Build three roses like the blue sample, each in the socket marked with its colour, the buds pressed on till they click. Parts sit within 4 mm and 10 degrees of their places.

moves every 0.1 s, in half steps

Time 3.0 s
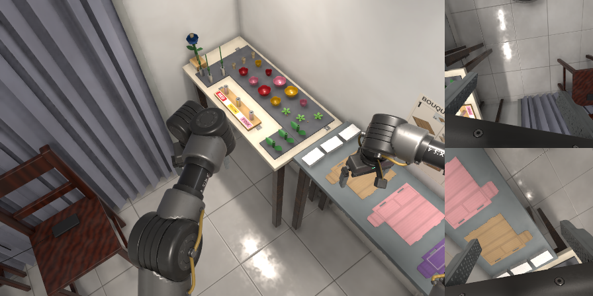C556 R576737366500600500402500480110e615656320 L464697361500600500402500480110e457641294

hold
B502500506
B506500521
R496500501 L496502501 B511500539
L491504504 B515501551
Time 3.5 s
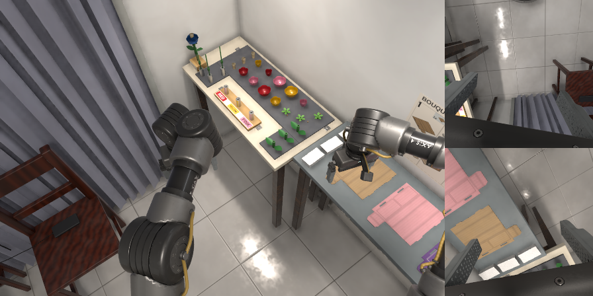C556 R564737374499600500404500472110e609656328 L453697359500600500404500472110e452641293

R491500504 B515501552
B513501544
B508500527
B504500509
R511498496 L511494496 B505500500
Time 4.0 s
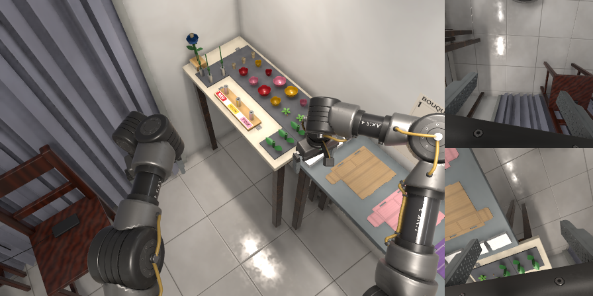C556 R544737384500600500408500462110e591656346 L435697357500600500408500462110e441641290

B511500500
B519500502
R492504507 B526500504
B533500505
B539500506
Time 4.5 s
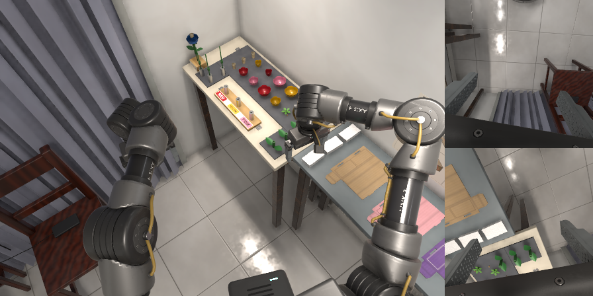C556 R537737397500600500408500461110e587656357 L428697368500600500408500461110e437641300

B545500507
B550500508
B554501508
B559501509
B564501508
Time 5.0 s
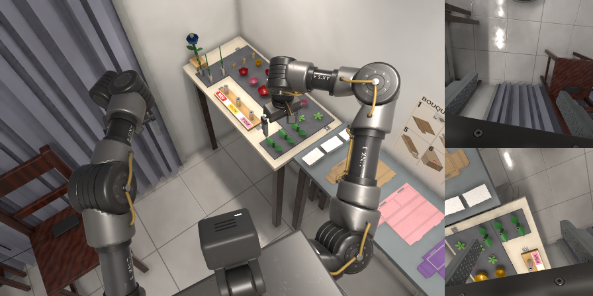C556 R520737425500600500409500458110e571656386 L412697393500600500409500458110e423641324

L499502503 B565500508
B568501509
B570501511
B571501510
B571501509
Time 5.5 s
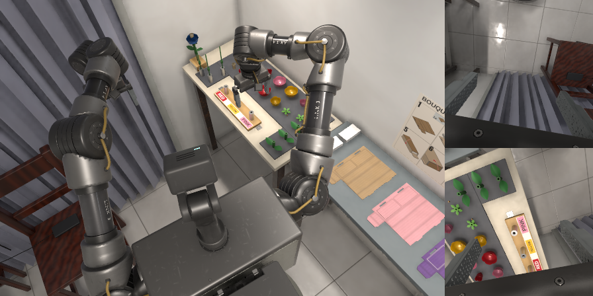C556 R497737460500600500411500454110e550656422 L391697424500600500411500454110e405641355

B571501509
B569500509
B568500509
B566501510
B562501510
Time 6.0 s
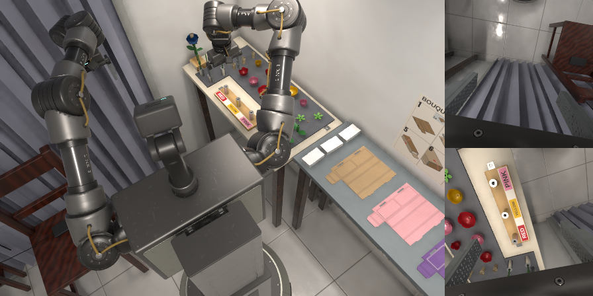C556 R474737494500600500413500451110e528656458 L369698454500600500413500451110e385641386

B558500508
B554500506
B550500508
B544500508
B538500506
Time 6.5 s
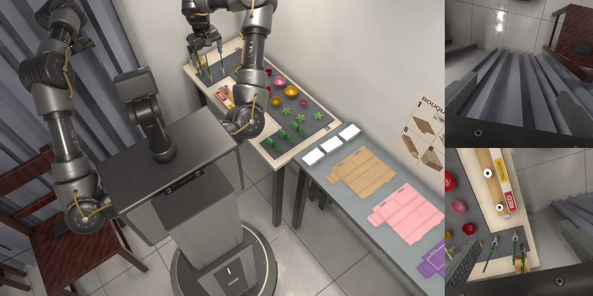C556 R456737518500600500414500449110e510656485 L352698476500600500414500449110e369641409

B531500505
B525500504
B518500503
B511500502
B504500500
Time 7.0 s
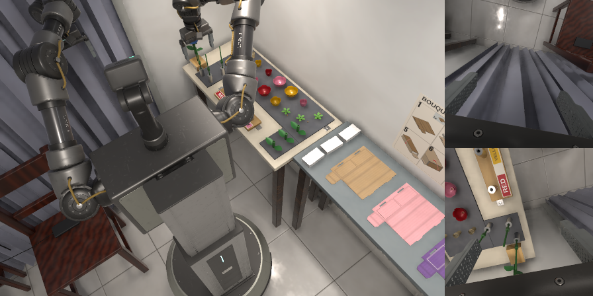C556 R449737528500600500415500448110e502656497 L345698484500600500415500448110e362641419

B501500495
B501500487
B502500478
B502500469
R503502503 L502502506 B503500460
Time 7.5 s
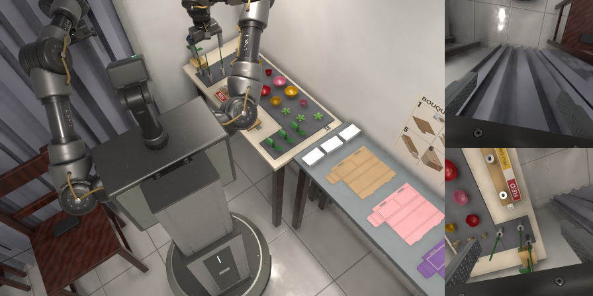C556 R460737527500600500411500455110e509656494 L354698491500600500411500454110e364641424

Le500496496 B504500452
L504498499 B504500446
R501498497 B505500439
L502498499 B505500434
R502500499 B505500429
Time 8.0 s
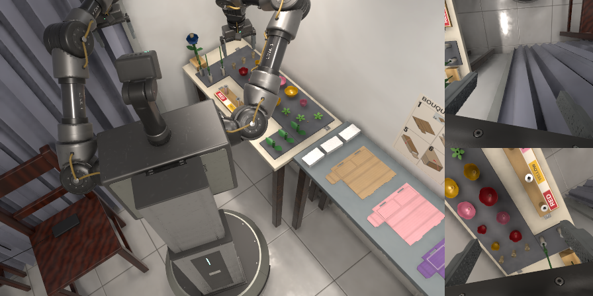C556 R494737520500600500403500476110e533656478 L383697510500600500403500476110e377641440

B506500425
B507500421
B506500420
L502500499 B506500419
B507500419
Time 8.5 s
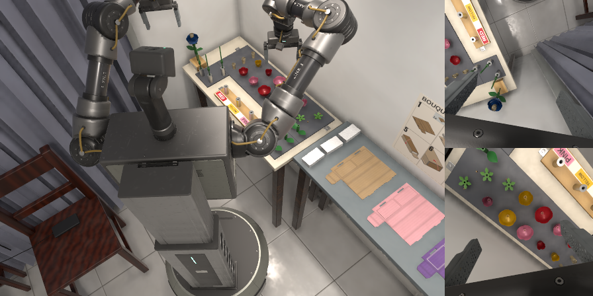C556 R536737499500600500400500506110e560656448 L426698523500600500400500506110e399641458

B507500420
R500500500 B506500422
B506500426
L497498499 B506500430
B505500435
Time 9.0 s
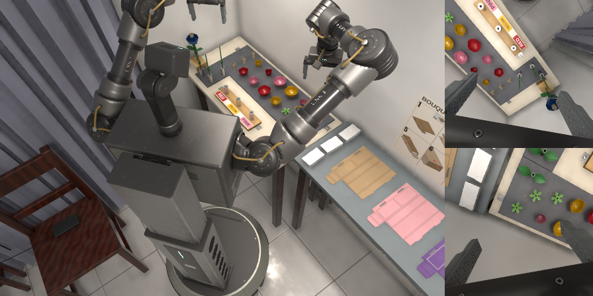C556 R567737470500600500406500534110e576656413 L469697523500600500406500534110e425641469

B504500441
L497500499 B504500448
R498498501 B504500455
L496498501 B503500463
R497500503 B502500472
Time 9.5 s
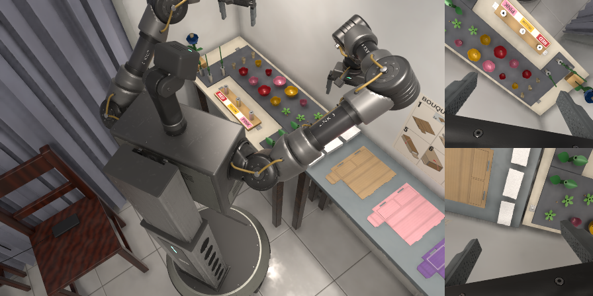C556 R582737447500600500413500550110e581656388 L494697517500600500413500549110e443641471

L496500501 B502500481
B501500490
R497498503 L496500501e505504502
L496500501
hold
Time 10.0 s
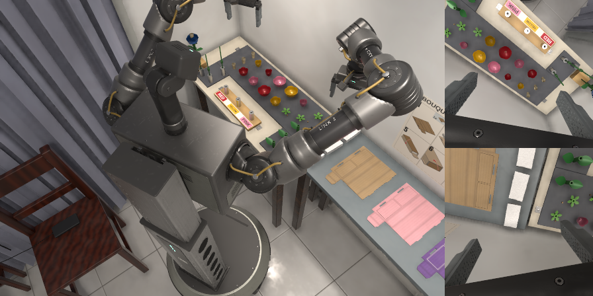C556 R583737444500600500415500552110e581656383 L497697516500600500414500552110e447641472

hold
hold
L500500500500546500500
L500500500500592500500
L497498499500608500500e484486498
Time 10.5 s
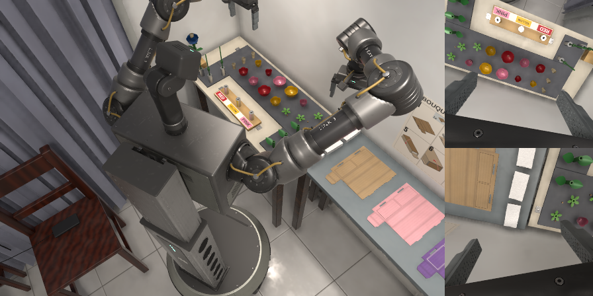C556 R583737444500600500414500552110e581656383 L497697516500600500444500583110e445639471

L497498499500602500500e494496500
L495506504500568500500
L487514511500532500460
L472526522500520500460
L459536531500522500460
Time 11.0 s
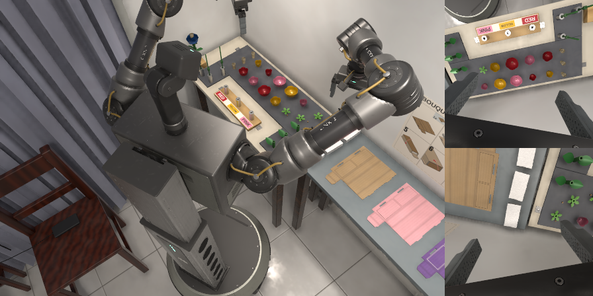C556 R583737444500600500414500552110e581656383 L493701519500600500489500599100e440638475

L448546538499528498460e449508557
L443554542499534498460e445518567
L440556545500536500460e445522567
L440556545501536502460e446522560
L440556545500534500468e447524556
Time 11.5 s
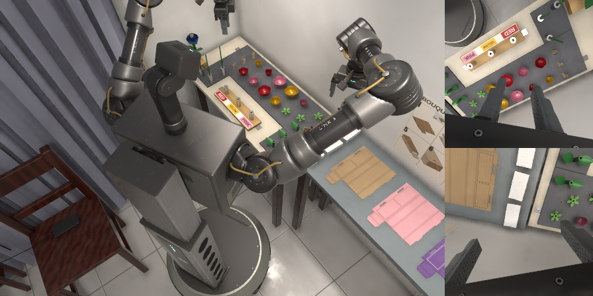C556 R583737444500600500414500552110e581656383 L478716531500600500521500598028e426642491

L442554543500534500500e448526548
L440556543500536500500e450530548
L440556545500536500500e453532544
L440556545500536500500e454536542
L440556545500536500500e455538539
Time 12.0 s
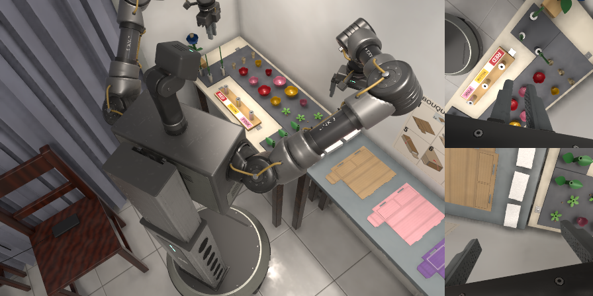C556 R583737444500600500414500552110e581656383 L462731543500600499552500586018e412651504

L442554544502536499500e457538538
L442554544503534501500e460538535
L440558543501536502500e461544533
L442556543500536500500e464544529
L449550540500532500500e468538523
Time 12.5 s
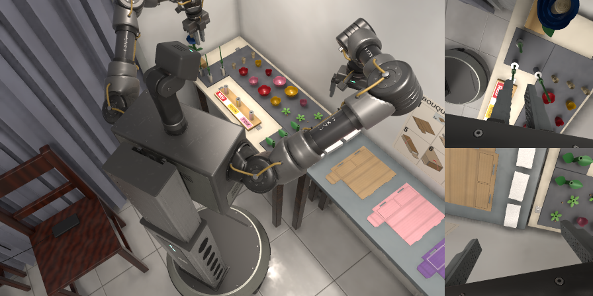C556 R583737444500600500414500552110e581656383 L446746555500600500577500564018e401662513

L456540535500526500500e476534520
L468528523500518500500e480526514
L482518514502512499500
L491508506
hold
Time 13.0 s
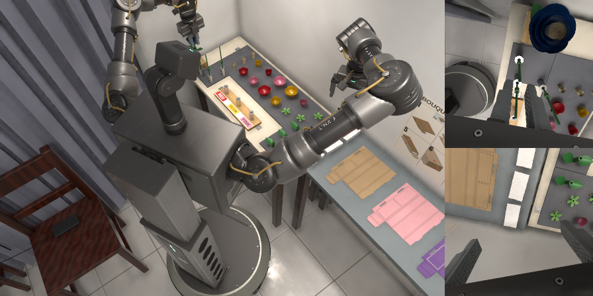C556 R583737444500600500414500552110e581656383 L440752559500600500584500554018e397667516

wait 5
L502500499
hold
hold
hold
L498510501
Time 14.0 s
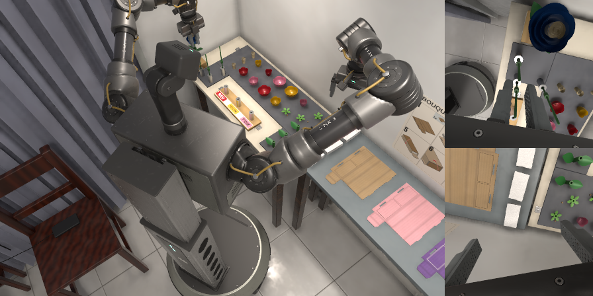C556 R583737444500600500414500552110e581656383 L440752559500600500584500554018e397667516

L497524503
L499544503498500501500e501536514
L501556502e498544516
L500548500e496534512
L498532501
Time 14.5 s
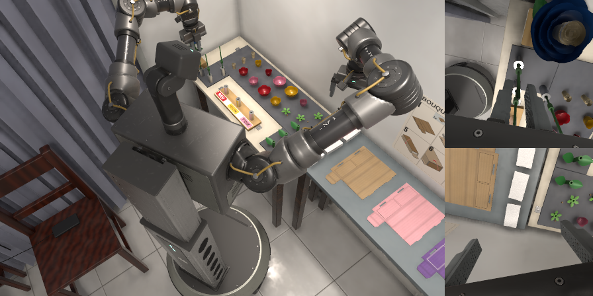C556 R583737445500600500414500552110e581656383 L440764560500600499584501554018e397675519

L499514498
L499504498
hold
L500500500500500500482
hold
hold
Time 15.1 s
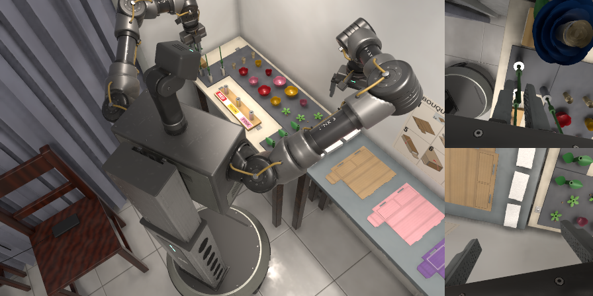C556 R583737444500600500414500552110e581656383 L440765560500600499584500554008e396677520

hold
hold
hold
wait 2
L500490500
L500474500
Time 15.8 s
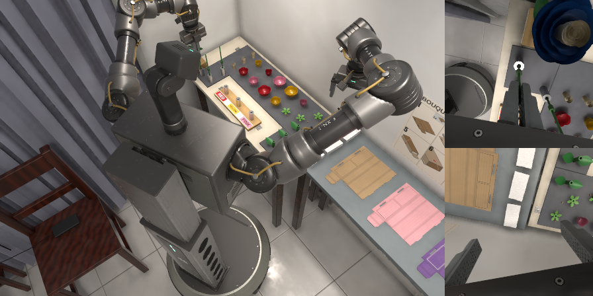C556 R583737444500600500414500552110e581656383 L440763560500600499584500554004e396676519

L500452500
L500432500
L504422499
L509426496
L528452493
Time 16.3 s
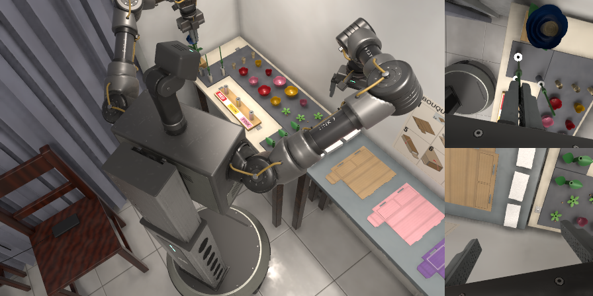C556 R583737444500600500414500552110e581656383 L442746559500600500584500554004e398667516

L545482489
L562512478
L574528464
L570526442
L559514421e513494495
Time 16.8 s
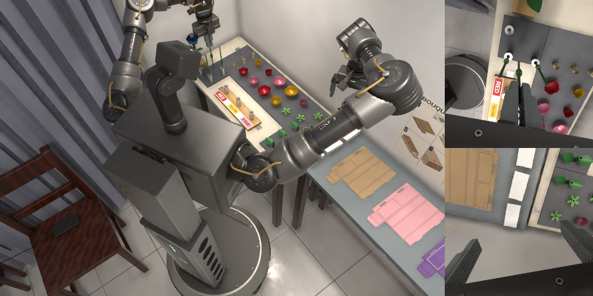C556 R583737445500600500414500552110e581656383 L459750549499600500584501554004e408668515

L547504408
L542498406
L538498416e513480489
L532500429e518476484
L522500448
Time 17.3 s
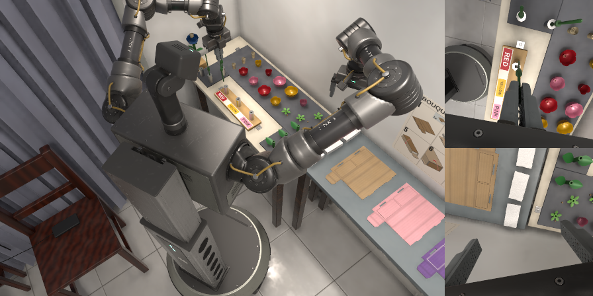C556 R583737444500600500414500552110e581656383 L469750527500600500584500554004e411664512

L513500469
L505500485
hold
hold
hold
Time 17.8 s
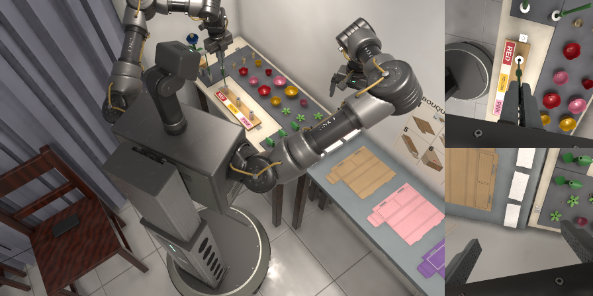C556 R583737444500600500414500552110e581656383 L470750524500600499584500554004e412663512

L500502500503500501500
L502506499
L501510497
L501510497
L500516500
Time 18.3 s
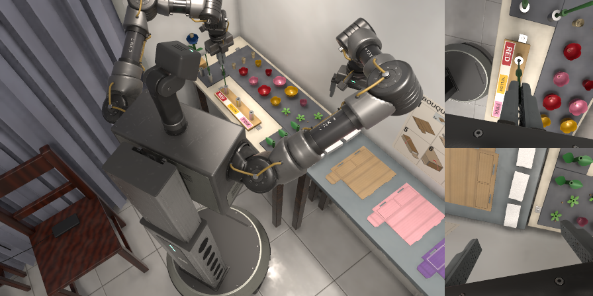C556 R583737444500600500414500552110e581656383 L471752524499600500584500554004e413664512

L500524500
L500538500
L500548500
L500542500502500499500
L500530500
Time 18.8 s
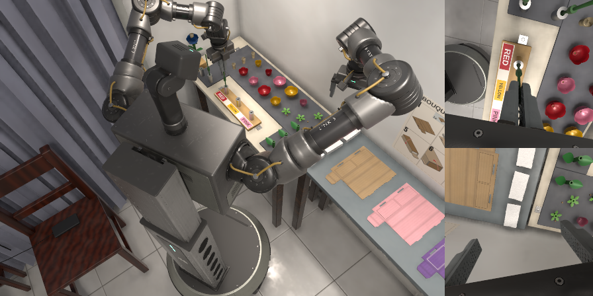C556 R583737444500600500414500552110e581656383 L471762524499600501584500554004e414670515

L499514498
hold
hold
hold
L500500500500500500512
hold
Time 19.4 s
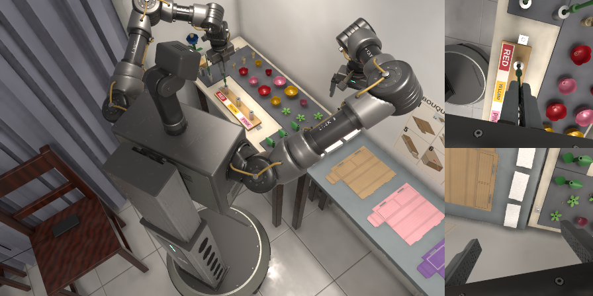C556 R583737444500600500414500552110e581656383 L471763524500600501584500554008e414672515

hold
hold
L498498501
L498488501
L500476500
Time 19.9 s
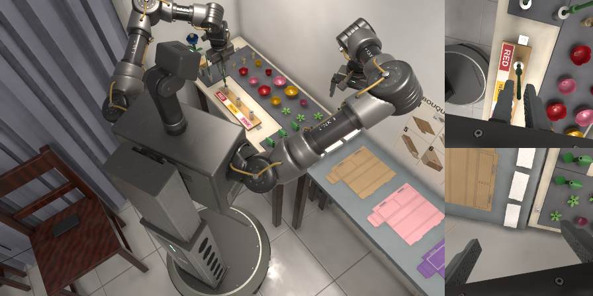C556 R583737444500600500414500552110e581656383 L471762524500600501584500554016e413671515

L500456500
L501444502
L504452511
L508472527498500501503
L515490554e530496490
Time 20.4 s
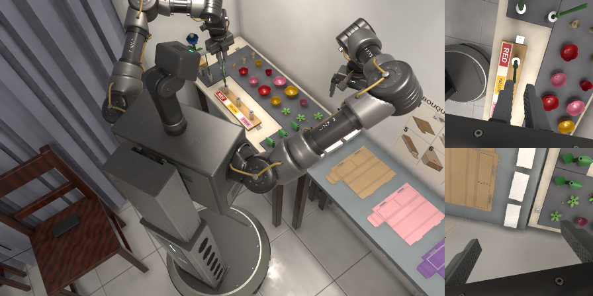C556 R583737444500600500414500552110e581656383 L472751527500600501584500554016e414665512

L516500578
L509502593
L493504597
L478502591
L467502573
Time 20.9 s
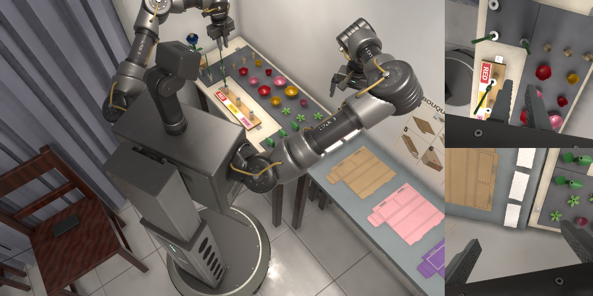C556 R583737444500600500414500552110e581656383 L472751550499600500584501554019e423669511

L470500550
L479500528
L489500511
L497500503500500500500
hold
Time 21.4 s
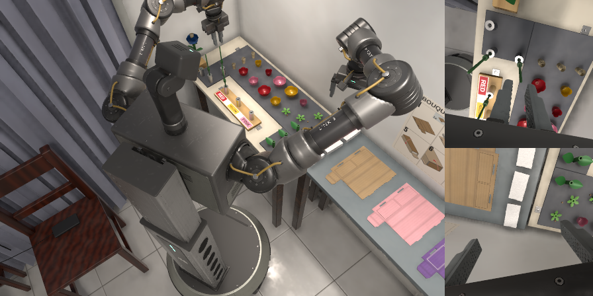C556 R583737444500600500414500552110e581656383 L467751557500600500584500554019e423671512

hold
L501512502
L501526502
L503544501
L503556501
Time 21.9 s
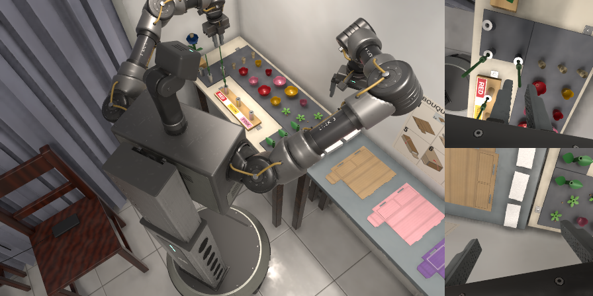C556 R583737444500600500414500552110e581656383 L467757558499600500584500554019e424674513

L500552500
L498536501
L500516500
hold
hold
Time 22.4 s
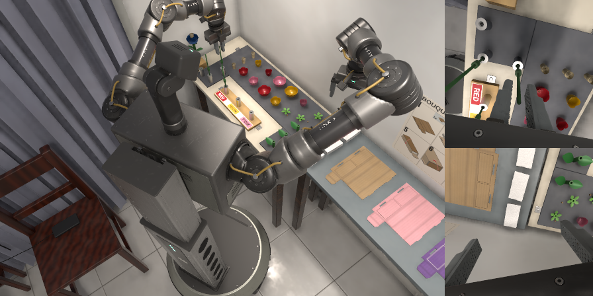C556 R583737444500600500414500552110e581656383 L467765558500600500584500554019e423679515

L498498501500500500481
hold
hold
hold
hold
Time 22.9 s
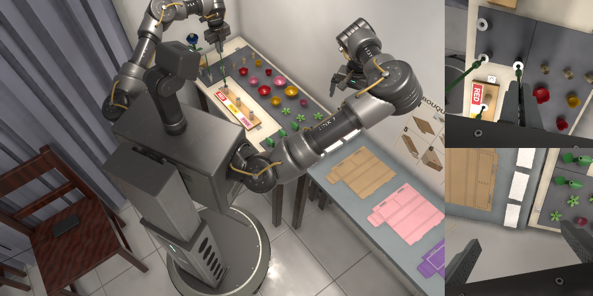C556 R583737444500600500414500552110e581656383 L467765558499600500584501554004e423679515

L502500499
hold
hold
L500488500
L500472500
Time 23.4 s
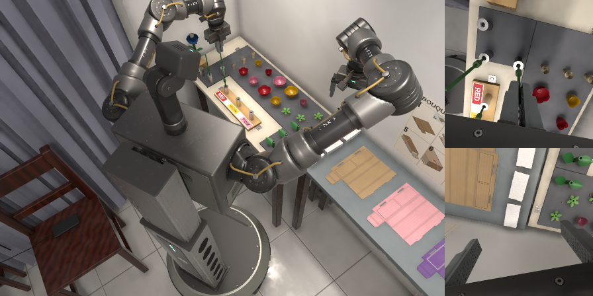C556 R583737444500600500414500552110e581656383 L467763558499600500584501554004e424679515

L500446500
L502426499
L503418492
L506426483
L511454461
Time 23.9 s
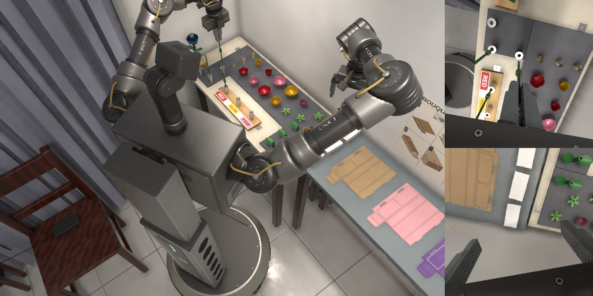C556 R583737444500600500414500552110e581656383 L468745555500600500584500554004e424669510

L519486439
L523510418
L527520405
L530520398e487488499
L532518395e500488494
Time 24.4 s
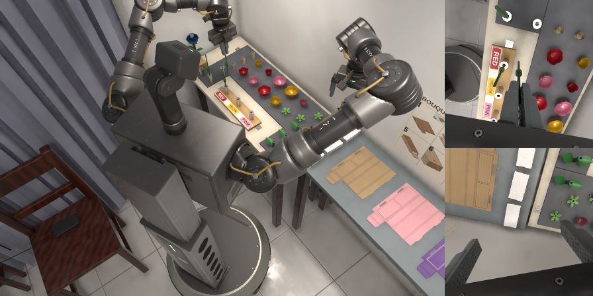C556 R583737445500600500414500552110e581656383 L475748531499600501584500554004e419664510

L531512393e508492493
L532510395
L529506405
L525504417
L518500441
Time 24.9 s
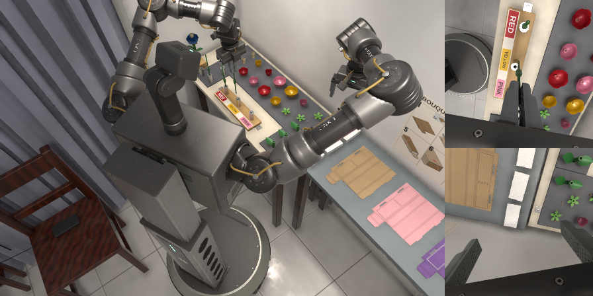C556 R583737444500600500414500552110e581656383 L483750506500600500584500554004e423663508

L509500464
L504500483
L500500496
hold
hold
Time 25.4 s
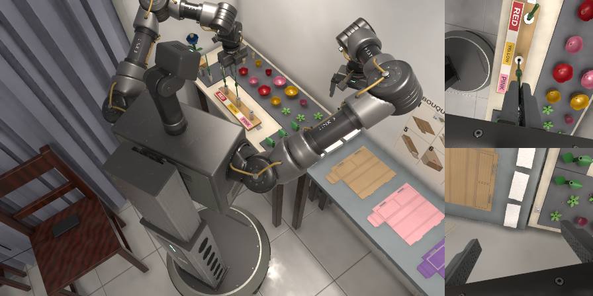C556 R583737444500600500414500552110e581656383 L484750503500600500584500554004e425663507

L500504500
L500508500
L500510500
L500510500
L500516500
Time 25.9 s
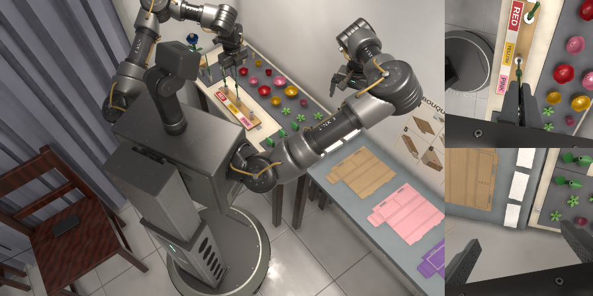C556 R583737444500600500414500552110e581656383 L484752503500600500584500554004e425664508

L500524500
L500538500
L500548500
L500542500
L500530500
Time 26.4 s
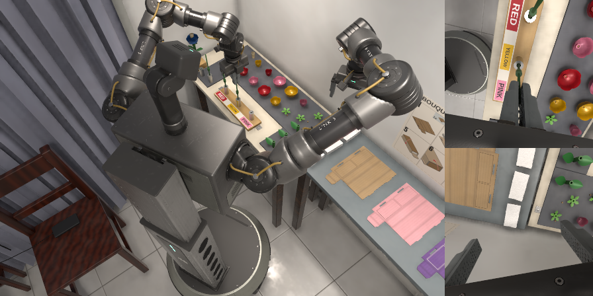C556 R583737444500600500414500552110e581656383 L484762503499600500584500554004e427671510

L499514498
Le499496498
L500500500
hold
L500500500500500500512
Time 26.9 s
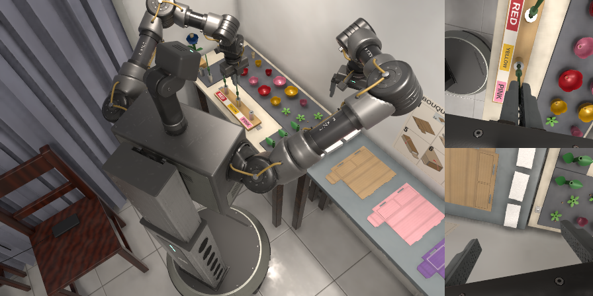C556 R583737444500600500414500552110e581656383 L484763503500600500584500554004e427672510

hold
hold
hold
L500498500
L500488500
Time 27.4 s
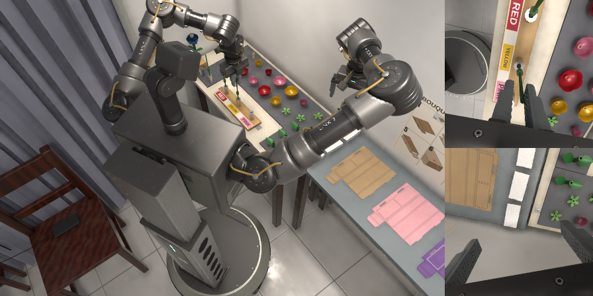C556 R583737444500600500414500552110e581656383 L484763503500600500584500554016e427672510

L500472500
L498452501
L497438503500500500503
L486448519
L472466537
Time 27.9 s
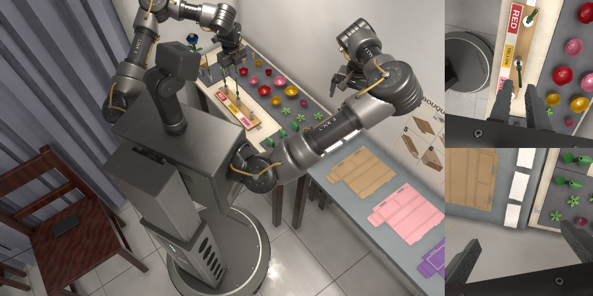C556 R583737444500600500414500552110e581656383 L482751506500600500584500554019e424664508

L453478561
L441484579e439488514
L434490589e437492514
L431496592e441500515
L432502589e448506514
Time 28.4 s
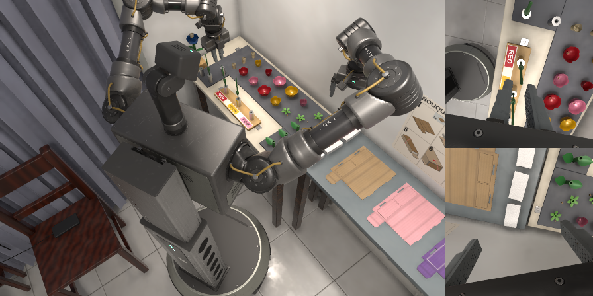C556 R583737444500600500414500552110e581656383 L466748528500600500584500554019e409663512

L434510589e454510514
L438514583e464514512
L445518573e472516511
L460514552e483512507
L478508530
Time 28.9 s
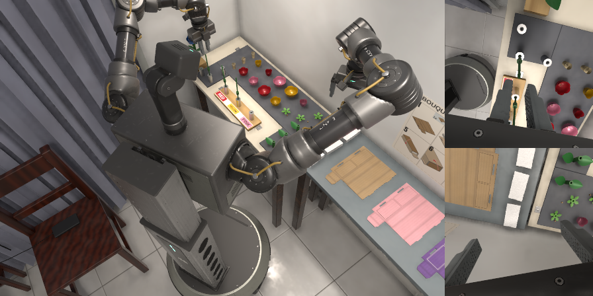C556 R583737445500600500414500552110e581656383 L452752546500600499584500554019e400666515

L490504513
hold
hold
hold
L502510499
L501524497500498500500
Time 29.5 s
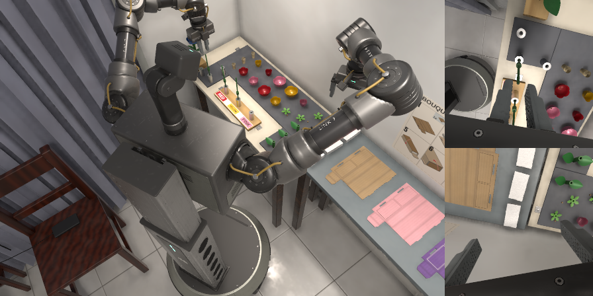C556 R583737444500600500414500552110e581656383 L451753547500600500584500554019e400667516

L501544497
L501556497
L500550500
L500534500
L499516498
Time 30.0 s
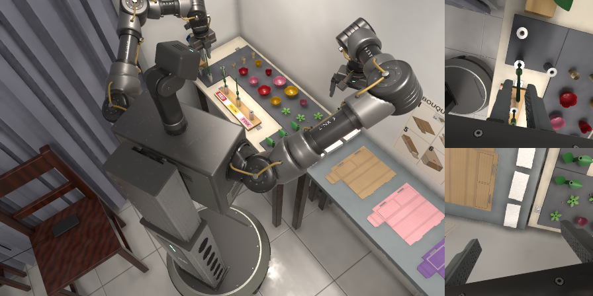C556 R583737445500600500414500552110e581656383 L451764547499600500584501555019e400674518

hold
L500498500
L500500500500500500481
hold
hold
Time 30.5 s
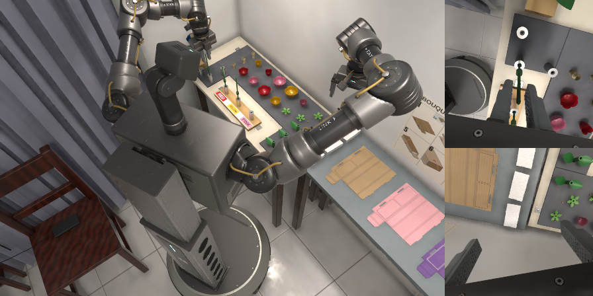C556 R583737444500600500414500552110e581656383 L451765547500600500584500555012e400675519

hold
hold
hold
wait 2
L500486500
L500472500
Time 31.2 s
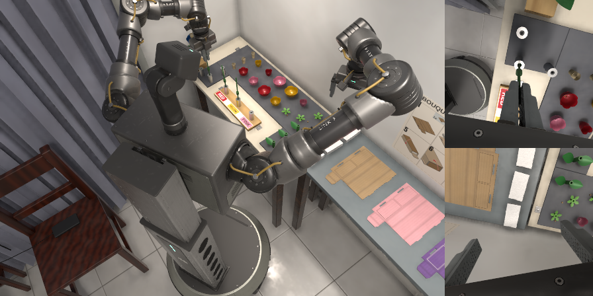C556 R583737444500600500414500552110e581656383 L451764547500600500584500555004e400674518

L500448500
L501428497
L512428491e505454479
L525444482500500500500e518462480
L548470464e533478485
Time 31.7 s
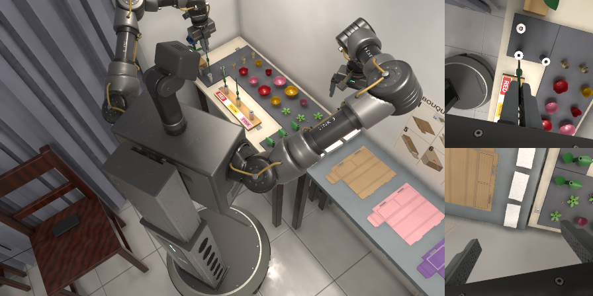C556 R583737444500600500414500552110e581656383 L454748545500600500584500555004e401664514

L568492449
L583504439
L589506437
L590506434
L587504433
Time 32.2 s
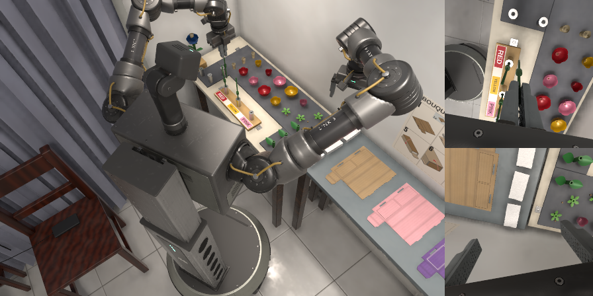C556 R583737444500600500414500552110e581656383 L475748529499600500584500555004e418664511

L584506430e569500473
L579506423
L569504414
L558504406e551488465
L540504400e539482467
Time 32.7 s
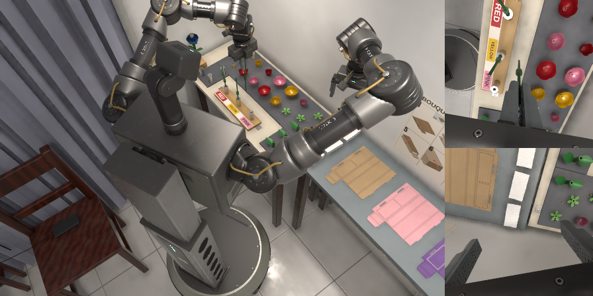C556 R583737444500600500414500552110e581656383 L495750508500600500584500555004e435664502

L525502395e528488474
L510500401
L498500415
L495500439
L494500464
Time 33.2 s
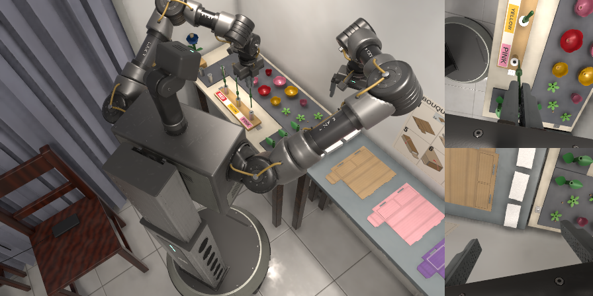C556 R583737444500600500414500552110e581656383 L498750484500600501584500555004e441662498

L495500483
hold
L500500500
hold
hold
L500504500
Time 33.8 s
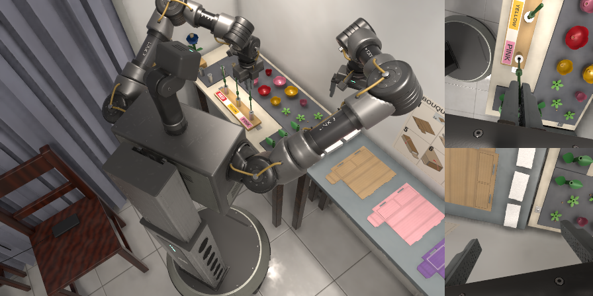C556 R583737444500600500414500552110e581656383 L498750482500600500584500555004e441662498

L499508503499500498500
L499510503
L499510503497500499500
L498516501
L498524501
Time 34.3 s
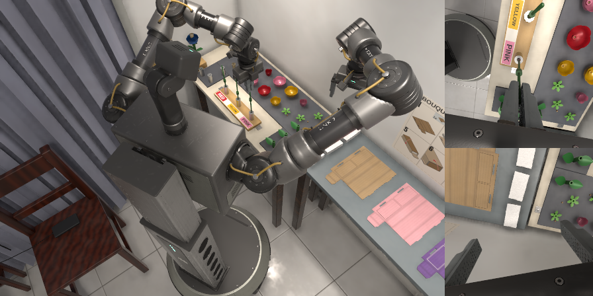C556 R583737444500600500414500552110e581656383 L498753482501600499584500555004e441664499

L499538498
L500546500
L500542500
L500530500
L500516500
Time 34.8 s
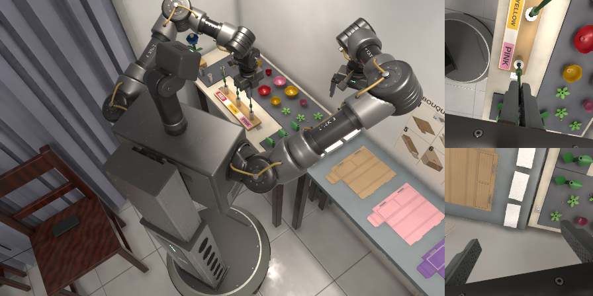C556 R583737444500600500414500552110e581656383 L498763482501600499584500555004e443671501

hold
hold
hold
L500500500500500500512
hold
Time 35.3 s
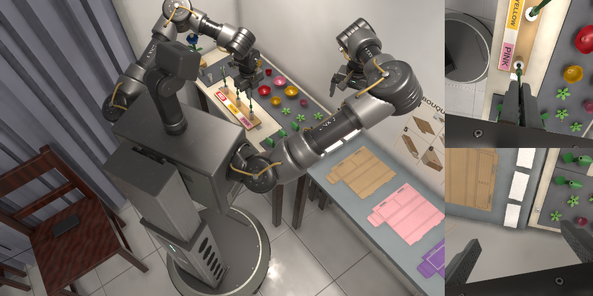C556 R583737444500600500414500552110e581656383 L498763482501600499584500555011e443672502

hold
hold
L499498498
L500486500e496484495
L500472500
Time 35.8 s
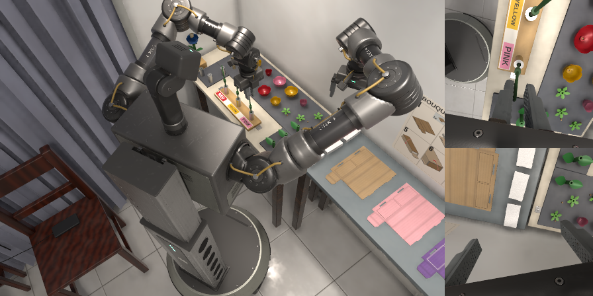C556 R583737444500600500414500552110e581656383 L498762482501600499584500555016e443670501

L500452500
L501440502
L518448512
L536466525
L554476534
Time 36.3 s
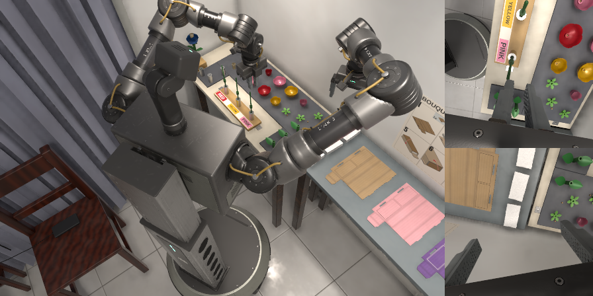C556 R583737444500600500414500552110e581656383 L503750485501600499584500555016e443663497

L563478540
L551480531
L530486521
L513492510
hold
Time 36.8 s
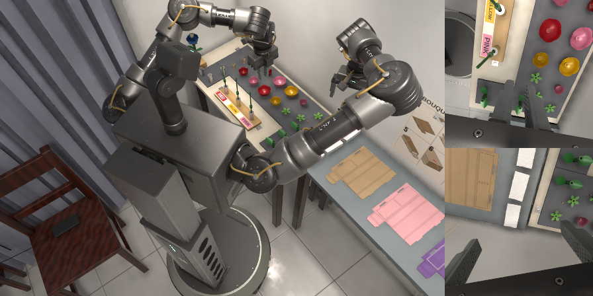C556 R583737444500600500414500552110e581656383 L513746491500600499584500555016e451663490

hold
hold
hold
hold
L497500499
hold
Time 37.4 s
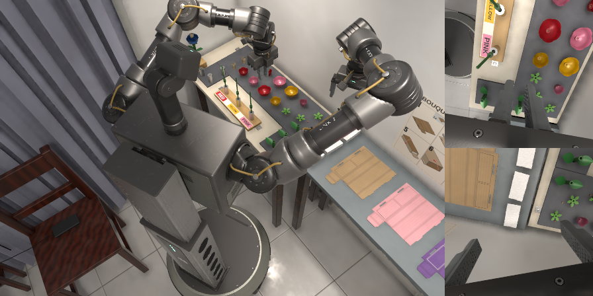C556 R583737444500600500414500552110e581656383 L512746491501600499584500555016e450663490

hold
hold
B501500496
B503500484
B507500468
R503502497 L503500497 B510500453
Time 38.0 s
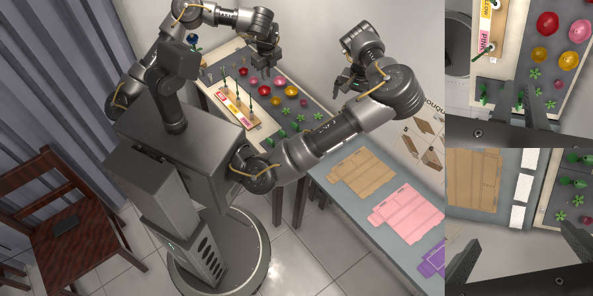C556 R586736439500600500417500556110e582656378 L518746489501600499586500551016e456663491

R505502496 B513499441
L505502496500502500500 B514499434
R501500497 B515499432
B515499435
B513499440
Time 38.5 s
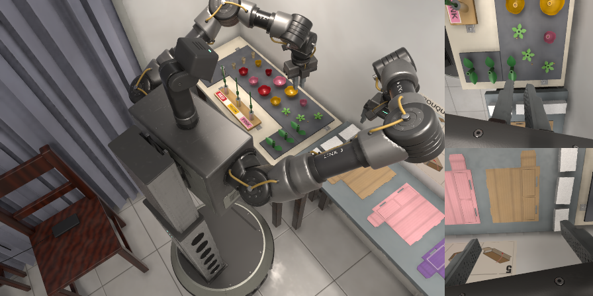C556 R601737407500600500433500574110e582656349 L547746472500600499596500527016e487663489

B511499450
R498498501 L498498501 B508500463
B504500480
L495498504
R496496506 L494498507
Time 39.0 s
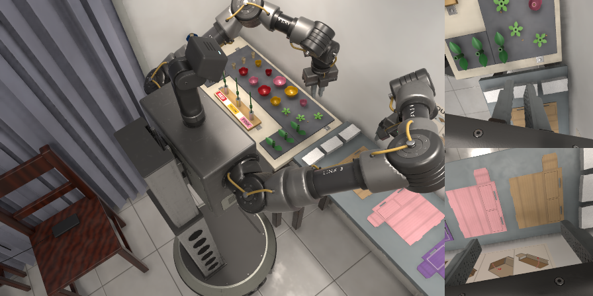C556 R605737390500600500442500582110e579656335 L559746461500600499599500516016e502663486

hold
L500500500500498500500
hold
hold
hold
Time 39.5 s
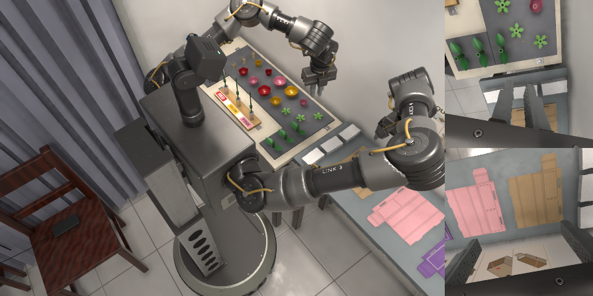C556 R605737391500600500442500582110e579656336 L559746462500600499599500517016e501663486

hold
L496508500500498500500
L493522498500494500500
L487542499500488500500
L481560501500484500508
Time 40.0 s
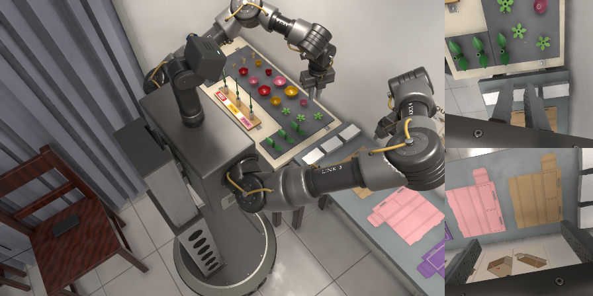C556 R605737391500600500442500581110e579656336 L557751462500600499598500522016e502666489

L474578500500480500500
L469588497500476500500
L467594498502474499500
L469592497503476501500e510558520
L473584496501478502500e508552514
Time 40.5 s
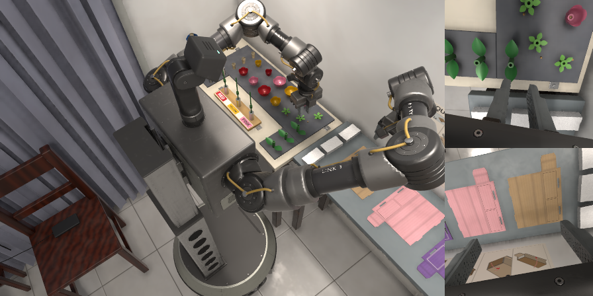C556 R605737391500600500442500581110e579656336 L549774461500600500591500542024e504682497

L477568496500482500500
L483548500500488500500
L489528500500492500500
L496512500
hold
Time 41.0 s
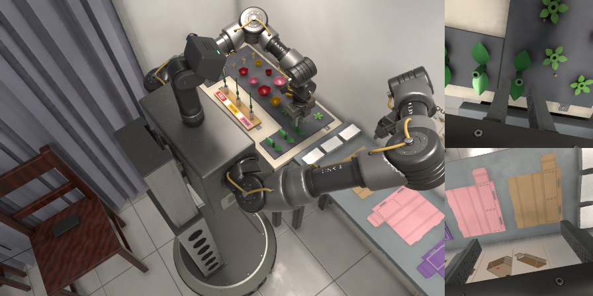C556 R605737391500600500442500581110e579656336 L545786461500600500586500551024e505690499

L500500500
hold
hold
L500504500500498500500
L500512500500494500500
L500526500500494500500
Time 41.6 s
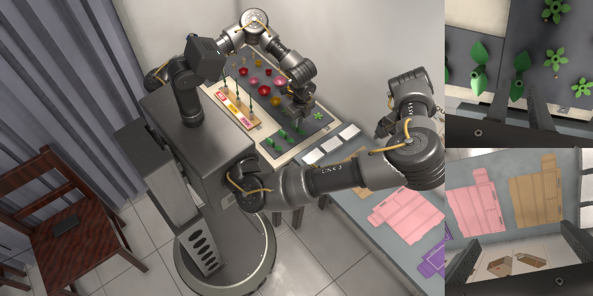C556 R605737391500600500442500581110e579656336 L546788461500600500585500553024e505691499

L500536500502496499500
L500534500502496499500
L498522501500498500500
L498510501
hold
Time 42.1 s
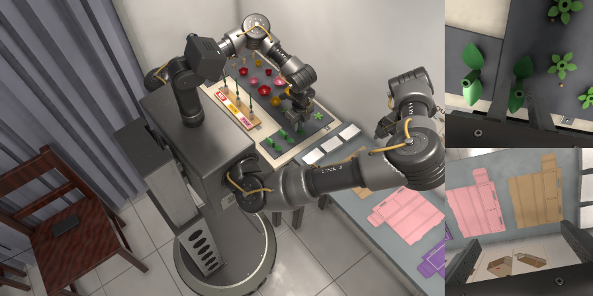C556 R605737391500600500442500581110e579656336 L545794461500600500584500555024e506696498

L500500500
L500500500500500500485
hold
L500500500
hold
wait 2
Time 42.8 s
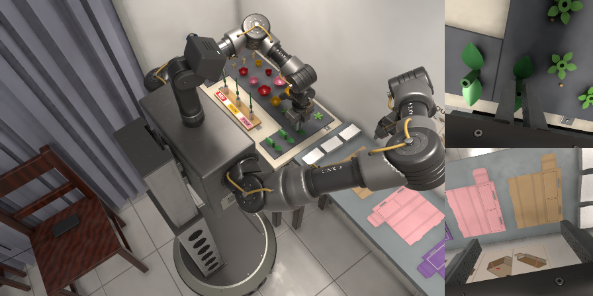C556 R605737391500600500442500581110e579656336 L546794461500600500584500555011e506696498

L500488500
L498474501
L498450505
L492432512
L478430532e469444531
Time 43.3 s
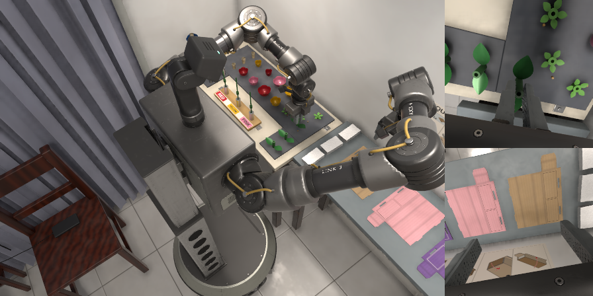C556 R605737391500600500442500581110e579656336 L544782463500600500584500555011e504690500

L464440555e455448550
L451450571e440456567
L443458579e433464570
L439462580e427468570
L437462579e423470565
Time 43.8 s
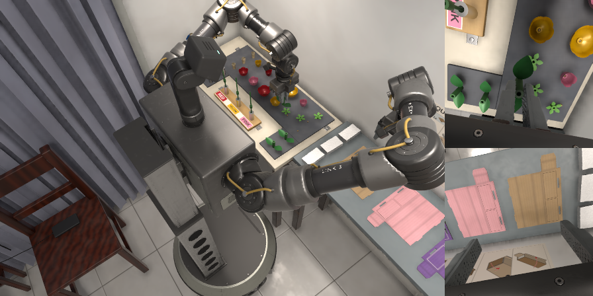C556 R605737391500600500442500581110e579656336 L530770483500600500584500555011e488678517

L436462577e418472560
L433464576e416474555
L431464575500502500500e412476550
L429464571e408476545
L427462570e405462531
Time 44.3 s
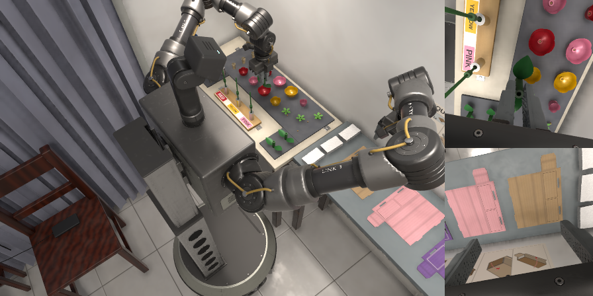C556 R605737391500600500442500581110e579656336 L512760503501600500584499554011e464671531

L423462567e402462524
L422462563e400476525
L422464563e399488523
L421466561e401490516
L418466558501500502500e401482505
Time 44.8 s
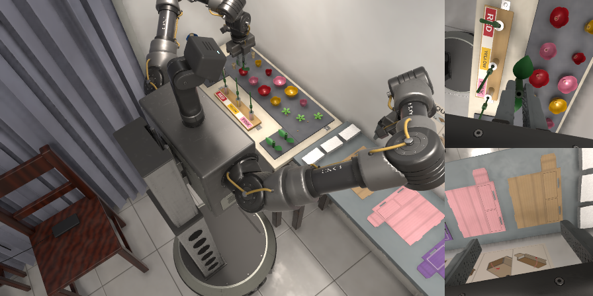C556 R605737391500600500442500581110e579656336 L490750520501600500584499554011e436665538

L424466552e409482499
L435472543e423494500
L453480529
L472490517
L488496509
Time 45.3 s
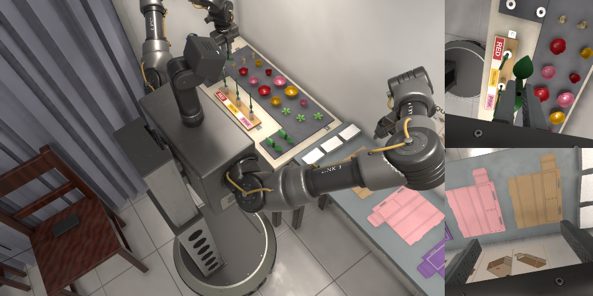C556 R605737391500600500442500581110e579656336 L477745528500600500584500554011e418664538

L497498503
hold
hold
L492500497
L484500491
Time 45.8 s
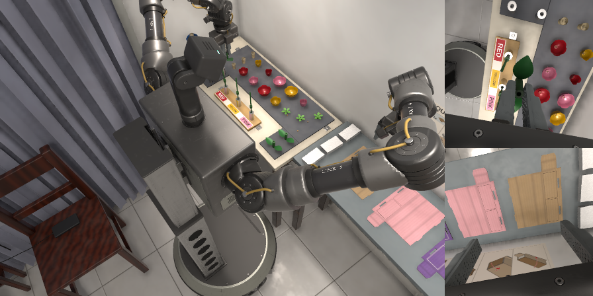C556 R605737391500600500442500581110e579656336 L476745528500600500584500554011e417664538

L473502485
L467504481
L473508485
L486510491
L494516496
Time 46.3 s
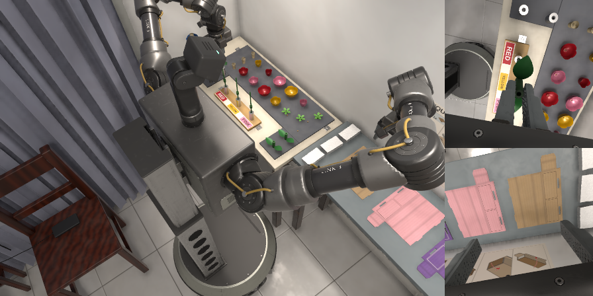C556 R605737391500600500442500581110e579656336 L470746524500600500584500554011e412666539

L499520498
L502530499
L502538499
L500552500e513520510
L502562499
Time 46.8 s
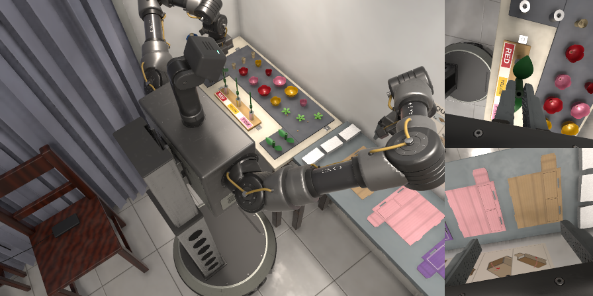C556 R605737391500600500442500581110e579656336 L470757524500600500584500554011e414670541

L501566497
L501562497
L502546499
L502528499
L499512498
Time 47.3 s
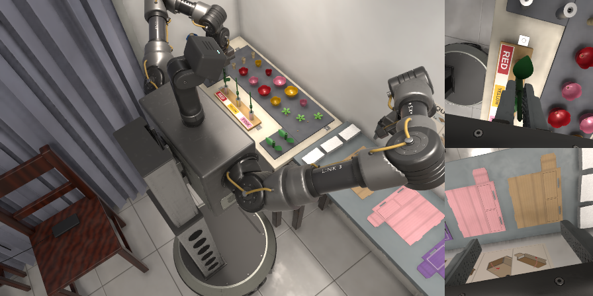C556 R605737391500600500442500581110e579656336 L471770524500600500584500554011e418678544

L499504498
L500500500
hold
hold
hold
L500500500500500500511
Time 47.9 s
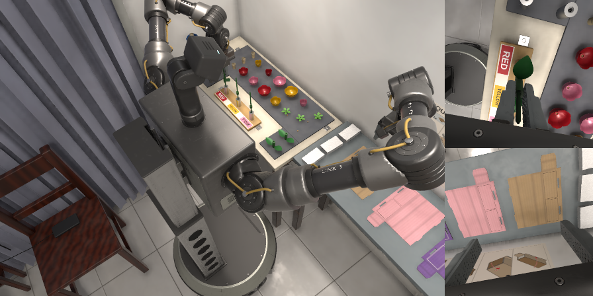C556 R605737391500600500442500581110e579656336 L471770524500600500584500554011e418678544

hold
hold
hold
L500492500
L500480500
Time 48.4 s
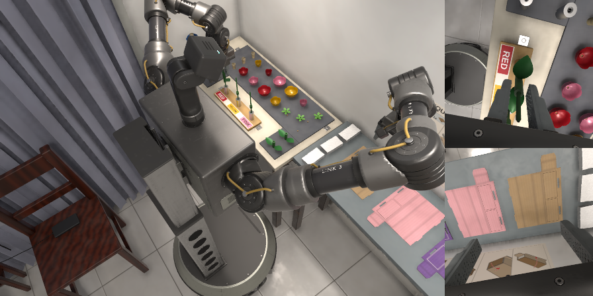C556 R605737391500600500442500581110e579656336 L471769524500600500584500554022e418678544

L500458500
L499432498e483462485
L501412497e481450480
L503404497e484446476
L515420488500500500503e502452478
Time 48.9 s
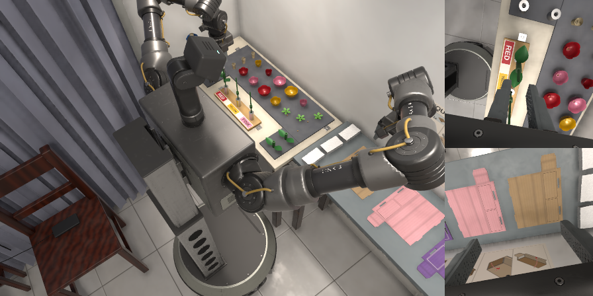C556 R605737391500600500442500581110e579656336 L471748523501600501584499554022e413668539

L530452473e530460484
L551486454e564468488
L569514440e593476489
L578530430498498501500e610484484
L581534427
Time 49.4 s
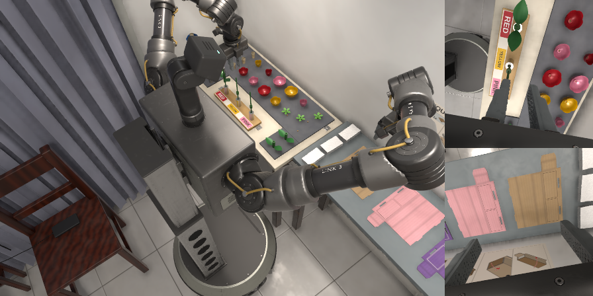C556 R605737391500600500442500581110e579656336 L487749509500600500584500555025e432659535

L583534426
L583534426499498498500
L580534425
L579536423e613510453
L577540422500498500500
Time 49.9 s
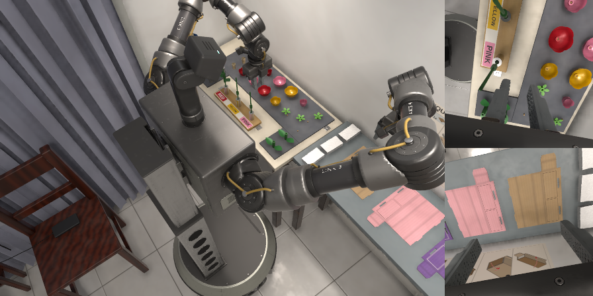C556 R605737391500600500442500581110e579656336 L509758489500600500583500556025e464661526

L570544423
L566550422499498498500
L560554423
L553558421499498498500e583542439
L547562417e580546432
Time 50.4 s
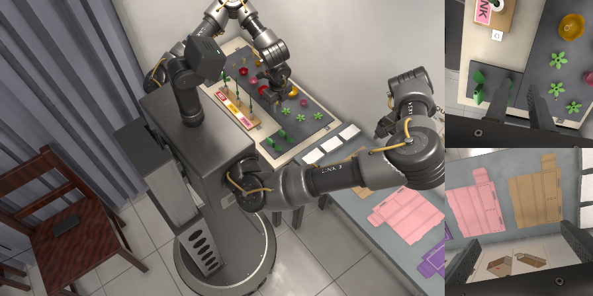C556 R605737391500600500442500581110e579656336 L525772468500600500582500557025e490671511

L540562422e569548436
L532560429
L521550444
L511534463499498498500
L505518481
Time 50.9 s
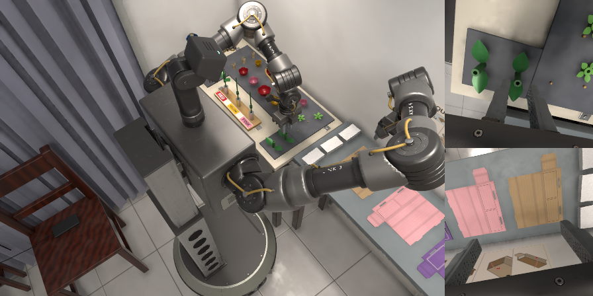C556 R605737391500600500442500581110e579656336 L532785452500600500581500558025e504682497

L502506493
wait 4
L501498502
hold
hold
hold
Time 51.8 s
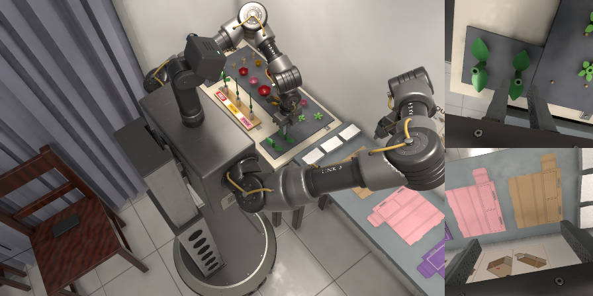C556 R605737391500600500442500581110e579656336 L532786452500600500581500558025e505683496

L500506500500498500500
L500516500500496500500
L498528501500496500500
L500536500500496500500
L500532500
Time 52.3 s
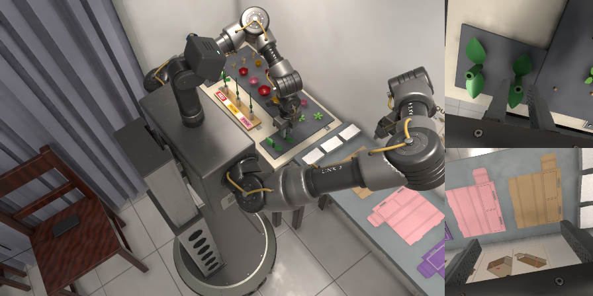C556 R605737391500600500442500581110e579656336 L532792452500600500579500561025e506688496

L500520500
L499510498
hold
hold
L499498503500500500484
hold
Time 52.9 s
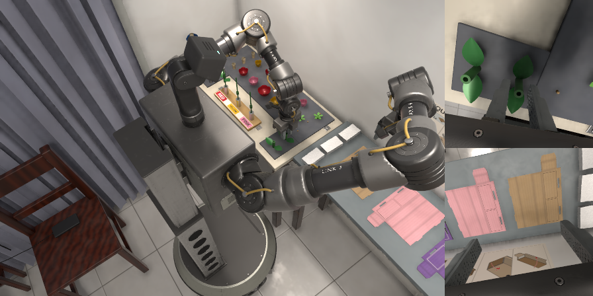C556 R605737391500600500442500581110e579656336 L532794452500600500580500561025e506690496

L500500500
hold
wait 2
L500500500500500500497
L500498500
L500490500
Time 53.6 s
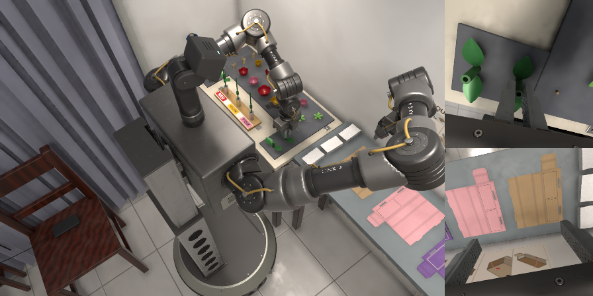C556 R605737391500600500442500581110e579656336 L532794452500600500580500561011e506690496

L499476503
L496456510e487458505
L489442522e477448518
L482438546e462448539
L472442569500502500500
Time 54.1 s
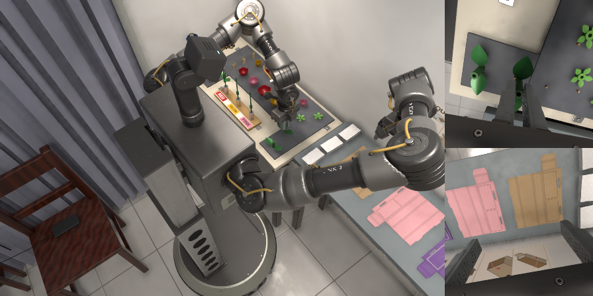C556 R605737391500600500442500581110e579656336 L530782457500600500580500561011e501680501

L466446582500504500500
L461448582
L458448579501502502500
L455446576501504502500e424456552
L450446574e418456548
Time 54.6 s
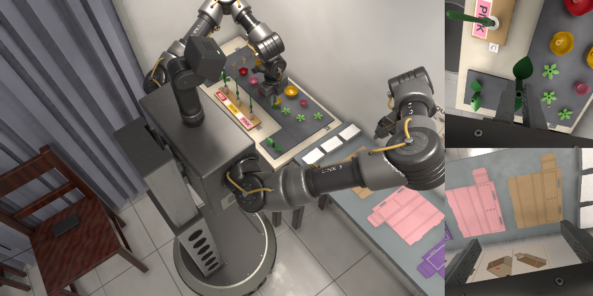C556 R605737391500600500442500581110e579656336 L519767479500600500581500558011e482668518

L444448571500504500500e413462545
L440448571e407466543
L438448567500502500500e405470538
L434448563501502502500e401472533
L432450557501504502500e401476526
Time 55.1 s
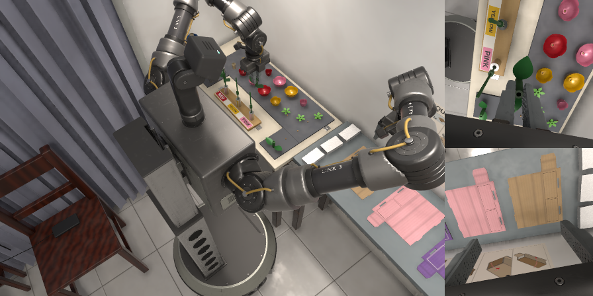C556 R605737391500600500442500581110e579656336 L503753497500600500583500556011e456659529

L437456548e409482521
L446462543e422486516
L462474530501502502500
L477484518
L490492508
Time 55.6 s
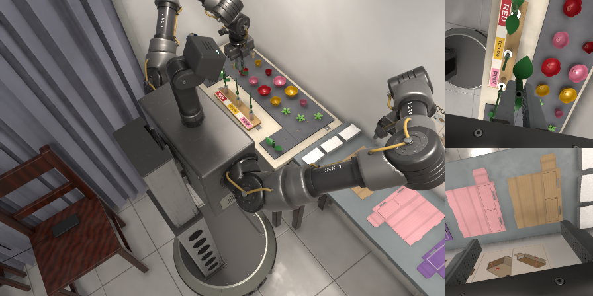C556 R605737391500600500442500581110e579656336 L491744507500600500584500554011e438656533

hold
hold
hold
L492502497
L486502493
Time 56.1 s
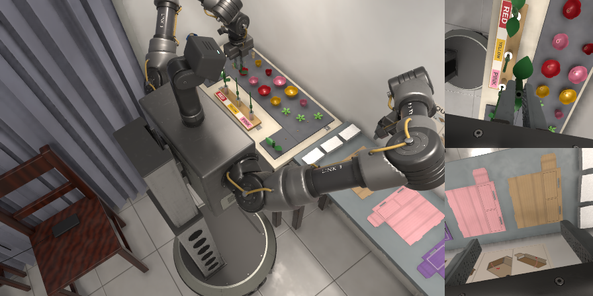C556 R605737391500600500442500581110e579656336 L490744507499600500584500554011e437656533

L478502487
L473504485
L478508487
L487510494
L495516498
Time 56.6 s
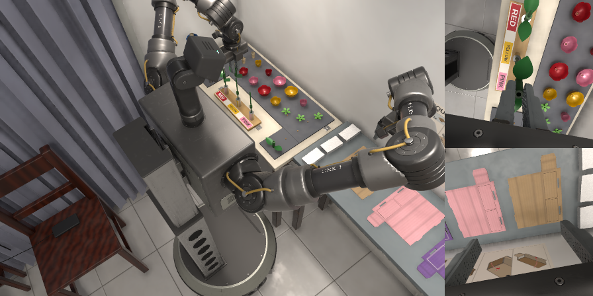C556 R605737391500600500442500581110e579656336 L485746504500600500584500554011e434657534

L500520500
L500528500
L499538498
L499552498e520526512
L499562496e525534514
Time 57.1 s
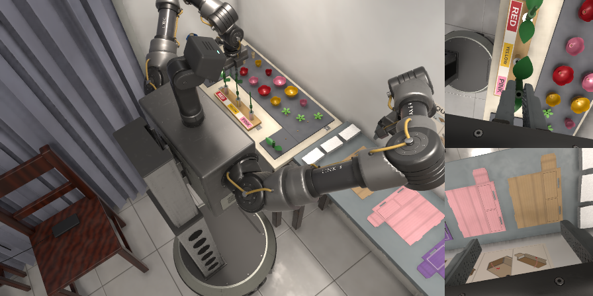C556 R605737391500600500442500581110e579656336 L484755504500600500584500554011e438662536

L499566496e529540514
L499562496e527540513
L499546498e517530510
L497528499e509520507
L497512499e502508506
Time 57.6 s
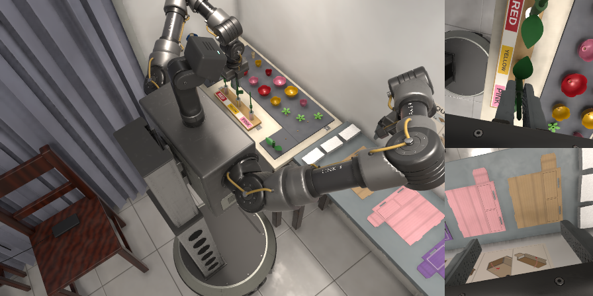C556 R605737391500600500442500581110e579656336 L484769503499600500584500554011e444671539

L499504498e501502502
hold
hold
hold
L500500500500500500511
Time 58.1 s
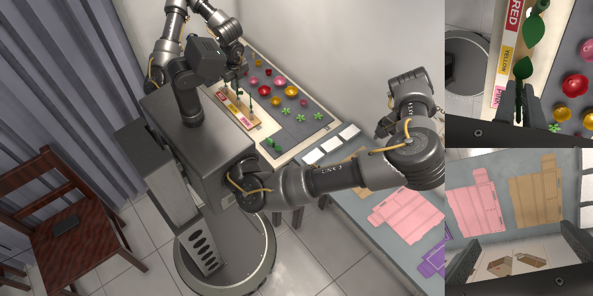C556 R605737391500600500442500581110e579656336 L484770503500600500584500554011e444671539

hold
hold
hold
L500494500
L500482500
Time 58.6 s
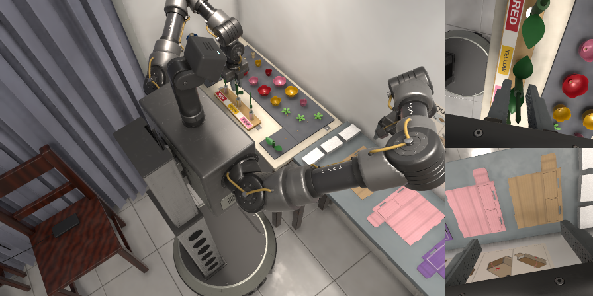C556 R605737391500600500442500581110e579656336 L484769503500600500584500554022e444671539

L500462500
L498438501
L500418500
L501406497e462438474
L507412486500500500503e476438471
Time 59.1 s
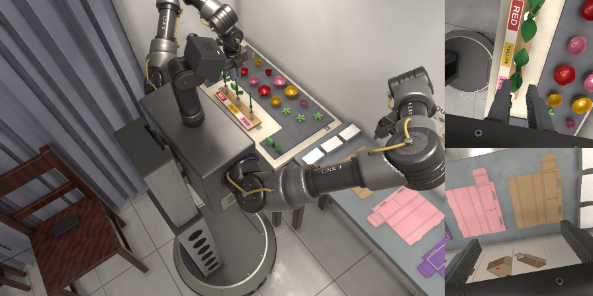C556 R605737391500600500442500581110e579656336 L484752503500600500584500554022e437660535

L517432467500498500500e503450469
L531462447e539460467
L544486427500498500500
L552506413500496500500
L552520408
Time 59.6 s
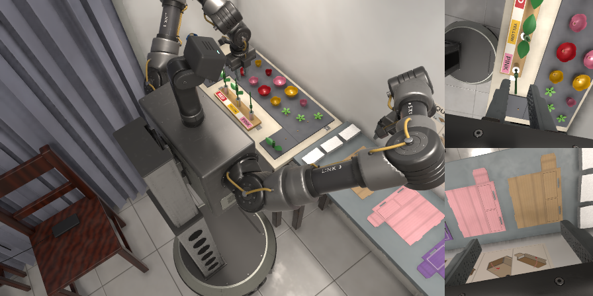C556 R605737391500600500442500581110e579656336 L493743487500600501583500556025e449650525

L549530412498496501500e605500450
L548542414497496499500e605510445
L546554420499494498500
L541564425
L538572433498496501500
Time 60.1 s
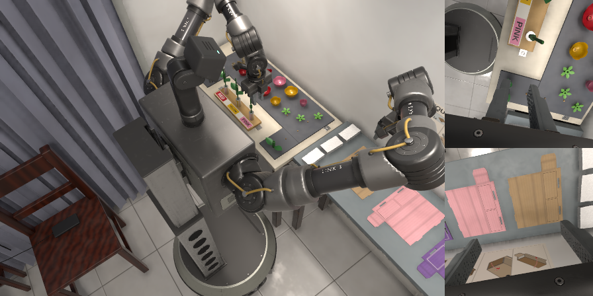C556 R605737391500600500442500581110e579656336 L506755465500600501581500559025e478654511

L536580438497496499500
L533582442499496498500
L532582444499496498500e575564445
L531580447499496498500
L528570452500496500500
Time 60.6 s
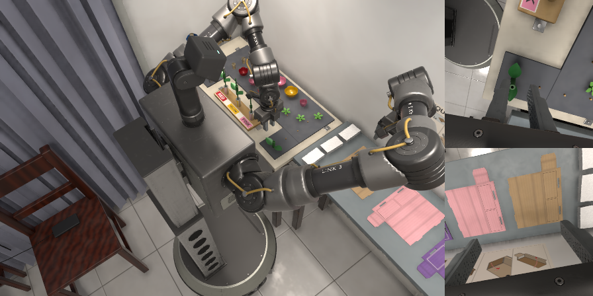C556 R605737391500600500442500581110e579656336 L515777449500600500578500562025e500672497

L521554461
L512536476
L506518489
L503506497499500498500
hold
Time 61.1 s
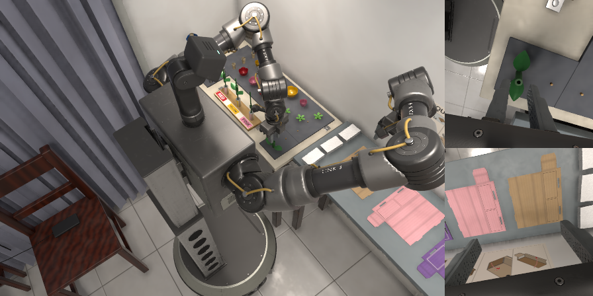C556 R605737391500600500442500581110e579656336 L518786443500600500578500563025e506680491

hold
hold
L500506500500496500500
L498514501500494500500
L498526501500494500500
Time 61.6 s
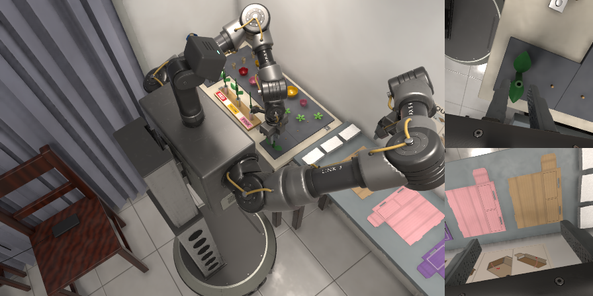C556 R605737391500600500442500581110e579656336 L518788443500600500576500565025e507681491

L500534500
L500532500
L500522500
hold
L500502500
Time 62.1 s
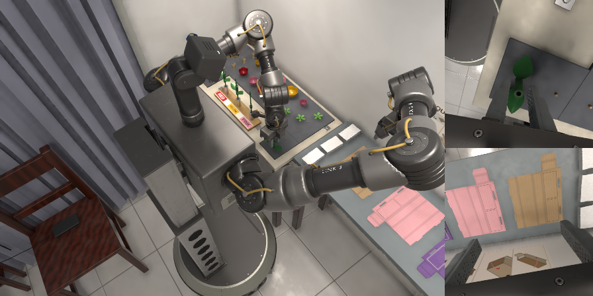C556 R605737391500600500442500581110e579656336 L518794443500600500575500566025e508687491

L500500500500500500484
hold
hold
hold
hold
L498500501502500499497
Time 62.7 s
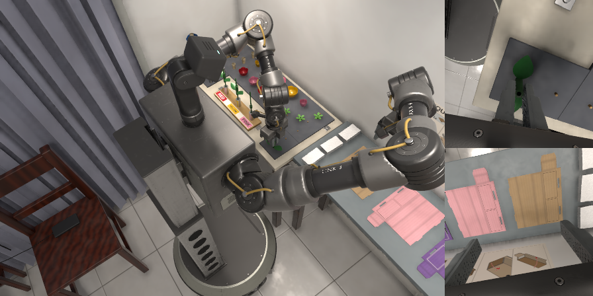C556 R605737391500600500442500581110e579656336 L518794443500600500575500566011e508687491

hold
hold
hold
L500488500
L501472502e493472503
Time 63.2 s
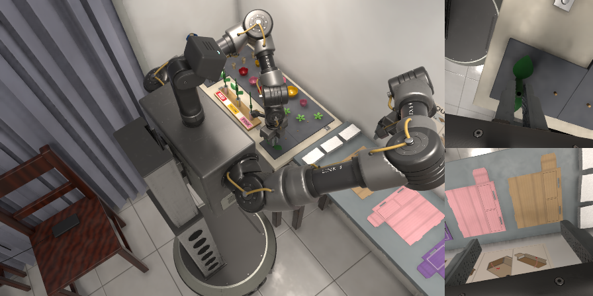C556 R605737391500600500442500581110e579656336 L518792443500600501575500566011e508686491

L500452515e481452516
L497438531e469442530
L495438558498504501500e452444553
L494444582498508501500
L493446595500508500500
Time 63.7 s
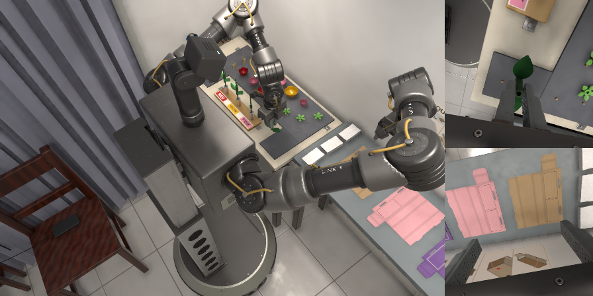C556 R605737391500600500442500581110e579656336 L517777458500600500577500563011e498673501

L492444598500508500500
L485440592500508500500
L479434582500508500500e417448550
L470424572500508500500
L463418560501506502500
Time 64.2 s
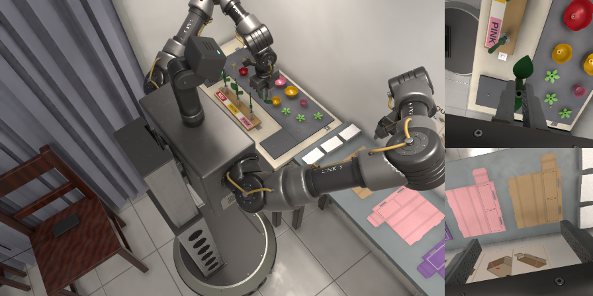C556 R605737391500600500442500581110e579656336 L512759480500600499582500557011e476660518

L459420544503506501500
L462430528502506499500
L471448518500504500500
L482470509501502502500
L493486503
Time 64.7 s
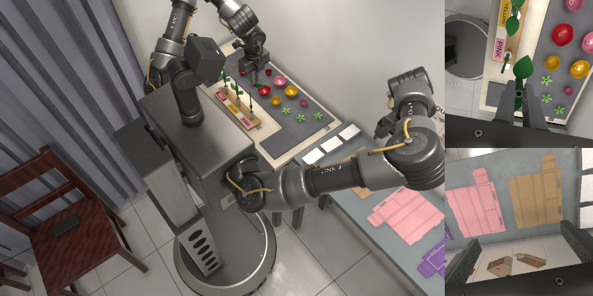C556 R605737391500600500442500581110e579656336 L504744486500600500584499554011e459650521

hold
L500500500
hold
hold
L494500496
L486502491e495494498
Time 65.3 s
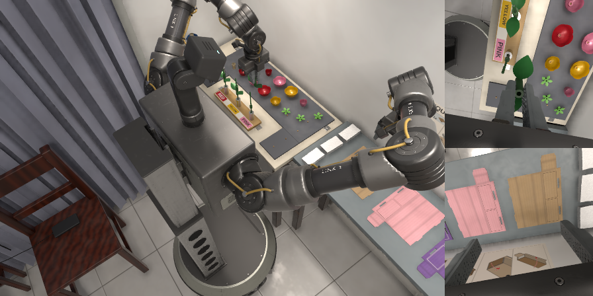C556 R605737391500600500442500581110e579656336 L503744486500600500584500554011e458650521

L476502484e492492497
L473504481e493494498
L479506485
L488512492
L495516498
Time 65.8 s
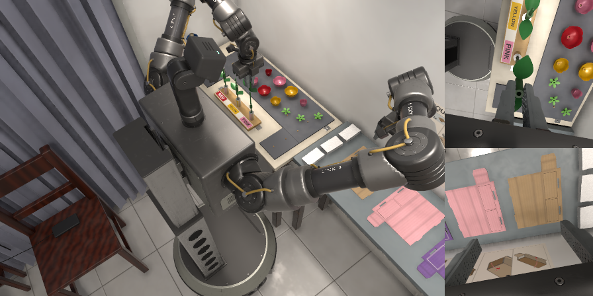C556 R605737391500600500442500581110e579656336 L498746482500600501584499554011e457649521

L498522501
L500530500
L499538498
L499550498
L500562500
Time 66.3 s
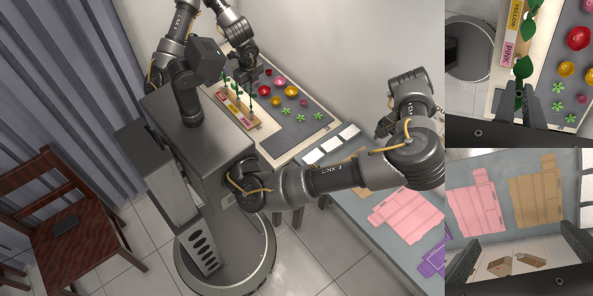C556 R605737391500600500442500581110e579656336 L498755482500600500584500554011e463655523

L498566501e536544509
L498562501e533542508
L497546499e524534506
L497530499e515524505
Le505510502
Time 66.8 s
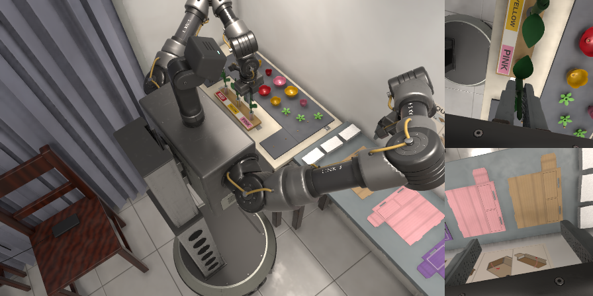C556 R605737391500600500442500581110e579656336 L498769482500600500584500554011e470665525

L500502500
L500500500
hold
L500500500500500500511
hold
hold
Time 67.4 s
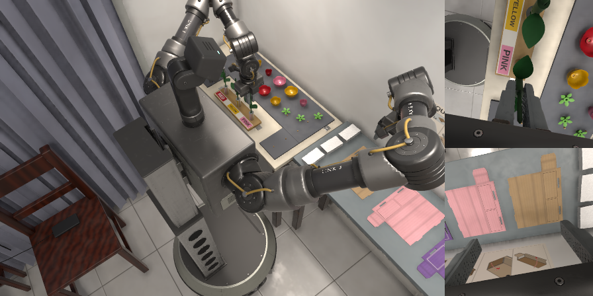C556 R605737391500600500442500581110e579656336 L498770482500600500584500554018e471666525

hold
L500498500
L500488500
L500472500
L500444500
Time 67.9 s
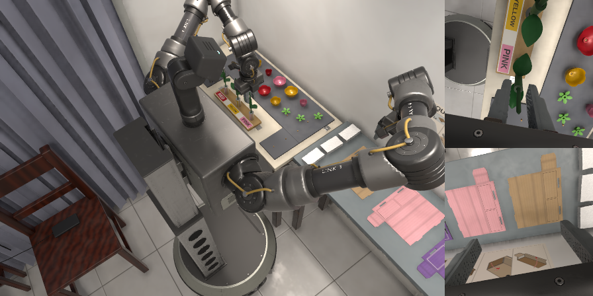C556 R605737391500600500442500581110e579656336 L498766482500600500584500554022e469664525

L500420500
L500410500e448432484
L502414499500500500528
L513440501500498500500
L525472503498496501500
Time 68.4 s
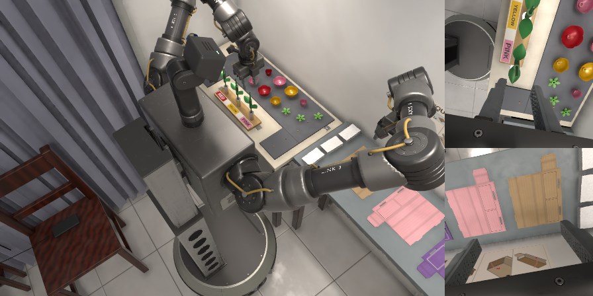C556 R605737391500600500442500581110e579656336 L499746482501600500583499555042e458649521

L542508507498490501500
L558534509500484500500
L573556510501480502500
L582568511500480500500e578550484
L584578510502478499500
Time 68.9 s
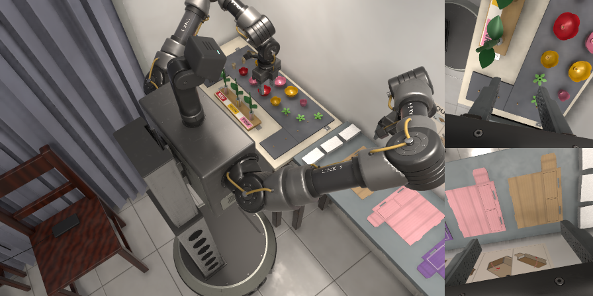C556 R605737391500600500442500582110e579656336 L517758485499600500574501568050e472658519

L579582510501476497500
L570590509499476498500
L560594511499478498500
L550592508501482497500e552570484
L539582506502484499500
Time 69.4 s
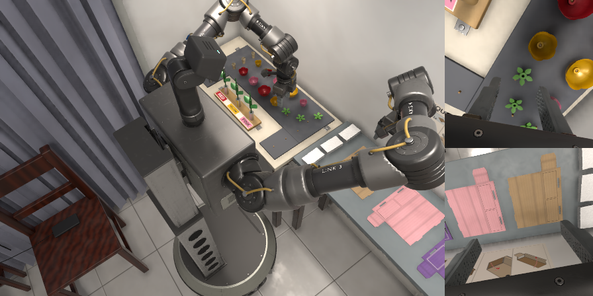C556 R605737391500600500442500581110e579656336 L534782487499600500559500581050e489677515

L527560502501488497500
L515538500499492498500
L506516500
hold
hold
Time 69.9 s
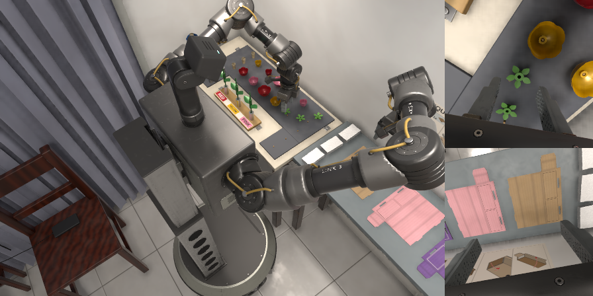C556 R605737391500600500442500581110e579656336 L537789487500600500555500584050e493685514

hold
L500508500502498499500
L500518500
L498532501500498500500
L498540501500496500500
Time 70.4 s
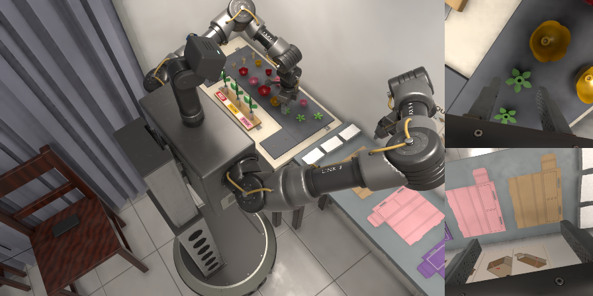C556 R605737391500600500442500581110e579656336 L537794487500600500553500585050e494687514

L500536500
L500524500
L498512501
L498504501
hold
L500500500500500500486
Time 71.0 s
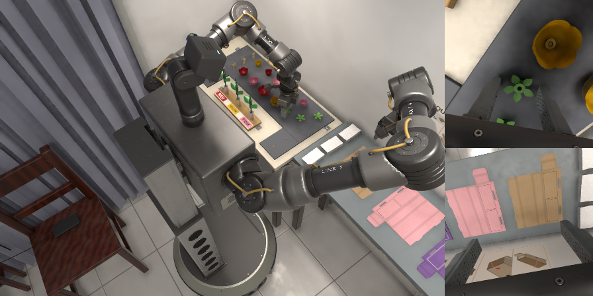C556 R605737391500600500442500581110e579656336 L537799487500600500553499585050e495692514

hold
hold
hold
hold
hold
L500488500
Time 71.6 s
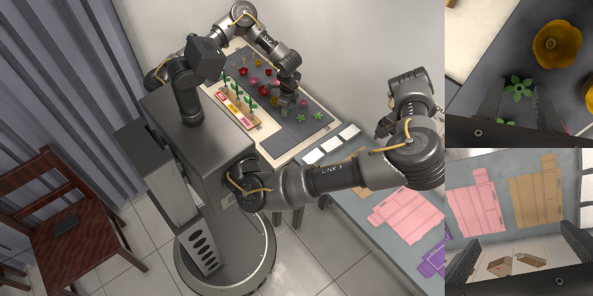C556 R605737391500600500442500581110e579656336 L537798487500600500553500585039e495692514

L499474503
L492456507e485460506
L482442514500502500500
L465440527498508501500
L450446541498514501500
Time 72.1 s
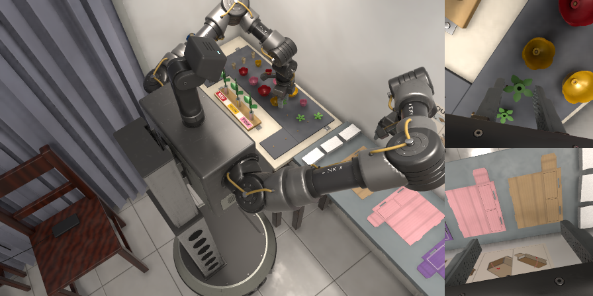C556 R605737391500600500442500581110e579656336 L532785492500600500556500583039e489682517

L438448550500516500500
L431446555501516502500
L428444558501516502500e413470552
L430446558500516500500e408474549
L430446558500516500500e408468539
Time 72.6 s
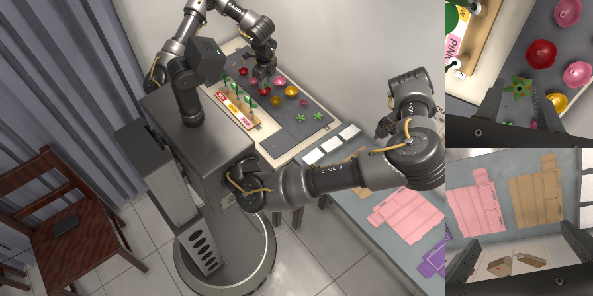C556 R605737391500600500442500582110e579656336 L513771507501600500568499573039e467672530

L428444558501518502500e406464529
L430444556501518502500e404478529
L430444558501516502500e402494530
L428444558501516502500e401490522
L430448558501516502500e407484511
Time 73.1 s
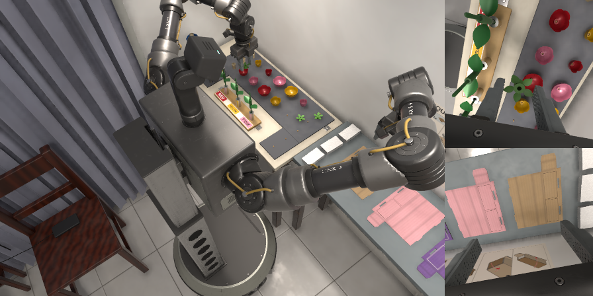C556 R605737391500600500442500581110e579656336 L494756522501600500579499562039e440667538

L439450552500514500500e418474500
L447458545500512500500e431478495
L462470530501508502500
L477482518501506502500
L491492510
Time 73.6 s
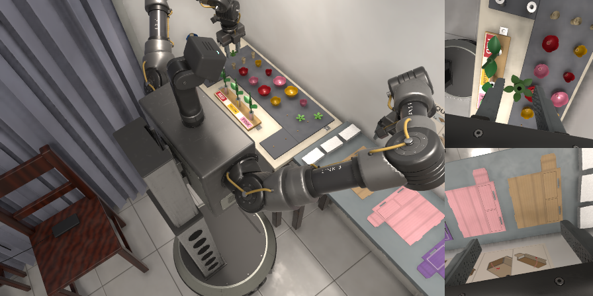C556 R605737391500600500442500581110e579656336 L483747531500600500584500554039e424663538

L497498503
hold
hold
L493500494
L483502490
L467502481
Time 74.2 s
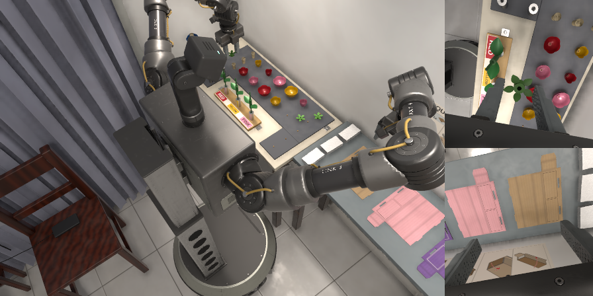C556 R605737391500600500442500581110e579656336 L481747530500600500584500554039e422663538

L454504471
L453506469
L459510473
L476514484
L491518493
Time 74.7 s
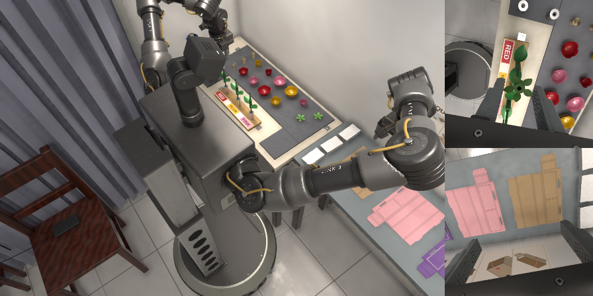C556 R605737391500600500442500581110e579656336 L471749524501600500584499554039e413667539

L497520499
L500520500
L500524500e506506504
L500532500
L500542500
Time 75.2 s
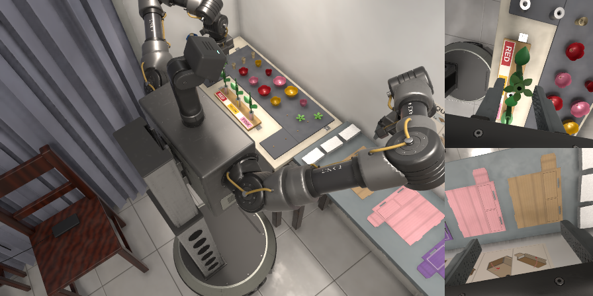C556 R605737391500600500442500581110e579656336 L471756523500600500584500554039e415669540

L500548500
L500538500
L500524500
L500510500
hold
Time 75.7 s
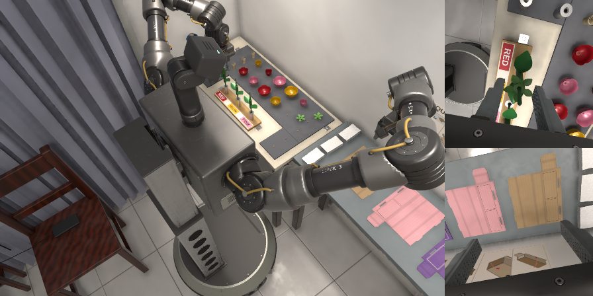C556 R605737391500600500442500581110e579656336 L471765523500600500584500554039e417674542

hold
hold
L500500500500500500510
L500500500500500500509
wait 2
L500494500
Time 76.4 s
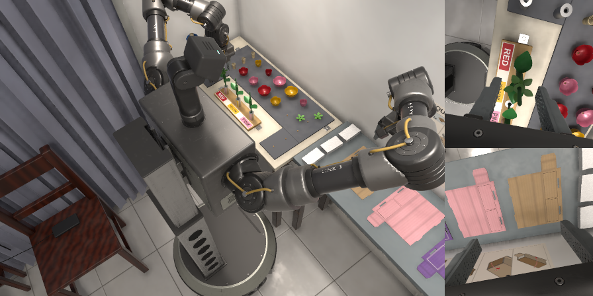C556 R605737391500600500442500581110e579656336 L471765523500600500584500554048e417674542

L500482500
L499462498
L499440498e485464484
L506434498
L516444496
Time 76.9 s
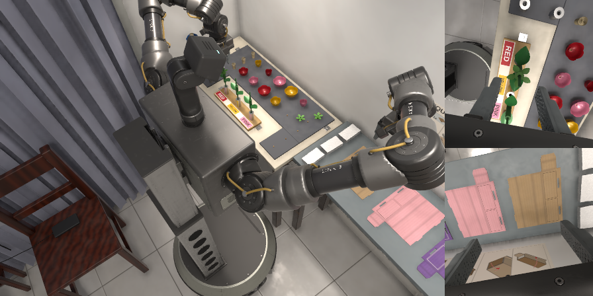C556 R605737391500600500442500581110e579656336 L471753523501600500584499554048e415668540

L536468492500496500500
L558498488500494500500
L578520484500492500500
L591532479500490500500
L597536474500490500500e613500486
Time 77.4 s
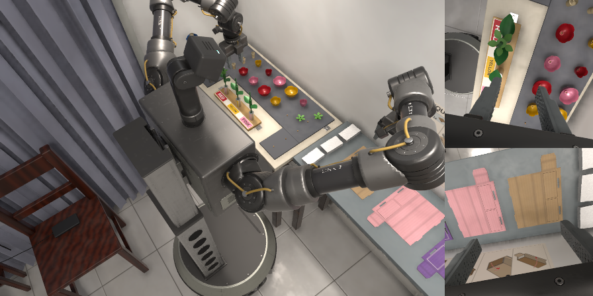C556 R605737391500600500442500581110e579656336 L488753520500600500581500559048e432664538

L597538472500490500500e611506482
L595540469500488500500e606516480
L593542463499488498500e602520475
L591542459499488498500e599526472
L588542456499488498500e596530466
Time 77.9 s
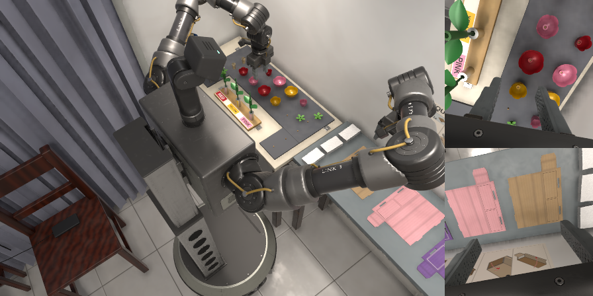C556 R605737391500600500442500581110e579656336 L513764511499600500574500567048e462668531

L586544451499488498500
L582544446501490497500
L578546441502490499500
L572546437500490500500
L570548432499490498500
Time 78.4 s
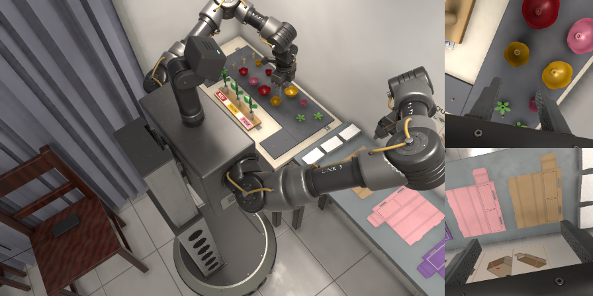C556 R605737391500600500442500581110e579656336 L535776496499600500567500575048e486678519

L564548429499490498500e571540440
L556546430500492500500
L550540435502492499500
L538532449501492497500
L524520467
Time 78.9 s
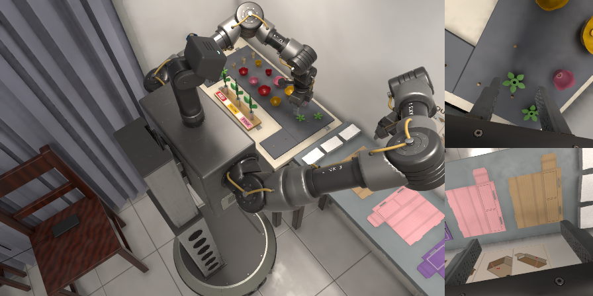C556 R605737391500600500442500581110e579656336 L550788478500600501560500580048e502689504

L512510480
hold
hold
hold
L501508502500498500500
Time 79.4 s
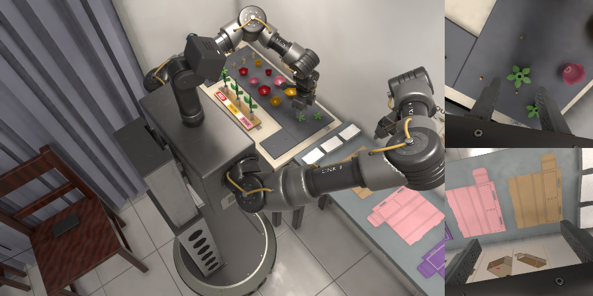C556 R605737391500600500442500581110e579656336 L551789476500600500560500580048e503690502

L501518502
L498534501500496500500
L498542501
L500536500500498500500
L500524500
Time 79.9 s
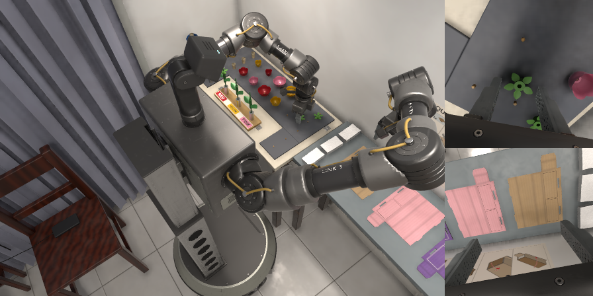C556 R605737391500600500442500581110e579656336 L551798476500600500558500582048e504697502

hold
L498504501
hold
L500500500500500500488
hold
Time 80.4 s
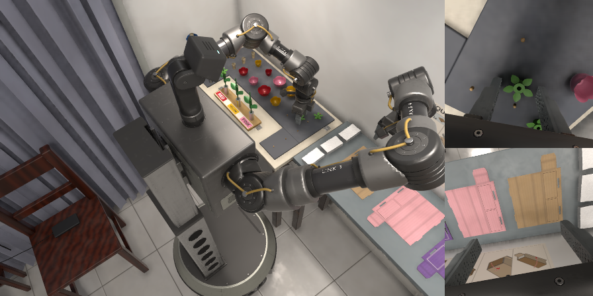C556 R605737391500600500442500581110e579656336 L551799476500600500558500582048e505698502

hold
hold
hold
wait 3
L498488501
L496472501e496476501
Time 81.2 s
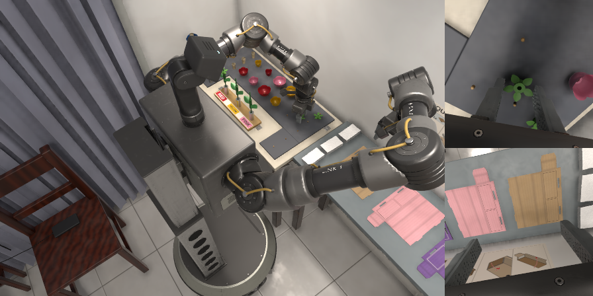C556 R605737391500600500442500581110e579656336 L551797476500600500558500582039e504697502

L488450507500502500500e484456515
L474434517500504500500e474444526
L452432530498510501500e456440546
L431434542498514501500
L421436551500516500500
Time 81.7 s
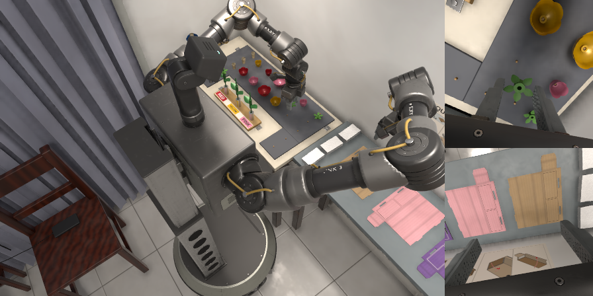C556 R605737391500600500442500581110e579656336 L539780483501600500564500577039e495683511

L419438551501516502500
L421440551499516503500
L420440549499516503500e416448548
L420438549500516500500e411446542
L419438549500516500500e407450537
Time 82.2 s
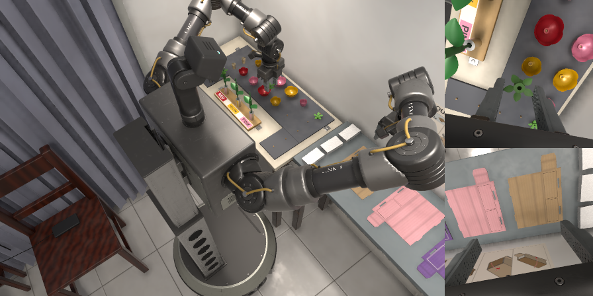C556 R605737391500600500442500581110e579656336 L518764497501600500575499566039e473669525

L419438551501516502500
L421440551501516502500
L430444545501514502500
L438452540501512502500
L455464528501510502500
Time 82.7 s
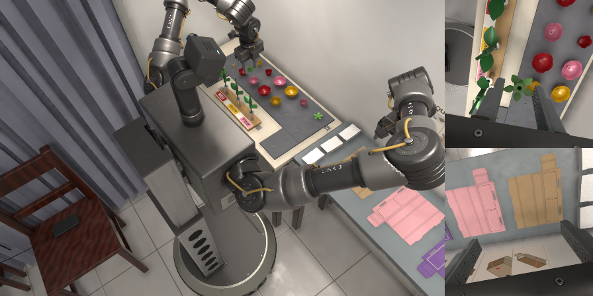C556 R605737391500600500442500581110e579656336 L499749509501600500583499556039e447660533

L472478517
L488490509500502500500
hold
L500500500
hold
L497500499
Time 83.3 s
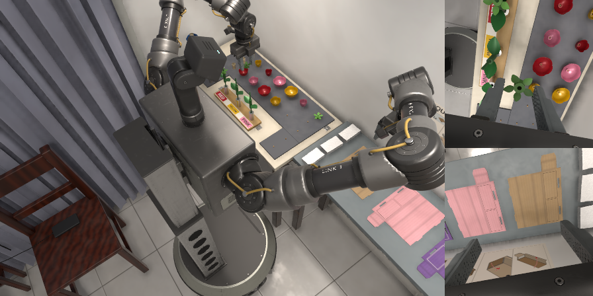C556 R605737391500600500442500581110e579656336 L497747510500600500584500555039e442659534

L491500495
L483502490
L468502478
L456504470e477494501
L453506469e477494501
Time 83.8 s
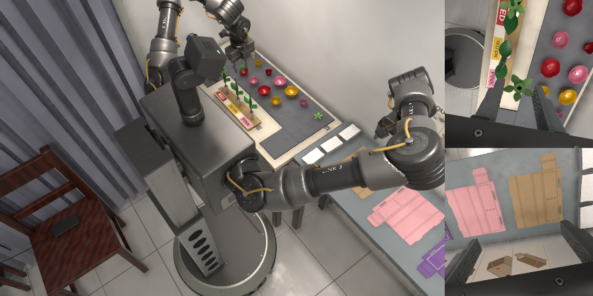C556 R605737391500600500442500581110e579656336 L490748506501600501584499555039e438659534

L459510473e484500502
L474514484
L489518494
L497520499
L500520500
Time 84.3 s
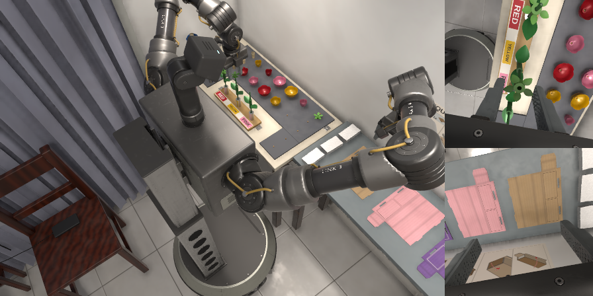C556 R605737391500600500442500581110e579656336 L484752502500600500584500555039e437660535

L502524499
L500532500
L500542500
L500546500
L500538500
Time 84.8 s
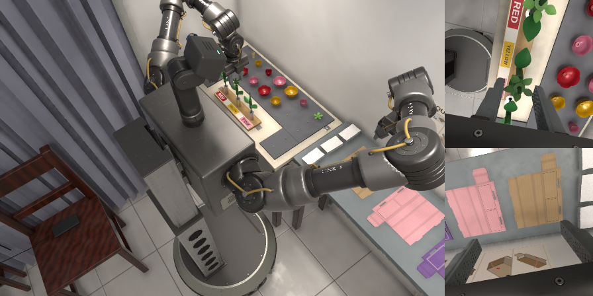C556 R605737391500600500442500581110e579656336 L485761502500600500584500555039e441667538

L498524501
L498510501
hold
hold
hold
L502500499500500500510
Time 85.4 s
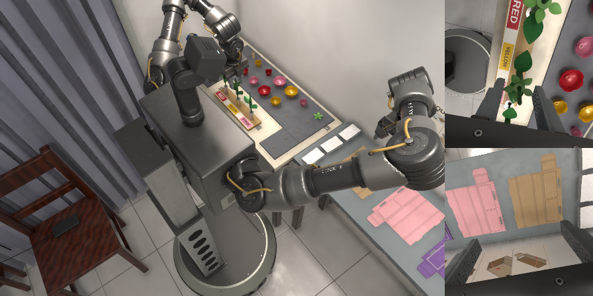C556 R605737391500600500442500581110e579656336 L484764502500600500584499555039e442669539

L500500500500500500509
hold
hold
hold
hold
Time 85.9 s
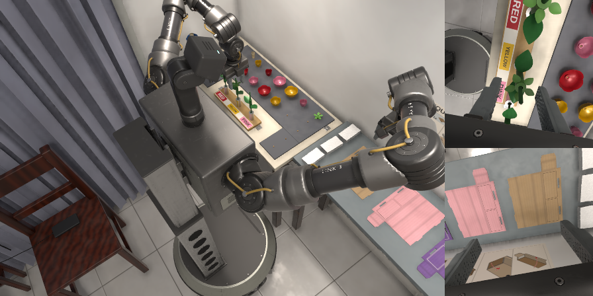C556 R605737391500600500442500581110e579656336 L484765502500600500584499555048e442669539

L500494500
L500482500e494482491
L500460500
L499436498
L507434495
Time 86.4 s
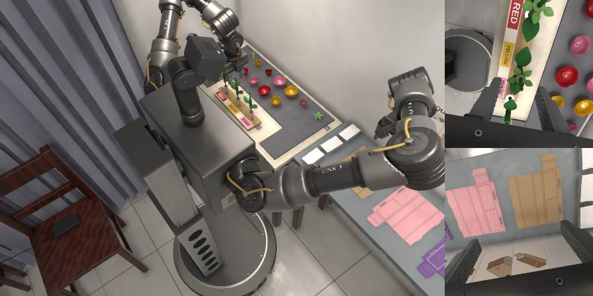C556 R605737391500600500442500581110e579656336 L485756502501600500584499555048e439663536

L517448493
L537476490501502502500
L560508483501506502500
L581532476500506500500e591508479
L592544472499506498500e600518475
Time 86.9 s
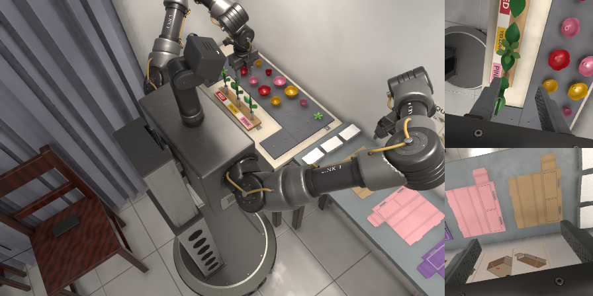C556 R605737391500600500442500582110e579656336 L497753499500600500585500552048e450660531

L594548471499508498500e602526470
L595548469501508497500
L596548471501506497500
L598550470501506497500
L598550470501506497500
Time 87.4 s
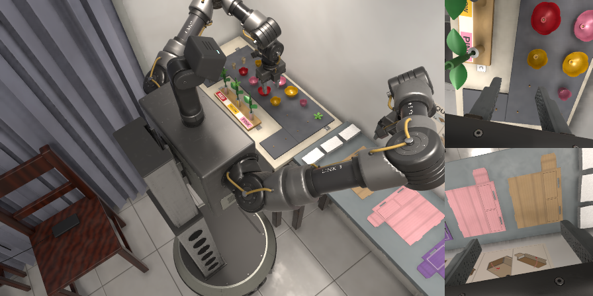C556 R605737391500600500442500581110e579656336 L522766491501600501588499547048e477668522

L598548470501508497500
L598548470501508497500e578540441
L598548470501506497500e577542433
L598548470501506497500e572546431
L599550472501506497500e569554425
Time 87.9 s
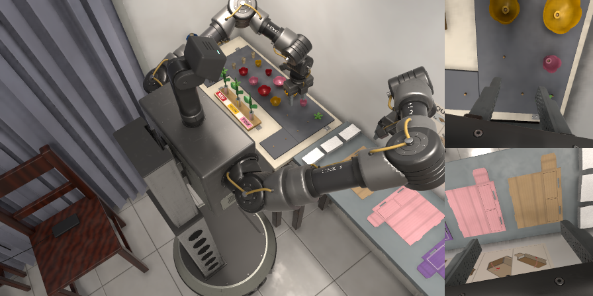C556 R605737391500600500442500581110e579656336 L549779482501600501591498541048e498680505

L593546474501506497500e560552424
L583542476501506497500
L567532480501506497500
L545522489e525538456
L524512495e513528478
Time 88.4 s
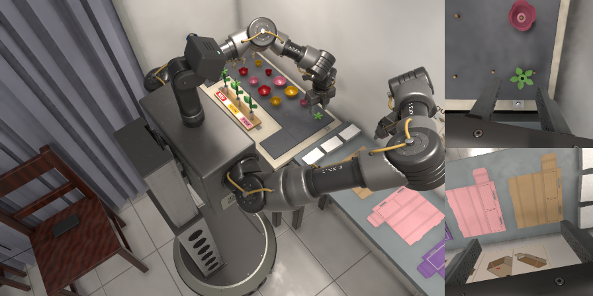C556 R605737391500600500442500581110e579656336 L569788476502600501593498536048e511693487

L508504499e504514494
hold
hold
hold
L500508500
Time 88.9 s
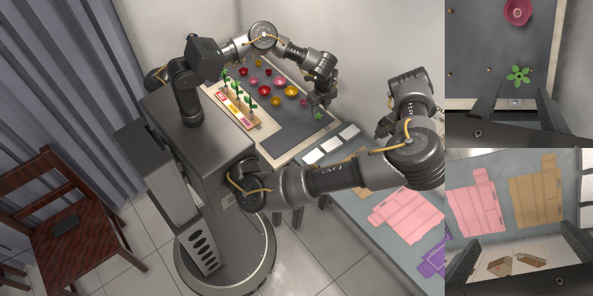C556 R605737391500600500442500581110e579656336 L570789476503600502593497536048e511695487

L501518502
L501534502500498500500
L500542500500496500500
L500536500
L498524501
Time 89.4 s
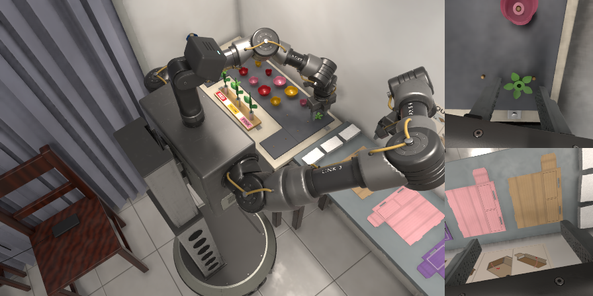C556 R605737391500600500442500581110e579656336 L570798476502600502592497538048e512701486

L498510501
L498504501
hold
L500500500500500500488
hold
hold
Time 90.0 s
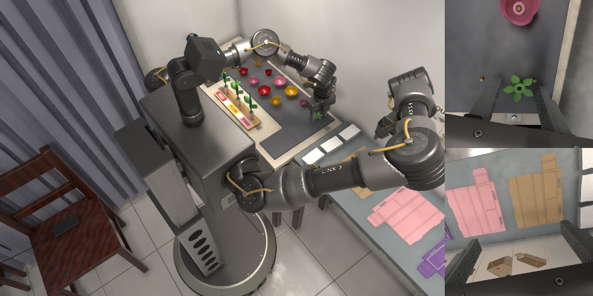C556 R605737391500600500442500581110e579656336 L570799476502600502592497538046e512702486

hold
hold
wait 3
L500488500
L496474501
L483462505500498500500
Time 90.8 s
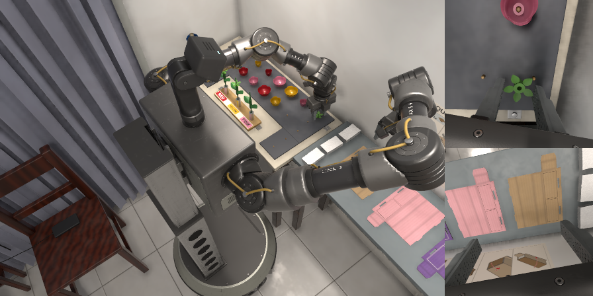C556 R605737391500600500442500581110e579656336 L569796476502600502593497538039e512700487

L465452510
L441442515500496500500
L425436517500492500500
L417434520498492501500
L416434521498492501500
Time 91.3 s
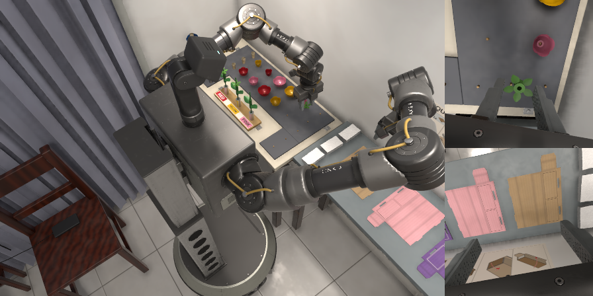C556 R605737391500600500442500581110e579656336 L554781480503600502591497542039e501686504

L415434519501492502500
L415432519501492502500
L415434519499492503500
L416434521499492503500
L414434521499492503500e426438536
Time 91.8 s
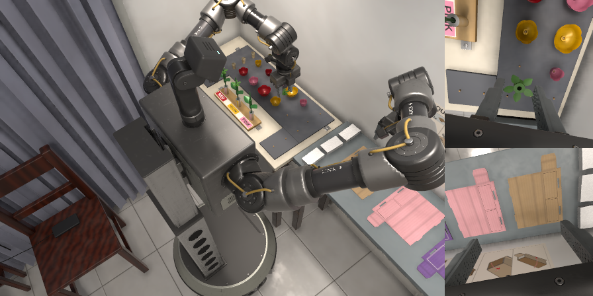C556 R605737391500600500442500582110e579656336 L531763485503600502587496549039e484673518

L415434519499492503500e422428525
L422440516501494502500e426440521
L435450515501494502500e435460521
L453464512e452474515
L472478507499496503500
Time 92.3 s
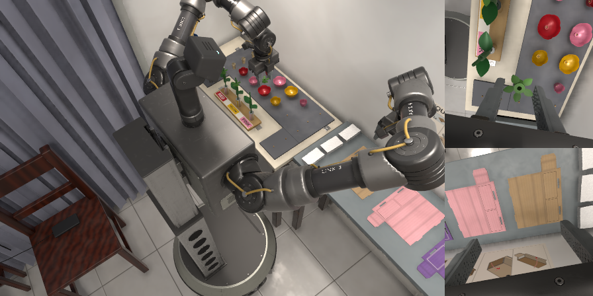C556 R605737391500600500442500582110e579656336 L513748489503600503584496553039e465659524

L488490503
hold
hold
hold
L490500496
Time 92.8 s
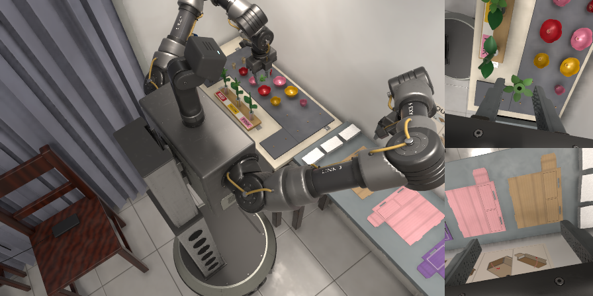C556 R605737391500600500442500581110e579656336 L511747490502600502584497555039e464659525

L480502488
L465502477
L451504470
L449506469
L457510474
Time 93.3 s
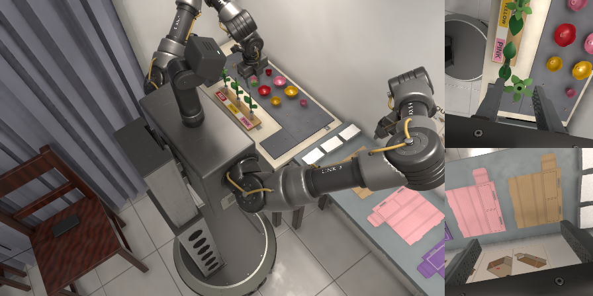C556 R605737391500600500442500581110e579656336 L502748484502600502584497555039e462658525

L474514484
L488518492
L497520497
L500520500e509508501
L500524500
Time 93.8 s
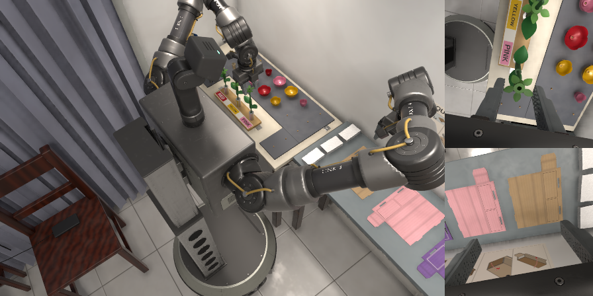C556 R605737391500600500442500581110e579656336 L498753481502600502584497555039e463660526

L500530500
L500542500
L500546500
L500538500
L498524501
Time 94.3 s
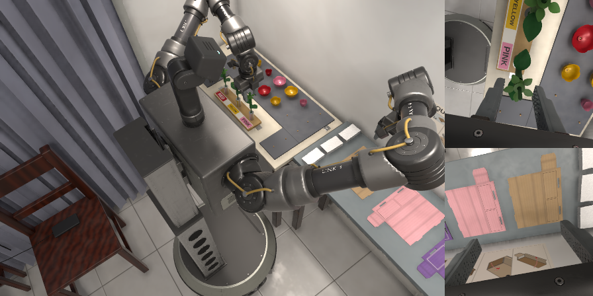C556 R605737391500600500442500581110e579656336 L498763481502600502584498555039e469668527

L500512500
hold
hold
hold
hold
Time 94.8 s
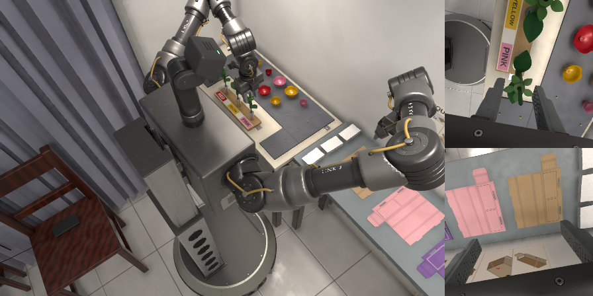C556 R605737391500600500442500581110e579656336 L498765481502600502584497555039e469669527

L498500501500500500509
hold
hold
hold
L500498500
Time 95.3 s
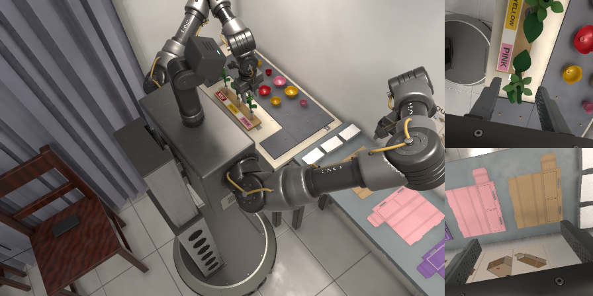C556 R605737391500600500442500581110e579656336 L498765481502600502584497555048e469669528

L500490500
L500476500
L499454498
L500434500500500500521e466446490
L504432511
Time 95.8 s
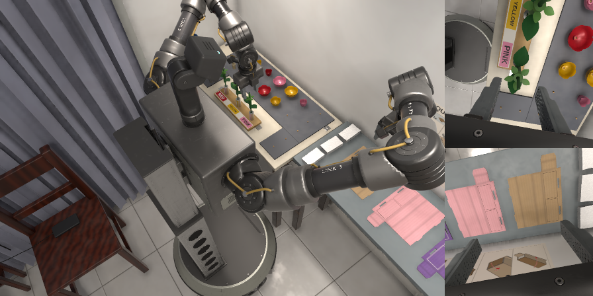C556 R605737391500600500442500581110e579656336 L498755481502600502584497555048e465662526

L512442525
L522468549
L533494573498500501500
L538526584
L538552584e501544523
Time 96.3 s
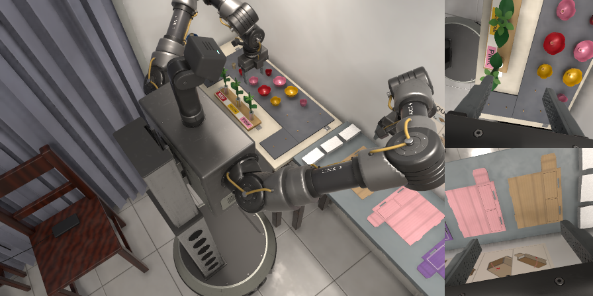C556 R605737391500600500442500581110e579656336 L505750496501600501584498555069e457662530

L532574571500500500500e513552521
L527586556
L521594548500500500500
L520598544
L518594540500500500500
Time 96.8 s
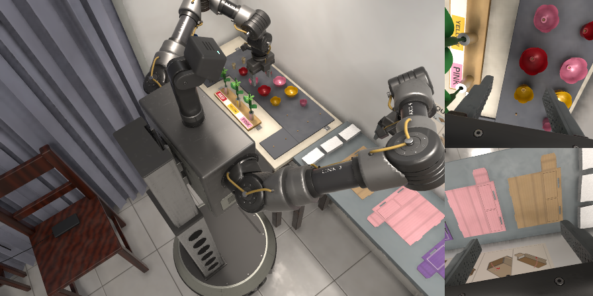C556 R605737391500600500442500581110e579656336 L512772512500600500584500555069e461678536

L517582536e523552504
L513560527
L508538514
L503518507500500500500
hold
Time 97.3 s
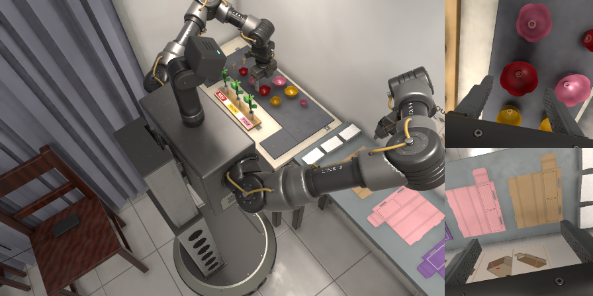C556 R605737391500600500442500581110e579656336 L515786518500600500584500555069e464687537

L500500500
hold
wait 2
L500508500
L500518500
L500530500
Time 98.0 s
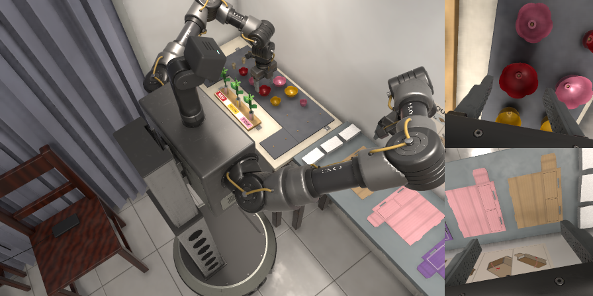C556 R605737391500600500442500581110e579656336 L515788518500600500584500555069e465689537

L500538500
L500534500
L499522498
L500510500
hold
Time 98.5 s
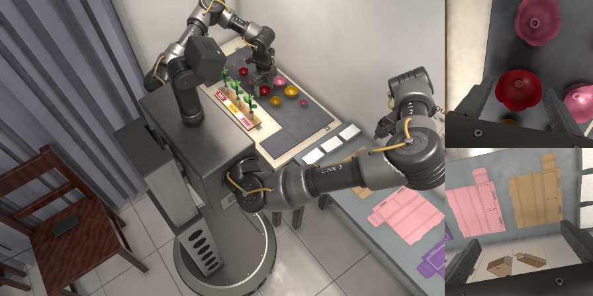C556 R605737391500600500442500581110e579656336 L515795518500600500584500555069e466694537

hold
L500500500500500500485
hold
hold
L499498498
hold
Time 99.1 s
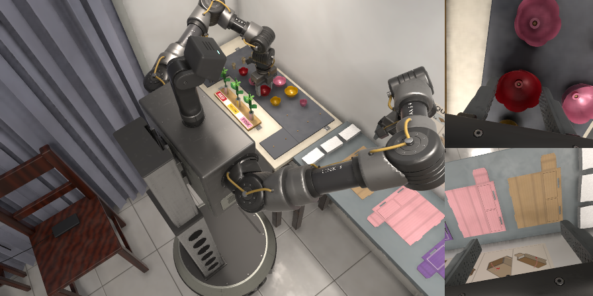C556 R605737391500600500442500581110e579656336 L515795518500600500584500555056e466694537

hold
hold
L500488500
L496472501
L481452507
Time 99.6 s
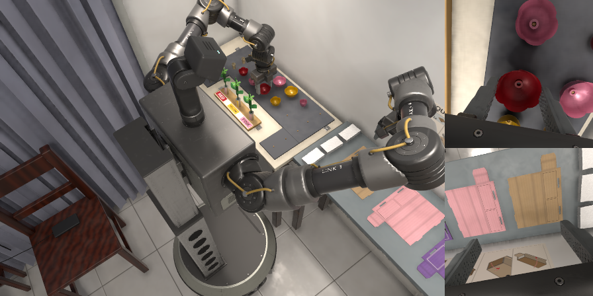C556 R605737391500600500442500581110e579656336 L514791518500600500584500555056e465692537

L465434514e453450512
L450420520e435444515
L439414526e425442512
L435412526
L435412526
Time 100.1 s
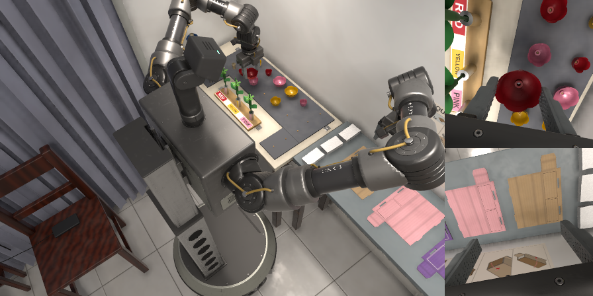C556 R605737391500600500442500581110e579656336 L499769524500600500584500555056e447678541

L435410526
L435412526
L440420524e427452488
L448430521e437450482
L465448516e458466486
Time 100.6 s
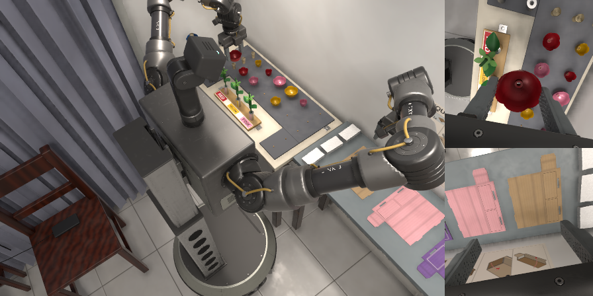C556 R605737391500600500442500581110e579656336 L484748530501600500584500555056e426666539

L478468509
L490486506
hold
hold
hold
hold
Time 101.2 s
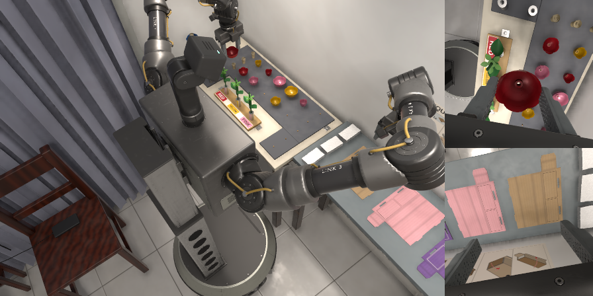C556 R605737391500600500442500581110e579656336 L482745531500600500584500555056e422664538

hold
L489500494
L474502484
L457504474
L446504468
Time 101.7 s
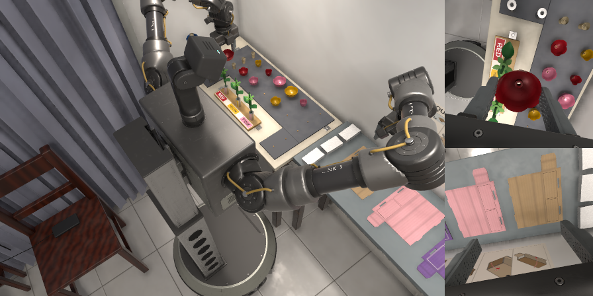C556 R605737391500600500442500581110e579656336 L475746527500600500584500555056e418665539

L455508473
L474514484
L491518495
L499524498e503506503
L500534500e506510504
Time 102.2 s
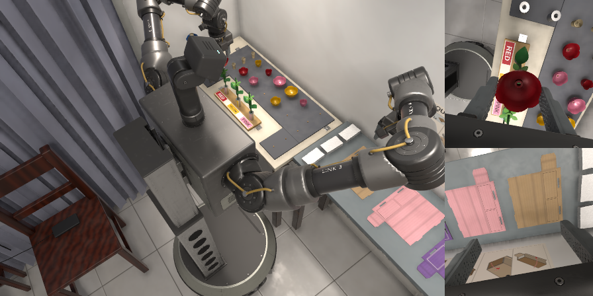C556 R605737391500600500442500581110e579656336 L471751524500600500584500555056e413668540

L499540498
L499536498
L498528501
L500516500
hold
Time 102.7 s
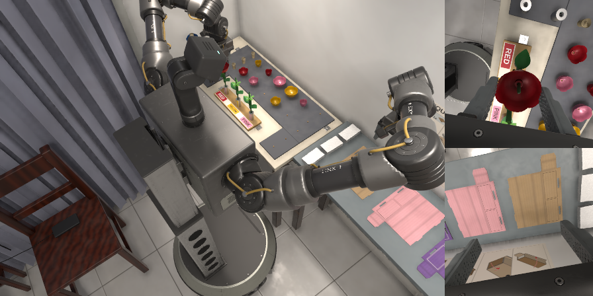C556 R605737391500600500442500581110e579656336 L470758524500600500584500555056e415672541

hold
hold
L500500500
L500500500500500500511
hold
hold
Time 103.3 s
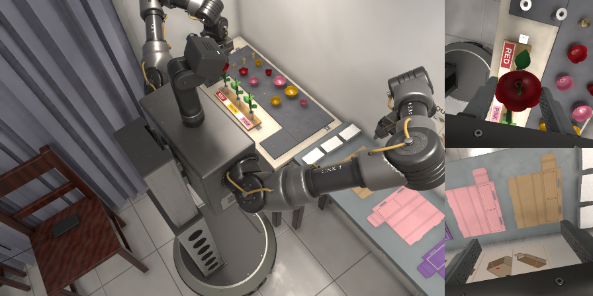C556 R605737391500600500442500581110e579656336 L470758524500600500584500555065e415672541

hold
hold
L500492500
L500480500
L500460500
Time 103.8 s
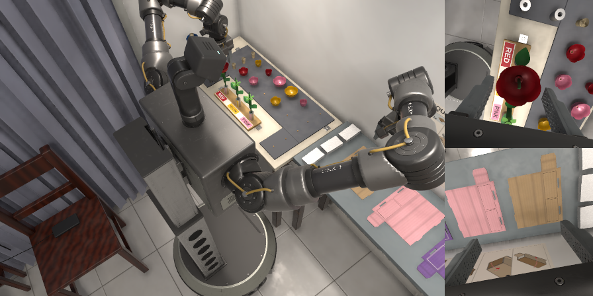C556 R605737391500600500442500581110e579656336 L470755524500600500584500555067e414671541

L502440499
L516444496
L532464494
L553498492e554476494
L572528491
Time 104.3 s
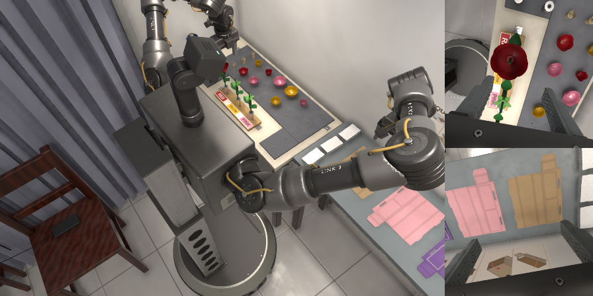C556 R605737391500600500442500581110e579656336 L479747523500600500584500555067e419664538

L585548488
L591554485501500497500
L593556485
L593556485
L595558486
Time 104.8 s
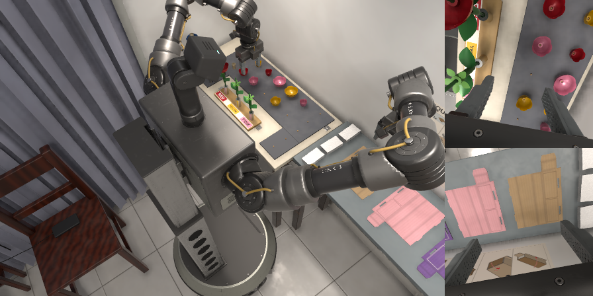C556 R605737391500600500442500581110e579656336 L503761519500600500584500555067e446668537

L594556487e599530478
L595556484e597532472
L593556485e593538468
L594556487
L592556487
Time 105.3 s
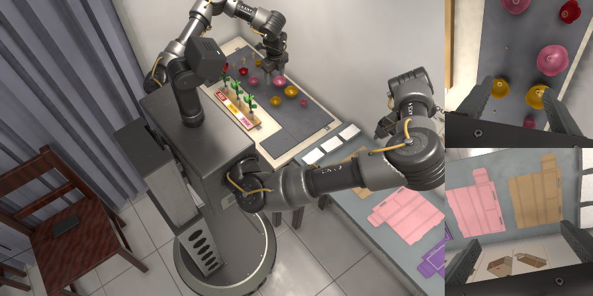C556 R605737391500600500442500581110e579656336 L528776515500600500584500555067e472678529

L587552487
L577548489
L559536492
L536524494
L519510499501500497500
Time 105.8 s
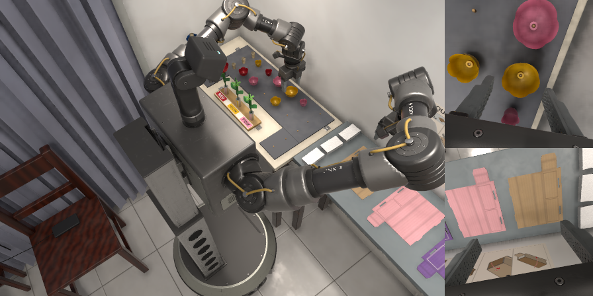C556 R605737391500600500442500581110e579656336 L544786512500600500584500554067e489688520

hold
hold
hold
L500508500500496500500
L500518500500492500500
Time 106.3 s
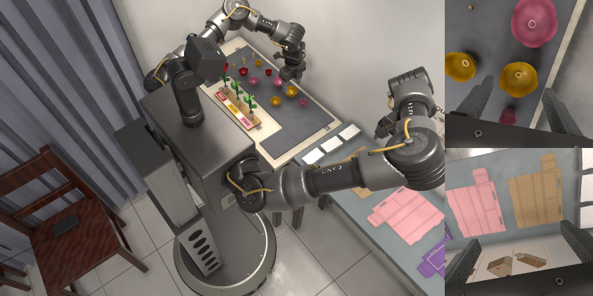C556 R605737391500600500442500581110e579656336 L545788513501600500583499556067e489689519

L500528500500490500500
L500532500500492500500
L500530500500494500500
L498526501
L498516501
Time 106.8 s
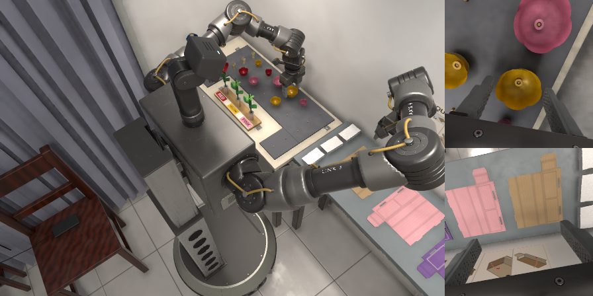C556 R605737391500600500442500581110e579656336 L545795513501600500580499561067e490695520

hold
L500500500
L500500500500500500487
hold
hold
hold
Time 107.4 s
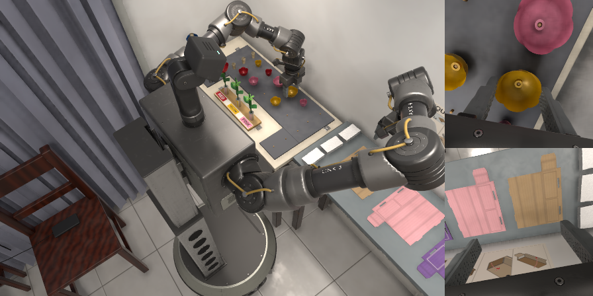C556 R605737391500600500442500581110e579656336 L545795513501600500580499561056e490696520

hold
hold
L500488500
L497472499e496472500
L480456499500502500500
L461444498
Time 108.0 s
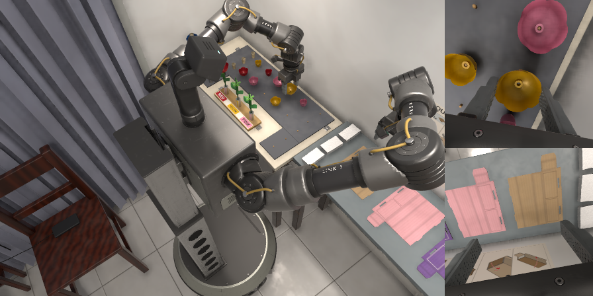C556 R605737391500600500442500581110e579656336 L542789513501600501580499560056e489691520

L439436498500502500500
L424428498500504500500
L419426496
L416426495500504500500
L416424495e422442525
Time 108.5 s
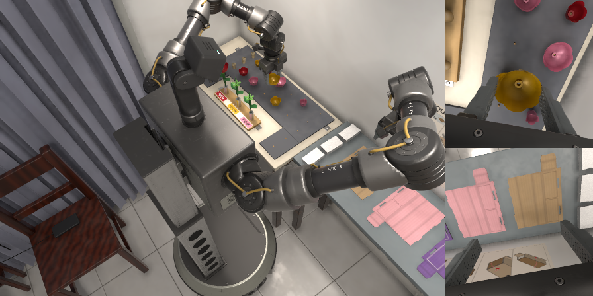C556 R605737391500600500442500581110e579656336 L522769512502600501582498557056e470676530

L417424496499504503500e421442518
L415426497e420448515
L419426496499504503500e416452512
L426432497e421458508
L435442498e431466504
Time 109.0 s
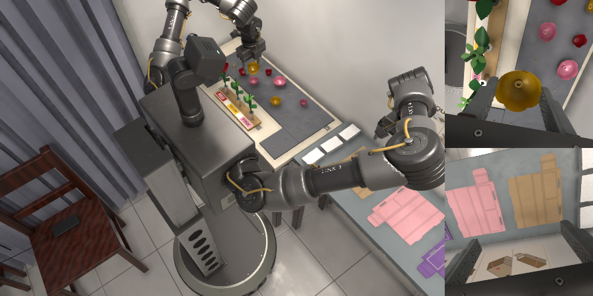C556 R605737391500600500442500581110e579656336 L501750511501600501584498555056e448663534

L452458498501502502500
L471474498
L487488499
L497496499498500501500
L500500500
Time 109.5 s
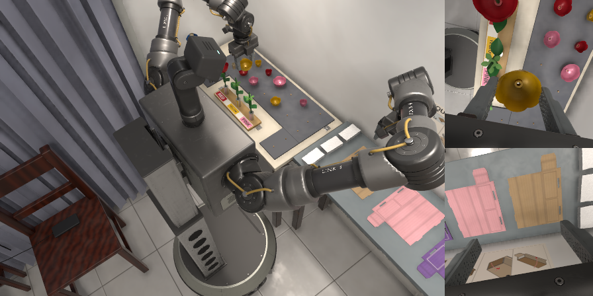C556 R605737391500600500442500581110e579656336 L495745510501600501584499554056e440659534

hold
L497500499
L489500494
L477502485
L459504478
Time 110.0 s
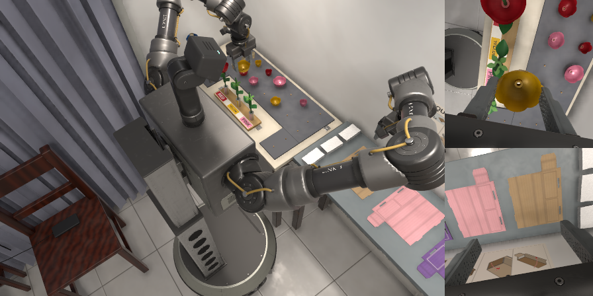C556 R605737391500600500442500581110e579656336 L492746508501600500584499554056e439660535

L448504471
L456508476
L475514486
L491520495
L499524498
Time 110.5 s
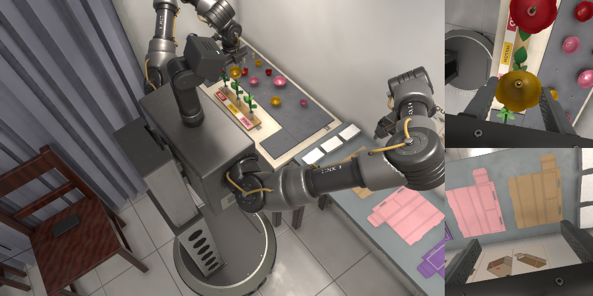C556 R605737391500600500442500581110e579656336 L484749504501600500584499554056e434661536

L499532498e514512503
L499540496
L498536494
L500528496
L501516497
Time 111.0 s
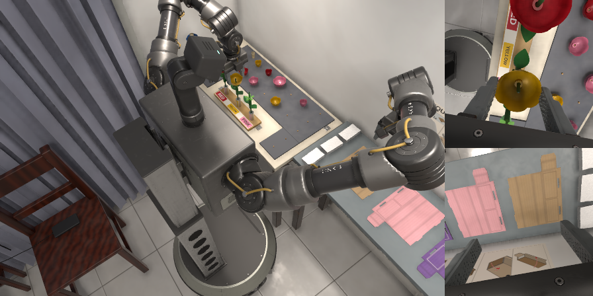C556 R605737391500600500442500581110e579656336 L484758503501600500584499554056e439666538

hold
hold
L498500501
hold
L500500500500500500511
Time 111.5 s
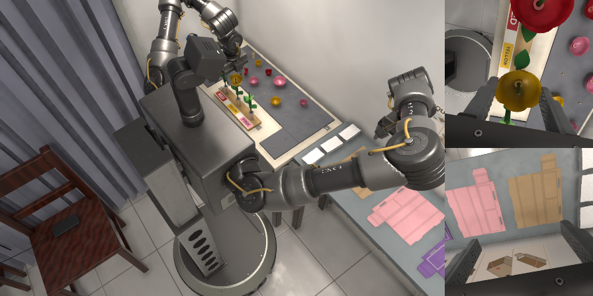C556 R605737391500600500442500581110e579656336 L484758503501600500584499554056e439666538

hold
hold
hold
L500498500
L500490500
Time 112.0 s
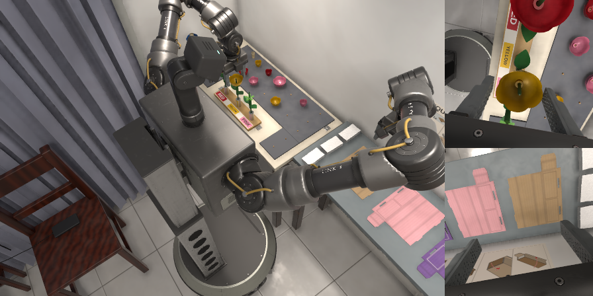C556 R605737391500600500442500581110e579656336 L484758503501600500584499554067e439666538

L500476500
L500456500
L503440503
L514446509
L529466519
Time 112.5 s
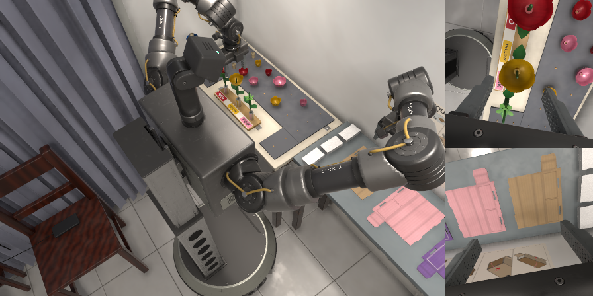C556 R605737391500600500442500581110e579656336 L486746504501600500584499554067e435660535

L550498530e529496493
L567526540e551512497
L577542547e560524500
L580546550
L580552550
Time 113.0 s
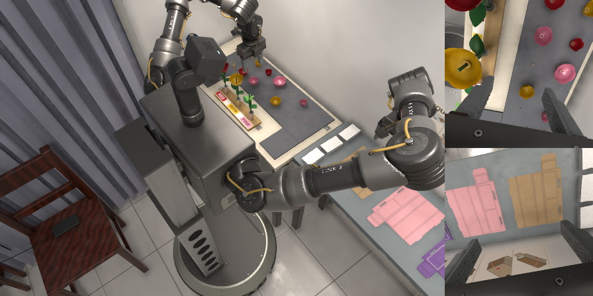C556 R605737391500600500442500582110e579656336 L505754516500600500584500554067e448664535

L579556546
L577562543
L574568540
L570576535e568550486
L564580531e566550482
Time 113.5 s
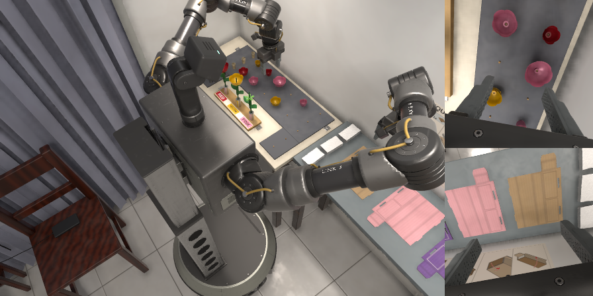C556 R605737391500600500442500581110e579656336 L525772526500600500584500554067e466676532

L555578525
L544572519
L530554512
L517536506
L507516502e506518500
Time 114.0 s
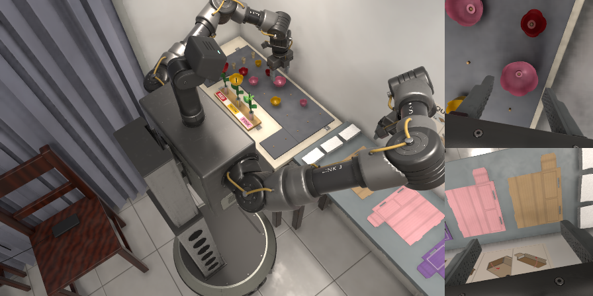C556 R605737391500600500442500581110e579656336 L533786530500600500584499554067e478688529

Le501510502
hold
hold
L500504500500496500500
L500508500500492500500
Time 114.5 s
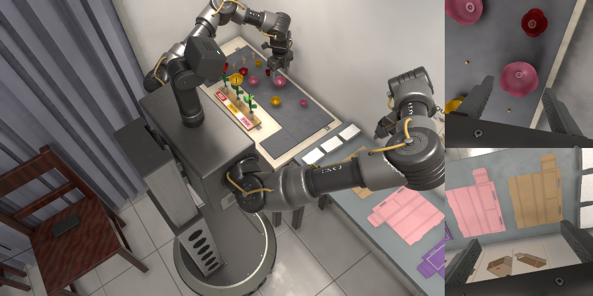C556 R605737391500600500442500581110e579656336 L534787530501600500583499556067e478689529

L500516500500486500500
L500520500500482500500
L500524500500484500500
L500524500500490500500
L500524500
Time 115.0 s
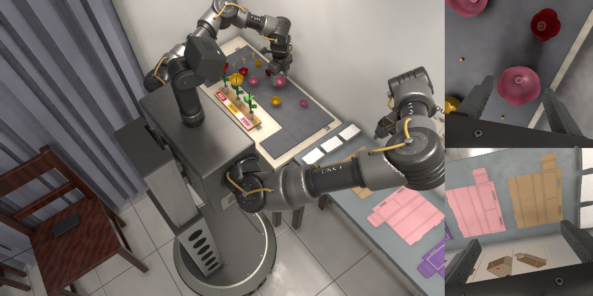C556 R605737391500600500442500581110e579656336 L534793530500600500576499565067e478694530

L500522500
L500514500
hold
hold
L500500500500500500487
hold
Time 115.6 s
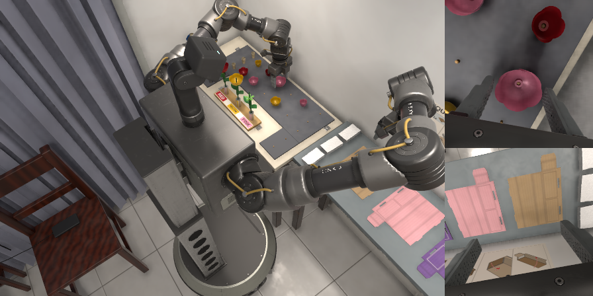C556 R605737391500600500442500581110e579656336 L534795530501600500576499565067e479696530

hold
hold
hold
hold
L500488500
L497474497
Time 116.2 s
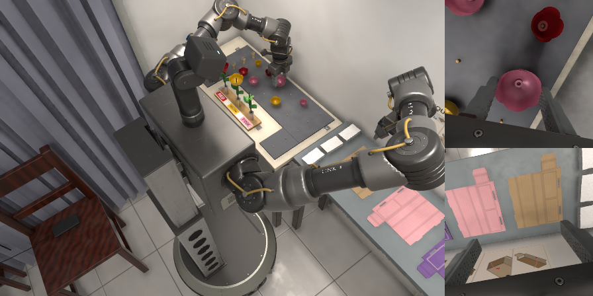C556 R605737391500600500442500581110e579656336 L534794530501600500576499565056e479696530

L490458485
L481446469500502500500
L470434452500506500500
L462426437500508500500
L458424433500506500500e469442504
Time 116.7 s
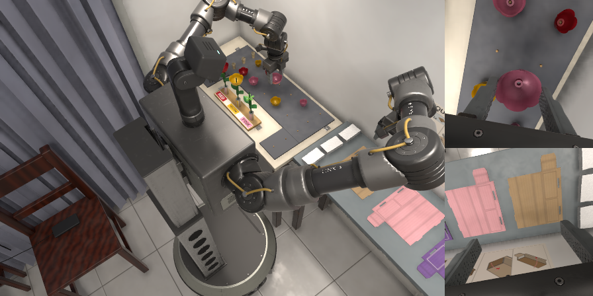C556 R605737391500600500442500581110e579656336 L527777519501600501578498562056e472685532

L458426433500506500500e473440498
L458424431498506501500
L458426431499506503500
L459424430499508503500
L459426430498508501500e483440479
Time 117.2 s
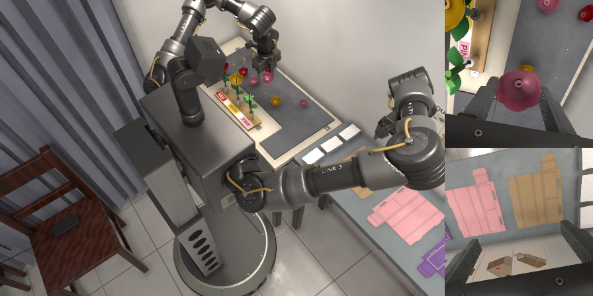C556 R605737391500600500442500581110e579656336 L516757500501600501582498557056e466670530

L462432437500506500500e481430473
L466442447501504502500e482434471
L476458460499504503500e487456479
L486474475
L496488489
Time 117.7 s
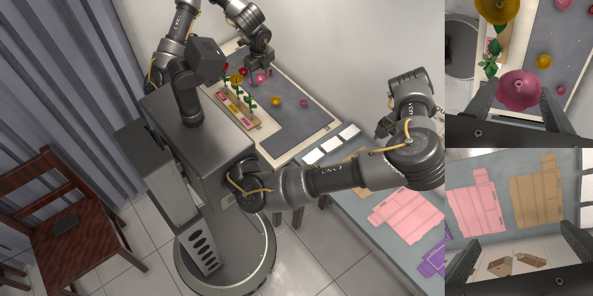C556 R605737391500600500442500581110e579656336 L509745489501600501584498554056e462656524

hold
hold
hold
L492500497
L484502491
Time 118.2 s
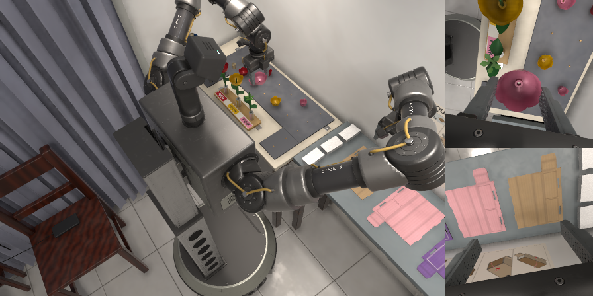C556 R605737391500600500442500581110e579656336 L508745489501600501584499554056e461656524

L471502481
L460502475
L457502474
L460504475
L473508485
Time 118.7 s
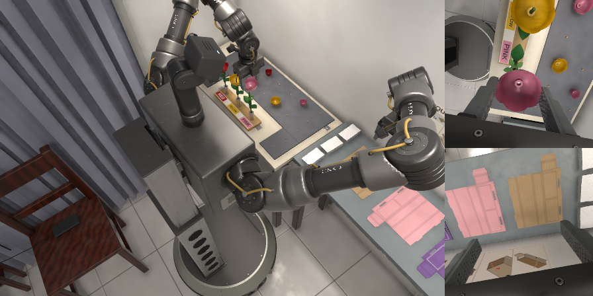C556 R605737391500600500442500581110e579656336 L498746482501600501584499554056e459655525

L486512493
L497518497
L499524498
L500534500e516518502
L502540499e519520505
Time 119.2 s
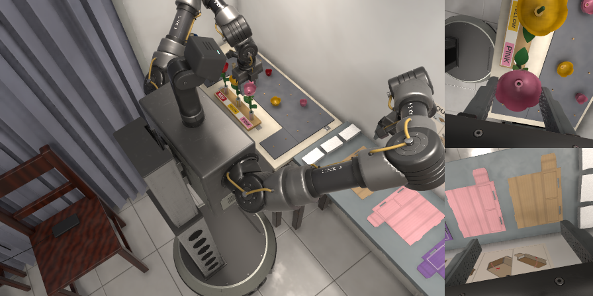C556 R605737391500600500442500581110e579656336 L497753482501600501584499555056e461659526

L502536499
L502528499
L502516499
hold
hold
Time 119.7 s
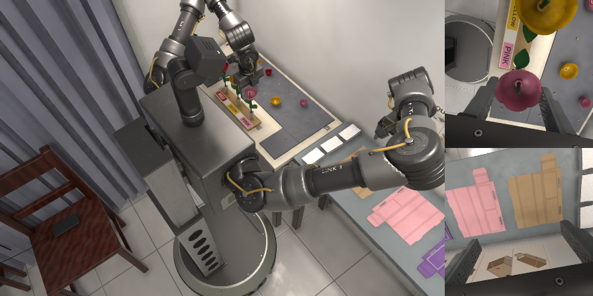C556 R605737391500600500442500581110e579656336 L498758482501600501584499554056e465663527

L498500501500500500511
hold
L500500500
hold
L500498500
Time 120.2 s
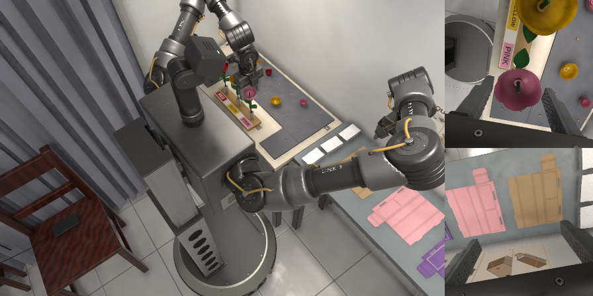C556 R605737391500600500442500581110e579656336 L498758482501600501584499554067e465663527

L500488500
L500472500
L499450503
L501432508499500498488
L503436529
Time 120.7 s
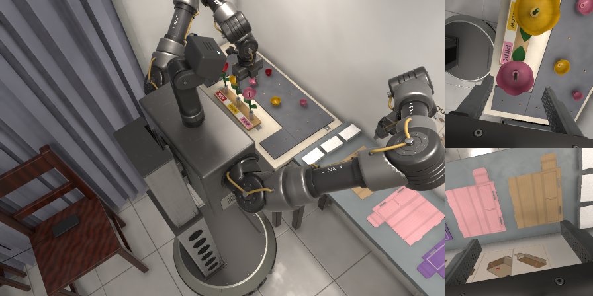C556 R605737391500600500442500581110e579656336 L498747483502600501584498554067e459657526

L505452552
L510478580501500502500e454500518
L514498600e458514525
L510514608e464526529
L506526607e469532530
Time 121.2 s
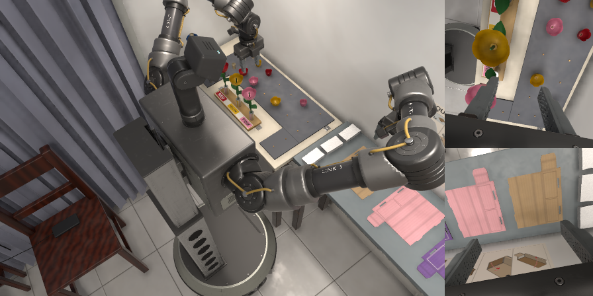C556 R605737391500600500442500581110e579656336 L501744507501600500584500554055e447658532

L501536605e474536527
L499546600e479540528
L494558595e482544526
L490568590
L485576581500500500500
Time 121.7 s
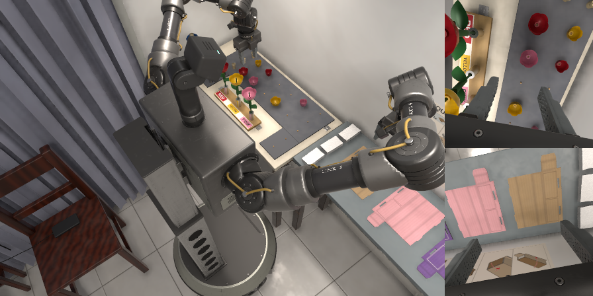C556 R605737391500600500442500581110e579656336 L499758532500600500584500554055e441669539

L481582572
L479588566
L479588562
L481582555e492564518
L482572546e493554514
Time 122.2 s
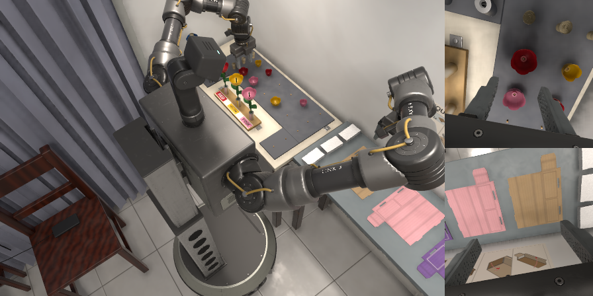C556 R605737391500600500442500581110e579656336 L494781549500600499584500554055e438685545

L485550532
L491530521
L497514508
hold
hold
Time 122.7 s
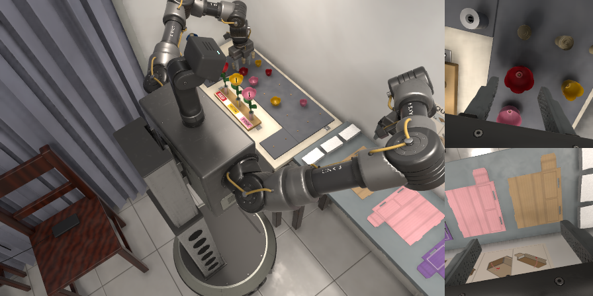C556 R605737391500600500442500581110e579656336 L492787553500600500584500554055e437690546

hold
L500506500
L500514500e505518502
L502526499e506532504
L503534501
L500530500
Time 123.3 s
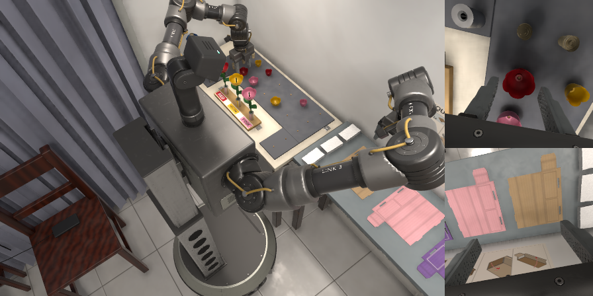C556 R605737391500600500442500581110e579656336 L492792553500600500584500554055e438695546

L498518501
L499508498
L500502500
hold
L500500500501500502486
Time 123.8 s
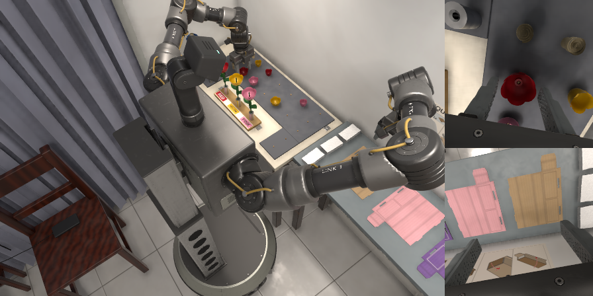C556 R605737391500600500442500581110e579656336 L492794553500600500584500554055e438696547

hold
hold
hold
hold
hold
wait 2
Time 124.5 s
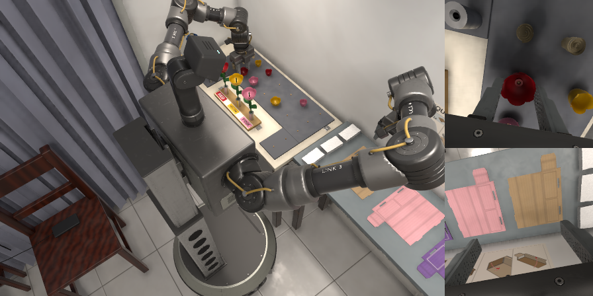C556 R605737391500600500442500581110e579656336 L492794553500600500584500554044e439696546

L500488500
L500472500
L499446498
L499424496
L494406491
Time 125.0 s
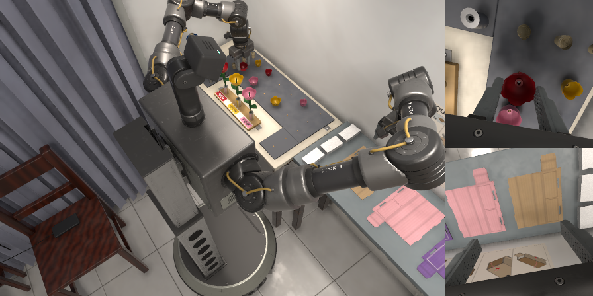C556 R605737391500600500442500581110e579656336 L492784553500600500584500554044e436691546

L488398481
L482398466e469432487
L478402455e467422481
L474404450e469420476
L472410446e467430476
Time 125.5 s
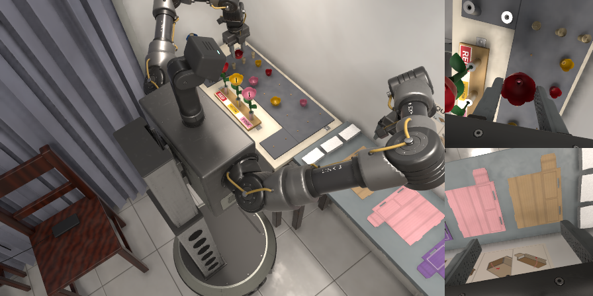C556 R605737391500600500442500581110e579656336 L487757543500600501584499554044e428673542

L472424445e466436475
L472444445e470450478
L476470456e478474487
L484488470e485490495
L492498486
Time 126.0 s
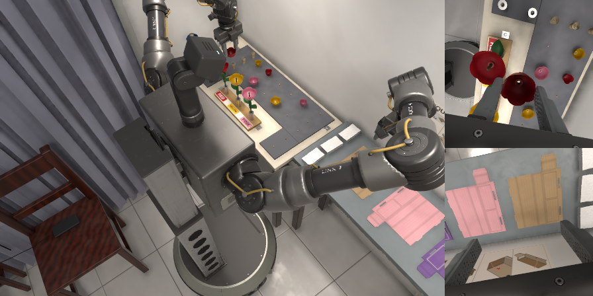C556 R605737391500600500442500581110e579656336 L481744531500600501584500554044e421663538

hold
hold
hold
L491502493
L477502485
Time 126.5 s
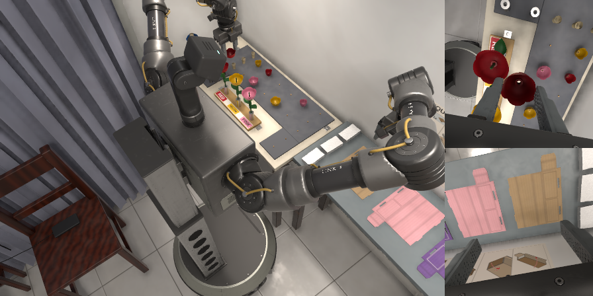C556 R605737391500600500442500581110e579656336 L480744530500600500584500555044e421663538

L459504478
L450504472
L459508478
L477514485
L491518493
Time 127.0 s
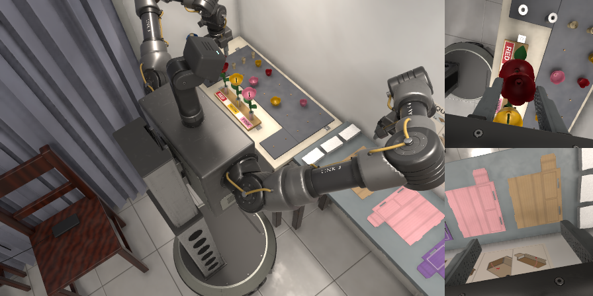C556 R605737391500600500442500581110e579656336 L470747524500600500584500555044e412666538

L499522498
L502528499
L501532497
L501530497e509508505
L504524499
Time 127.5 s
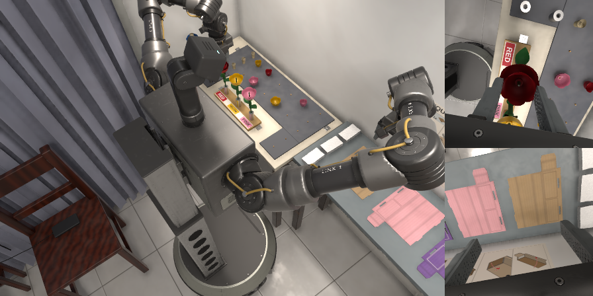C556 R605737391500600500442500581110e579656336 L470754524500600500584500554044e414669540

L502512499
hold
hold
L500500500
L500500500500500500509
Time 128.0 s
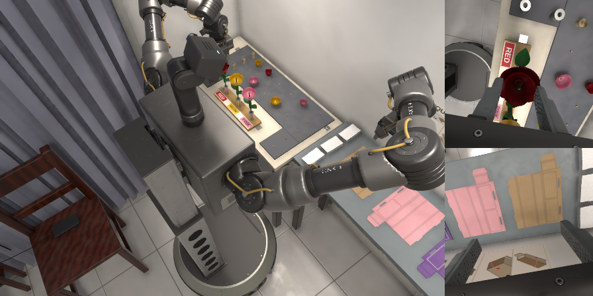C556 R605737391500600500442500581110e579656336 L471756524500600500584500554044e415670540

hold
hold
hold
L500498500
L500488500
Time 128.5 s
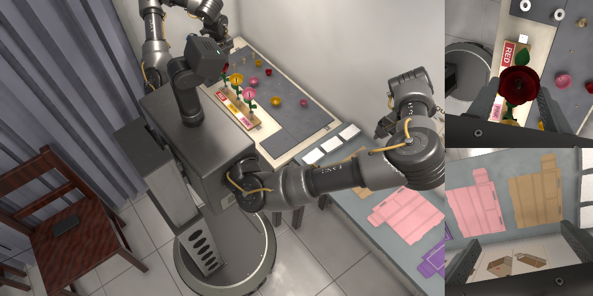C556 R605737391500600500442500581110e579656336 L471755524500600500584500555053e415670540

L502478499
L514474503
L531476507500502500503
L558486516
L580496522500500500500e572482493
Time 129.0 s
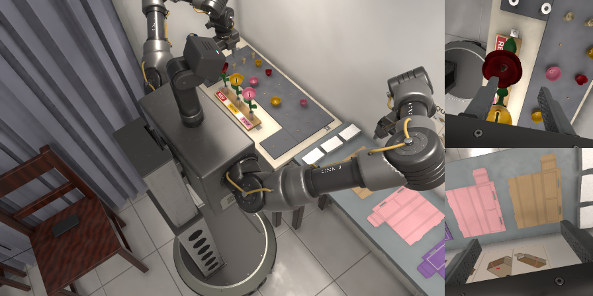C556 R605737391500600500442500581110e579656336 L479750526500600500584500554056e420666539

L598504524e589484491
L604510519e598492487
L605520506e602502485
L602532492e604514485
L591548475e597524485
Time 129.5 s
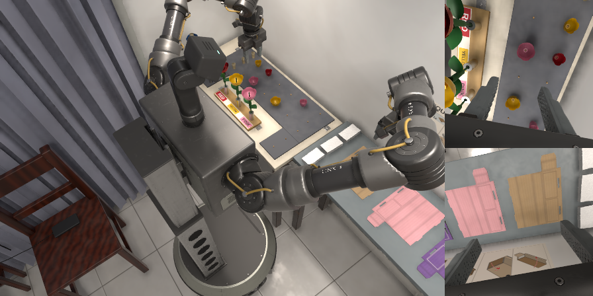C556 R605737391500600500442500581110e579656336 L507755528499600500584501554056e447665536

L578560458e588532484
L561570443e578538484
L547574434e569542485
L537574430e565544485
L532574429
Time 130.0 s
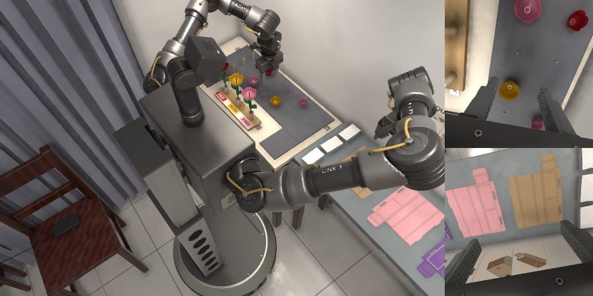C556 R605737391500600500442500581110e579656336 L521774512499600500584500554056e468675531

L528568435
L525558443
L518542458
L509526475
L504512490
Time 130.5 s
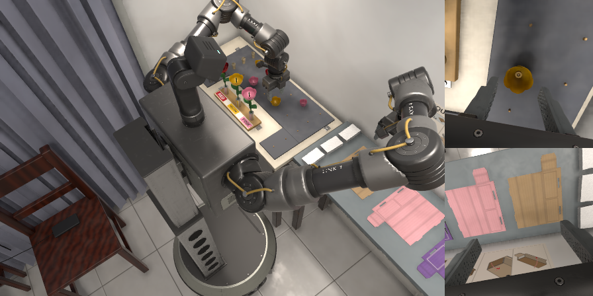C556 R605737391500600500442500581110e579656336 L526786500500600500584500554056e480685526

hold
hold
hold
L498506501500496500500
L498514501500492500500
L500524500500490500500
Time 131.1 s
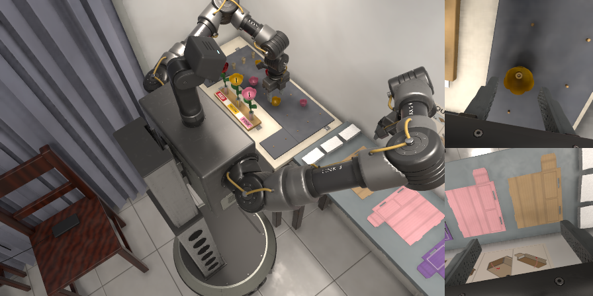C556 R605737391500600500442500581110e579656336 L526788501500600500582500557056e481687527

L500528500499492498500
L500528500500494500500
L500522500
L499514498500500500500
hold
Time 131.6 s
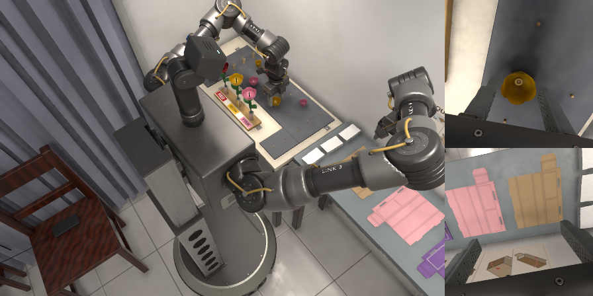C556 R605737391500600500442500581110e579656336 L526794500500600500580500560056e482692527

L498500501
L498500501500500500486
hold
hold
hold
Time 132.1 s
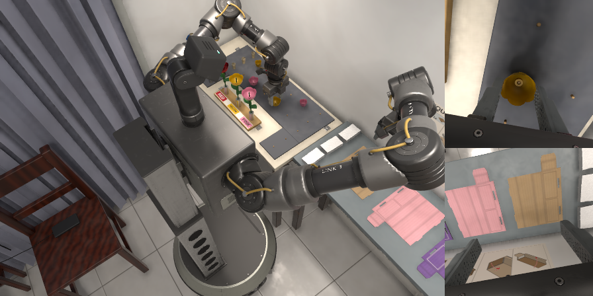C556 R605737391500600500442500581110e579656336 L526794500500600500580500560044e482692527

hold
hold
L500486500e500482496
L498470501
L493444503
L481422506
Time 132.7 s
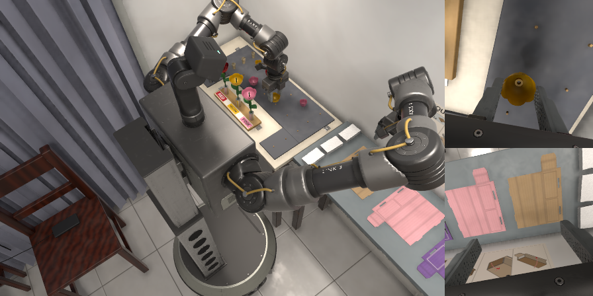C556 R605737391500600500442500581110e579656336 L525786501500600500580500560044e480686527

L463408510500502500500
L449402514500504500500
L444402516500506500500e429428515
L442402517e426430510
L442402517499504503500e424434504
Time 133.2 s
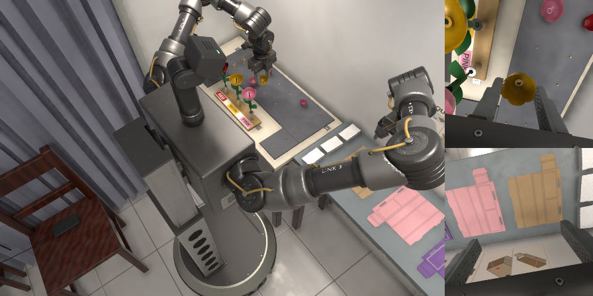C556 R605737391500600500442500581110e579656336 L511760505501600500582499557044e463668531

L442406517499504503500
L436424519500504500500
L432446518500504500500
L444470516
L464490512499502503500
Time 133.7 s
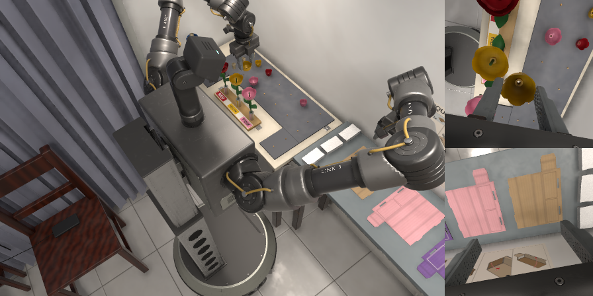C556 R605736391500600500442500581110e579656336 L495744509501600500584499555044e442659533

L483500507
hold
hold
hold
L489500494
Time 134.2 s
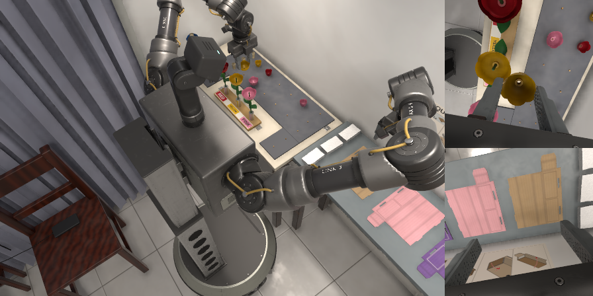C556 R605737391500600500442500581110e579656336 L494744509500600500584500554044e440659534

L478502487
L465502477
L457504472e473494502
L463510478
L478514489500500500500
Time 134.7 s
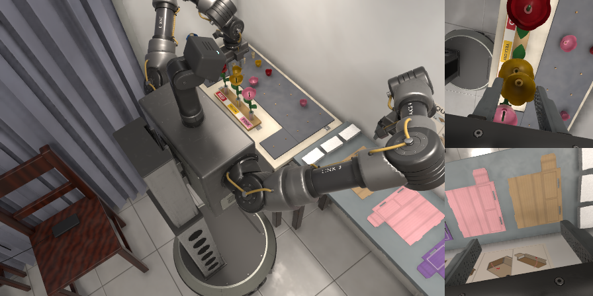C556 R605737391500600500442500581110e579656336 L485746504500600500584500554044e435658535

L492518497
L499522498
L499526498
L497530497
L497530497
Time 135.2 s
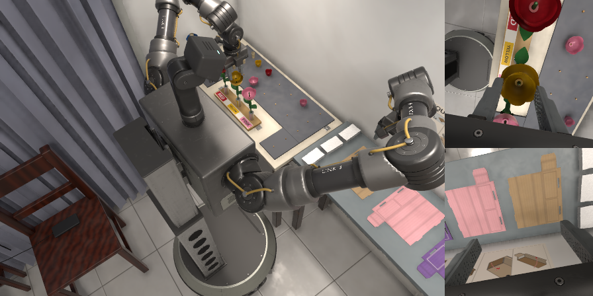C556 R605737391500600500442500581110e579656336 L484753503500600500584500554044e437662536

L497526497
hold
L499504498
hold
hold
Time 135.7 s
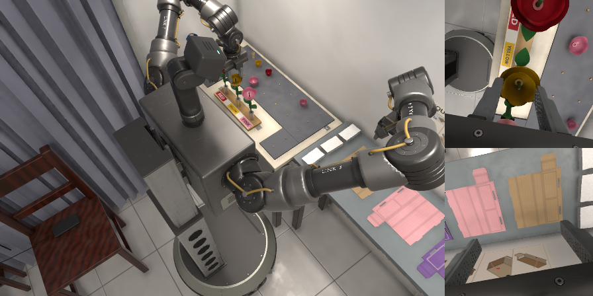C556 R605737391500600500442500581110e579656336 L484756503500600500584500554044e438664537

hold
L500500500500500500509
hold
hold
hold
L500492500
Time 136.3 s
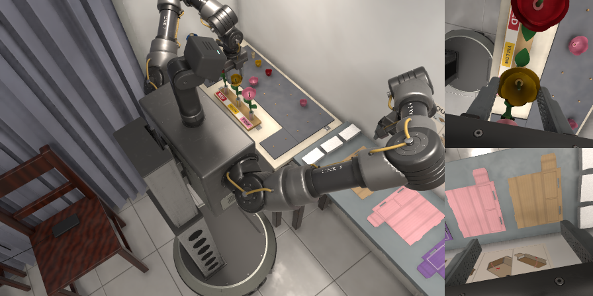C556 R605737391500600500442500581110e579656336 L484756503500600500584500554053e438664537

L501480502
L505466507
L509454518500500500503
L522458539e484480491
L539480566e499494496
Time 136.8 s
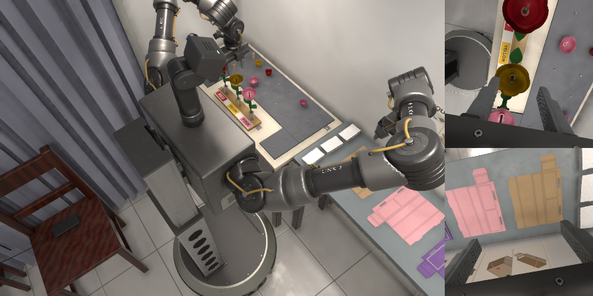C556 R605737391500600500442500581110e579656336 L486747507500600500584500554053e434660536

L550506583
L555528590
L547554580
L538580564
L527598547e537556518
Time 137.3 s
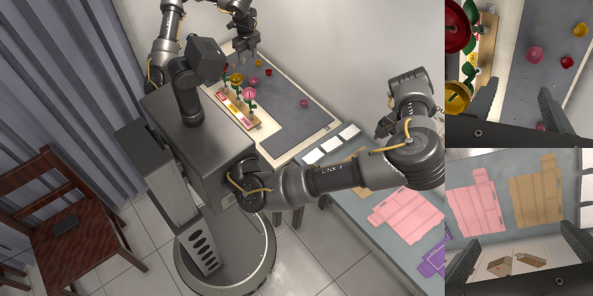C556 R605737391500600500442500581110e579656336 L499757528499600499584501554056e442668538

L519608531e533560517
L513608523e526570518
L512602519e520580518
L510580513
L506552509
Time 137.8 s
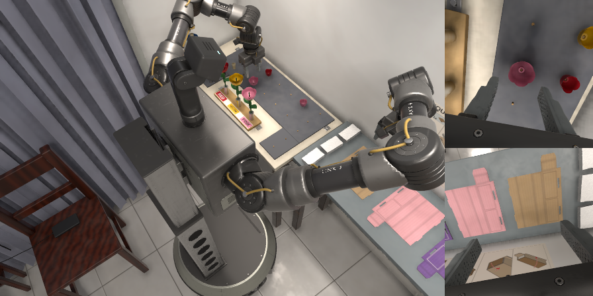C556 R605737391500600500442500581110e579656336 L503783535500600499584501554056e449686542

L501528504
L500510500
L500502500
hold
hold
L500504500500496500500
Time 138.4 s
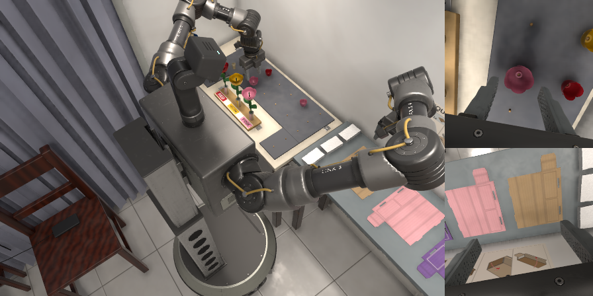C556 R605737391500600500442500581110e579656336 L503786535500600500584500554056e450689543

L500508500500492500500
L500514500500486500500
L500518500500482500500
L500520500500484500500
L500520500500490500500
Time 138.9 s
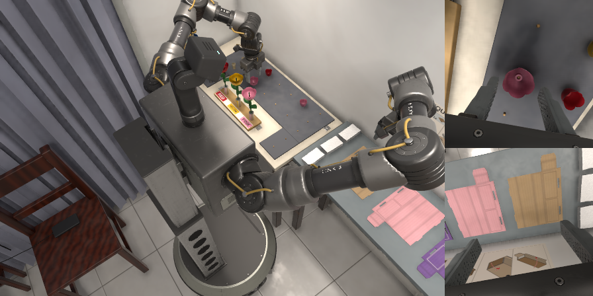C556 R605737391500600500442500581110e579656336 L503790535500600500577500564056e450692543

L500520500
L500520500
hold
hold
L500500500
L499500498500500500485
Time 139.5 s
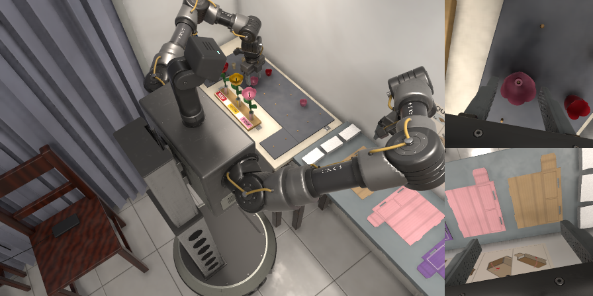C556 R605737391500600500442500581110e579656336 L503794535500600500576500565056e451694543

hold
L500500500
hold
hold
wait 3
L500488500
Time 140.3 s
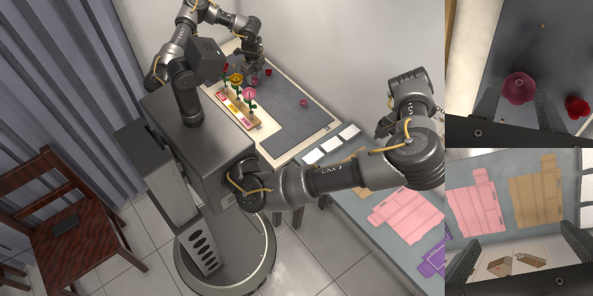C556 R605737391500600500442500581110e579656336 L503794535500600500576500565043e451694543

L499472498
L500444496e490462497
L499422487e489448494
L503412464500502500500e492442490
L506410444500506500500e500442485
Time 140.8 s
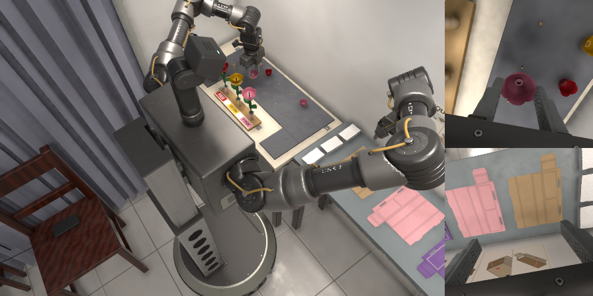C556 R605737391500600500442500581110e579656336 L504779532500600500576500565043e449684542

L507412431500508500500
L507418424500508500500
L508420422500506500500e517442472
L507420420499506503500e522422459
L507424415499508503500e524424456
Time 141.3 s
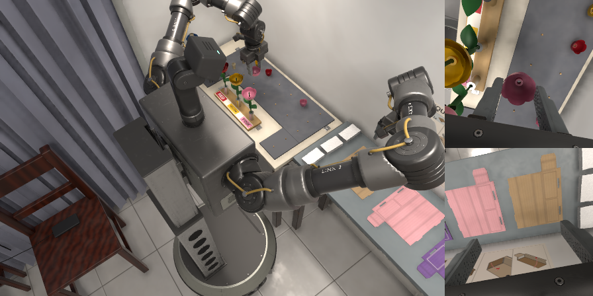C556 R605737391500600500442500581110e579656336 L506756512500600500580499560043e452667535

L508432413500510500500e524438458
L508450413498508501500e528456461
L507470420498506501500
L505486438
L504494462
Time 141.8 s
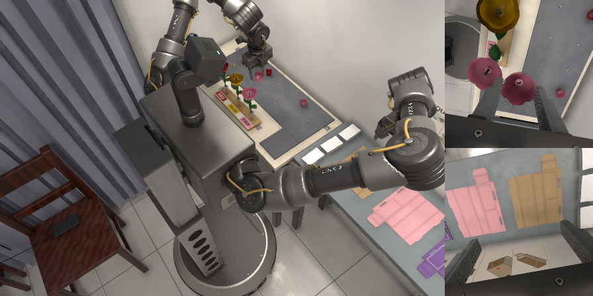C556 R605737391500600500442500581110e579656336 L508744491500600501584499555043e459656525

L502498482498502501500
hold
hold
hold
L489502494
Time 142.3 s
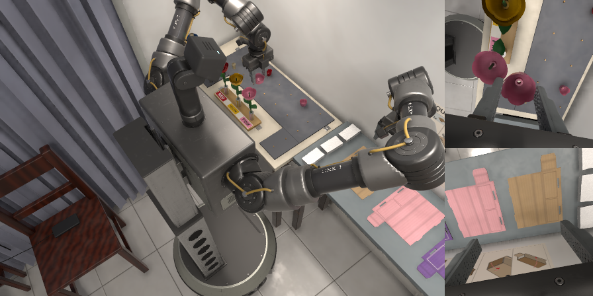C556 R605737391500600500442500581110e579656336 L508744488500600500584500554043e461656524

L477502485
L460502475
L449506469
L458510476
L478514487
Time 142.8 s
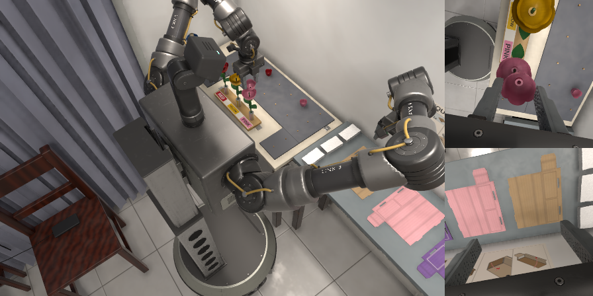C556 R605737391500600500442500581110e579656336 L498746482500600500584500554043e458655525

L491518495
L499522498e511506500
L502528499
L502532499
L502530499
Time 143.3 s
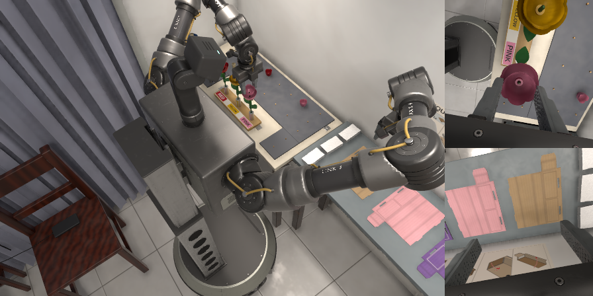C556 R605737391500600500442500581110e579656336 L497752482500600500584500554043e462659526

L503524501
L501512502
hold
hold
L499500498
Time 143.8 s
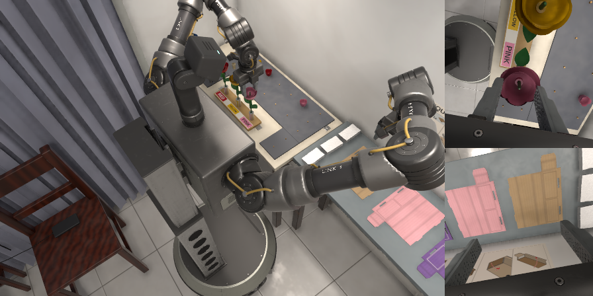C556 R605737391500600500442500581110e579656336 L498755482500600500584500554043e463661527

hold
hold
hold
L500500500500500500510
hold
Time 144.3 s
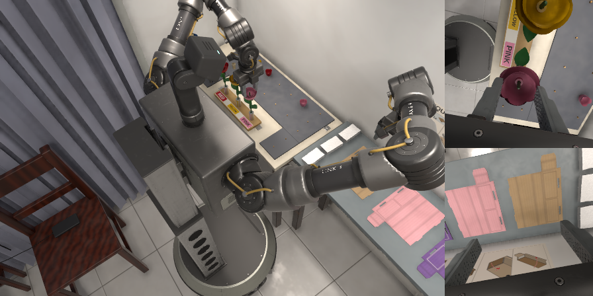C556 R605737391500600500442500581110e579656336 L498756482500600500584500554052e463661526

hold
hold
L498494501
L498482501
L502476506
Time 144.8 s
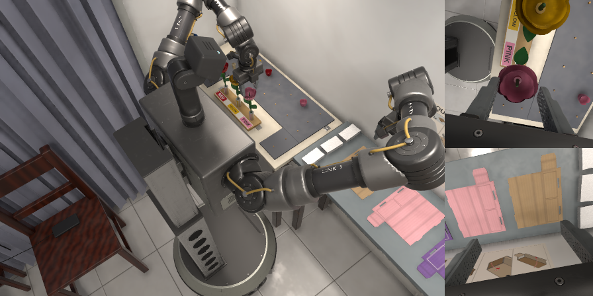C556 R605737391500600500442500581110e579656336 L498753482500600500584500554053e462660526

L509474518
L521480537500500500490
L532492560
L542502580
L547508591501500497500e490516513
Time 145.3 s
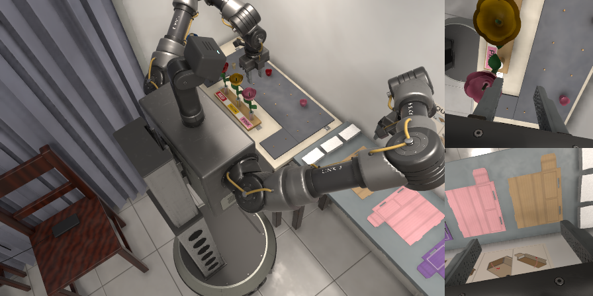C556 R605737391500600500442500581110e579656336 L506750497500600499584500554043e458661529

L546514596
L546522596
L542532595
L538544595
L533554590
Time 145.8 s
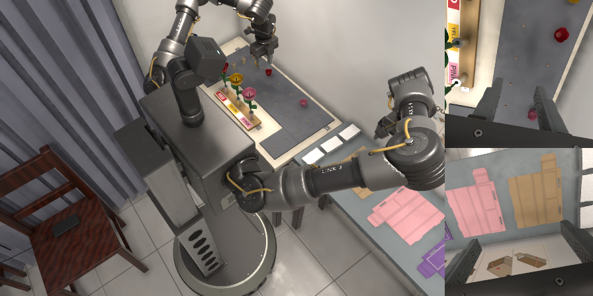C556 R605737391500600500442500581110e579656336 L517759522500600500584500554043e458669533

L528564586e521542509
L523572579503500497500e521546509
L519578574e518558512
L513580566e517572515
L508578559
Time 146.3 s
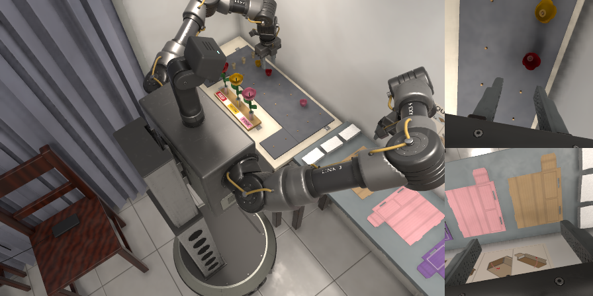C556 R605737391500600500442500581110e579656336 L522778542501600500584499554043e464683536

L506562547
L506542532
L504522516
hold
hold
L500500500
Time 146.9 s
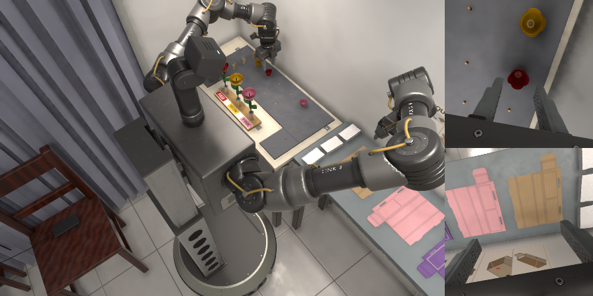C556 R605737391500600500442500581110e579656336 L522786548502600501584498554043e466691537

hold
hold
L500504500500496500500
L500508500500494500500
L500516500500490500500
L499522498501488502500
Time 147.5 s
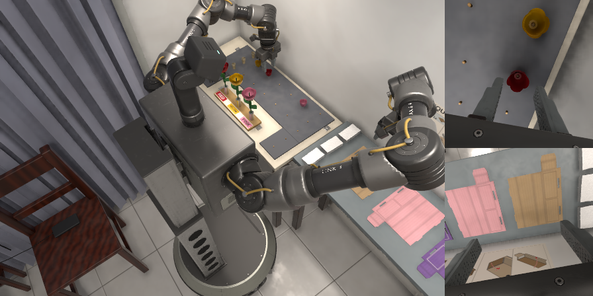C556 R605737391500600500442500581110e579656336 L522789548502600501581498559043e466692537

L499522498499490503500
L500520500
L500520500500498500500
L500516500
L500510500
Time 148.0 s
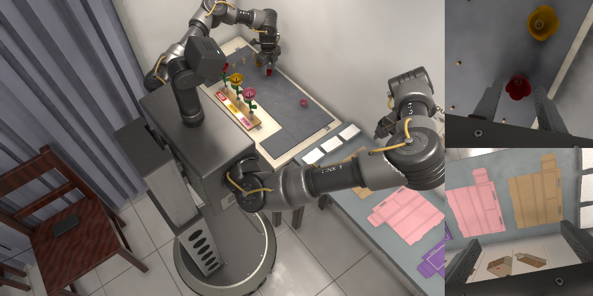C556 R605737391500600500442500581110e579656336 L522794548501600501579499562043e468696536

hold
hold
L497498499500500500485
hold
L500500500
hold
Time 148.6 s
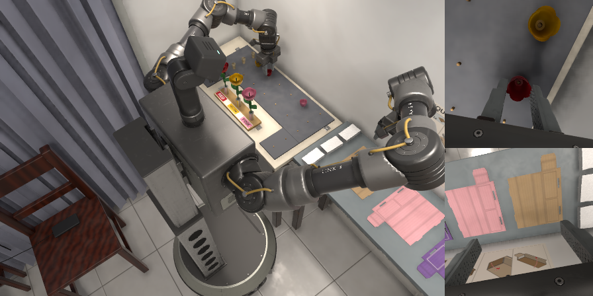C556 R605737391500600500442500581110e579656336 L522794548501600501579499562031e468697537

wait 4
L500502500
hold
hold
L500492500
L500478500
L497454499
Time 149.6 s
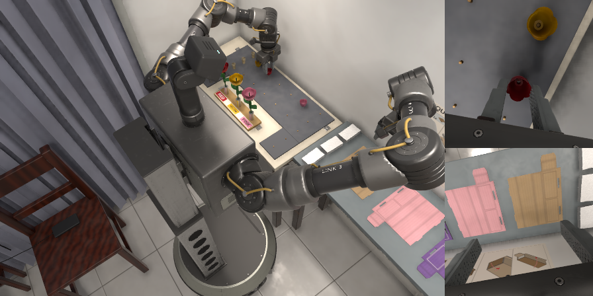C556 R605737391500600500442500581110e579656336 L522791548500600501579499562031e467695537

L492432497
L476418488
L458416482500502500500
L444418477500504500500
L433424473500504500500
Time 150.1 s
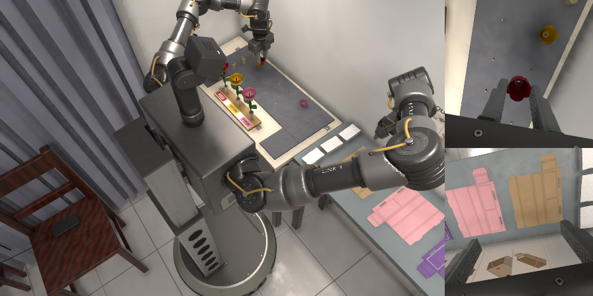C556 R605737391500600500442500581110e579656336 L513770543501600501580498560031e456682539

L433428471498504501500e426454510
L433428471498504501500e428438498
L432428469498504501500e429440494
L429428468499506503500e429450494
L425436467499506503500e427452488
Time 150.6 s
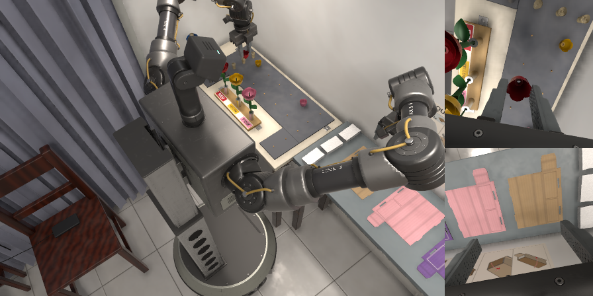C556 R605737391500600500442500582110e579656336 L494751535501600501582498557031e436669540

L420446465e422460488
L424464466498504501500e424480493
L433478471
L449490479
L469496487
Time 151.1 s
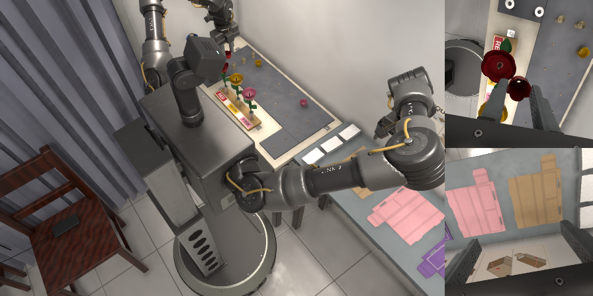C556 R605737391500600500442500581110e579656336 L477743528502600501584498555031e418664538

L486500493501502502500
hold
hold
hold
L493502498e493496498
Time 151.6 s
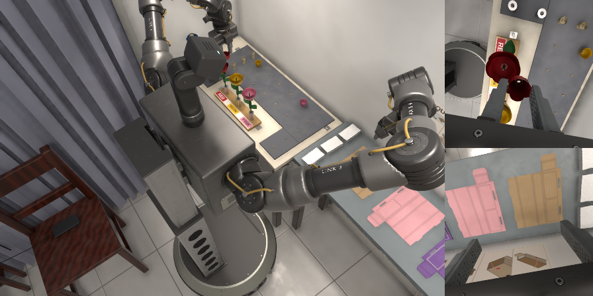C556 R605737391500600500442500581110e579656336 L476743527501600501584499554031e416664538

L484504493e485492495
L473504487e476492494
L468506485e471500497
L476512488e478506500
L489516494
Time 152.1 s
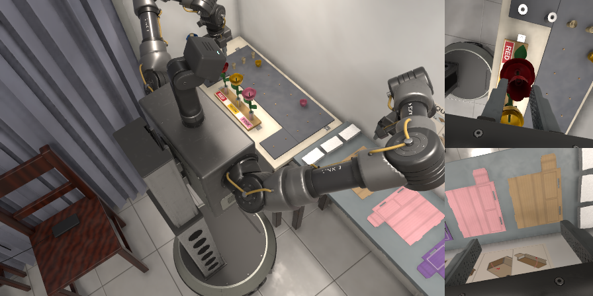C556 R605737391500600500442500581110e579656336 L470746524501600501584498554031e411663537

L497516499
L500518500
L502524499
L501528497
L501526497
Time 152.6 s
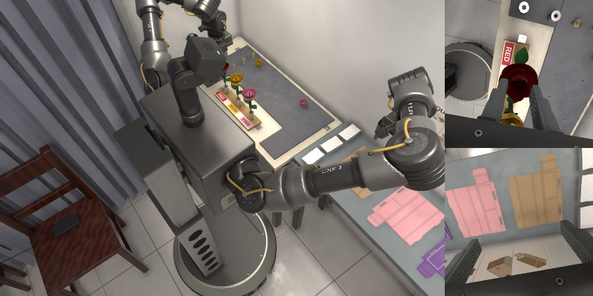C556 R605737391500600500442500581110e579656336 L470752524501600501584499554031e412666539

L504520499
L504512499
hold
hold
hold
L498500501500500500510
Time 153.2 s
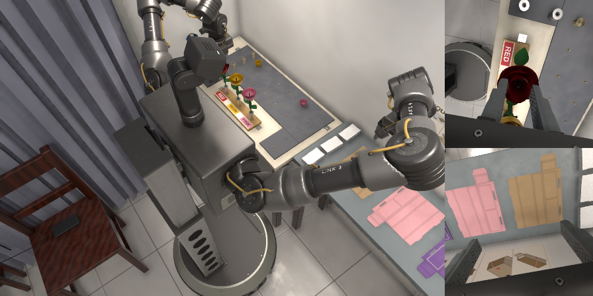C556 R605737391500600500442500581110e579656336 L471754524501600501584499554031e414667539

hold
L500500500
hold
hold
hold
hold
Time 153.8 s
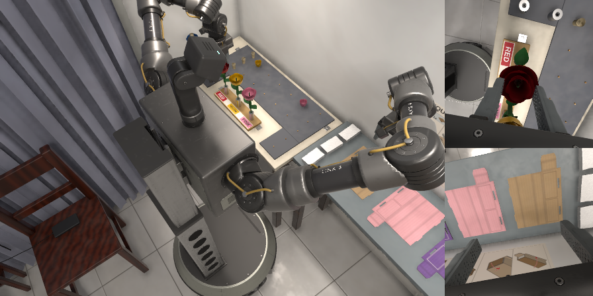C556 R605737391500600500442500581110e579656336 L471754524501600501584499554041e414668539

L500500500
L500498500
L500488500
L503476501500500500503
L511468511
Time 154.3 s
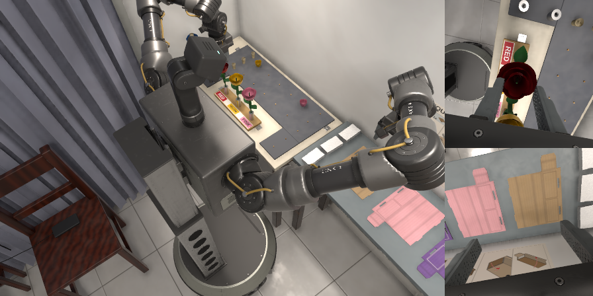C556 R605737391500600500442500581110e579656336 L471751524501600501584499554041e413666539

L525466525
L546476546
L562492564
L568522568
L565550567
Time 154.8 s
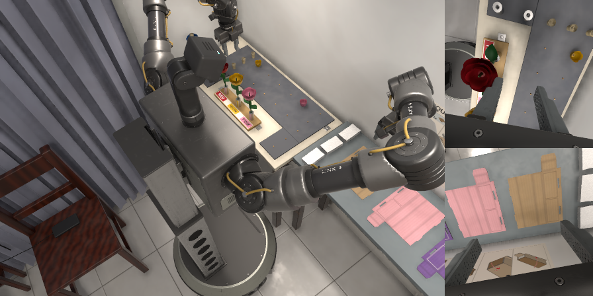C556 R605737391500600500442500581110e579656336 L483748536500600500584499554044e423665539

L558570561501500497500
L554576556
L554580556
L554580556e565558511
L554580554e562568510
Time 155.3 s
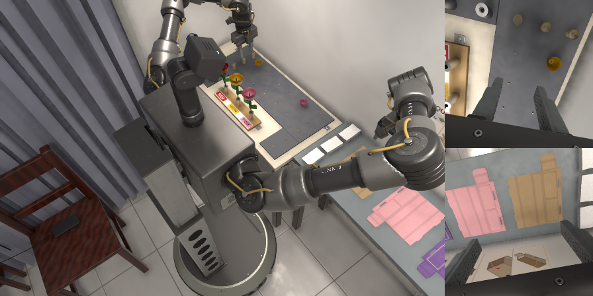C556 R605737391500600500442500581110e579656336 L498768552501600500584499554044e441677542

L553580552e562572505
L548574550e562568499
L541564544e554564496
L529544529
L517528517
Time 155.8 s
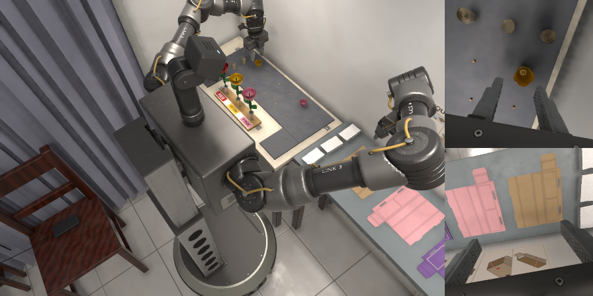C556 R605737391500600500442500581110e579656336 L510785564501600500584499554044e456693541

L507514508
hold
hold
L500500500
hold
L500504500500496500500
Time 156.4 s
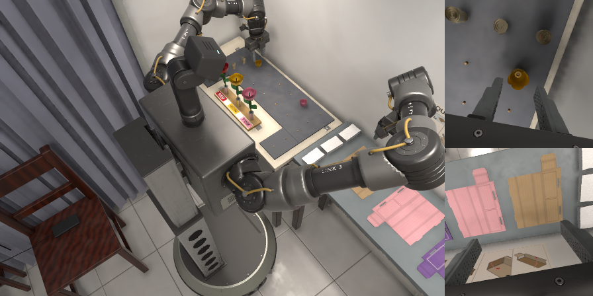C556 R605737391500600500442500581110e579656336 L511787565502600501584498554044e458694541

L500508500500492500500
L500514500500486500500
L500518500500482500500
L500520500498484501500
L500518500498488501500
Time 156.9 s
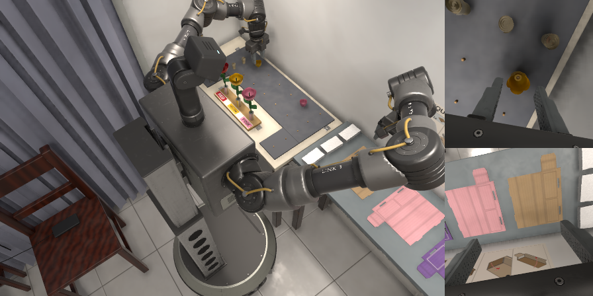C556 R605737391500600500442500581110e579656336 L511791565501600500577499564044e458698541

L499520498
L500520500
L498514501
hold
hold
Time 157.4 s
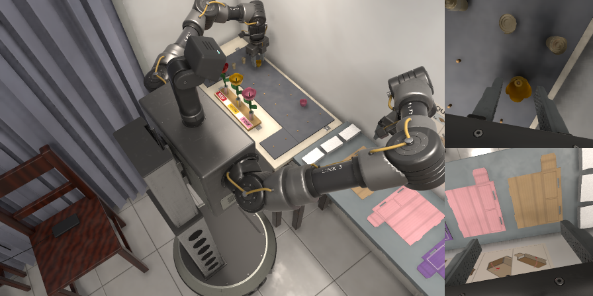C556 R605737391500600500442500581110e579656336 L511795565501600500575499566044e459700541

L499498498502500499484
hold
L500500500500500500500
hold
hold
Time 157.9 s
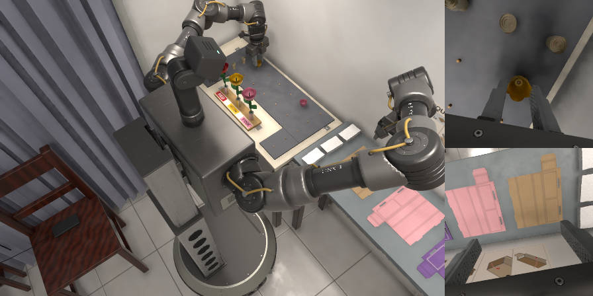C556 R605737391500600500442500581110e579656336 L511794565501600501575499566031e459700541

hold
L500488500
L499474496
L493456481500502500500
L486442465
L480430445500504500500
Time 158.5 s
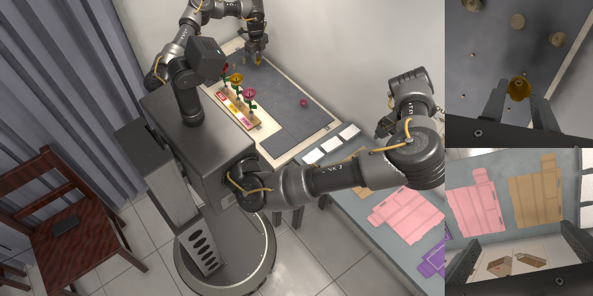C556 R605737391500600500442500581110e579656336 L510786561501600501576499565031e454695542

L475424430500506500500e455444505
L472420425500506500500e458444502
L472422425498506501500e464438495
L472422425498506501500e470432488
L472422423498506501500e474426482
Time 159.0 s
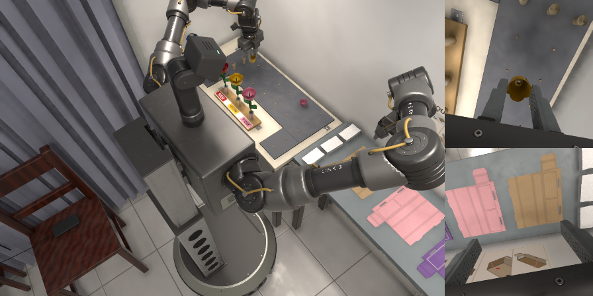C556 R605737391500600500442500581110e579656336 L503765542502600501579498561031e443679542

L472422423498506501500e475430480
L471424421498506501500e478434477
L469434416499506503500e479436474
L467444412499506503500e484448476
L469462411498506501500e489464483
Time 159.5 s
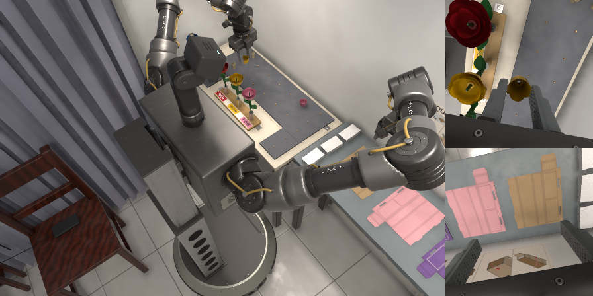C556 R605737391500600500442500581110e579656336 L495747520501600501582498557031e437662536

L472478419
L479490442498502501500
L486496465
L494500481498502501500
hold
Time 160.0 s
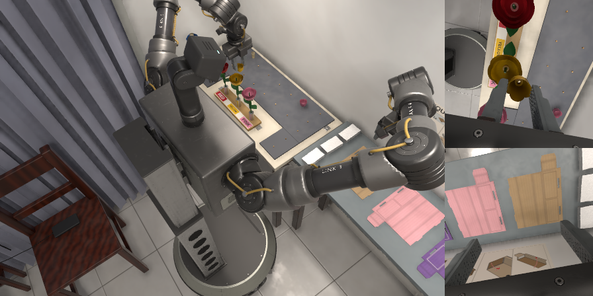C556 R605737391500600500442500581110e579656336 L490743507502600501584498555031e436658534

hold
L500500500498500501500
hold
hold
L495500498
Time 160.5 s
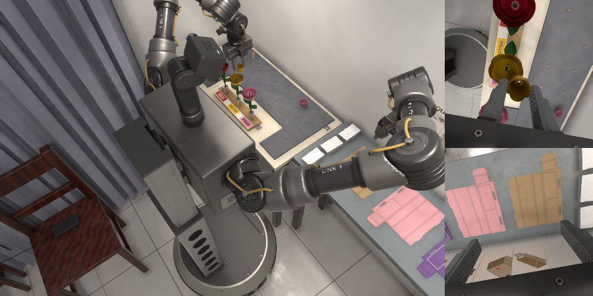C556 R605737391500600500442500581110e579656336 L490744506501600500584499554031e436658534

L487502494
L478504489
L475508486
L482512488
L491514493
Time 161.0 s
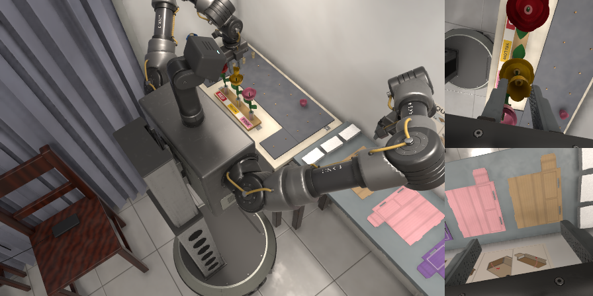C556 R605737391500600500442500581110e579656336 L485745504501600500584499554031e434659535

L497516499
L500518500
L497524499
L497528497
L497526497
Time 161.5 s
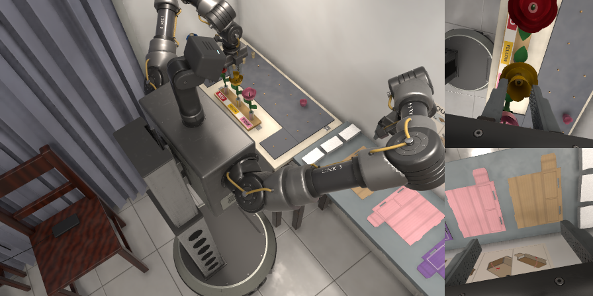C556 R605737391500600500442500581110e579656336 L484751503501600500584499554031e436662537

L499520496e509504501
L499510498
hold
hold
hold
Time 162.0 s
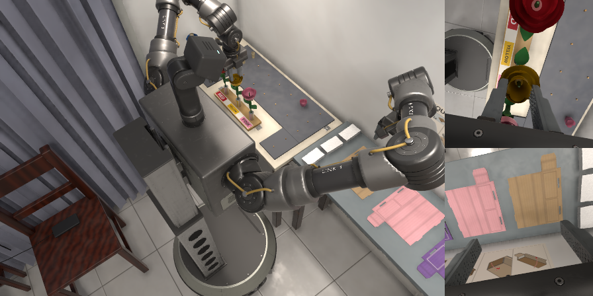C556 R605737391500600500442500581110e579656336 L484754503501600500584499554031e437663537

L500500500
L500500500500500500510
hold
hold
hold
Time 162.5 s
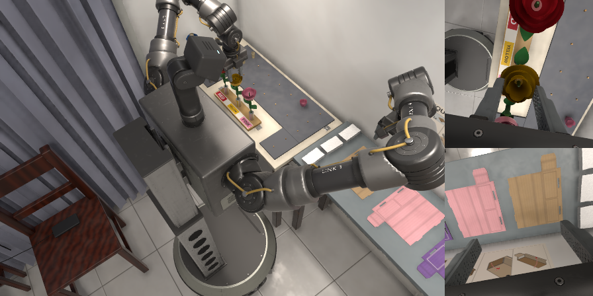C556 R605737391500600500442500581110e579656336 L484754503501600500584499554041e437663537

L500494500
L500484500
L506474500
L522466496500500500503
L547468494
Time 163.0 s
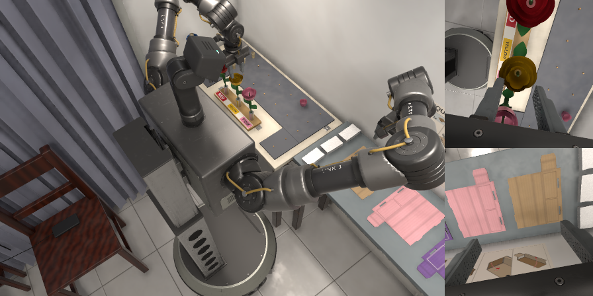C556 R605737391500600500442500581110e579656336 L487748502501600500584499554044e437660535

L574478492
L594496488
L603516489
L601536490502500499500e596516471
L593552491e594528471
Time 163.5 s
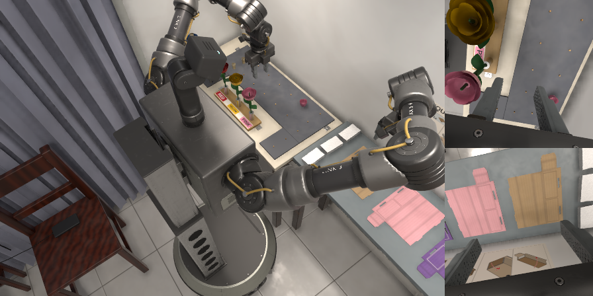C556 R605737391500600500442500581110e579656336 L513751500501600501584499554044e459660528

L587562491e587538474
L585570492
L584572490
L584572490
L585570492501500497500
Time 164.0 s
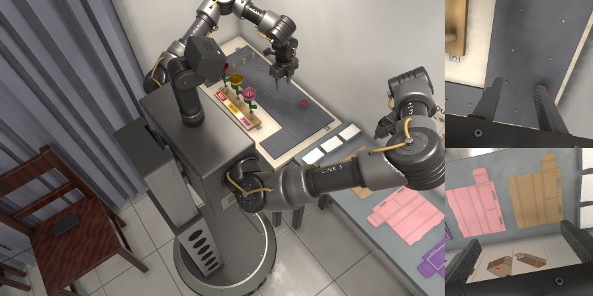C556 R605737391500600500442500581110e579656336 L536769497500600501584499554044e481673520

L585570492
L579566492
L572562493
L558550494
L538534498
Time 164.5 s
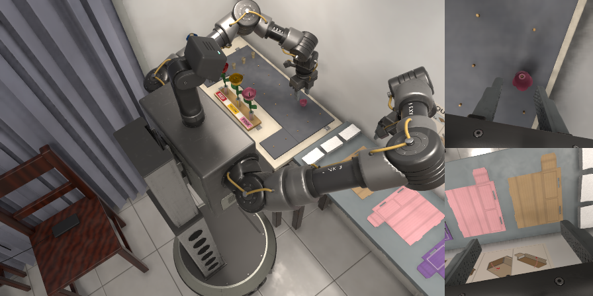C556 R605737391500600500442500581110e579656336 L555785495501600501584499554044e498688508

L521518498
L508506499
hold
hold
hold
L500504500500496500500
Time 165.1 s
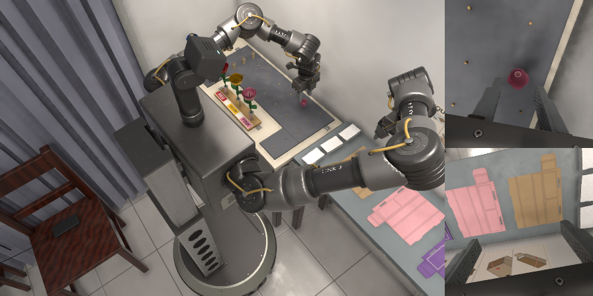C556 R605737391500600500442500581110e579656336 L556786495501600501584498554044e500690506

L500508500500490500500
L498514501500482500500e502508499
L498518501500476500500
L498518501498480501500
L500518500498486501500
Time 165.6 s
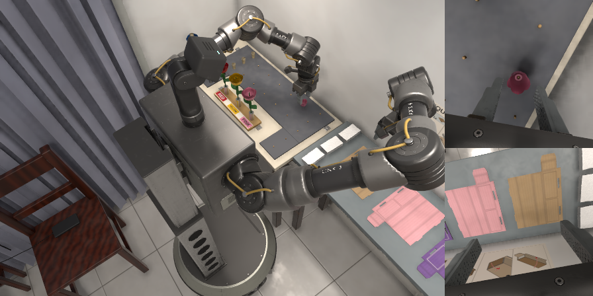C556 R605737391500600500442500581110e579656336 L556790495501600501575499567044e501693506

L500520500500492500500
L499522498
L500516500
L500506500
hold
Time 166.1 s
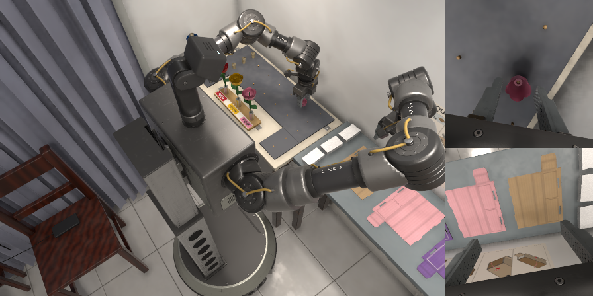C556 R605737391500600500442500581110e579656336 L556794495501600501572499569044e502696506

L498500501500500500485
hold
hold
hold
hold
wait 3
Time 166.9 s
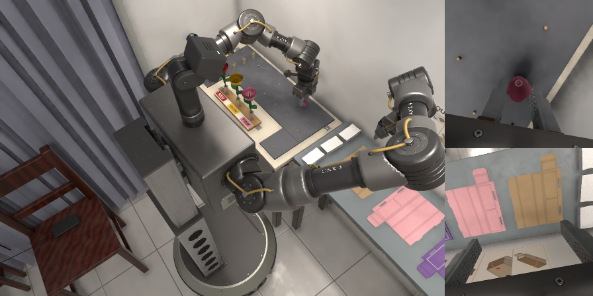C556 R605737391500600500442500581110e579656336 L556795495501600501572499569031e501696506

L500488500
L497474499
L486458497
L469446493500504500500
L451432491500506500500
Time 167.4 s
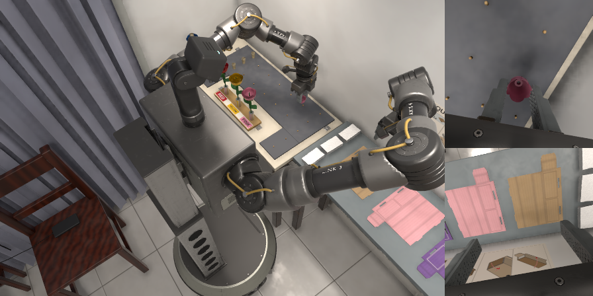C556 R605737391500600500442500581110e579656336 L553786495501600501573499569031e498690509

L438424490500508500500e452432536
L431422489498508501500e447428534
L430422487498506501500
L430422487501506502500
L433422488501508502500
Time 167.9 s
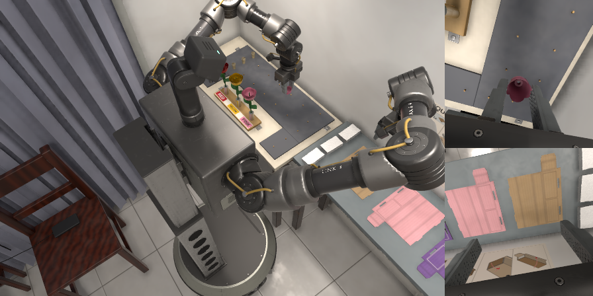C556 R605737391500600500442500581110e579656336 L536766492502600501577498564031e484673518

L430420487499510503500
L428422488499508503500
L423432485498508501500
L417444486498508501500e433454516
L419462485501508502500
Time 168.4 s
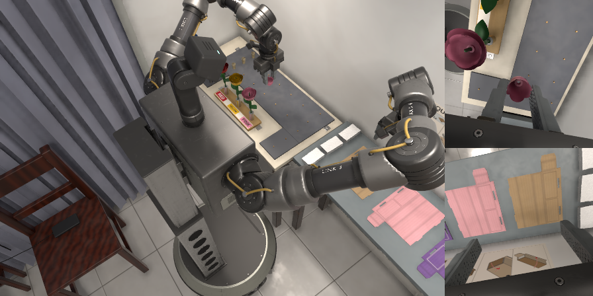C556 R605737391500600500442500581110e579656336 L516747488502600500582498557031e467659523

L426478486501506502500
L444490490
L465496494499502503500
L486500497
hold
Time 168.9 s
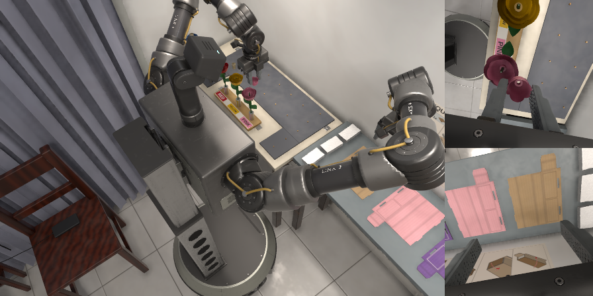C556 R605737391500600500442500581110e579656336 L503744486501600501584499555031e459656525

L500500500
hold
L497500499
L492500497
L486502491
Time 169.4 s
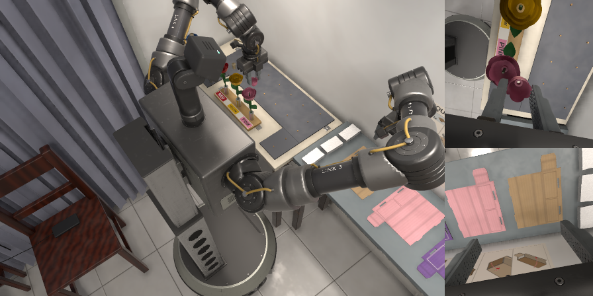C556 R605737391500600500442500581110e579656336 L502744485501600501584499554031e459656525

L476504484
L470508479
L477512485
L488514492
L497518497
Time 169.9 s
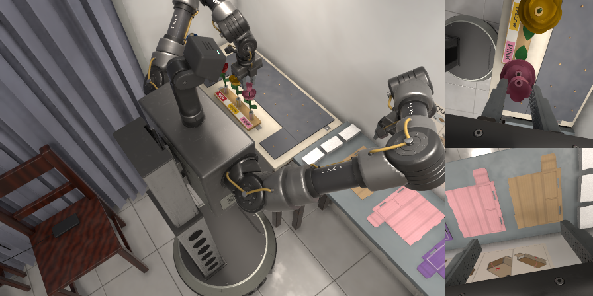C556 R605737391500600500442500581110e579656336 L497747482501600501584499555031e459656526

L499520498
L500524500
L501526502e510514504
L503526503e510514504
L503520503e508512503
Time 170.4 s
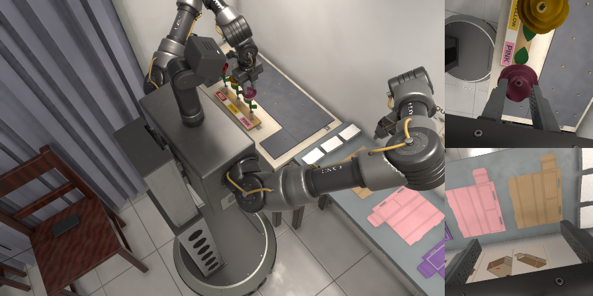C556 R605737391500600500442500581110e579656336 L498753482501600500584499555031e462660527

L501510502
L500504500
hold
hold
L501500502500500500510
hold
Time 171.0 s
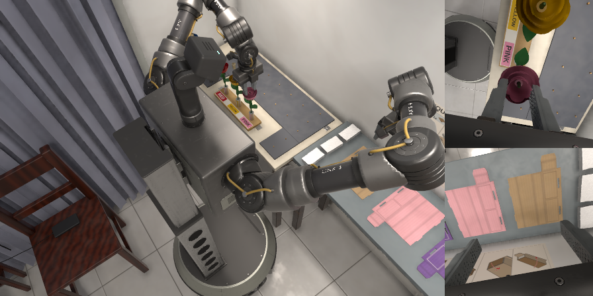C556 R605737391500600500442500581110e579656336 L498754482501600501584499554031e463661527

hold
hold
L499498498
L499488498
L499476503499500498489
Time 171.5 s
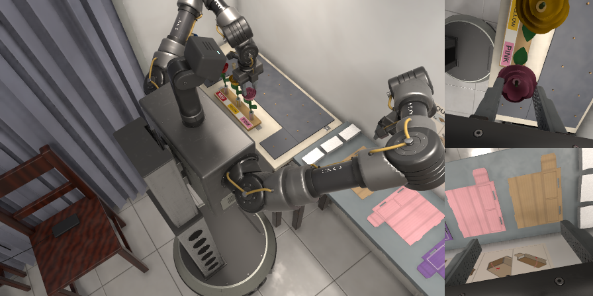C556 R605737391500600500442500581110e579656336 L498753482501600501584499554041e462661527

L498472518
L500472537500500500500
L500480565
L499488591e440506528
L496494605e435498521
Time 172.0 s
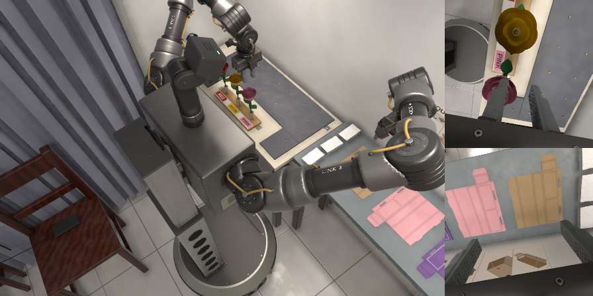C556 R605737391500600500442500581110e579656336 L498747495501600500584499554030e450660532

L494500610e438500518
L492508611e448516521
L490518610e458528523
L484530607e464532523
L481538604
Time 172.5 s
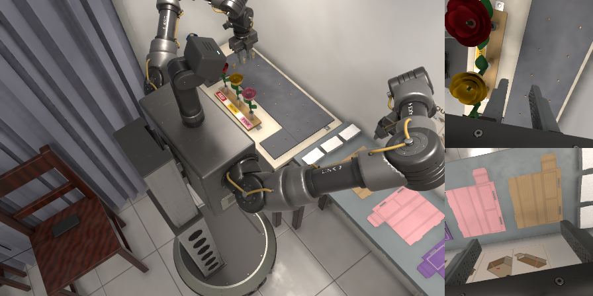C556 R605737391500600500442500581110e579656336 L495750524501600500584499554030e436664537

L478548601
L477558593
L474566586501500502500
L472572582
L470578576
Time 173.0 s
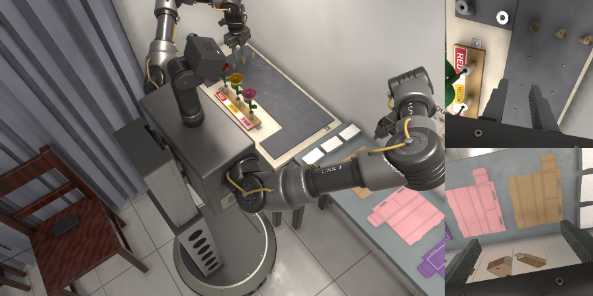C556 R605737391500600500442500581110e579656336 L488766549500600499584500554030e431677543

L469582573
L472576565e485562517
L476566555e491564514
L483548539
L490528523
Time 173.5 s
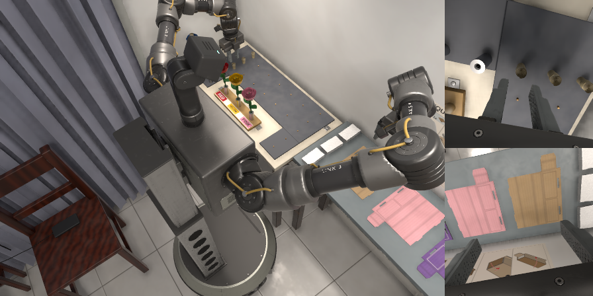C556 R605737391500600500442500581110e579656336 L481785565500600499584500554030e428691547

L496512510
hold
hold
hold
L500506500
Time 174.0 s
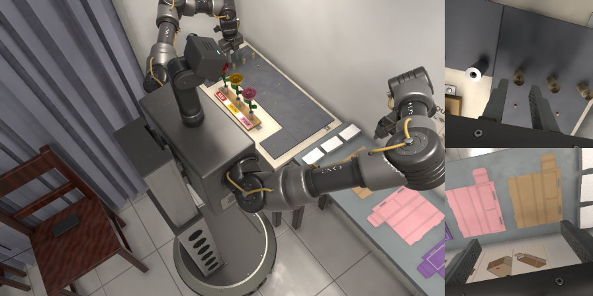C556 R605737391500600500442500581110e579656336 L481786566500600500584500554030e428692547

L499514498
L499526498
L500534500e501530504
L500530500
L500522500
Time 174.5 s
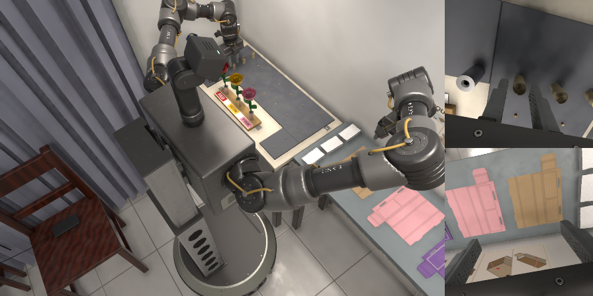C556 R605737391500600500442500581110e579656336 L480793566500600500584500554030e428697548

hold
hold
hold
L500500500500500500479
hold
hold
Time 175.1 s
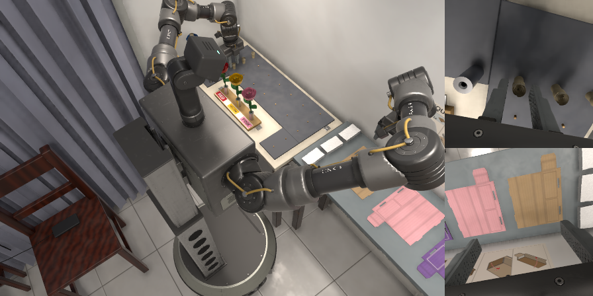C556 R605737391500600500442500581110e579656336 L481794566500600500584500554024e429698548

hold
hold
hold
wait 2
L500486500
L499472498
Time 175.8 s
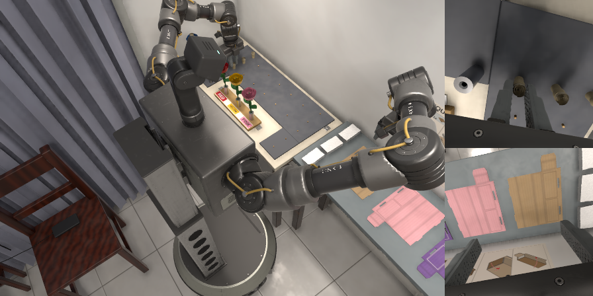C556 R605737391500600500442500581110e579656336 L481793566500600500584500554017e429697548

L498450484
L494428468
L493412455
L492404447e475446491
L491402444e477432485
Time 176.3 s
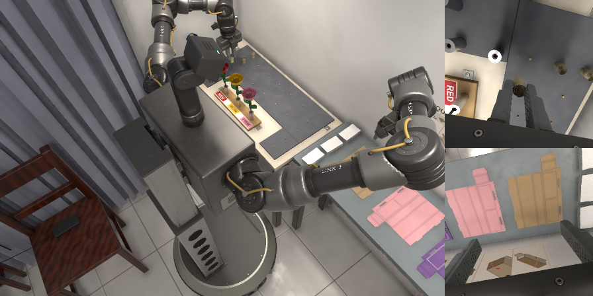C556 R605737391500600500442500581110e579656336 L479774557501600500584499554017e422688546

L491404444e484426481
L492402443e484422476
L492402443e485424474
L489408440e486426469
L489418435e486434469
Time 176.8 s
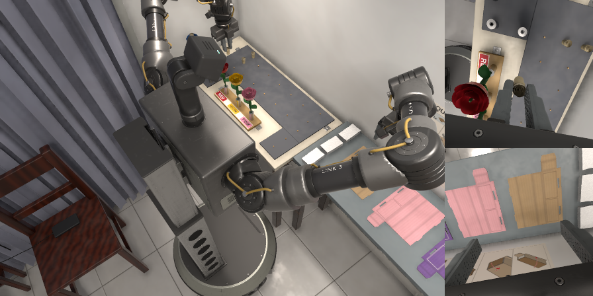C556 R605737391500600500442500582110e579656336 L477748542501600500584499554017e416668540

L490450431e489458478
L489482429
L491504445
L495512465
L498510484
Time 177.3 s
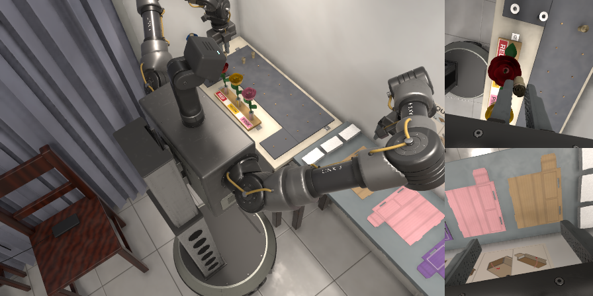C556 R605737391500600500442500581110e579656336 L474743527500600500584500554017e415662537

hold
hold
hold
L488500492
L478502487
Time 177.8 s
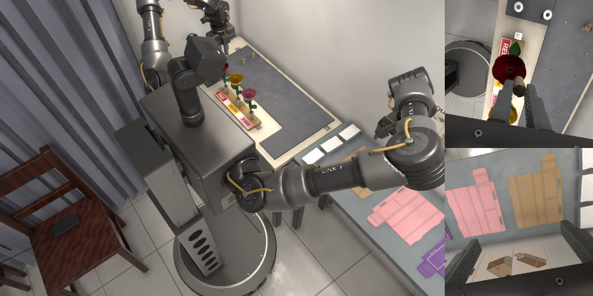C556 R605737391500600500442500581110e579656336 L473743525500600500584500554017e414663537

L478506487
L481512490
L490518496
L497524499
L502530499
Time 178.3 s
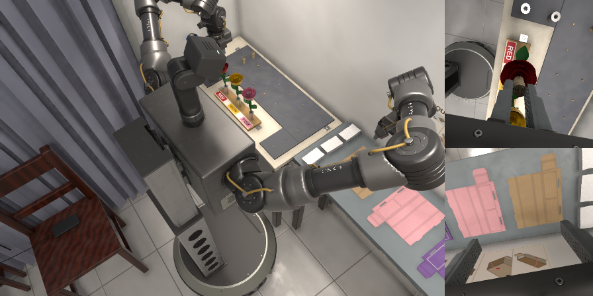C556 R605737391500600500442500581110e579656336 L470748524500600500584500554017e411666538

L502532499
L504530500
L504526500e510506504
L500520500
hold
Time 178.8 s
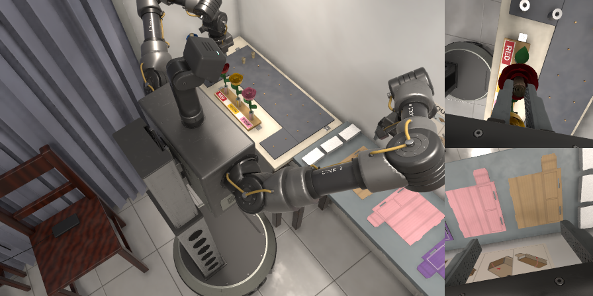C556 R605737390500600500442500581110e579656336 L471752523501600501584499554017e414667539

hold
hold
hold
L499510503
L499502503
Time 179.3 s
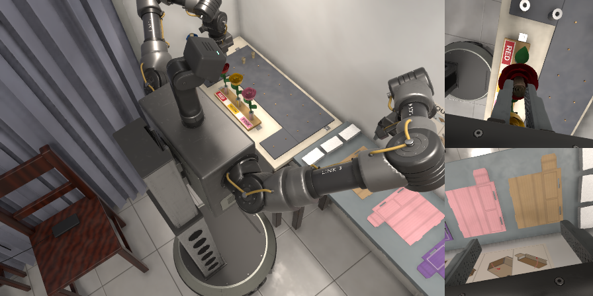C556 R605737390500600500442500581110e579656336 L471752523500600500584500554017e413667539

L499492503
L499484503
hold
L499494498
hold
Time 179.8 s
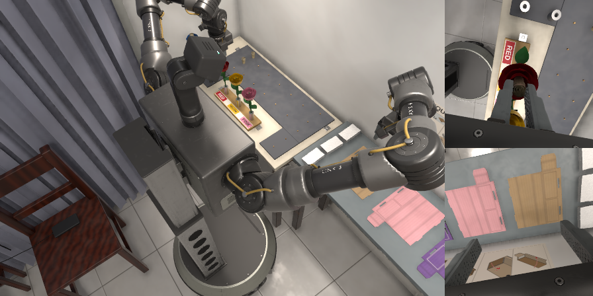C556 R605737391500600500442500582110e579656336 L471750524500600500584500554017e413667539

hold
L500504500499500503509
L497508499
L497510497499500503509
L497506497499500503509
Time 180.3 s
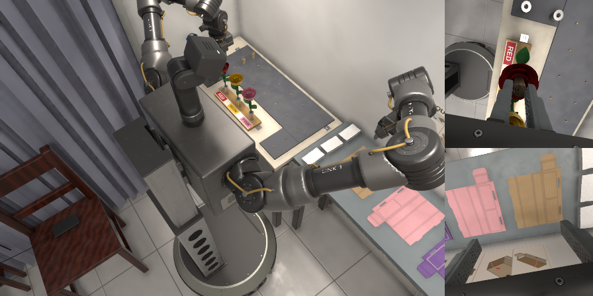C556 R605737391500600500442500581110e579656336 L470751524499600499584502554018e414667539

hold
L498500501500500500511
hold
hold
L500490500
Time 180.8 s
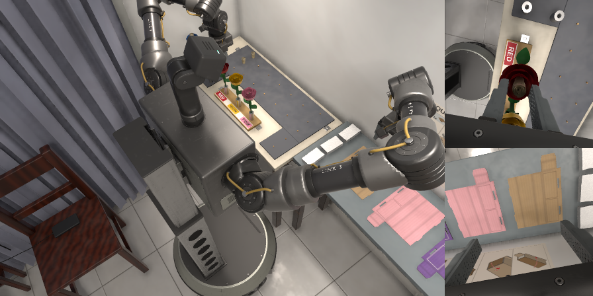C556 R605737391500600500442500581110e579656336 L470751524498600499584502554029e414667539

L502480499501500497500
L502474499
L499476498
L500484500502500499500
hold
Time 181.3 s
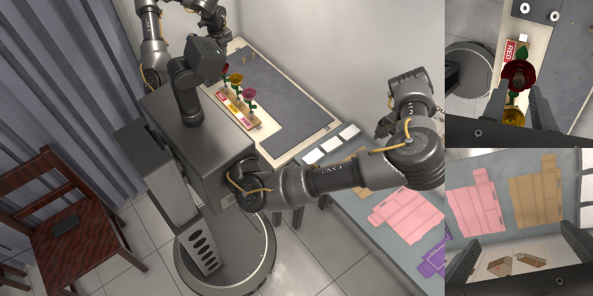C556 R605737391500600500442500581110e579656336 L470746524500600500584500554029e412665538

L500500500500500500500
hold
L500500500
L504496509
L510492524
L521490548e512494497
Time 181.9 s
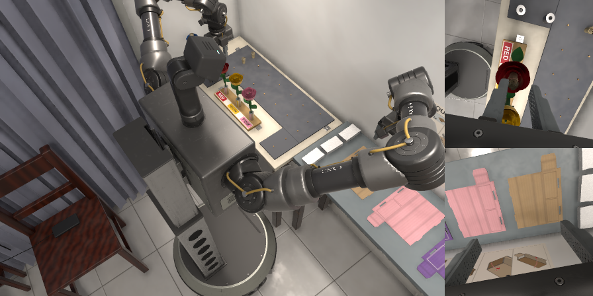C556 R605737391500600500442500581110e579656336 L472745527500600500584500554029e412665538

L532496569e523494499
L539518581e535506506
L541542587
L537564582
L534578575
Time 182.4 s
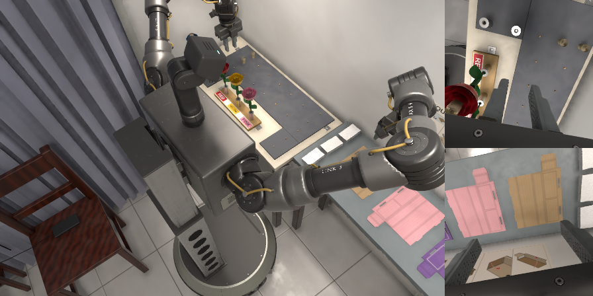C556 R605737391500600500442500581110e579656336 L481754548500600499584501554029e422668540

L532586569
L531584567
L532584569e546568518
L532584569e547574516
L528580564e549570511
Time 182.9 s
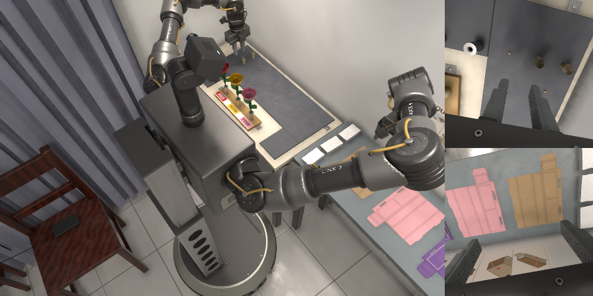C556 R605737391500600500442500581110e579656336 L490777567500600499584501554029e435684545

L526568554e547560505
L518548536e535542501
L513528521
L506512510
L501504504
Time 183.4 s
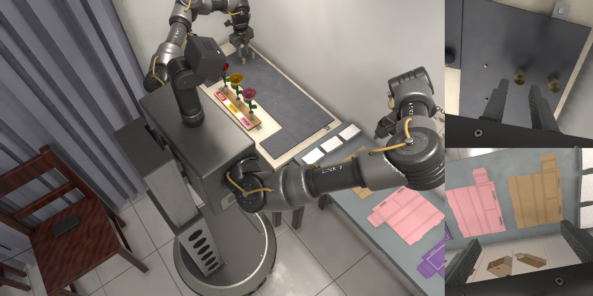C556 R605737391500600500442500581110e579656336 L493786574500600500584500554029e444693545

hold
hold
L500506500
L500514500
L500528500
L500536500e501534504
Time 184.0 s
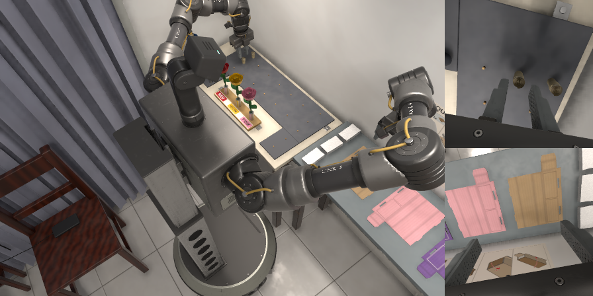C556 R605737391500600500442500581110e579656336 L493789574500600500584500554029e444695545

L499532498
L500520500
L500508500
hold
L500500500500500500480
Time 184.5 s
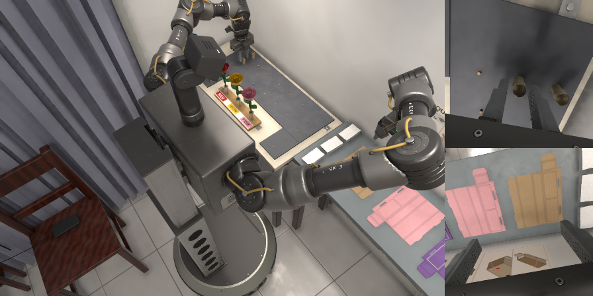C556 R605737391500600500442500581110e579656336 L493794574500600500584500554029e445700546

L500500500
hold
hold
hold
hold
L500488500
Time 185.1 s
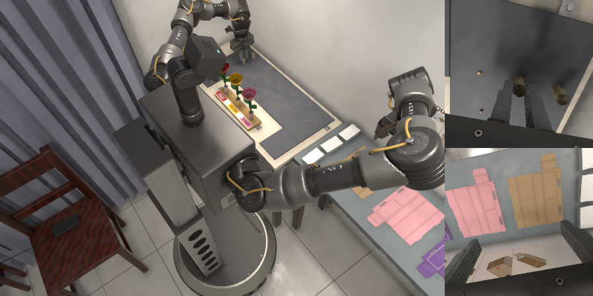C556 R605737391500600500442500581110e579656336 L493794574500600500584500554017e445700546

L499474498
L500456483
L496444463
L495432444
L494426431
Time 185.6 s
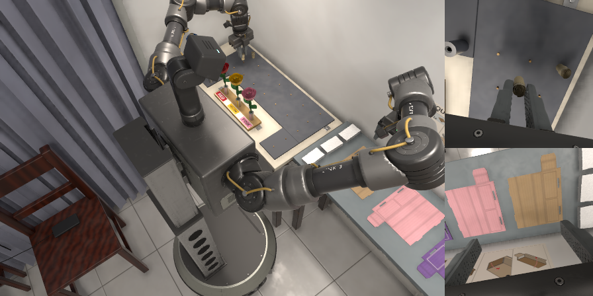C556 R605737391500600500442500581110e579656336 L493780565500600501584499554017e439693546

L494424425e470448495
L495424422e476434488
L493424423e483430483
L493422423e484434482
L494422421e489432478
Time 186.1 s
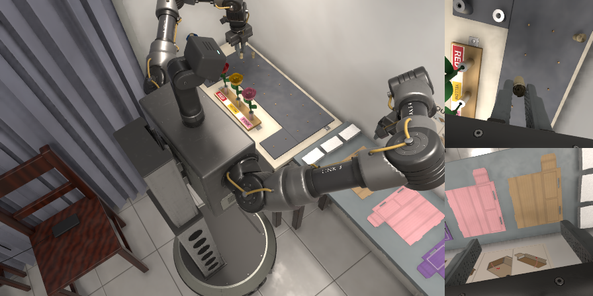C556 R605737391500600500442500582110e579656336 L491759545501600501584499554017e432676543

L492424421e491438478
L494428419e492436473
L494432414e496434469
L493448406e500448474
L493466400e509464479
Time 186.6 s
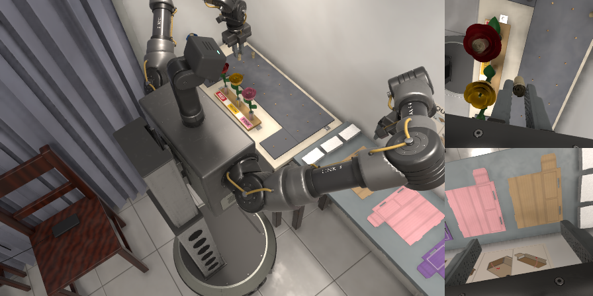C556 R605737391500600500442500581110e579656336 L489743522501600501584499554017e430660536

L492488404e516476485
L493502417e521484487
L495510439
L498510462
L500506483
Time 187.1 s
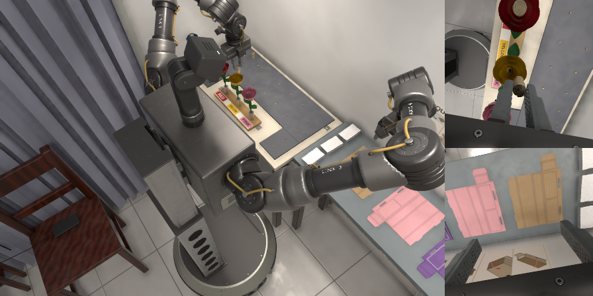C556 R605737391500600500442500581110e579656336 L488743505500600500584500554017e435656533

hold
hold
L491500495
L484502491
L484506491
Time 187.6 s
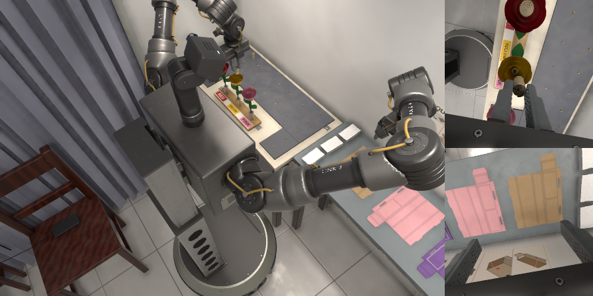C556 R605737391500600500442500581110e579656336 L486744504500600500584500554017e434656533

L489512494
L494518496
L497524499
L499528498
L499532498
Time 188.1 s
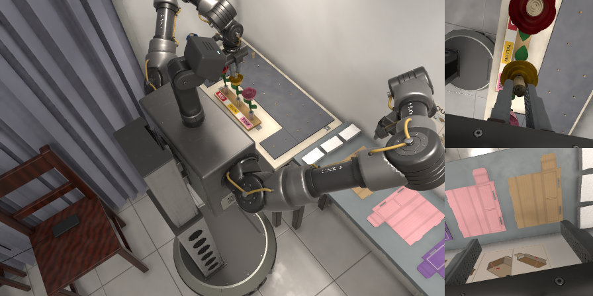C556 R605737391500600500442500581110e579656336 L485750503500600500584500554017e435660535

L497532497
L496528495
L497520497
hold
hold
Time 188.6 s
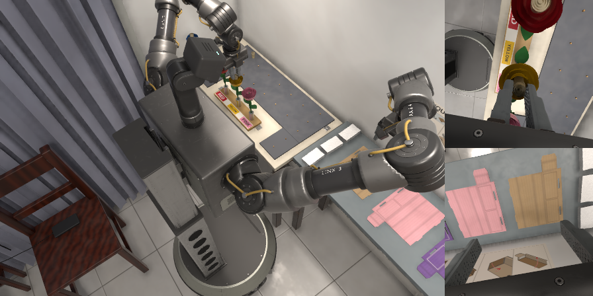C556 R605737390500600500442500581110e579656336 L484752502501600501584499554017e437661536

hold
hold
L499510503
L499502503
L499492503e494488496
L498484501
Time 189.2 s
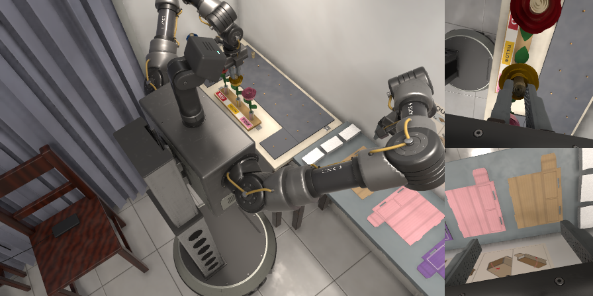C556 R605737391500600500442500581110e579656336 L484751503500600500584500554017e436661535

hold
L499494498
hold
hold
hold
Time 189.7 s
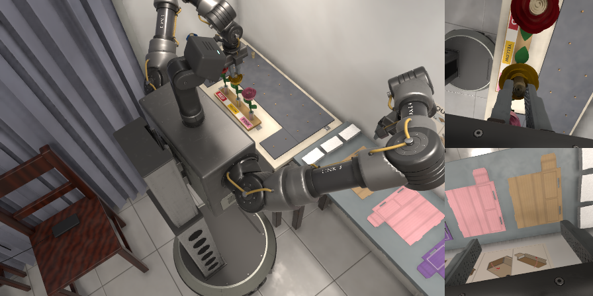C556 R605737391500600500442500581110e579656336 L484750503500600500584500554017e436659535

hold
L497504499499500503509
L497510499
L497510499499500503500
L497506497499500503509
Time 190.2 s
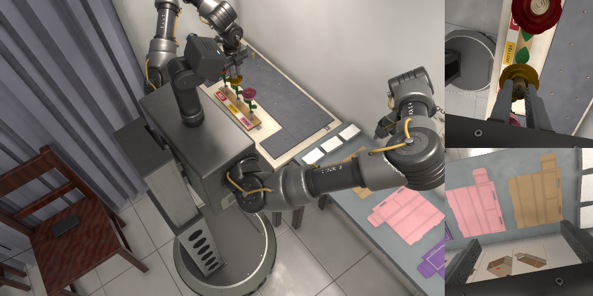C556 R605737391500600500442500581110e579656336 L484751503499600500584501554018e437660535

L497502499498500501509
L497500499498500501511
hold
L500498500
L500490500502500499500
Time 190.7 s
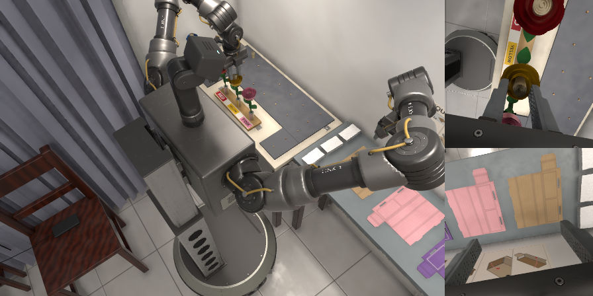C556 R605737391500600500442500581110e579656336 L484751502498600499584502554029e436661536

L500480500
L500474500501500497500
L500476500501500497500
L500486500
L500494500
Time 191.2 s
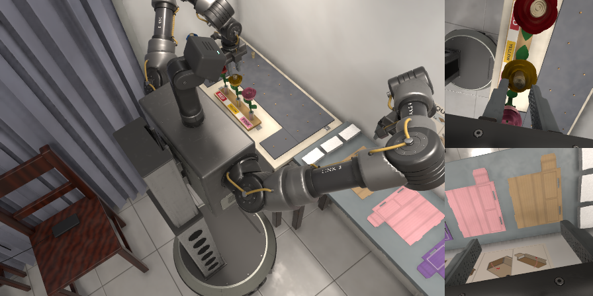C556 R605737391500600500442500581110e579656336 L484746502500600500584500554029e434658534

hold
L500500500
L501500502
L503500512
L506500526
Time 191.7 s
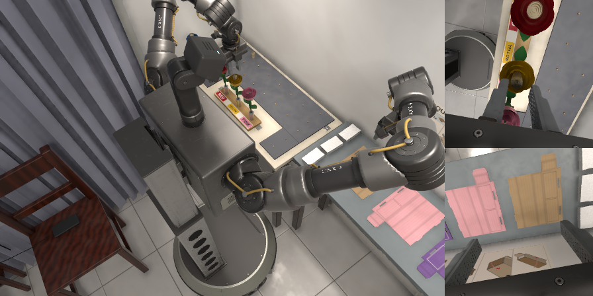C556 R605737391500600500442500581110e579656336 L484746504500600500584500554029e434658534

L513502549501500497500
L520504572e485514510
L525510591e489518511
L529514600501500497500e496522512
L529522605503500497500
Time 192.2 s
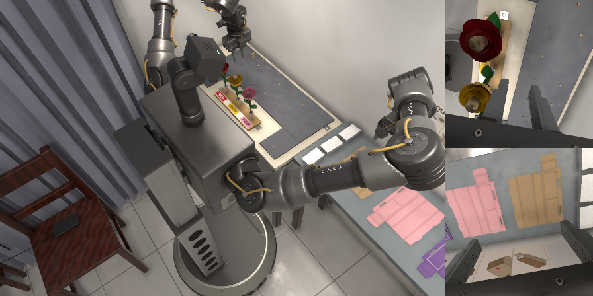C556 R605737391500600500442500581110e579656336 L490748526502600500584498554029e431663537

L528528603
L527536601503500497500
L528542599505500496500
L527548595
L526554593503500497500
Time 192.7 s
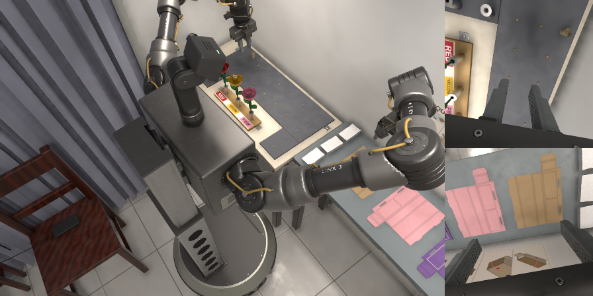C556 R605737391500600500442500581110e579656336 L497759552504600502584496554029e436671541

L525562589505500496500e533552513
L525568585505500496500e534566515
L524572581503500497500e539568511
L524574577503500497500e545568506
L521570569503500497500e544566502
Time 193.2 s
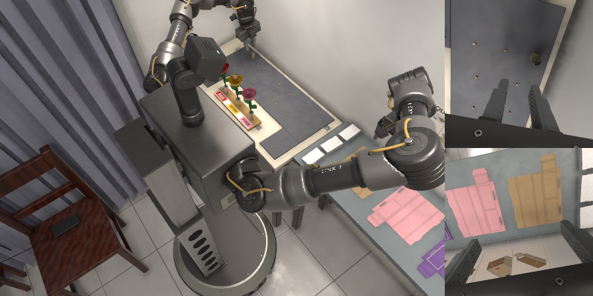C556 R605737391500600500442500581110e579656336 L503778574506600503584493554029e446688543

L519560559503500497500
L515544544
L510526524
L504510511
L501502502
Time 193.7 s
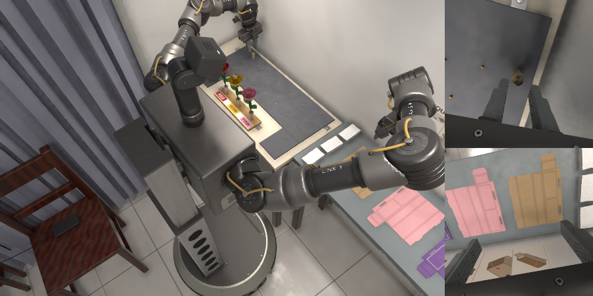C556 R605737391500600500442500581110e579656336 L506786582507600504584492554029e455697542

hold
hold
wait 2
L500506500
L500516500
L500528500
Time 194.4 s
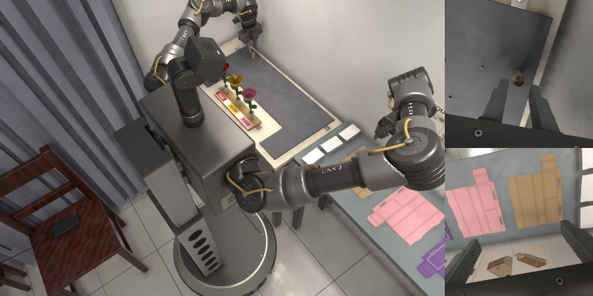C556 R605737391500600500442500581110e579656336 L506788582507600505584491554029e455698542

L500534500
L500530500
L500520500
L500510500
hold
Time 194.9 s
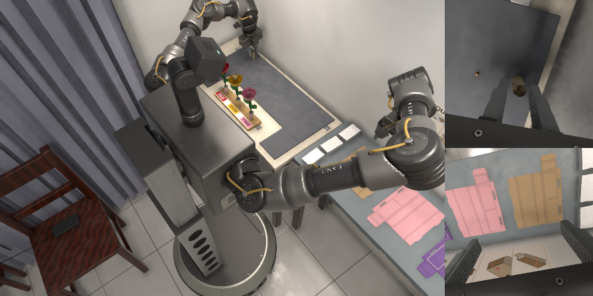C556 R605737391500600500442500581110e579656336 L506794582507600505584491554029e456702542

hold
L500500500500500500480
hold
hold
hold
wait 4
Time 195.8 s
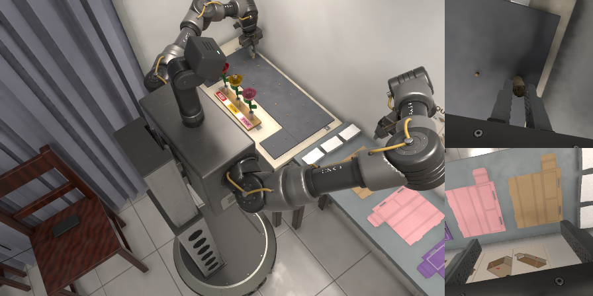C556 R605737391500600500442500581110e579656336 L506794582507600505584491554018e456702542

L500488500
L500474496
L499458481
L496446463
L497432443
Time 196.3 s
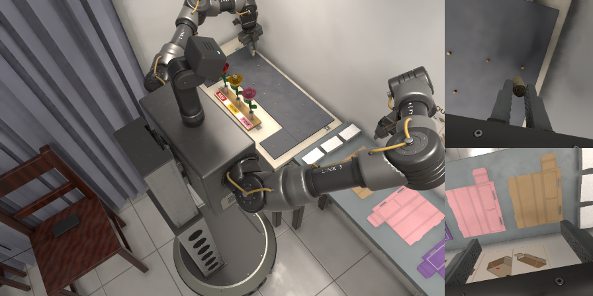C556 R605737391500600500442500581110e579656336 L505784577507600505584491554018e451696543

L495428427500500500500
L496426420
L497426417
L496428413e476444492
L495434412e482440488
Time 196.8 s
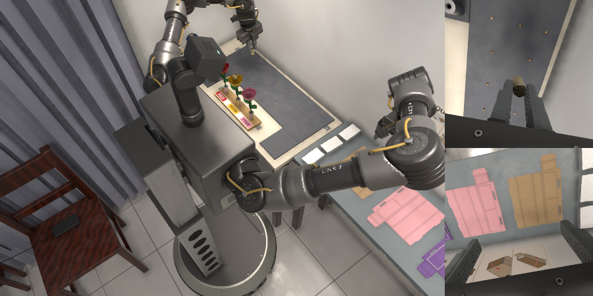C556 R605737391500600500442500582110e579656336 L505765555508600506584490554018e441683544

L494438408e487438484
L495444405e493446483
L496448403e498442479
L495452401e506444476
L496458396e510452477
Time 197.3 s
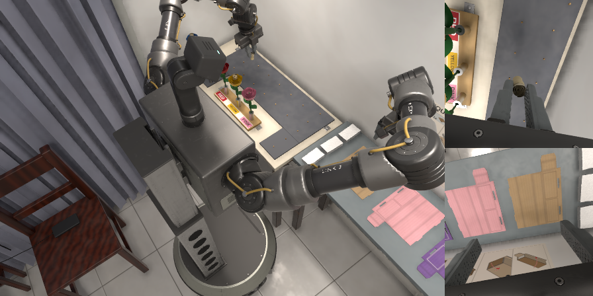C556 R605737391500600500442500581110e579656336 L503751530508600506584490554018e439668539

L494464393e517460478
L494472393e523464478
L496476392e531466475
L495482390e538468470
L494488388e545468467
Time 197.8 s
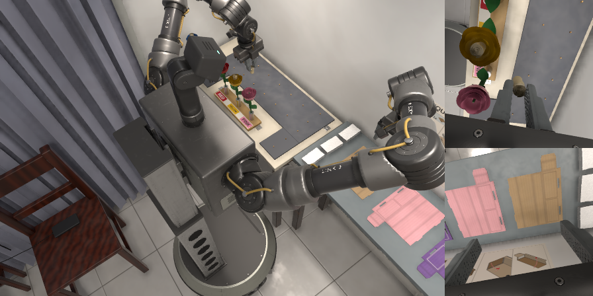C556 R605737391500600500442500581110e579656336 L502744501508600506584490554018e446658532

L494492399e547472466
L495496412e547476466
L496500437e535484473
L498502462e523490482
L499502481
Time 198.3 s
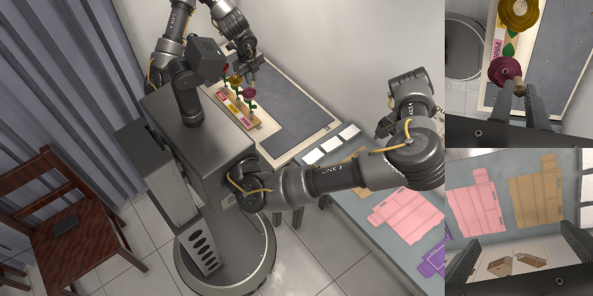C556 R605737391500600500442500581110e579656336 L501743484508600505584491554018e457652524

L500500494
hold
hold
hold
L491500495
L483502490
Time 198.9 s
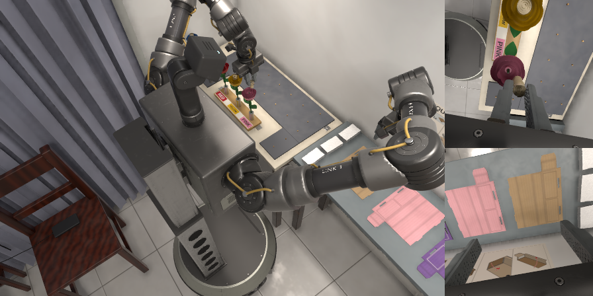C556 R605737391500600500442500581110e579656336 L500743483507600505584491554018e457652523

L480506488
L486512491
L491518495
L497524499
L501530502
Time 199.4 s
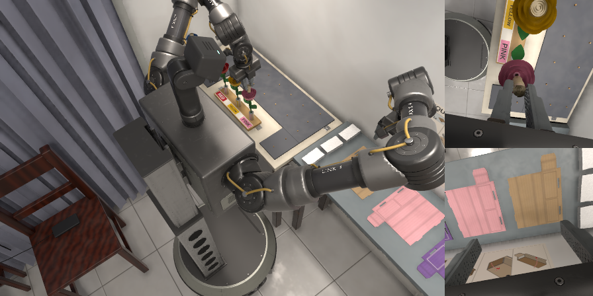C556 R605737391500600500442500581110e579656336 L497748482507600505584491554018e459654524

L503534501
L503532501
L503526501
L503520501494500507500
L501520504489500515500
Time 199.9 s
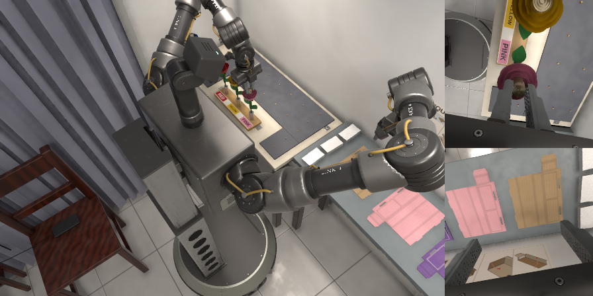C556 R605737390500600500442500582110e579656336 L498752481505600503584495554018e462658525

L500518506490500513500
L500518506496500506500
L497518503
hold
hold
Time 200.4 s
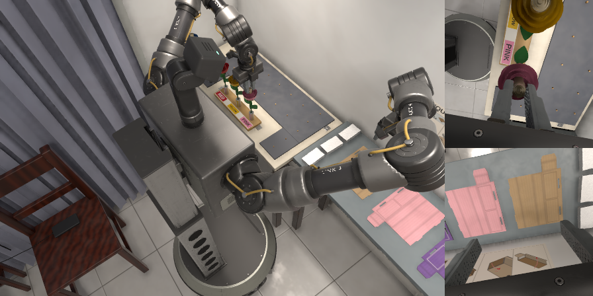C556 R605737390500600500442500581110e579656336 L498752481501600500584499554017e461659527

hold
L499510503
L499500503
L499492503
L498486501
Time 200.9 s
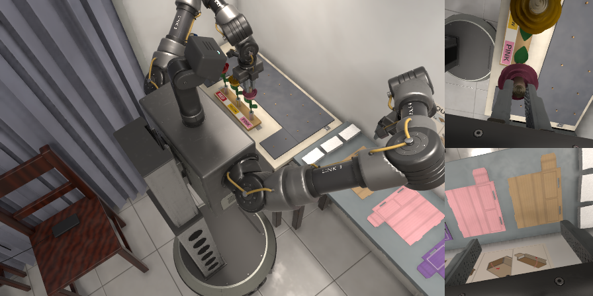C556 R605737391500600500442500581110e579656336 L498751482501600500584500554017e461659526

L498486501
hold
L500498500501500502500
L500500500
L500500500501500502509
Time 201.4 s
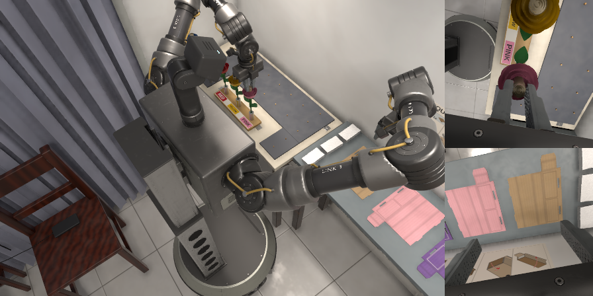C556 R605737391500600500442500581110e579656336 L498750482500600500584500554017e460658526

L497506499499500503500e503498497
L496510500
L497508499499500503509
L497506499499500503509
hold
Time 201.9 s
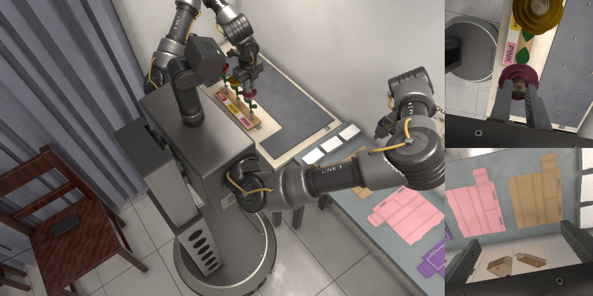C556 R605737391500600500442500581110e579656336 L497752482499600499584502554018e461658526

L497502499500500500511
L497500499
L500498500
L500488500
L500480500501500497500
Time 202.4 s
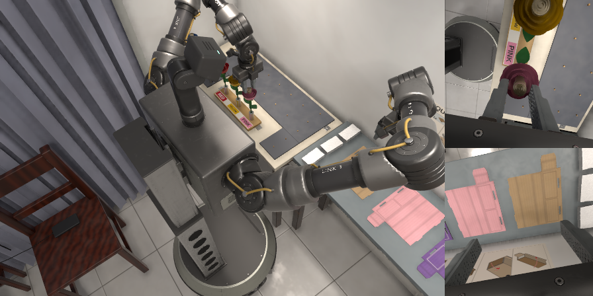C556 R605737391500600500442500581110e579656336 L497750482499600499584501554029e461658526

L500474500
L500476500
L500486500
hold
hold
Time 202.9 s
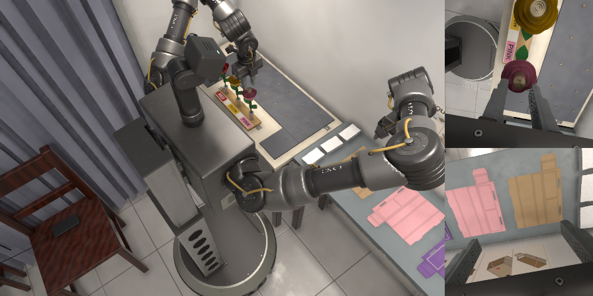C556 R605737391500600500442500581110e579656336 L497746482500600500584500554029e458655525

L500500500
L500498500
L499488498
L500474500502500499531
L503458503
L511448506
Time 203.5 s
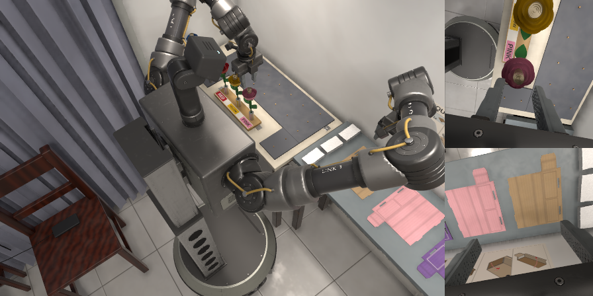C556 R605737391500600500442500581110e579656336 L498741482500600500584500554046e456652524

L528462517
L543482528e506494493
L541494527
L530494521
L513496510
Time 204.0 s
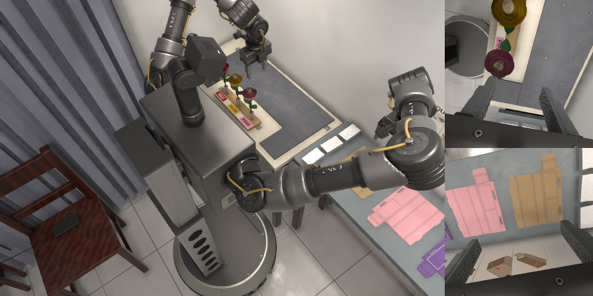C556 R605737391500600500442500581110e579656336 L506735488500600500584500554060e456650522

hold
hold
hold
hold
hold
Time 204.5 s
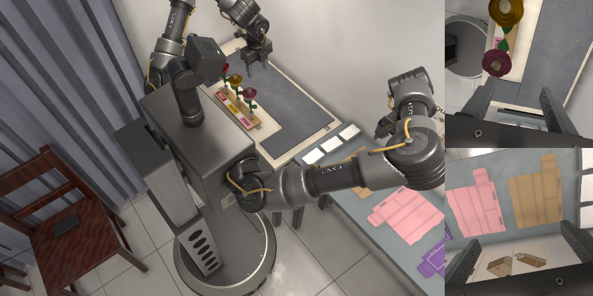C556 R605737391500600500442500581110e579656336 L507735488500600500584500554060e457650522

hold
hold
L500500500
hold
hold
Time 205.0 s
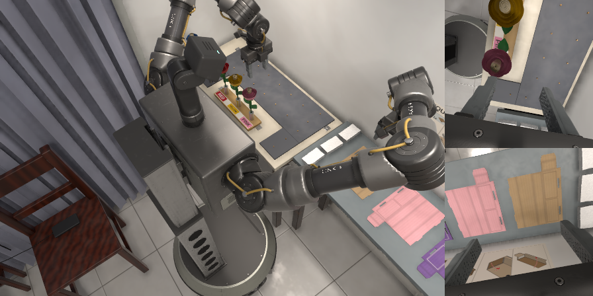C556 R605737391500600500442500581110e579656336 L507735488500600500584500554060e457650522

hold
hold
hold
hold
hold
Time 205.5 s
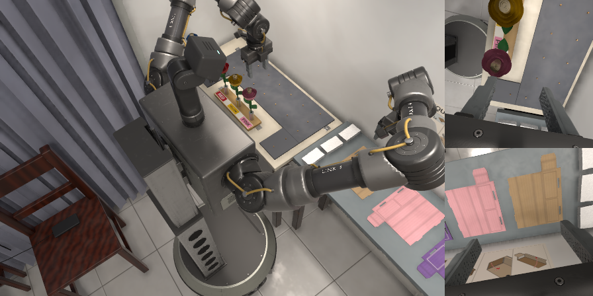C556 R605737391500600500442500581110e579656336 L507735488500600500584500554060e457650522

done
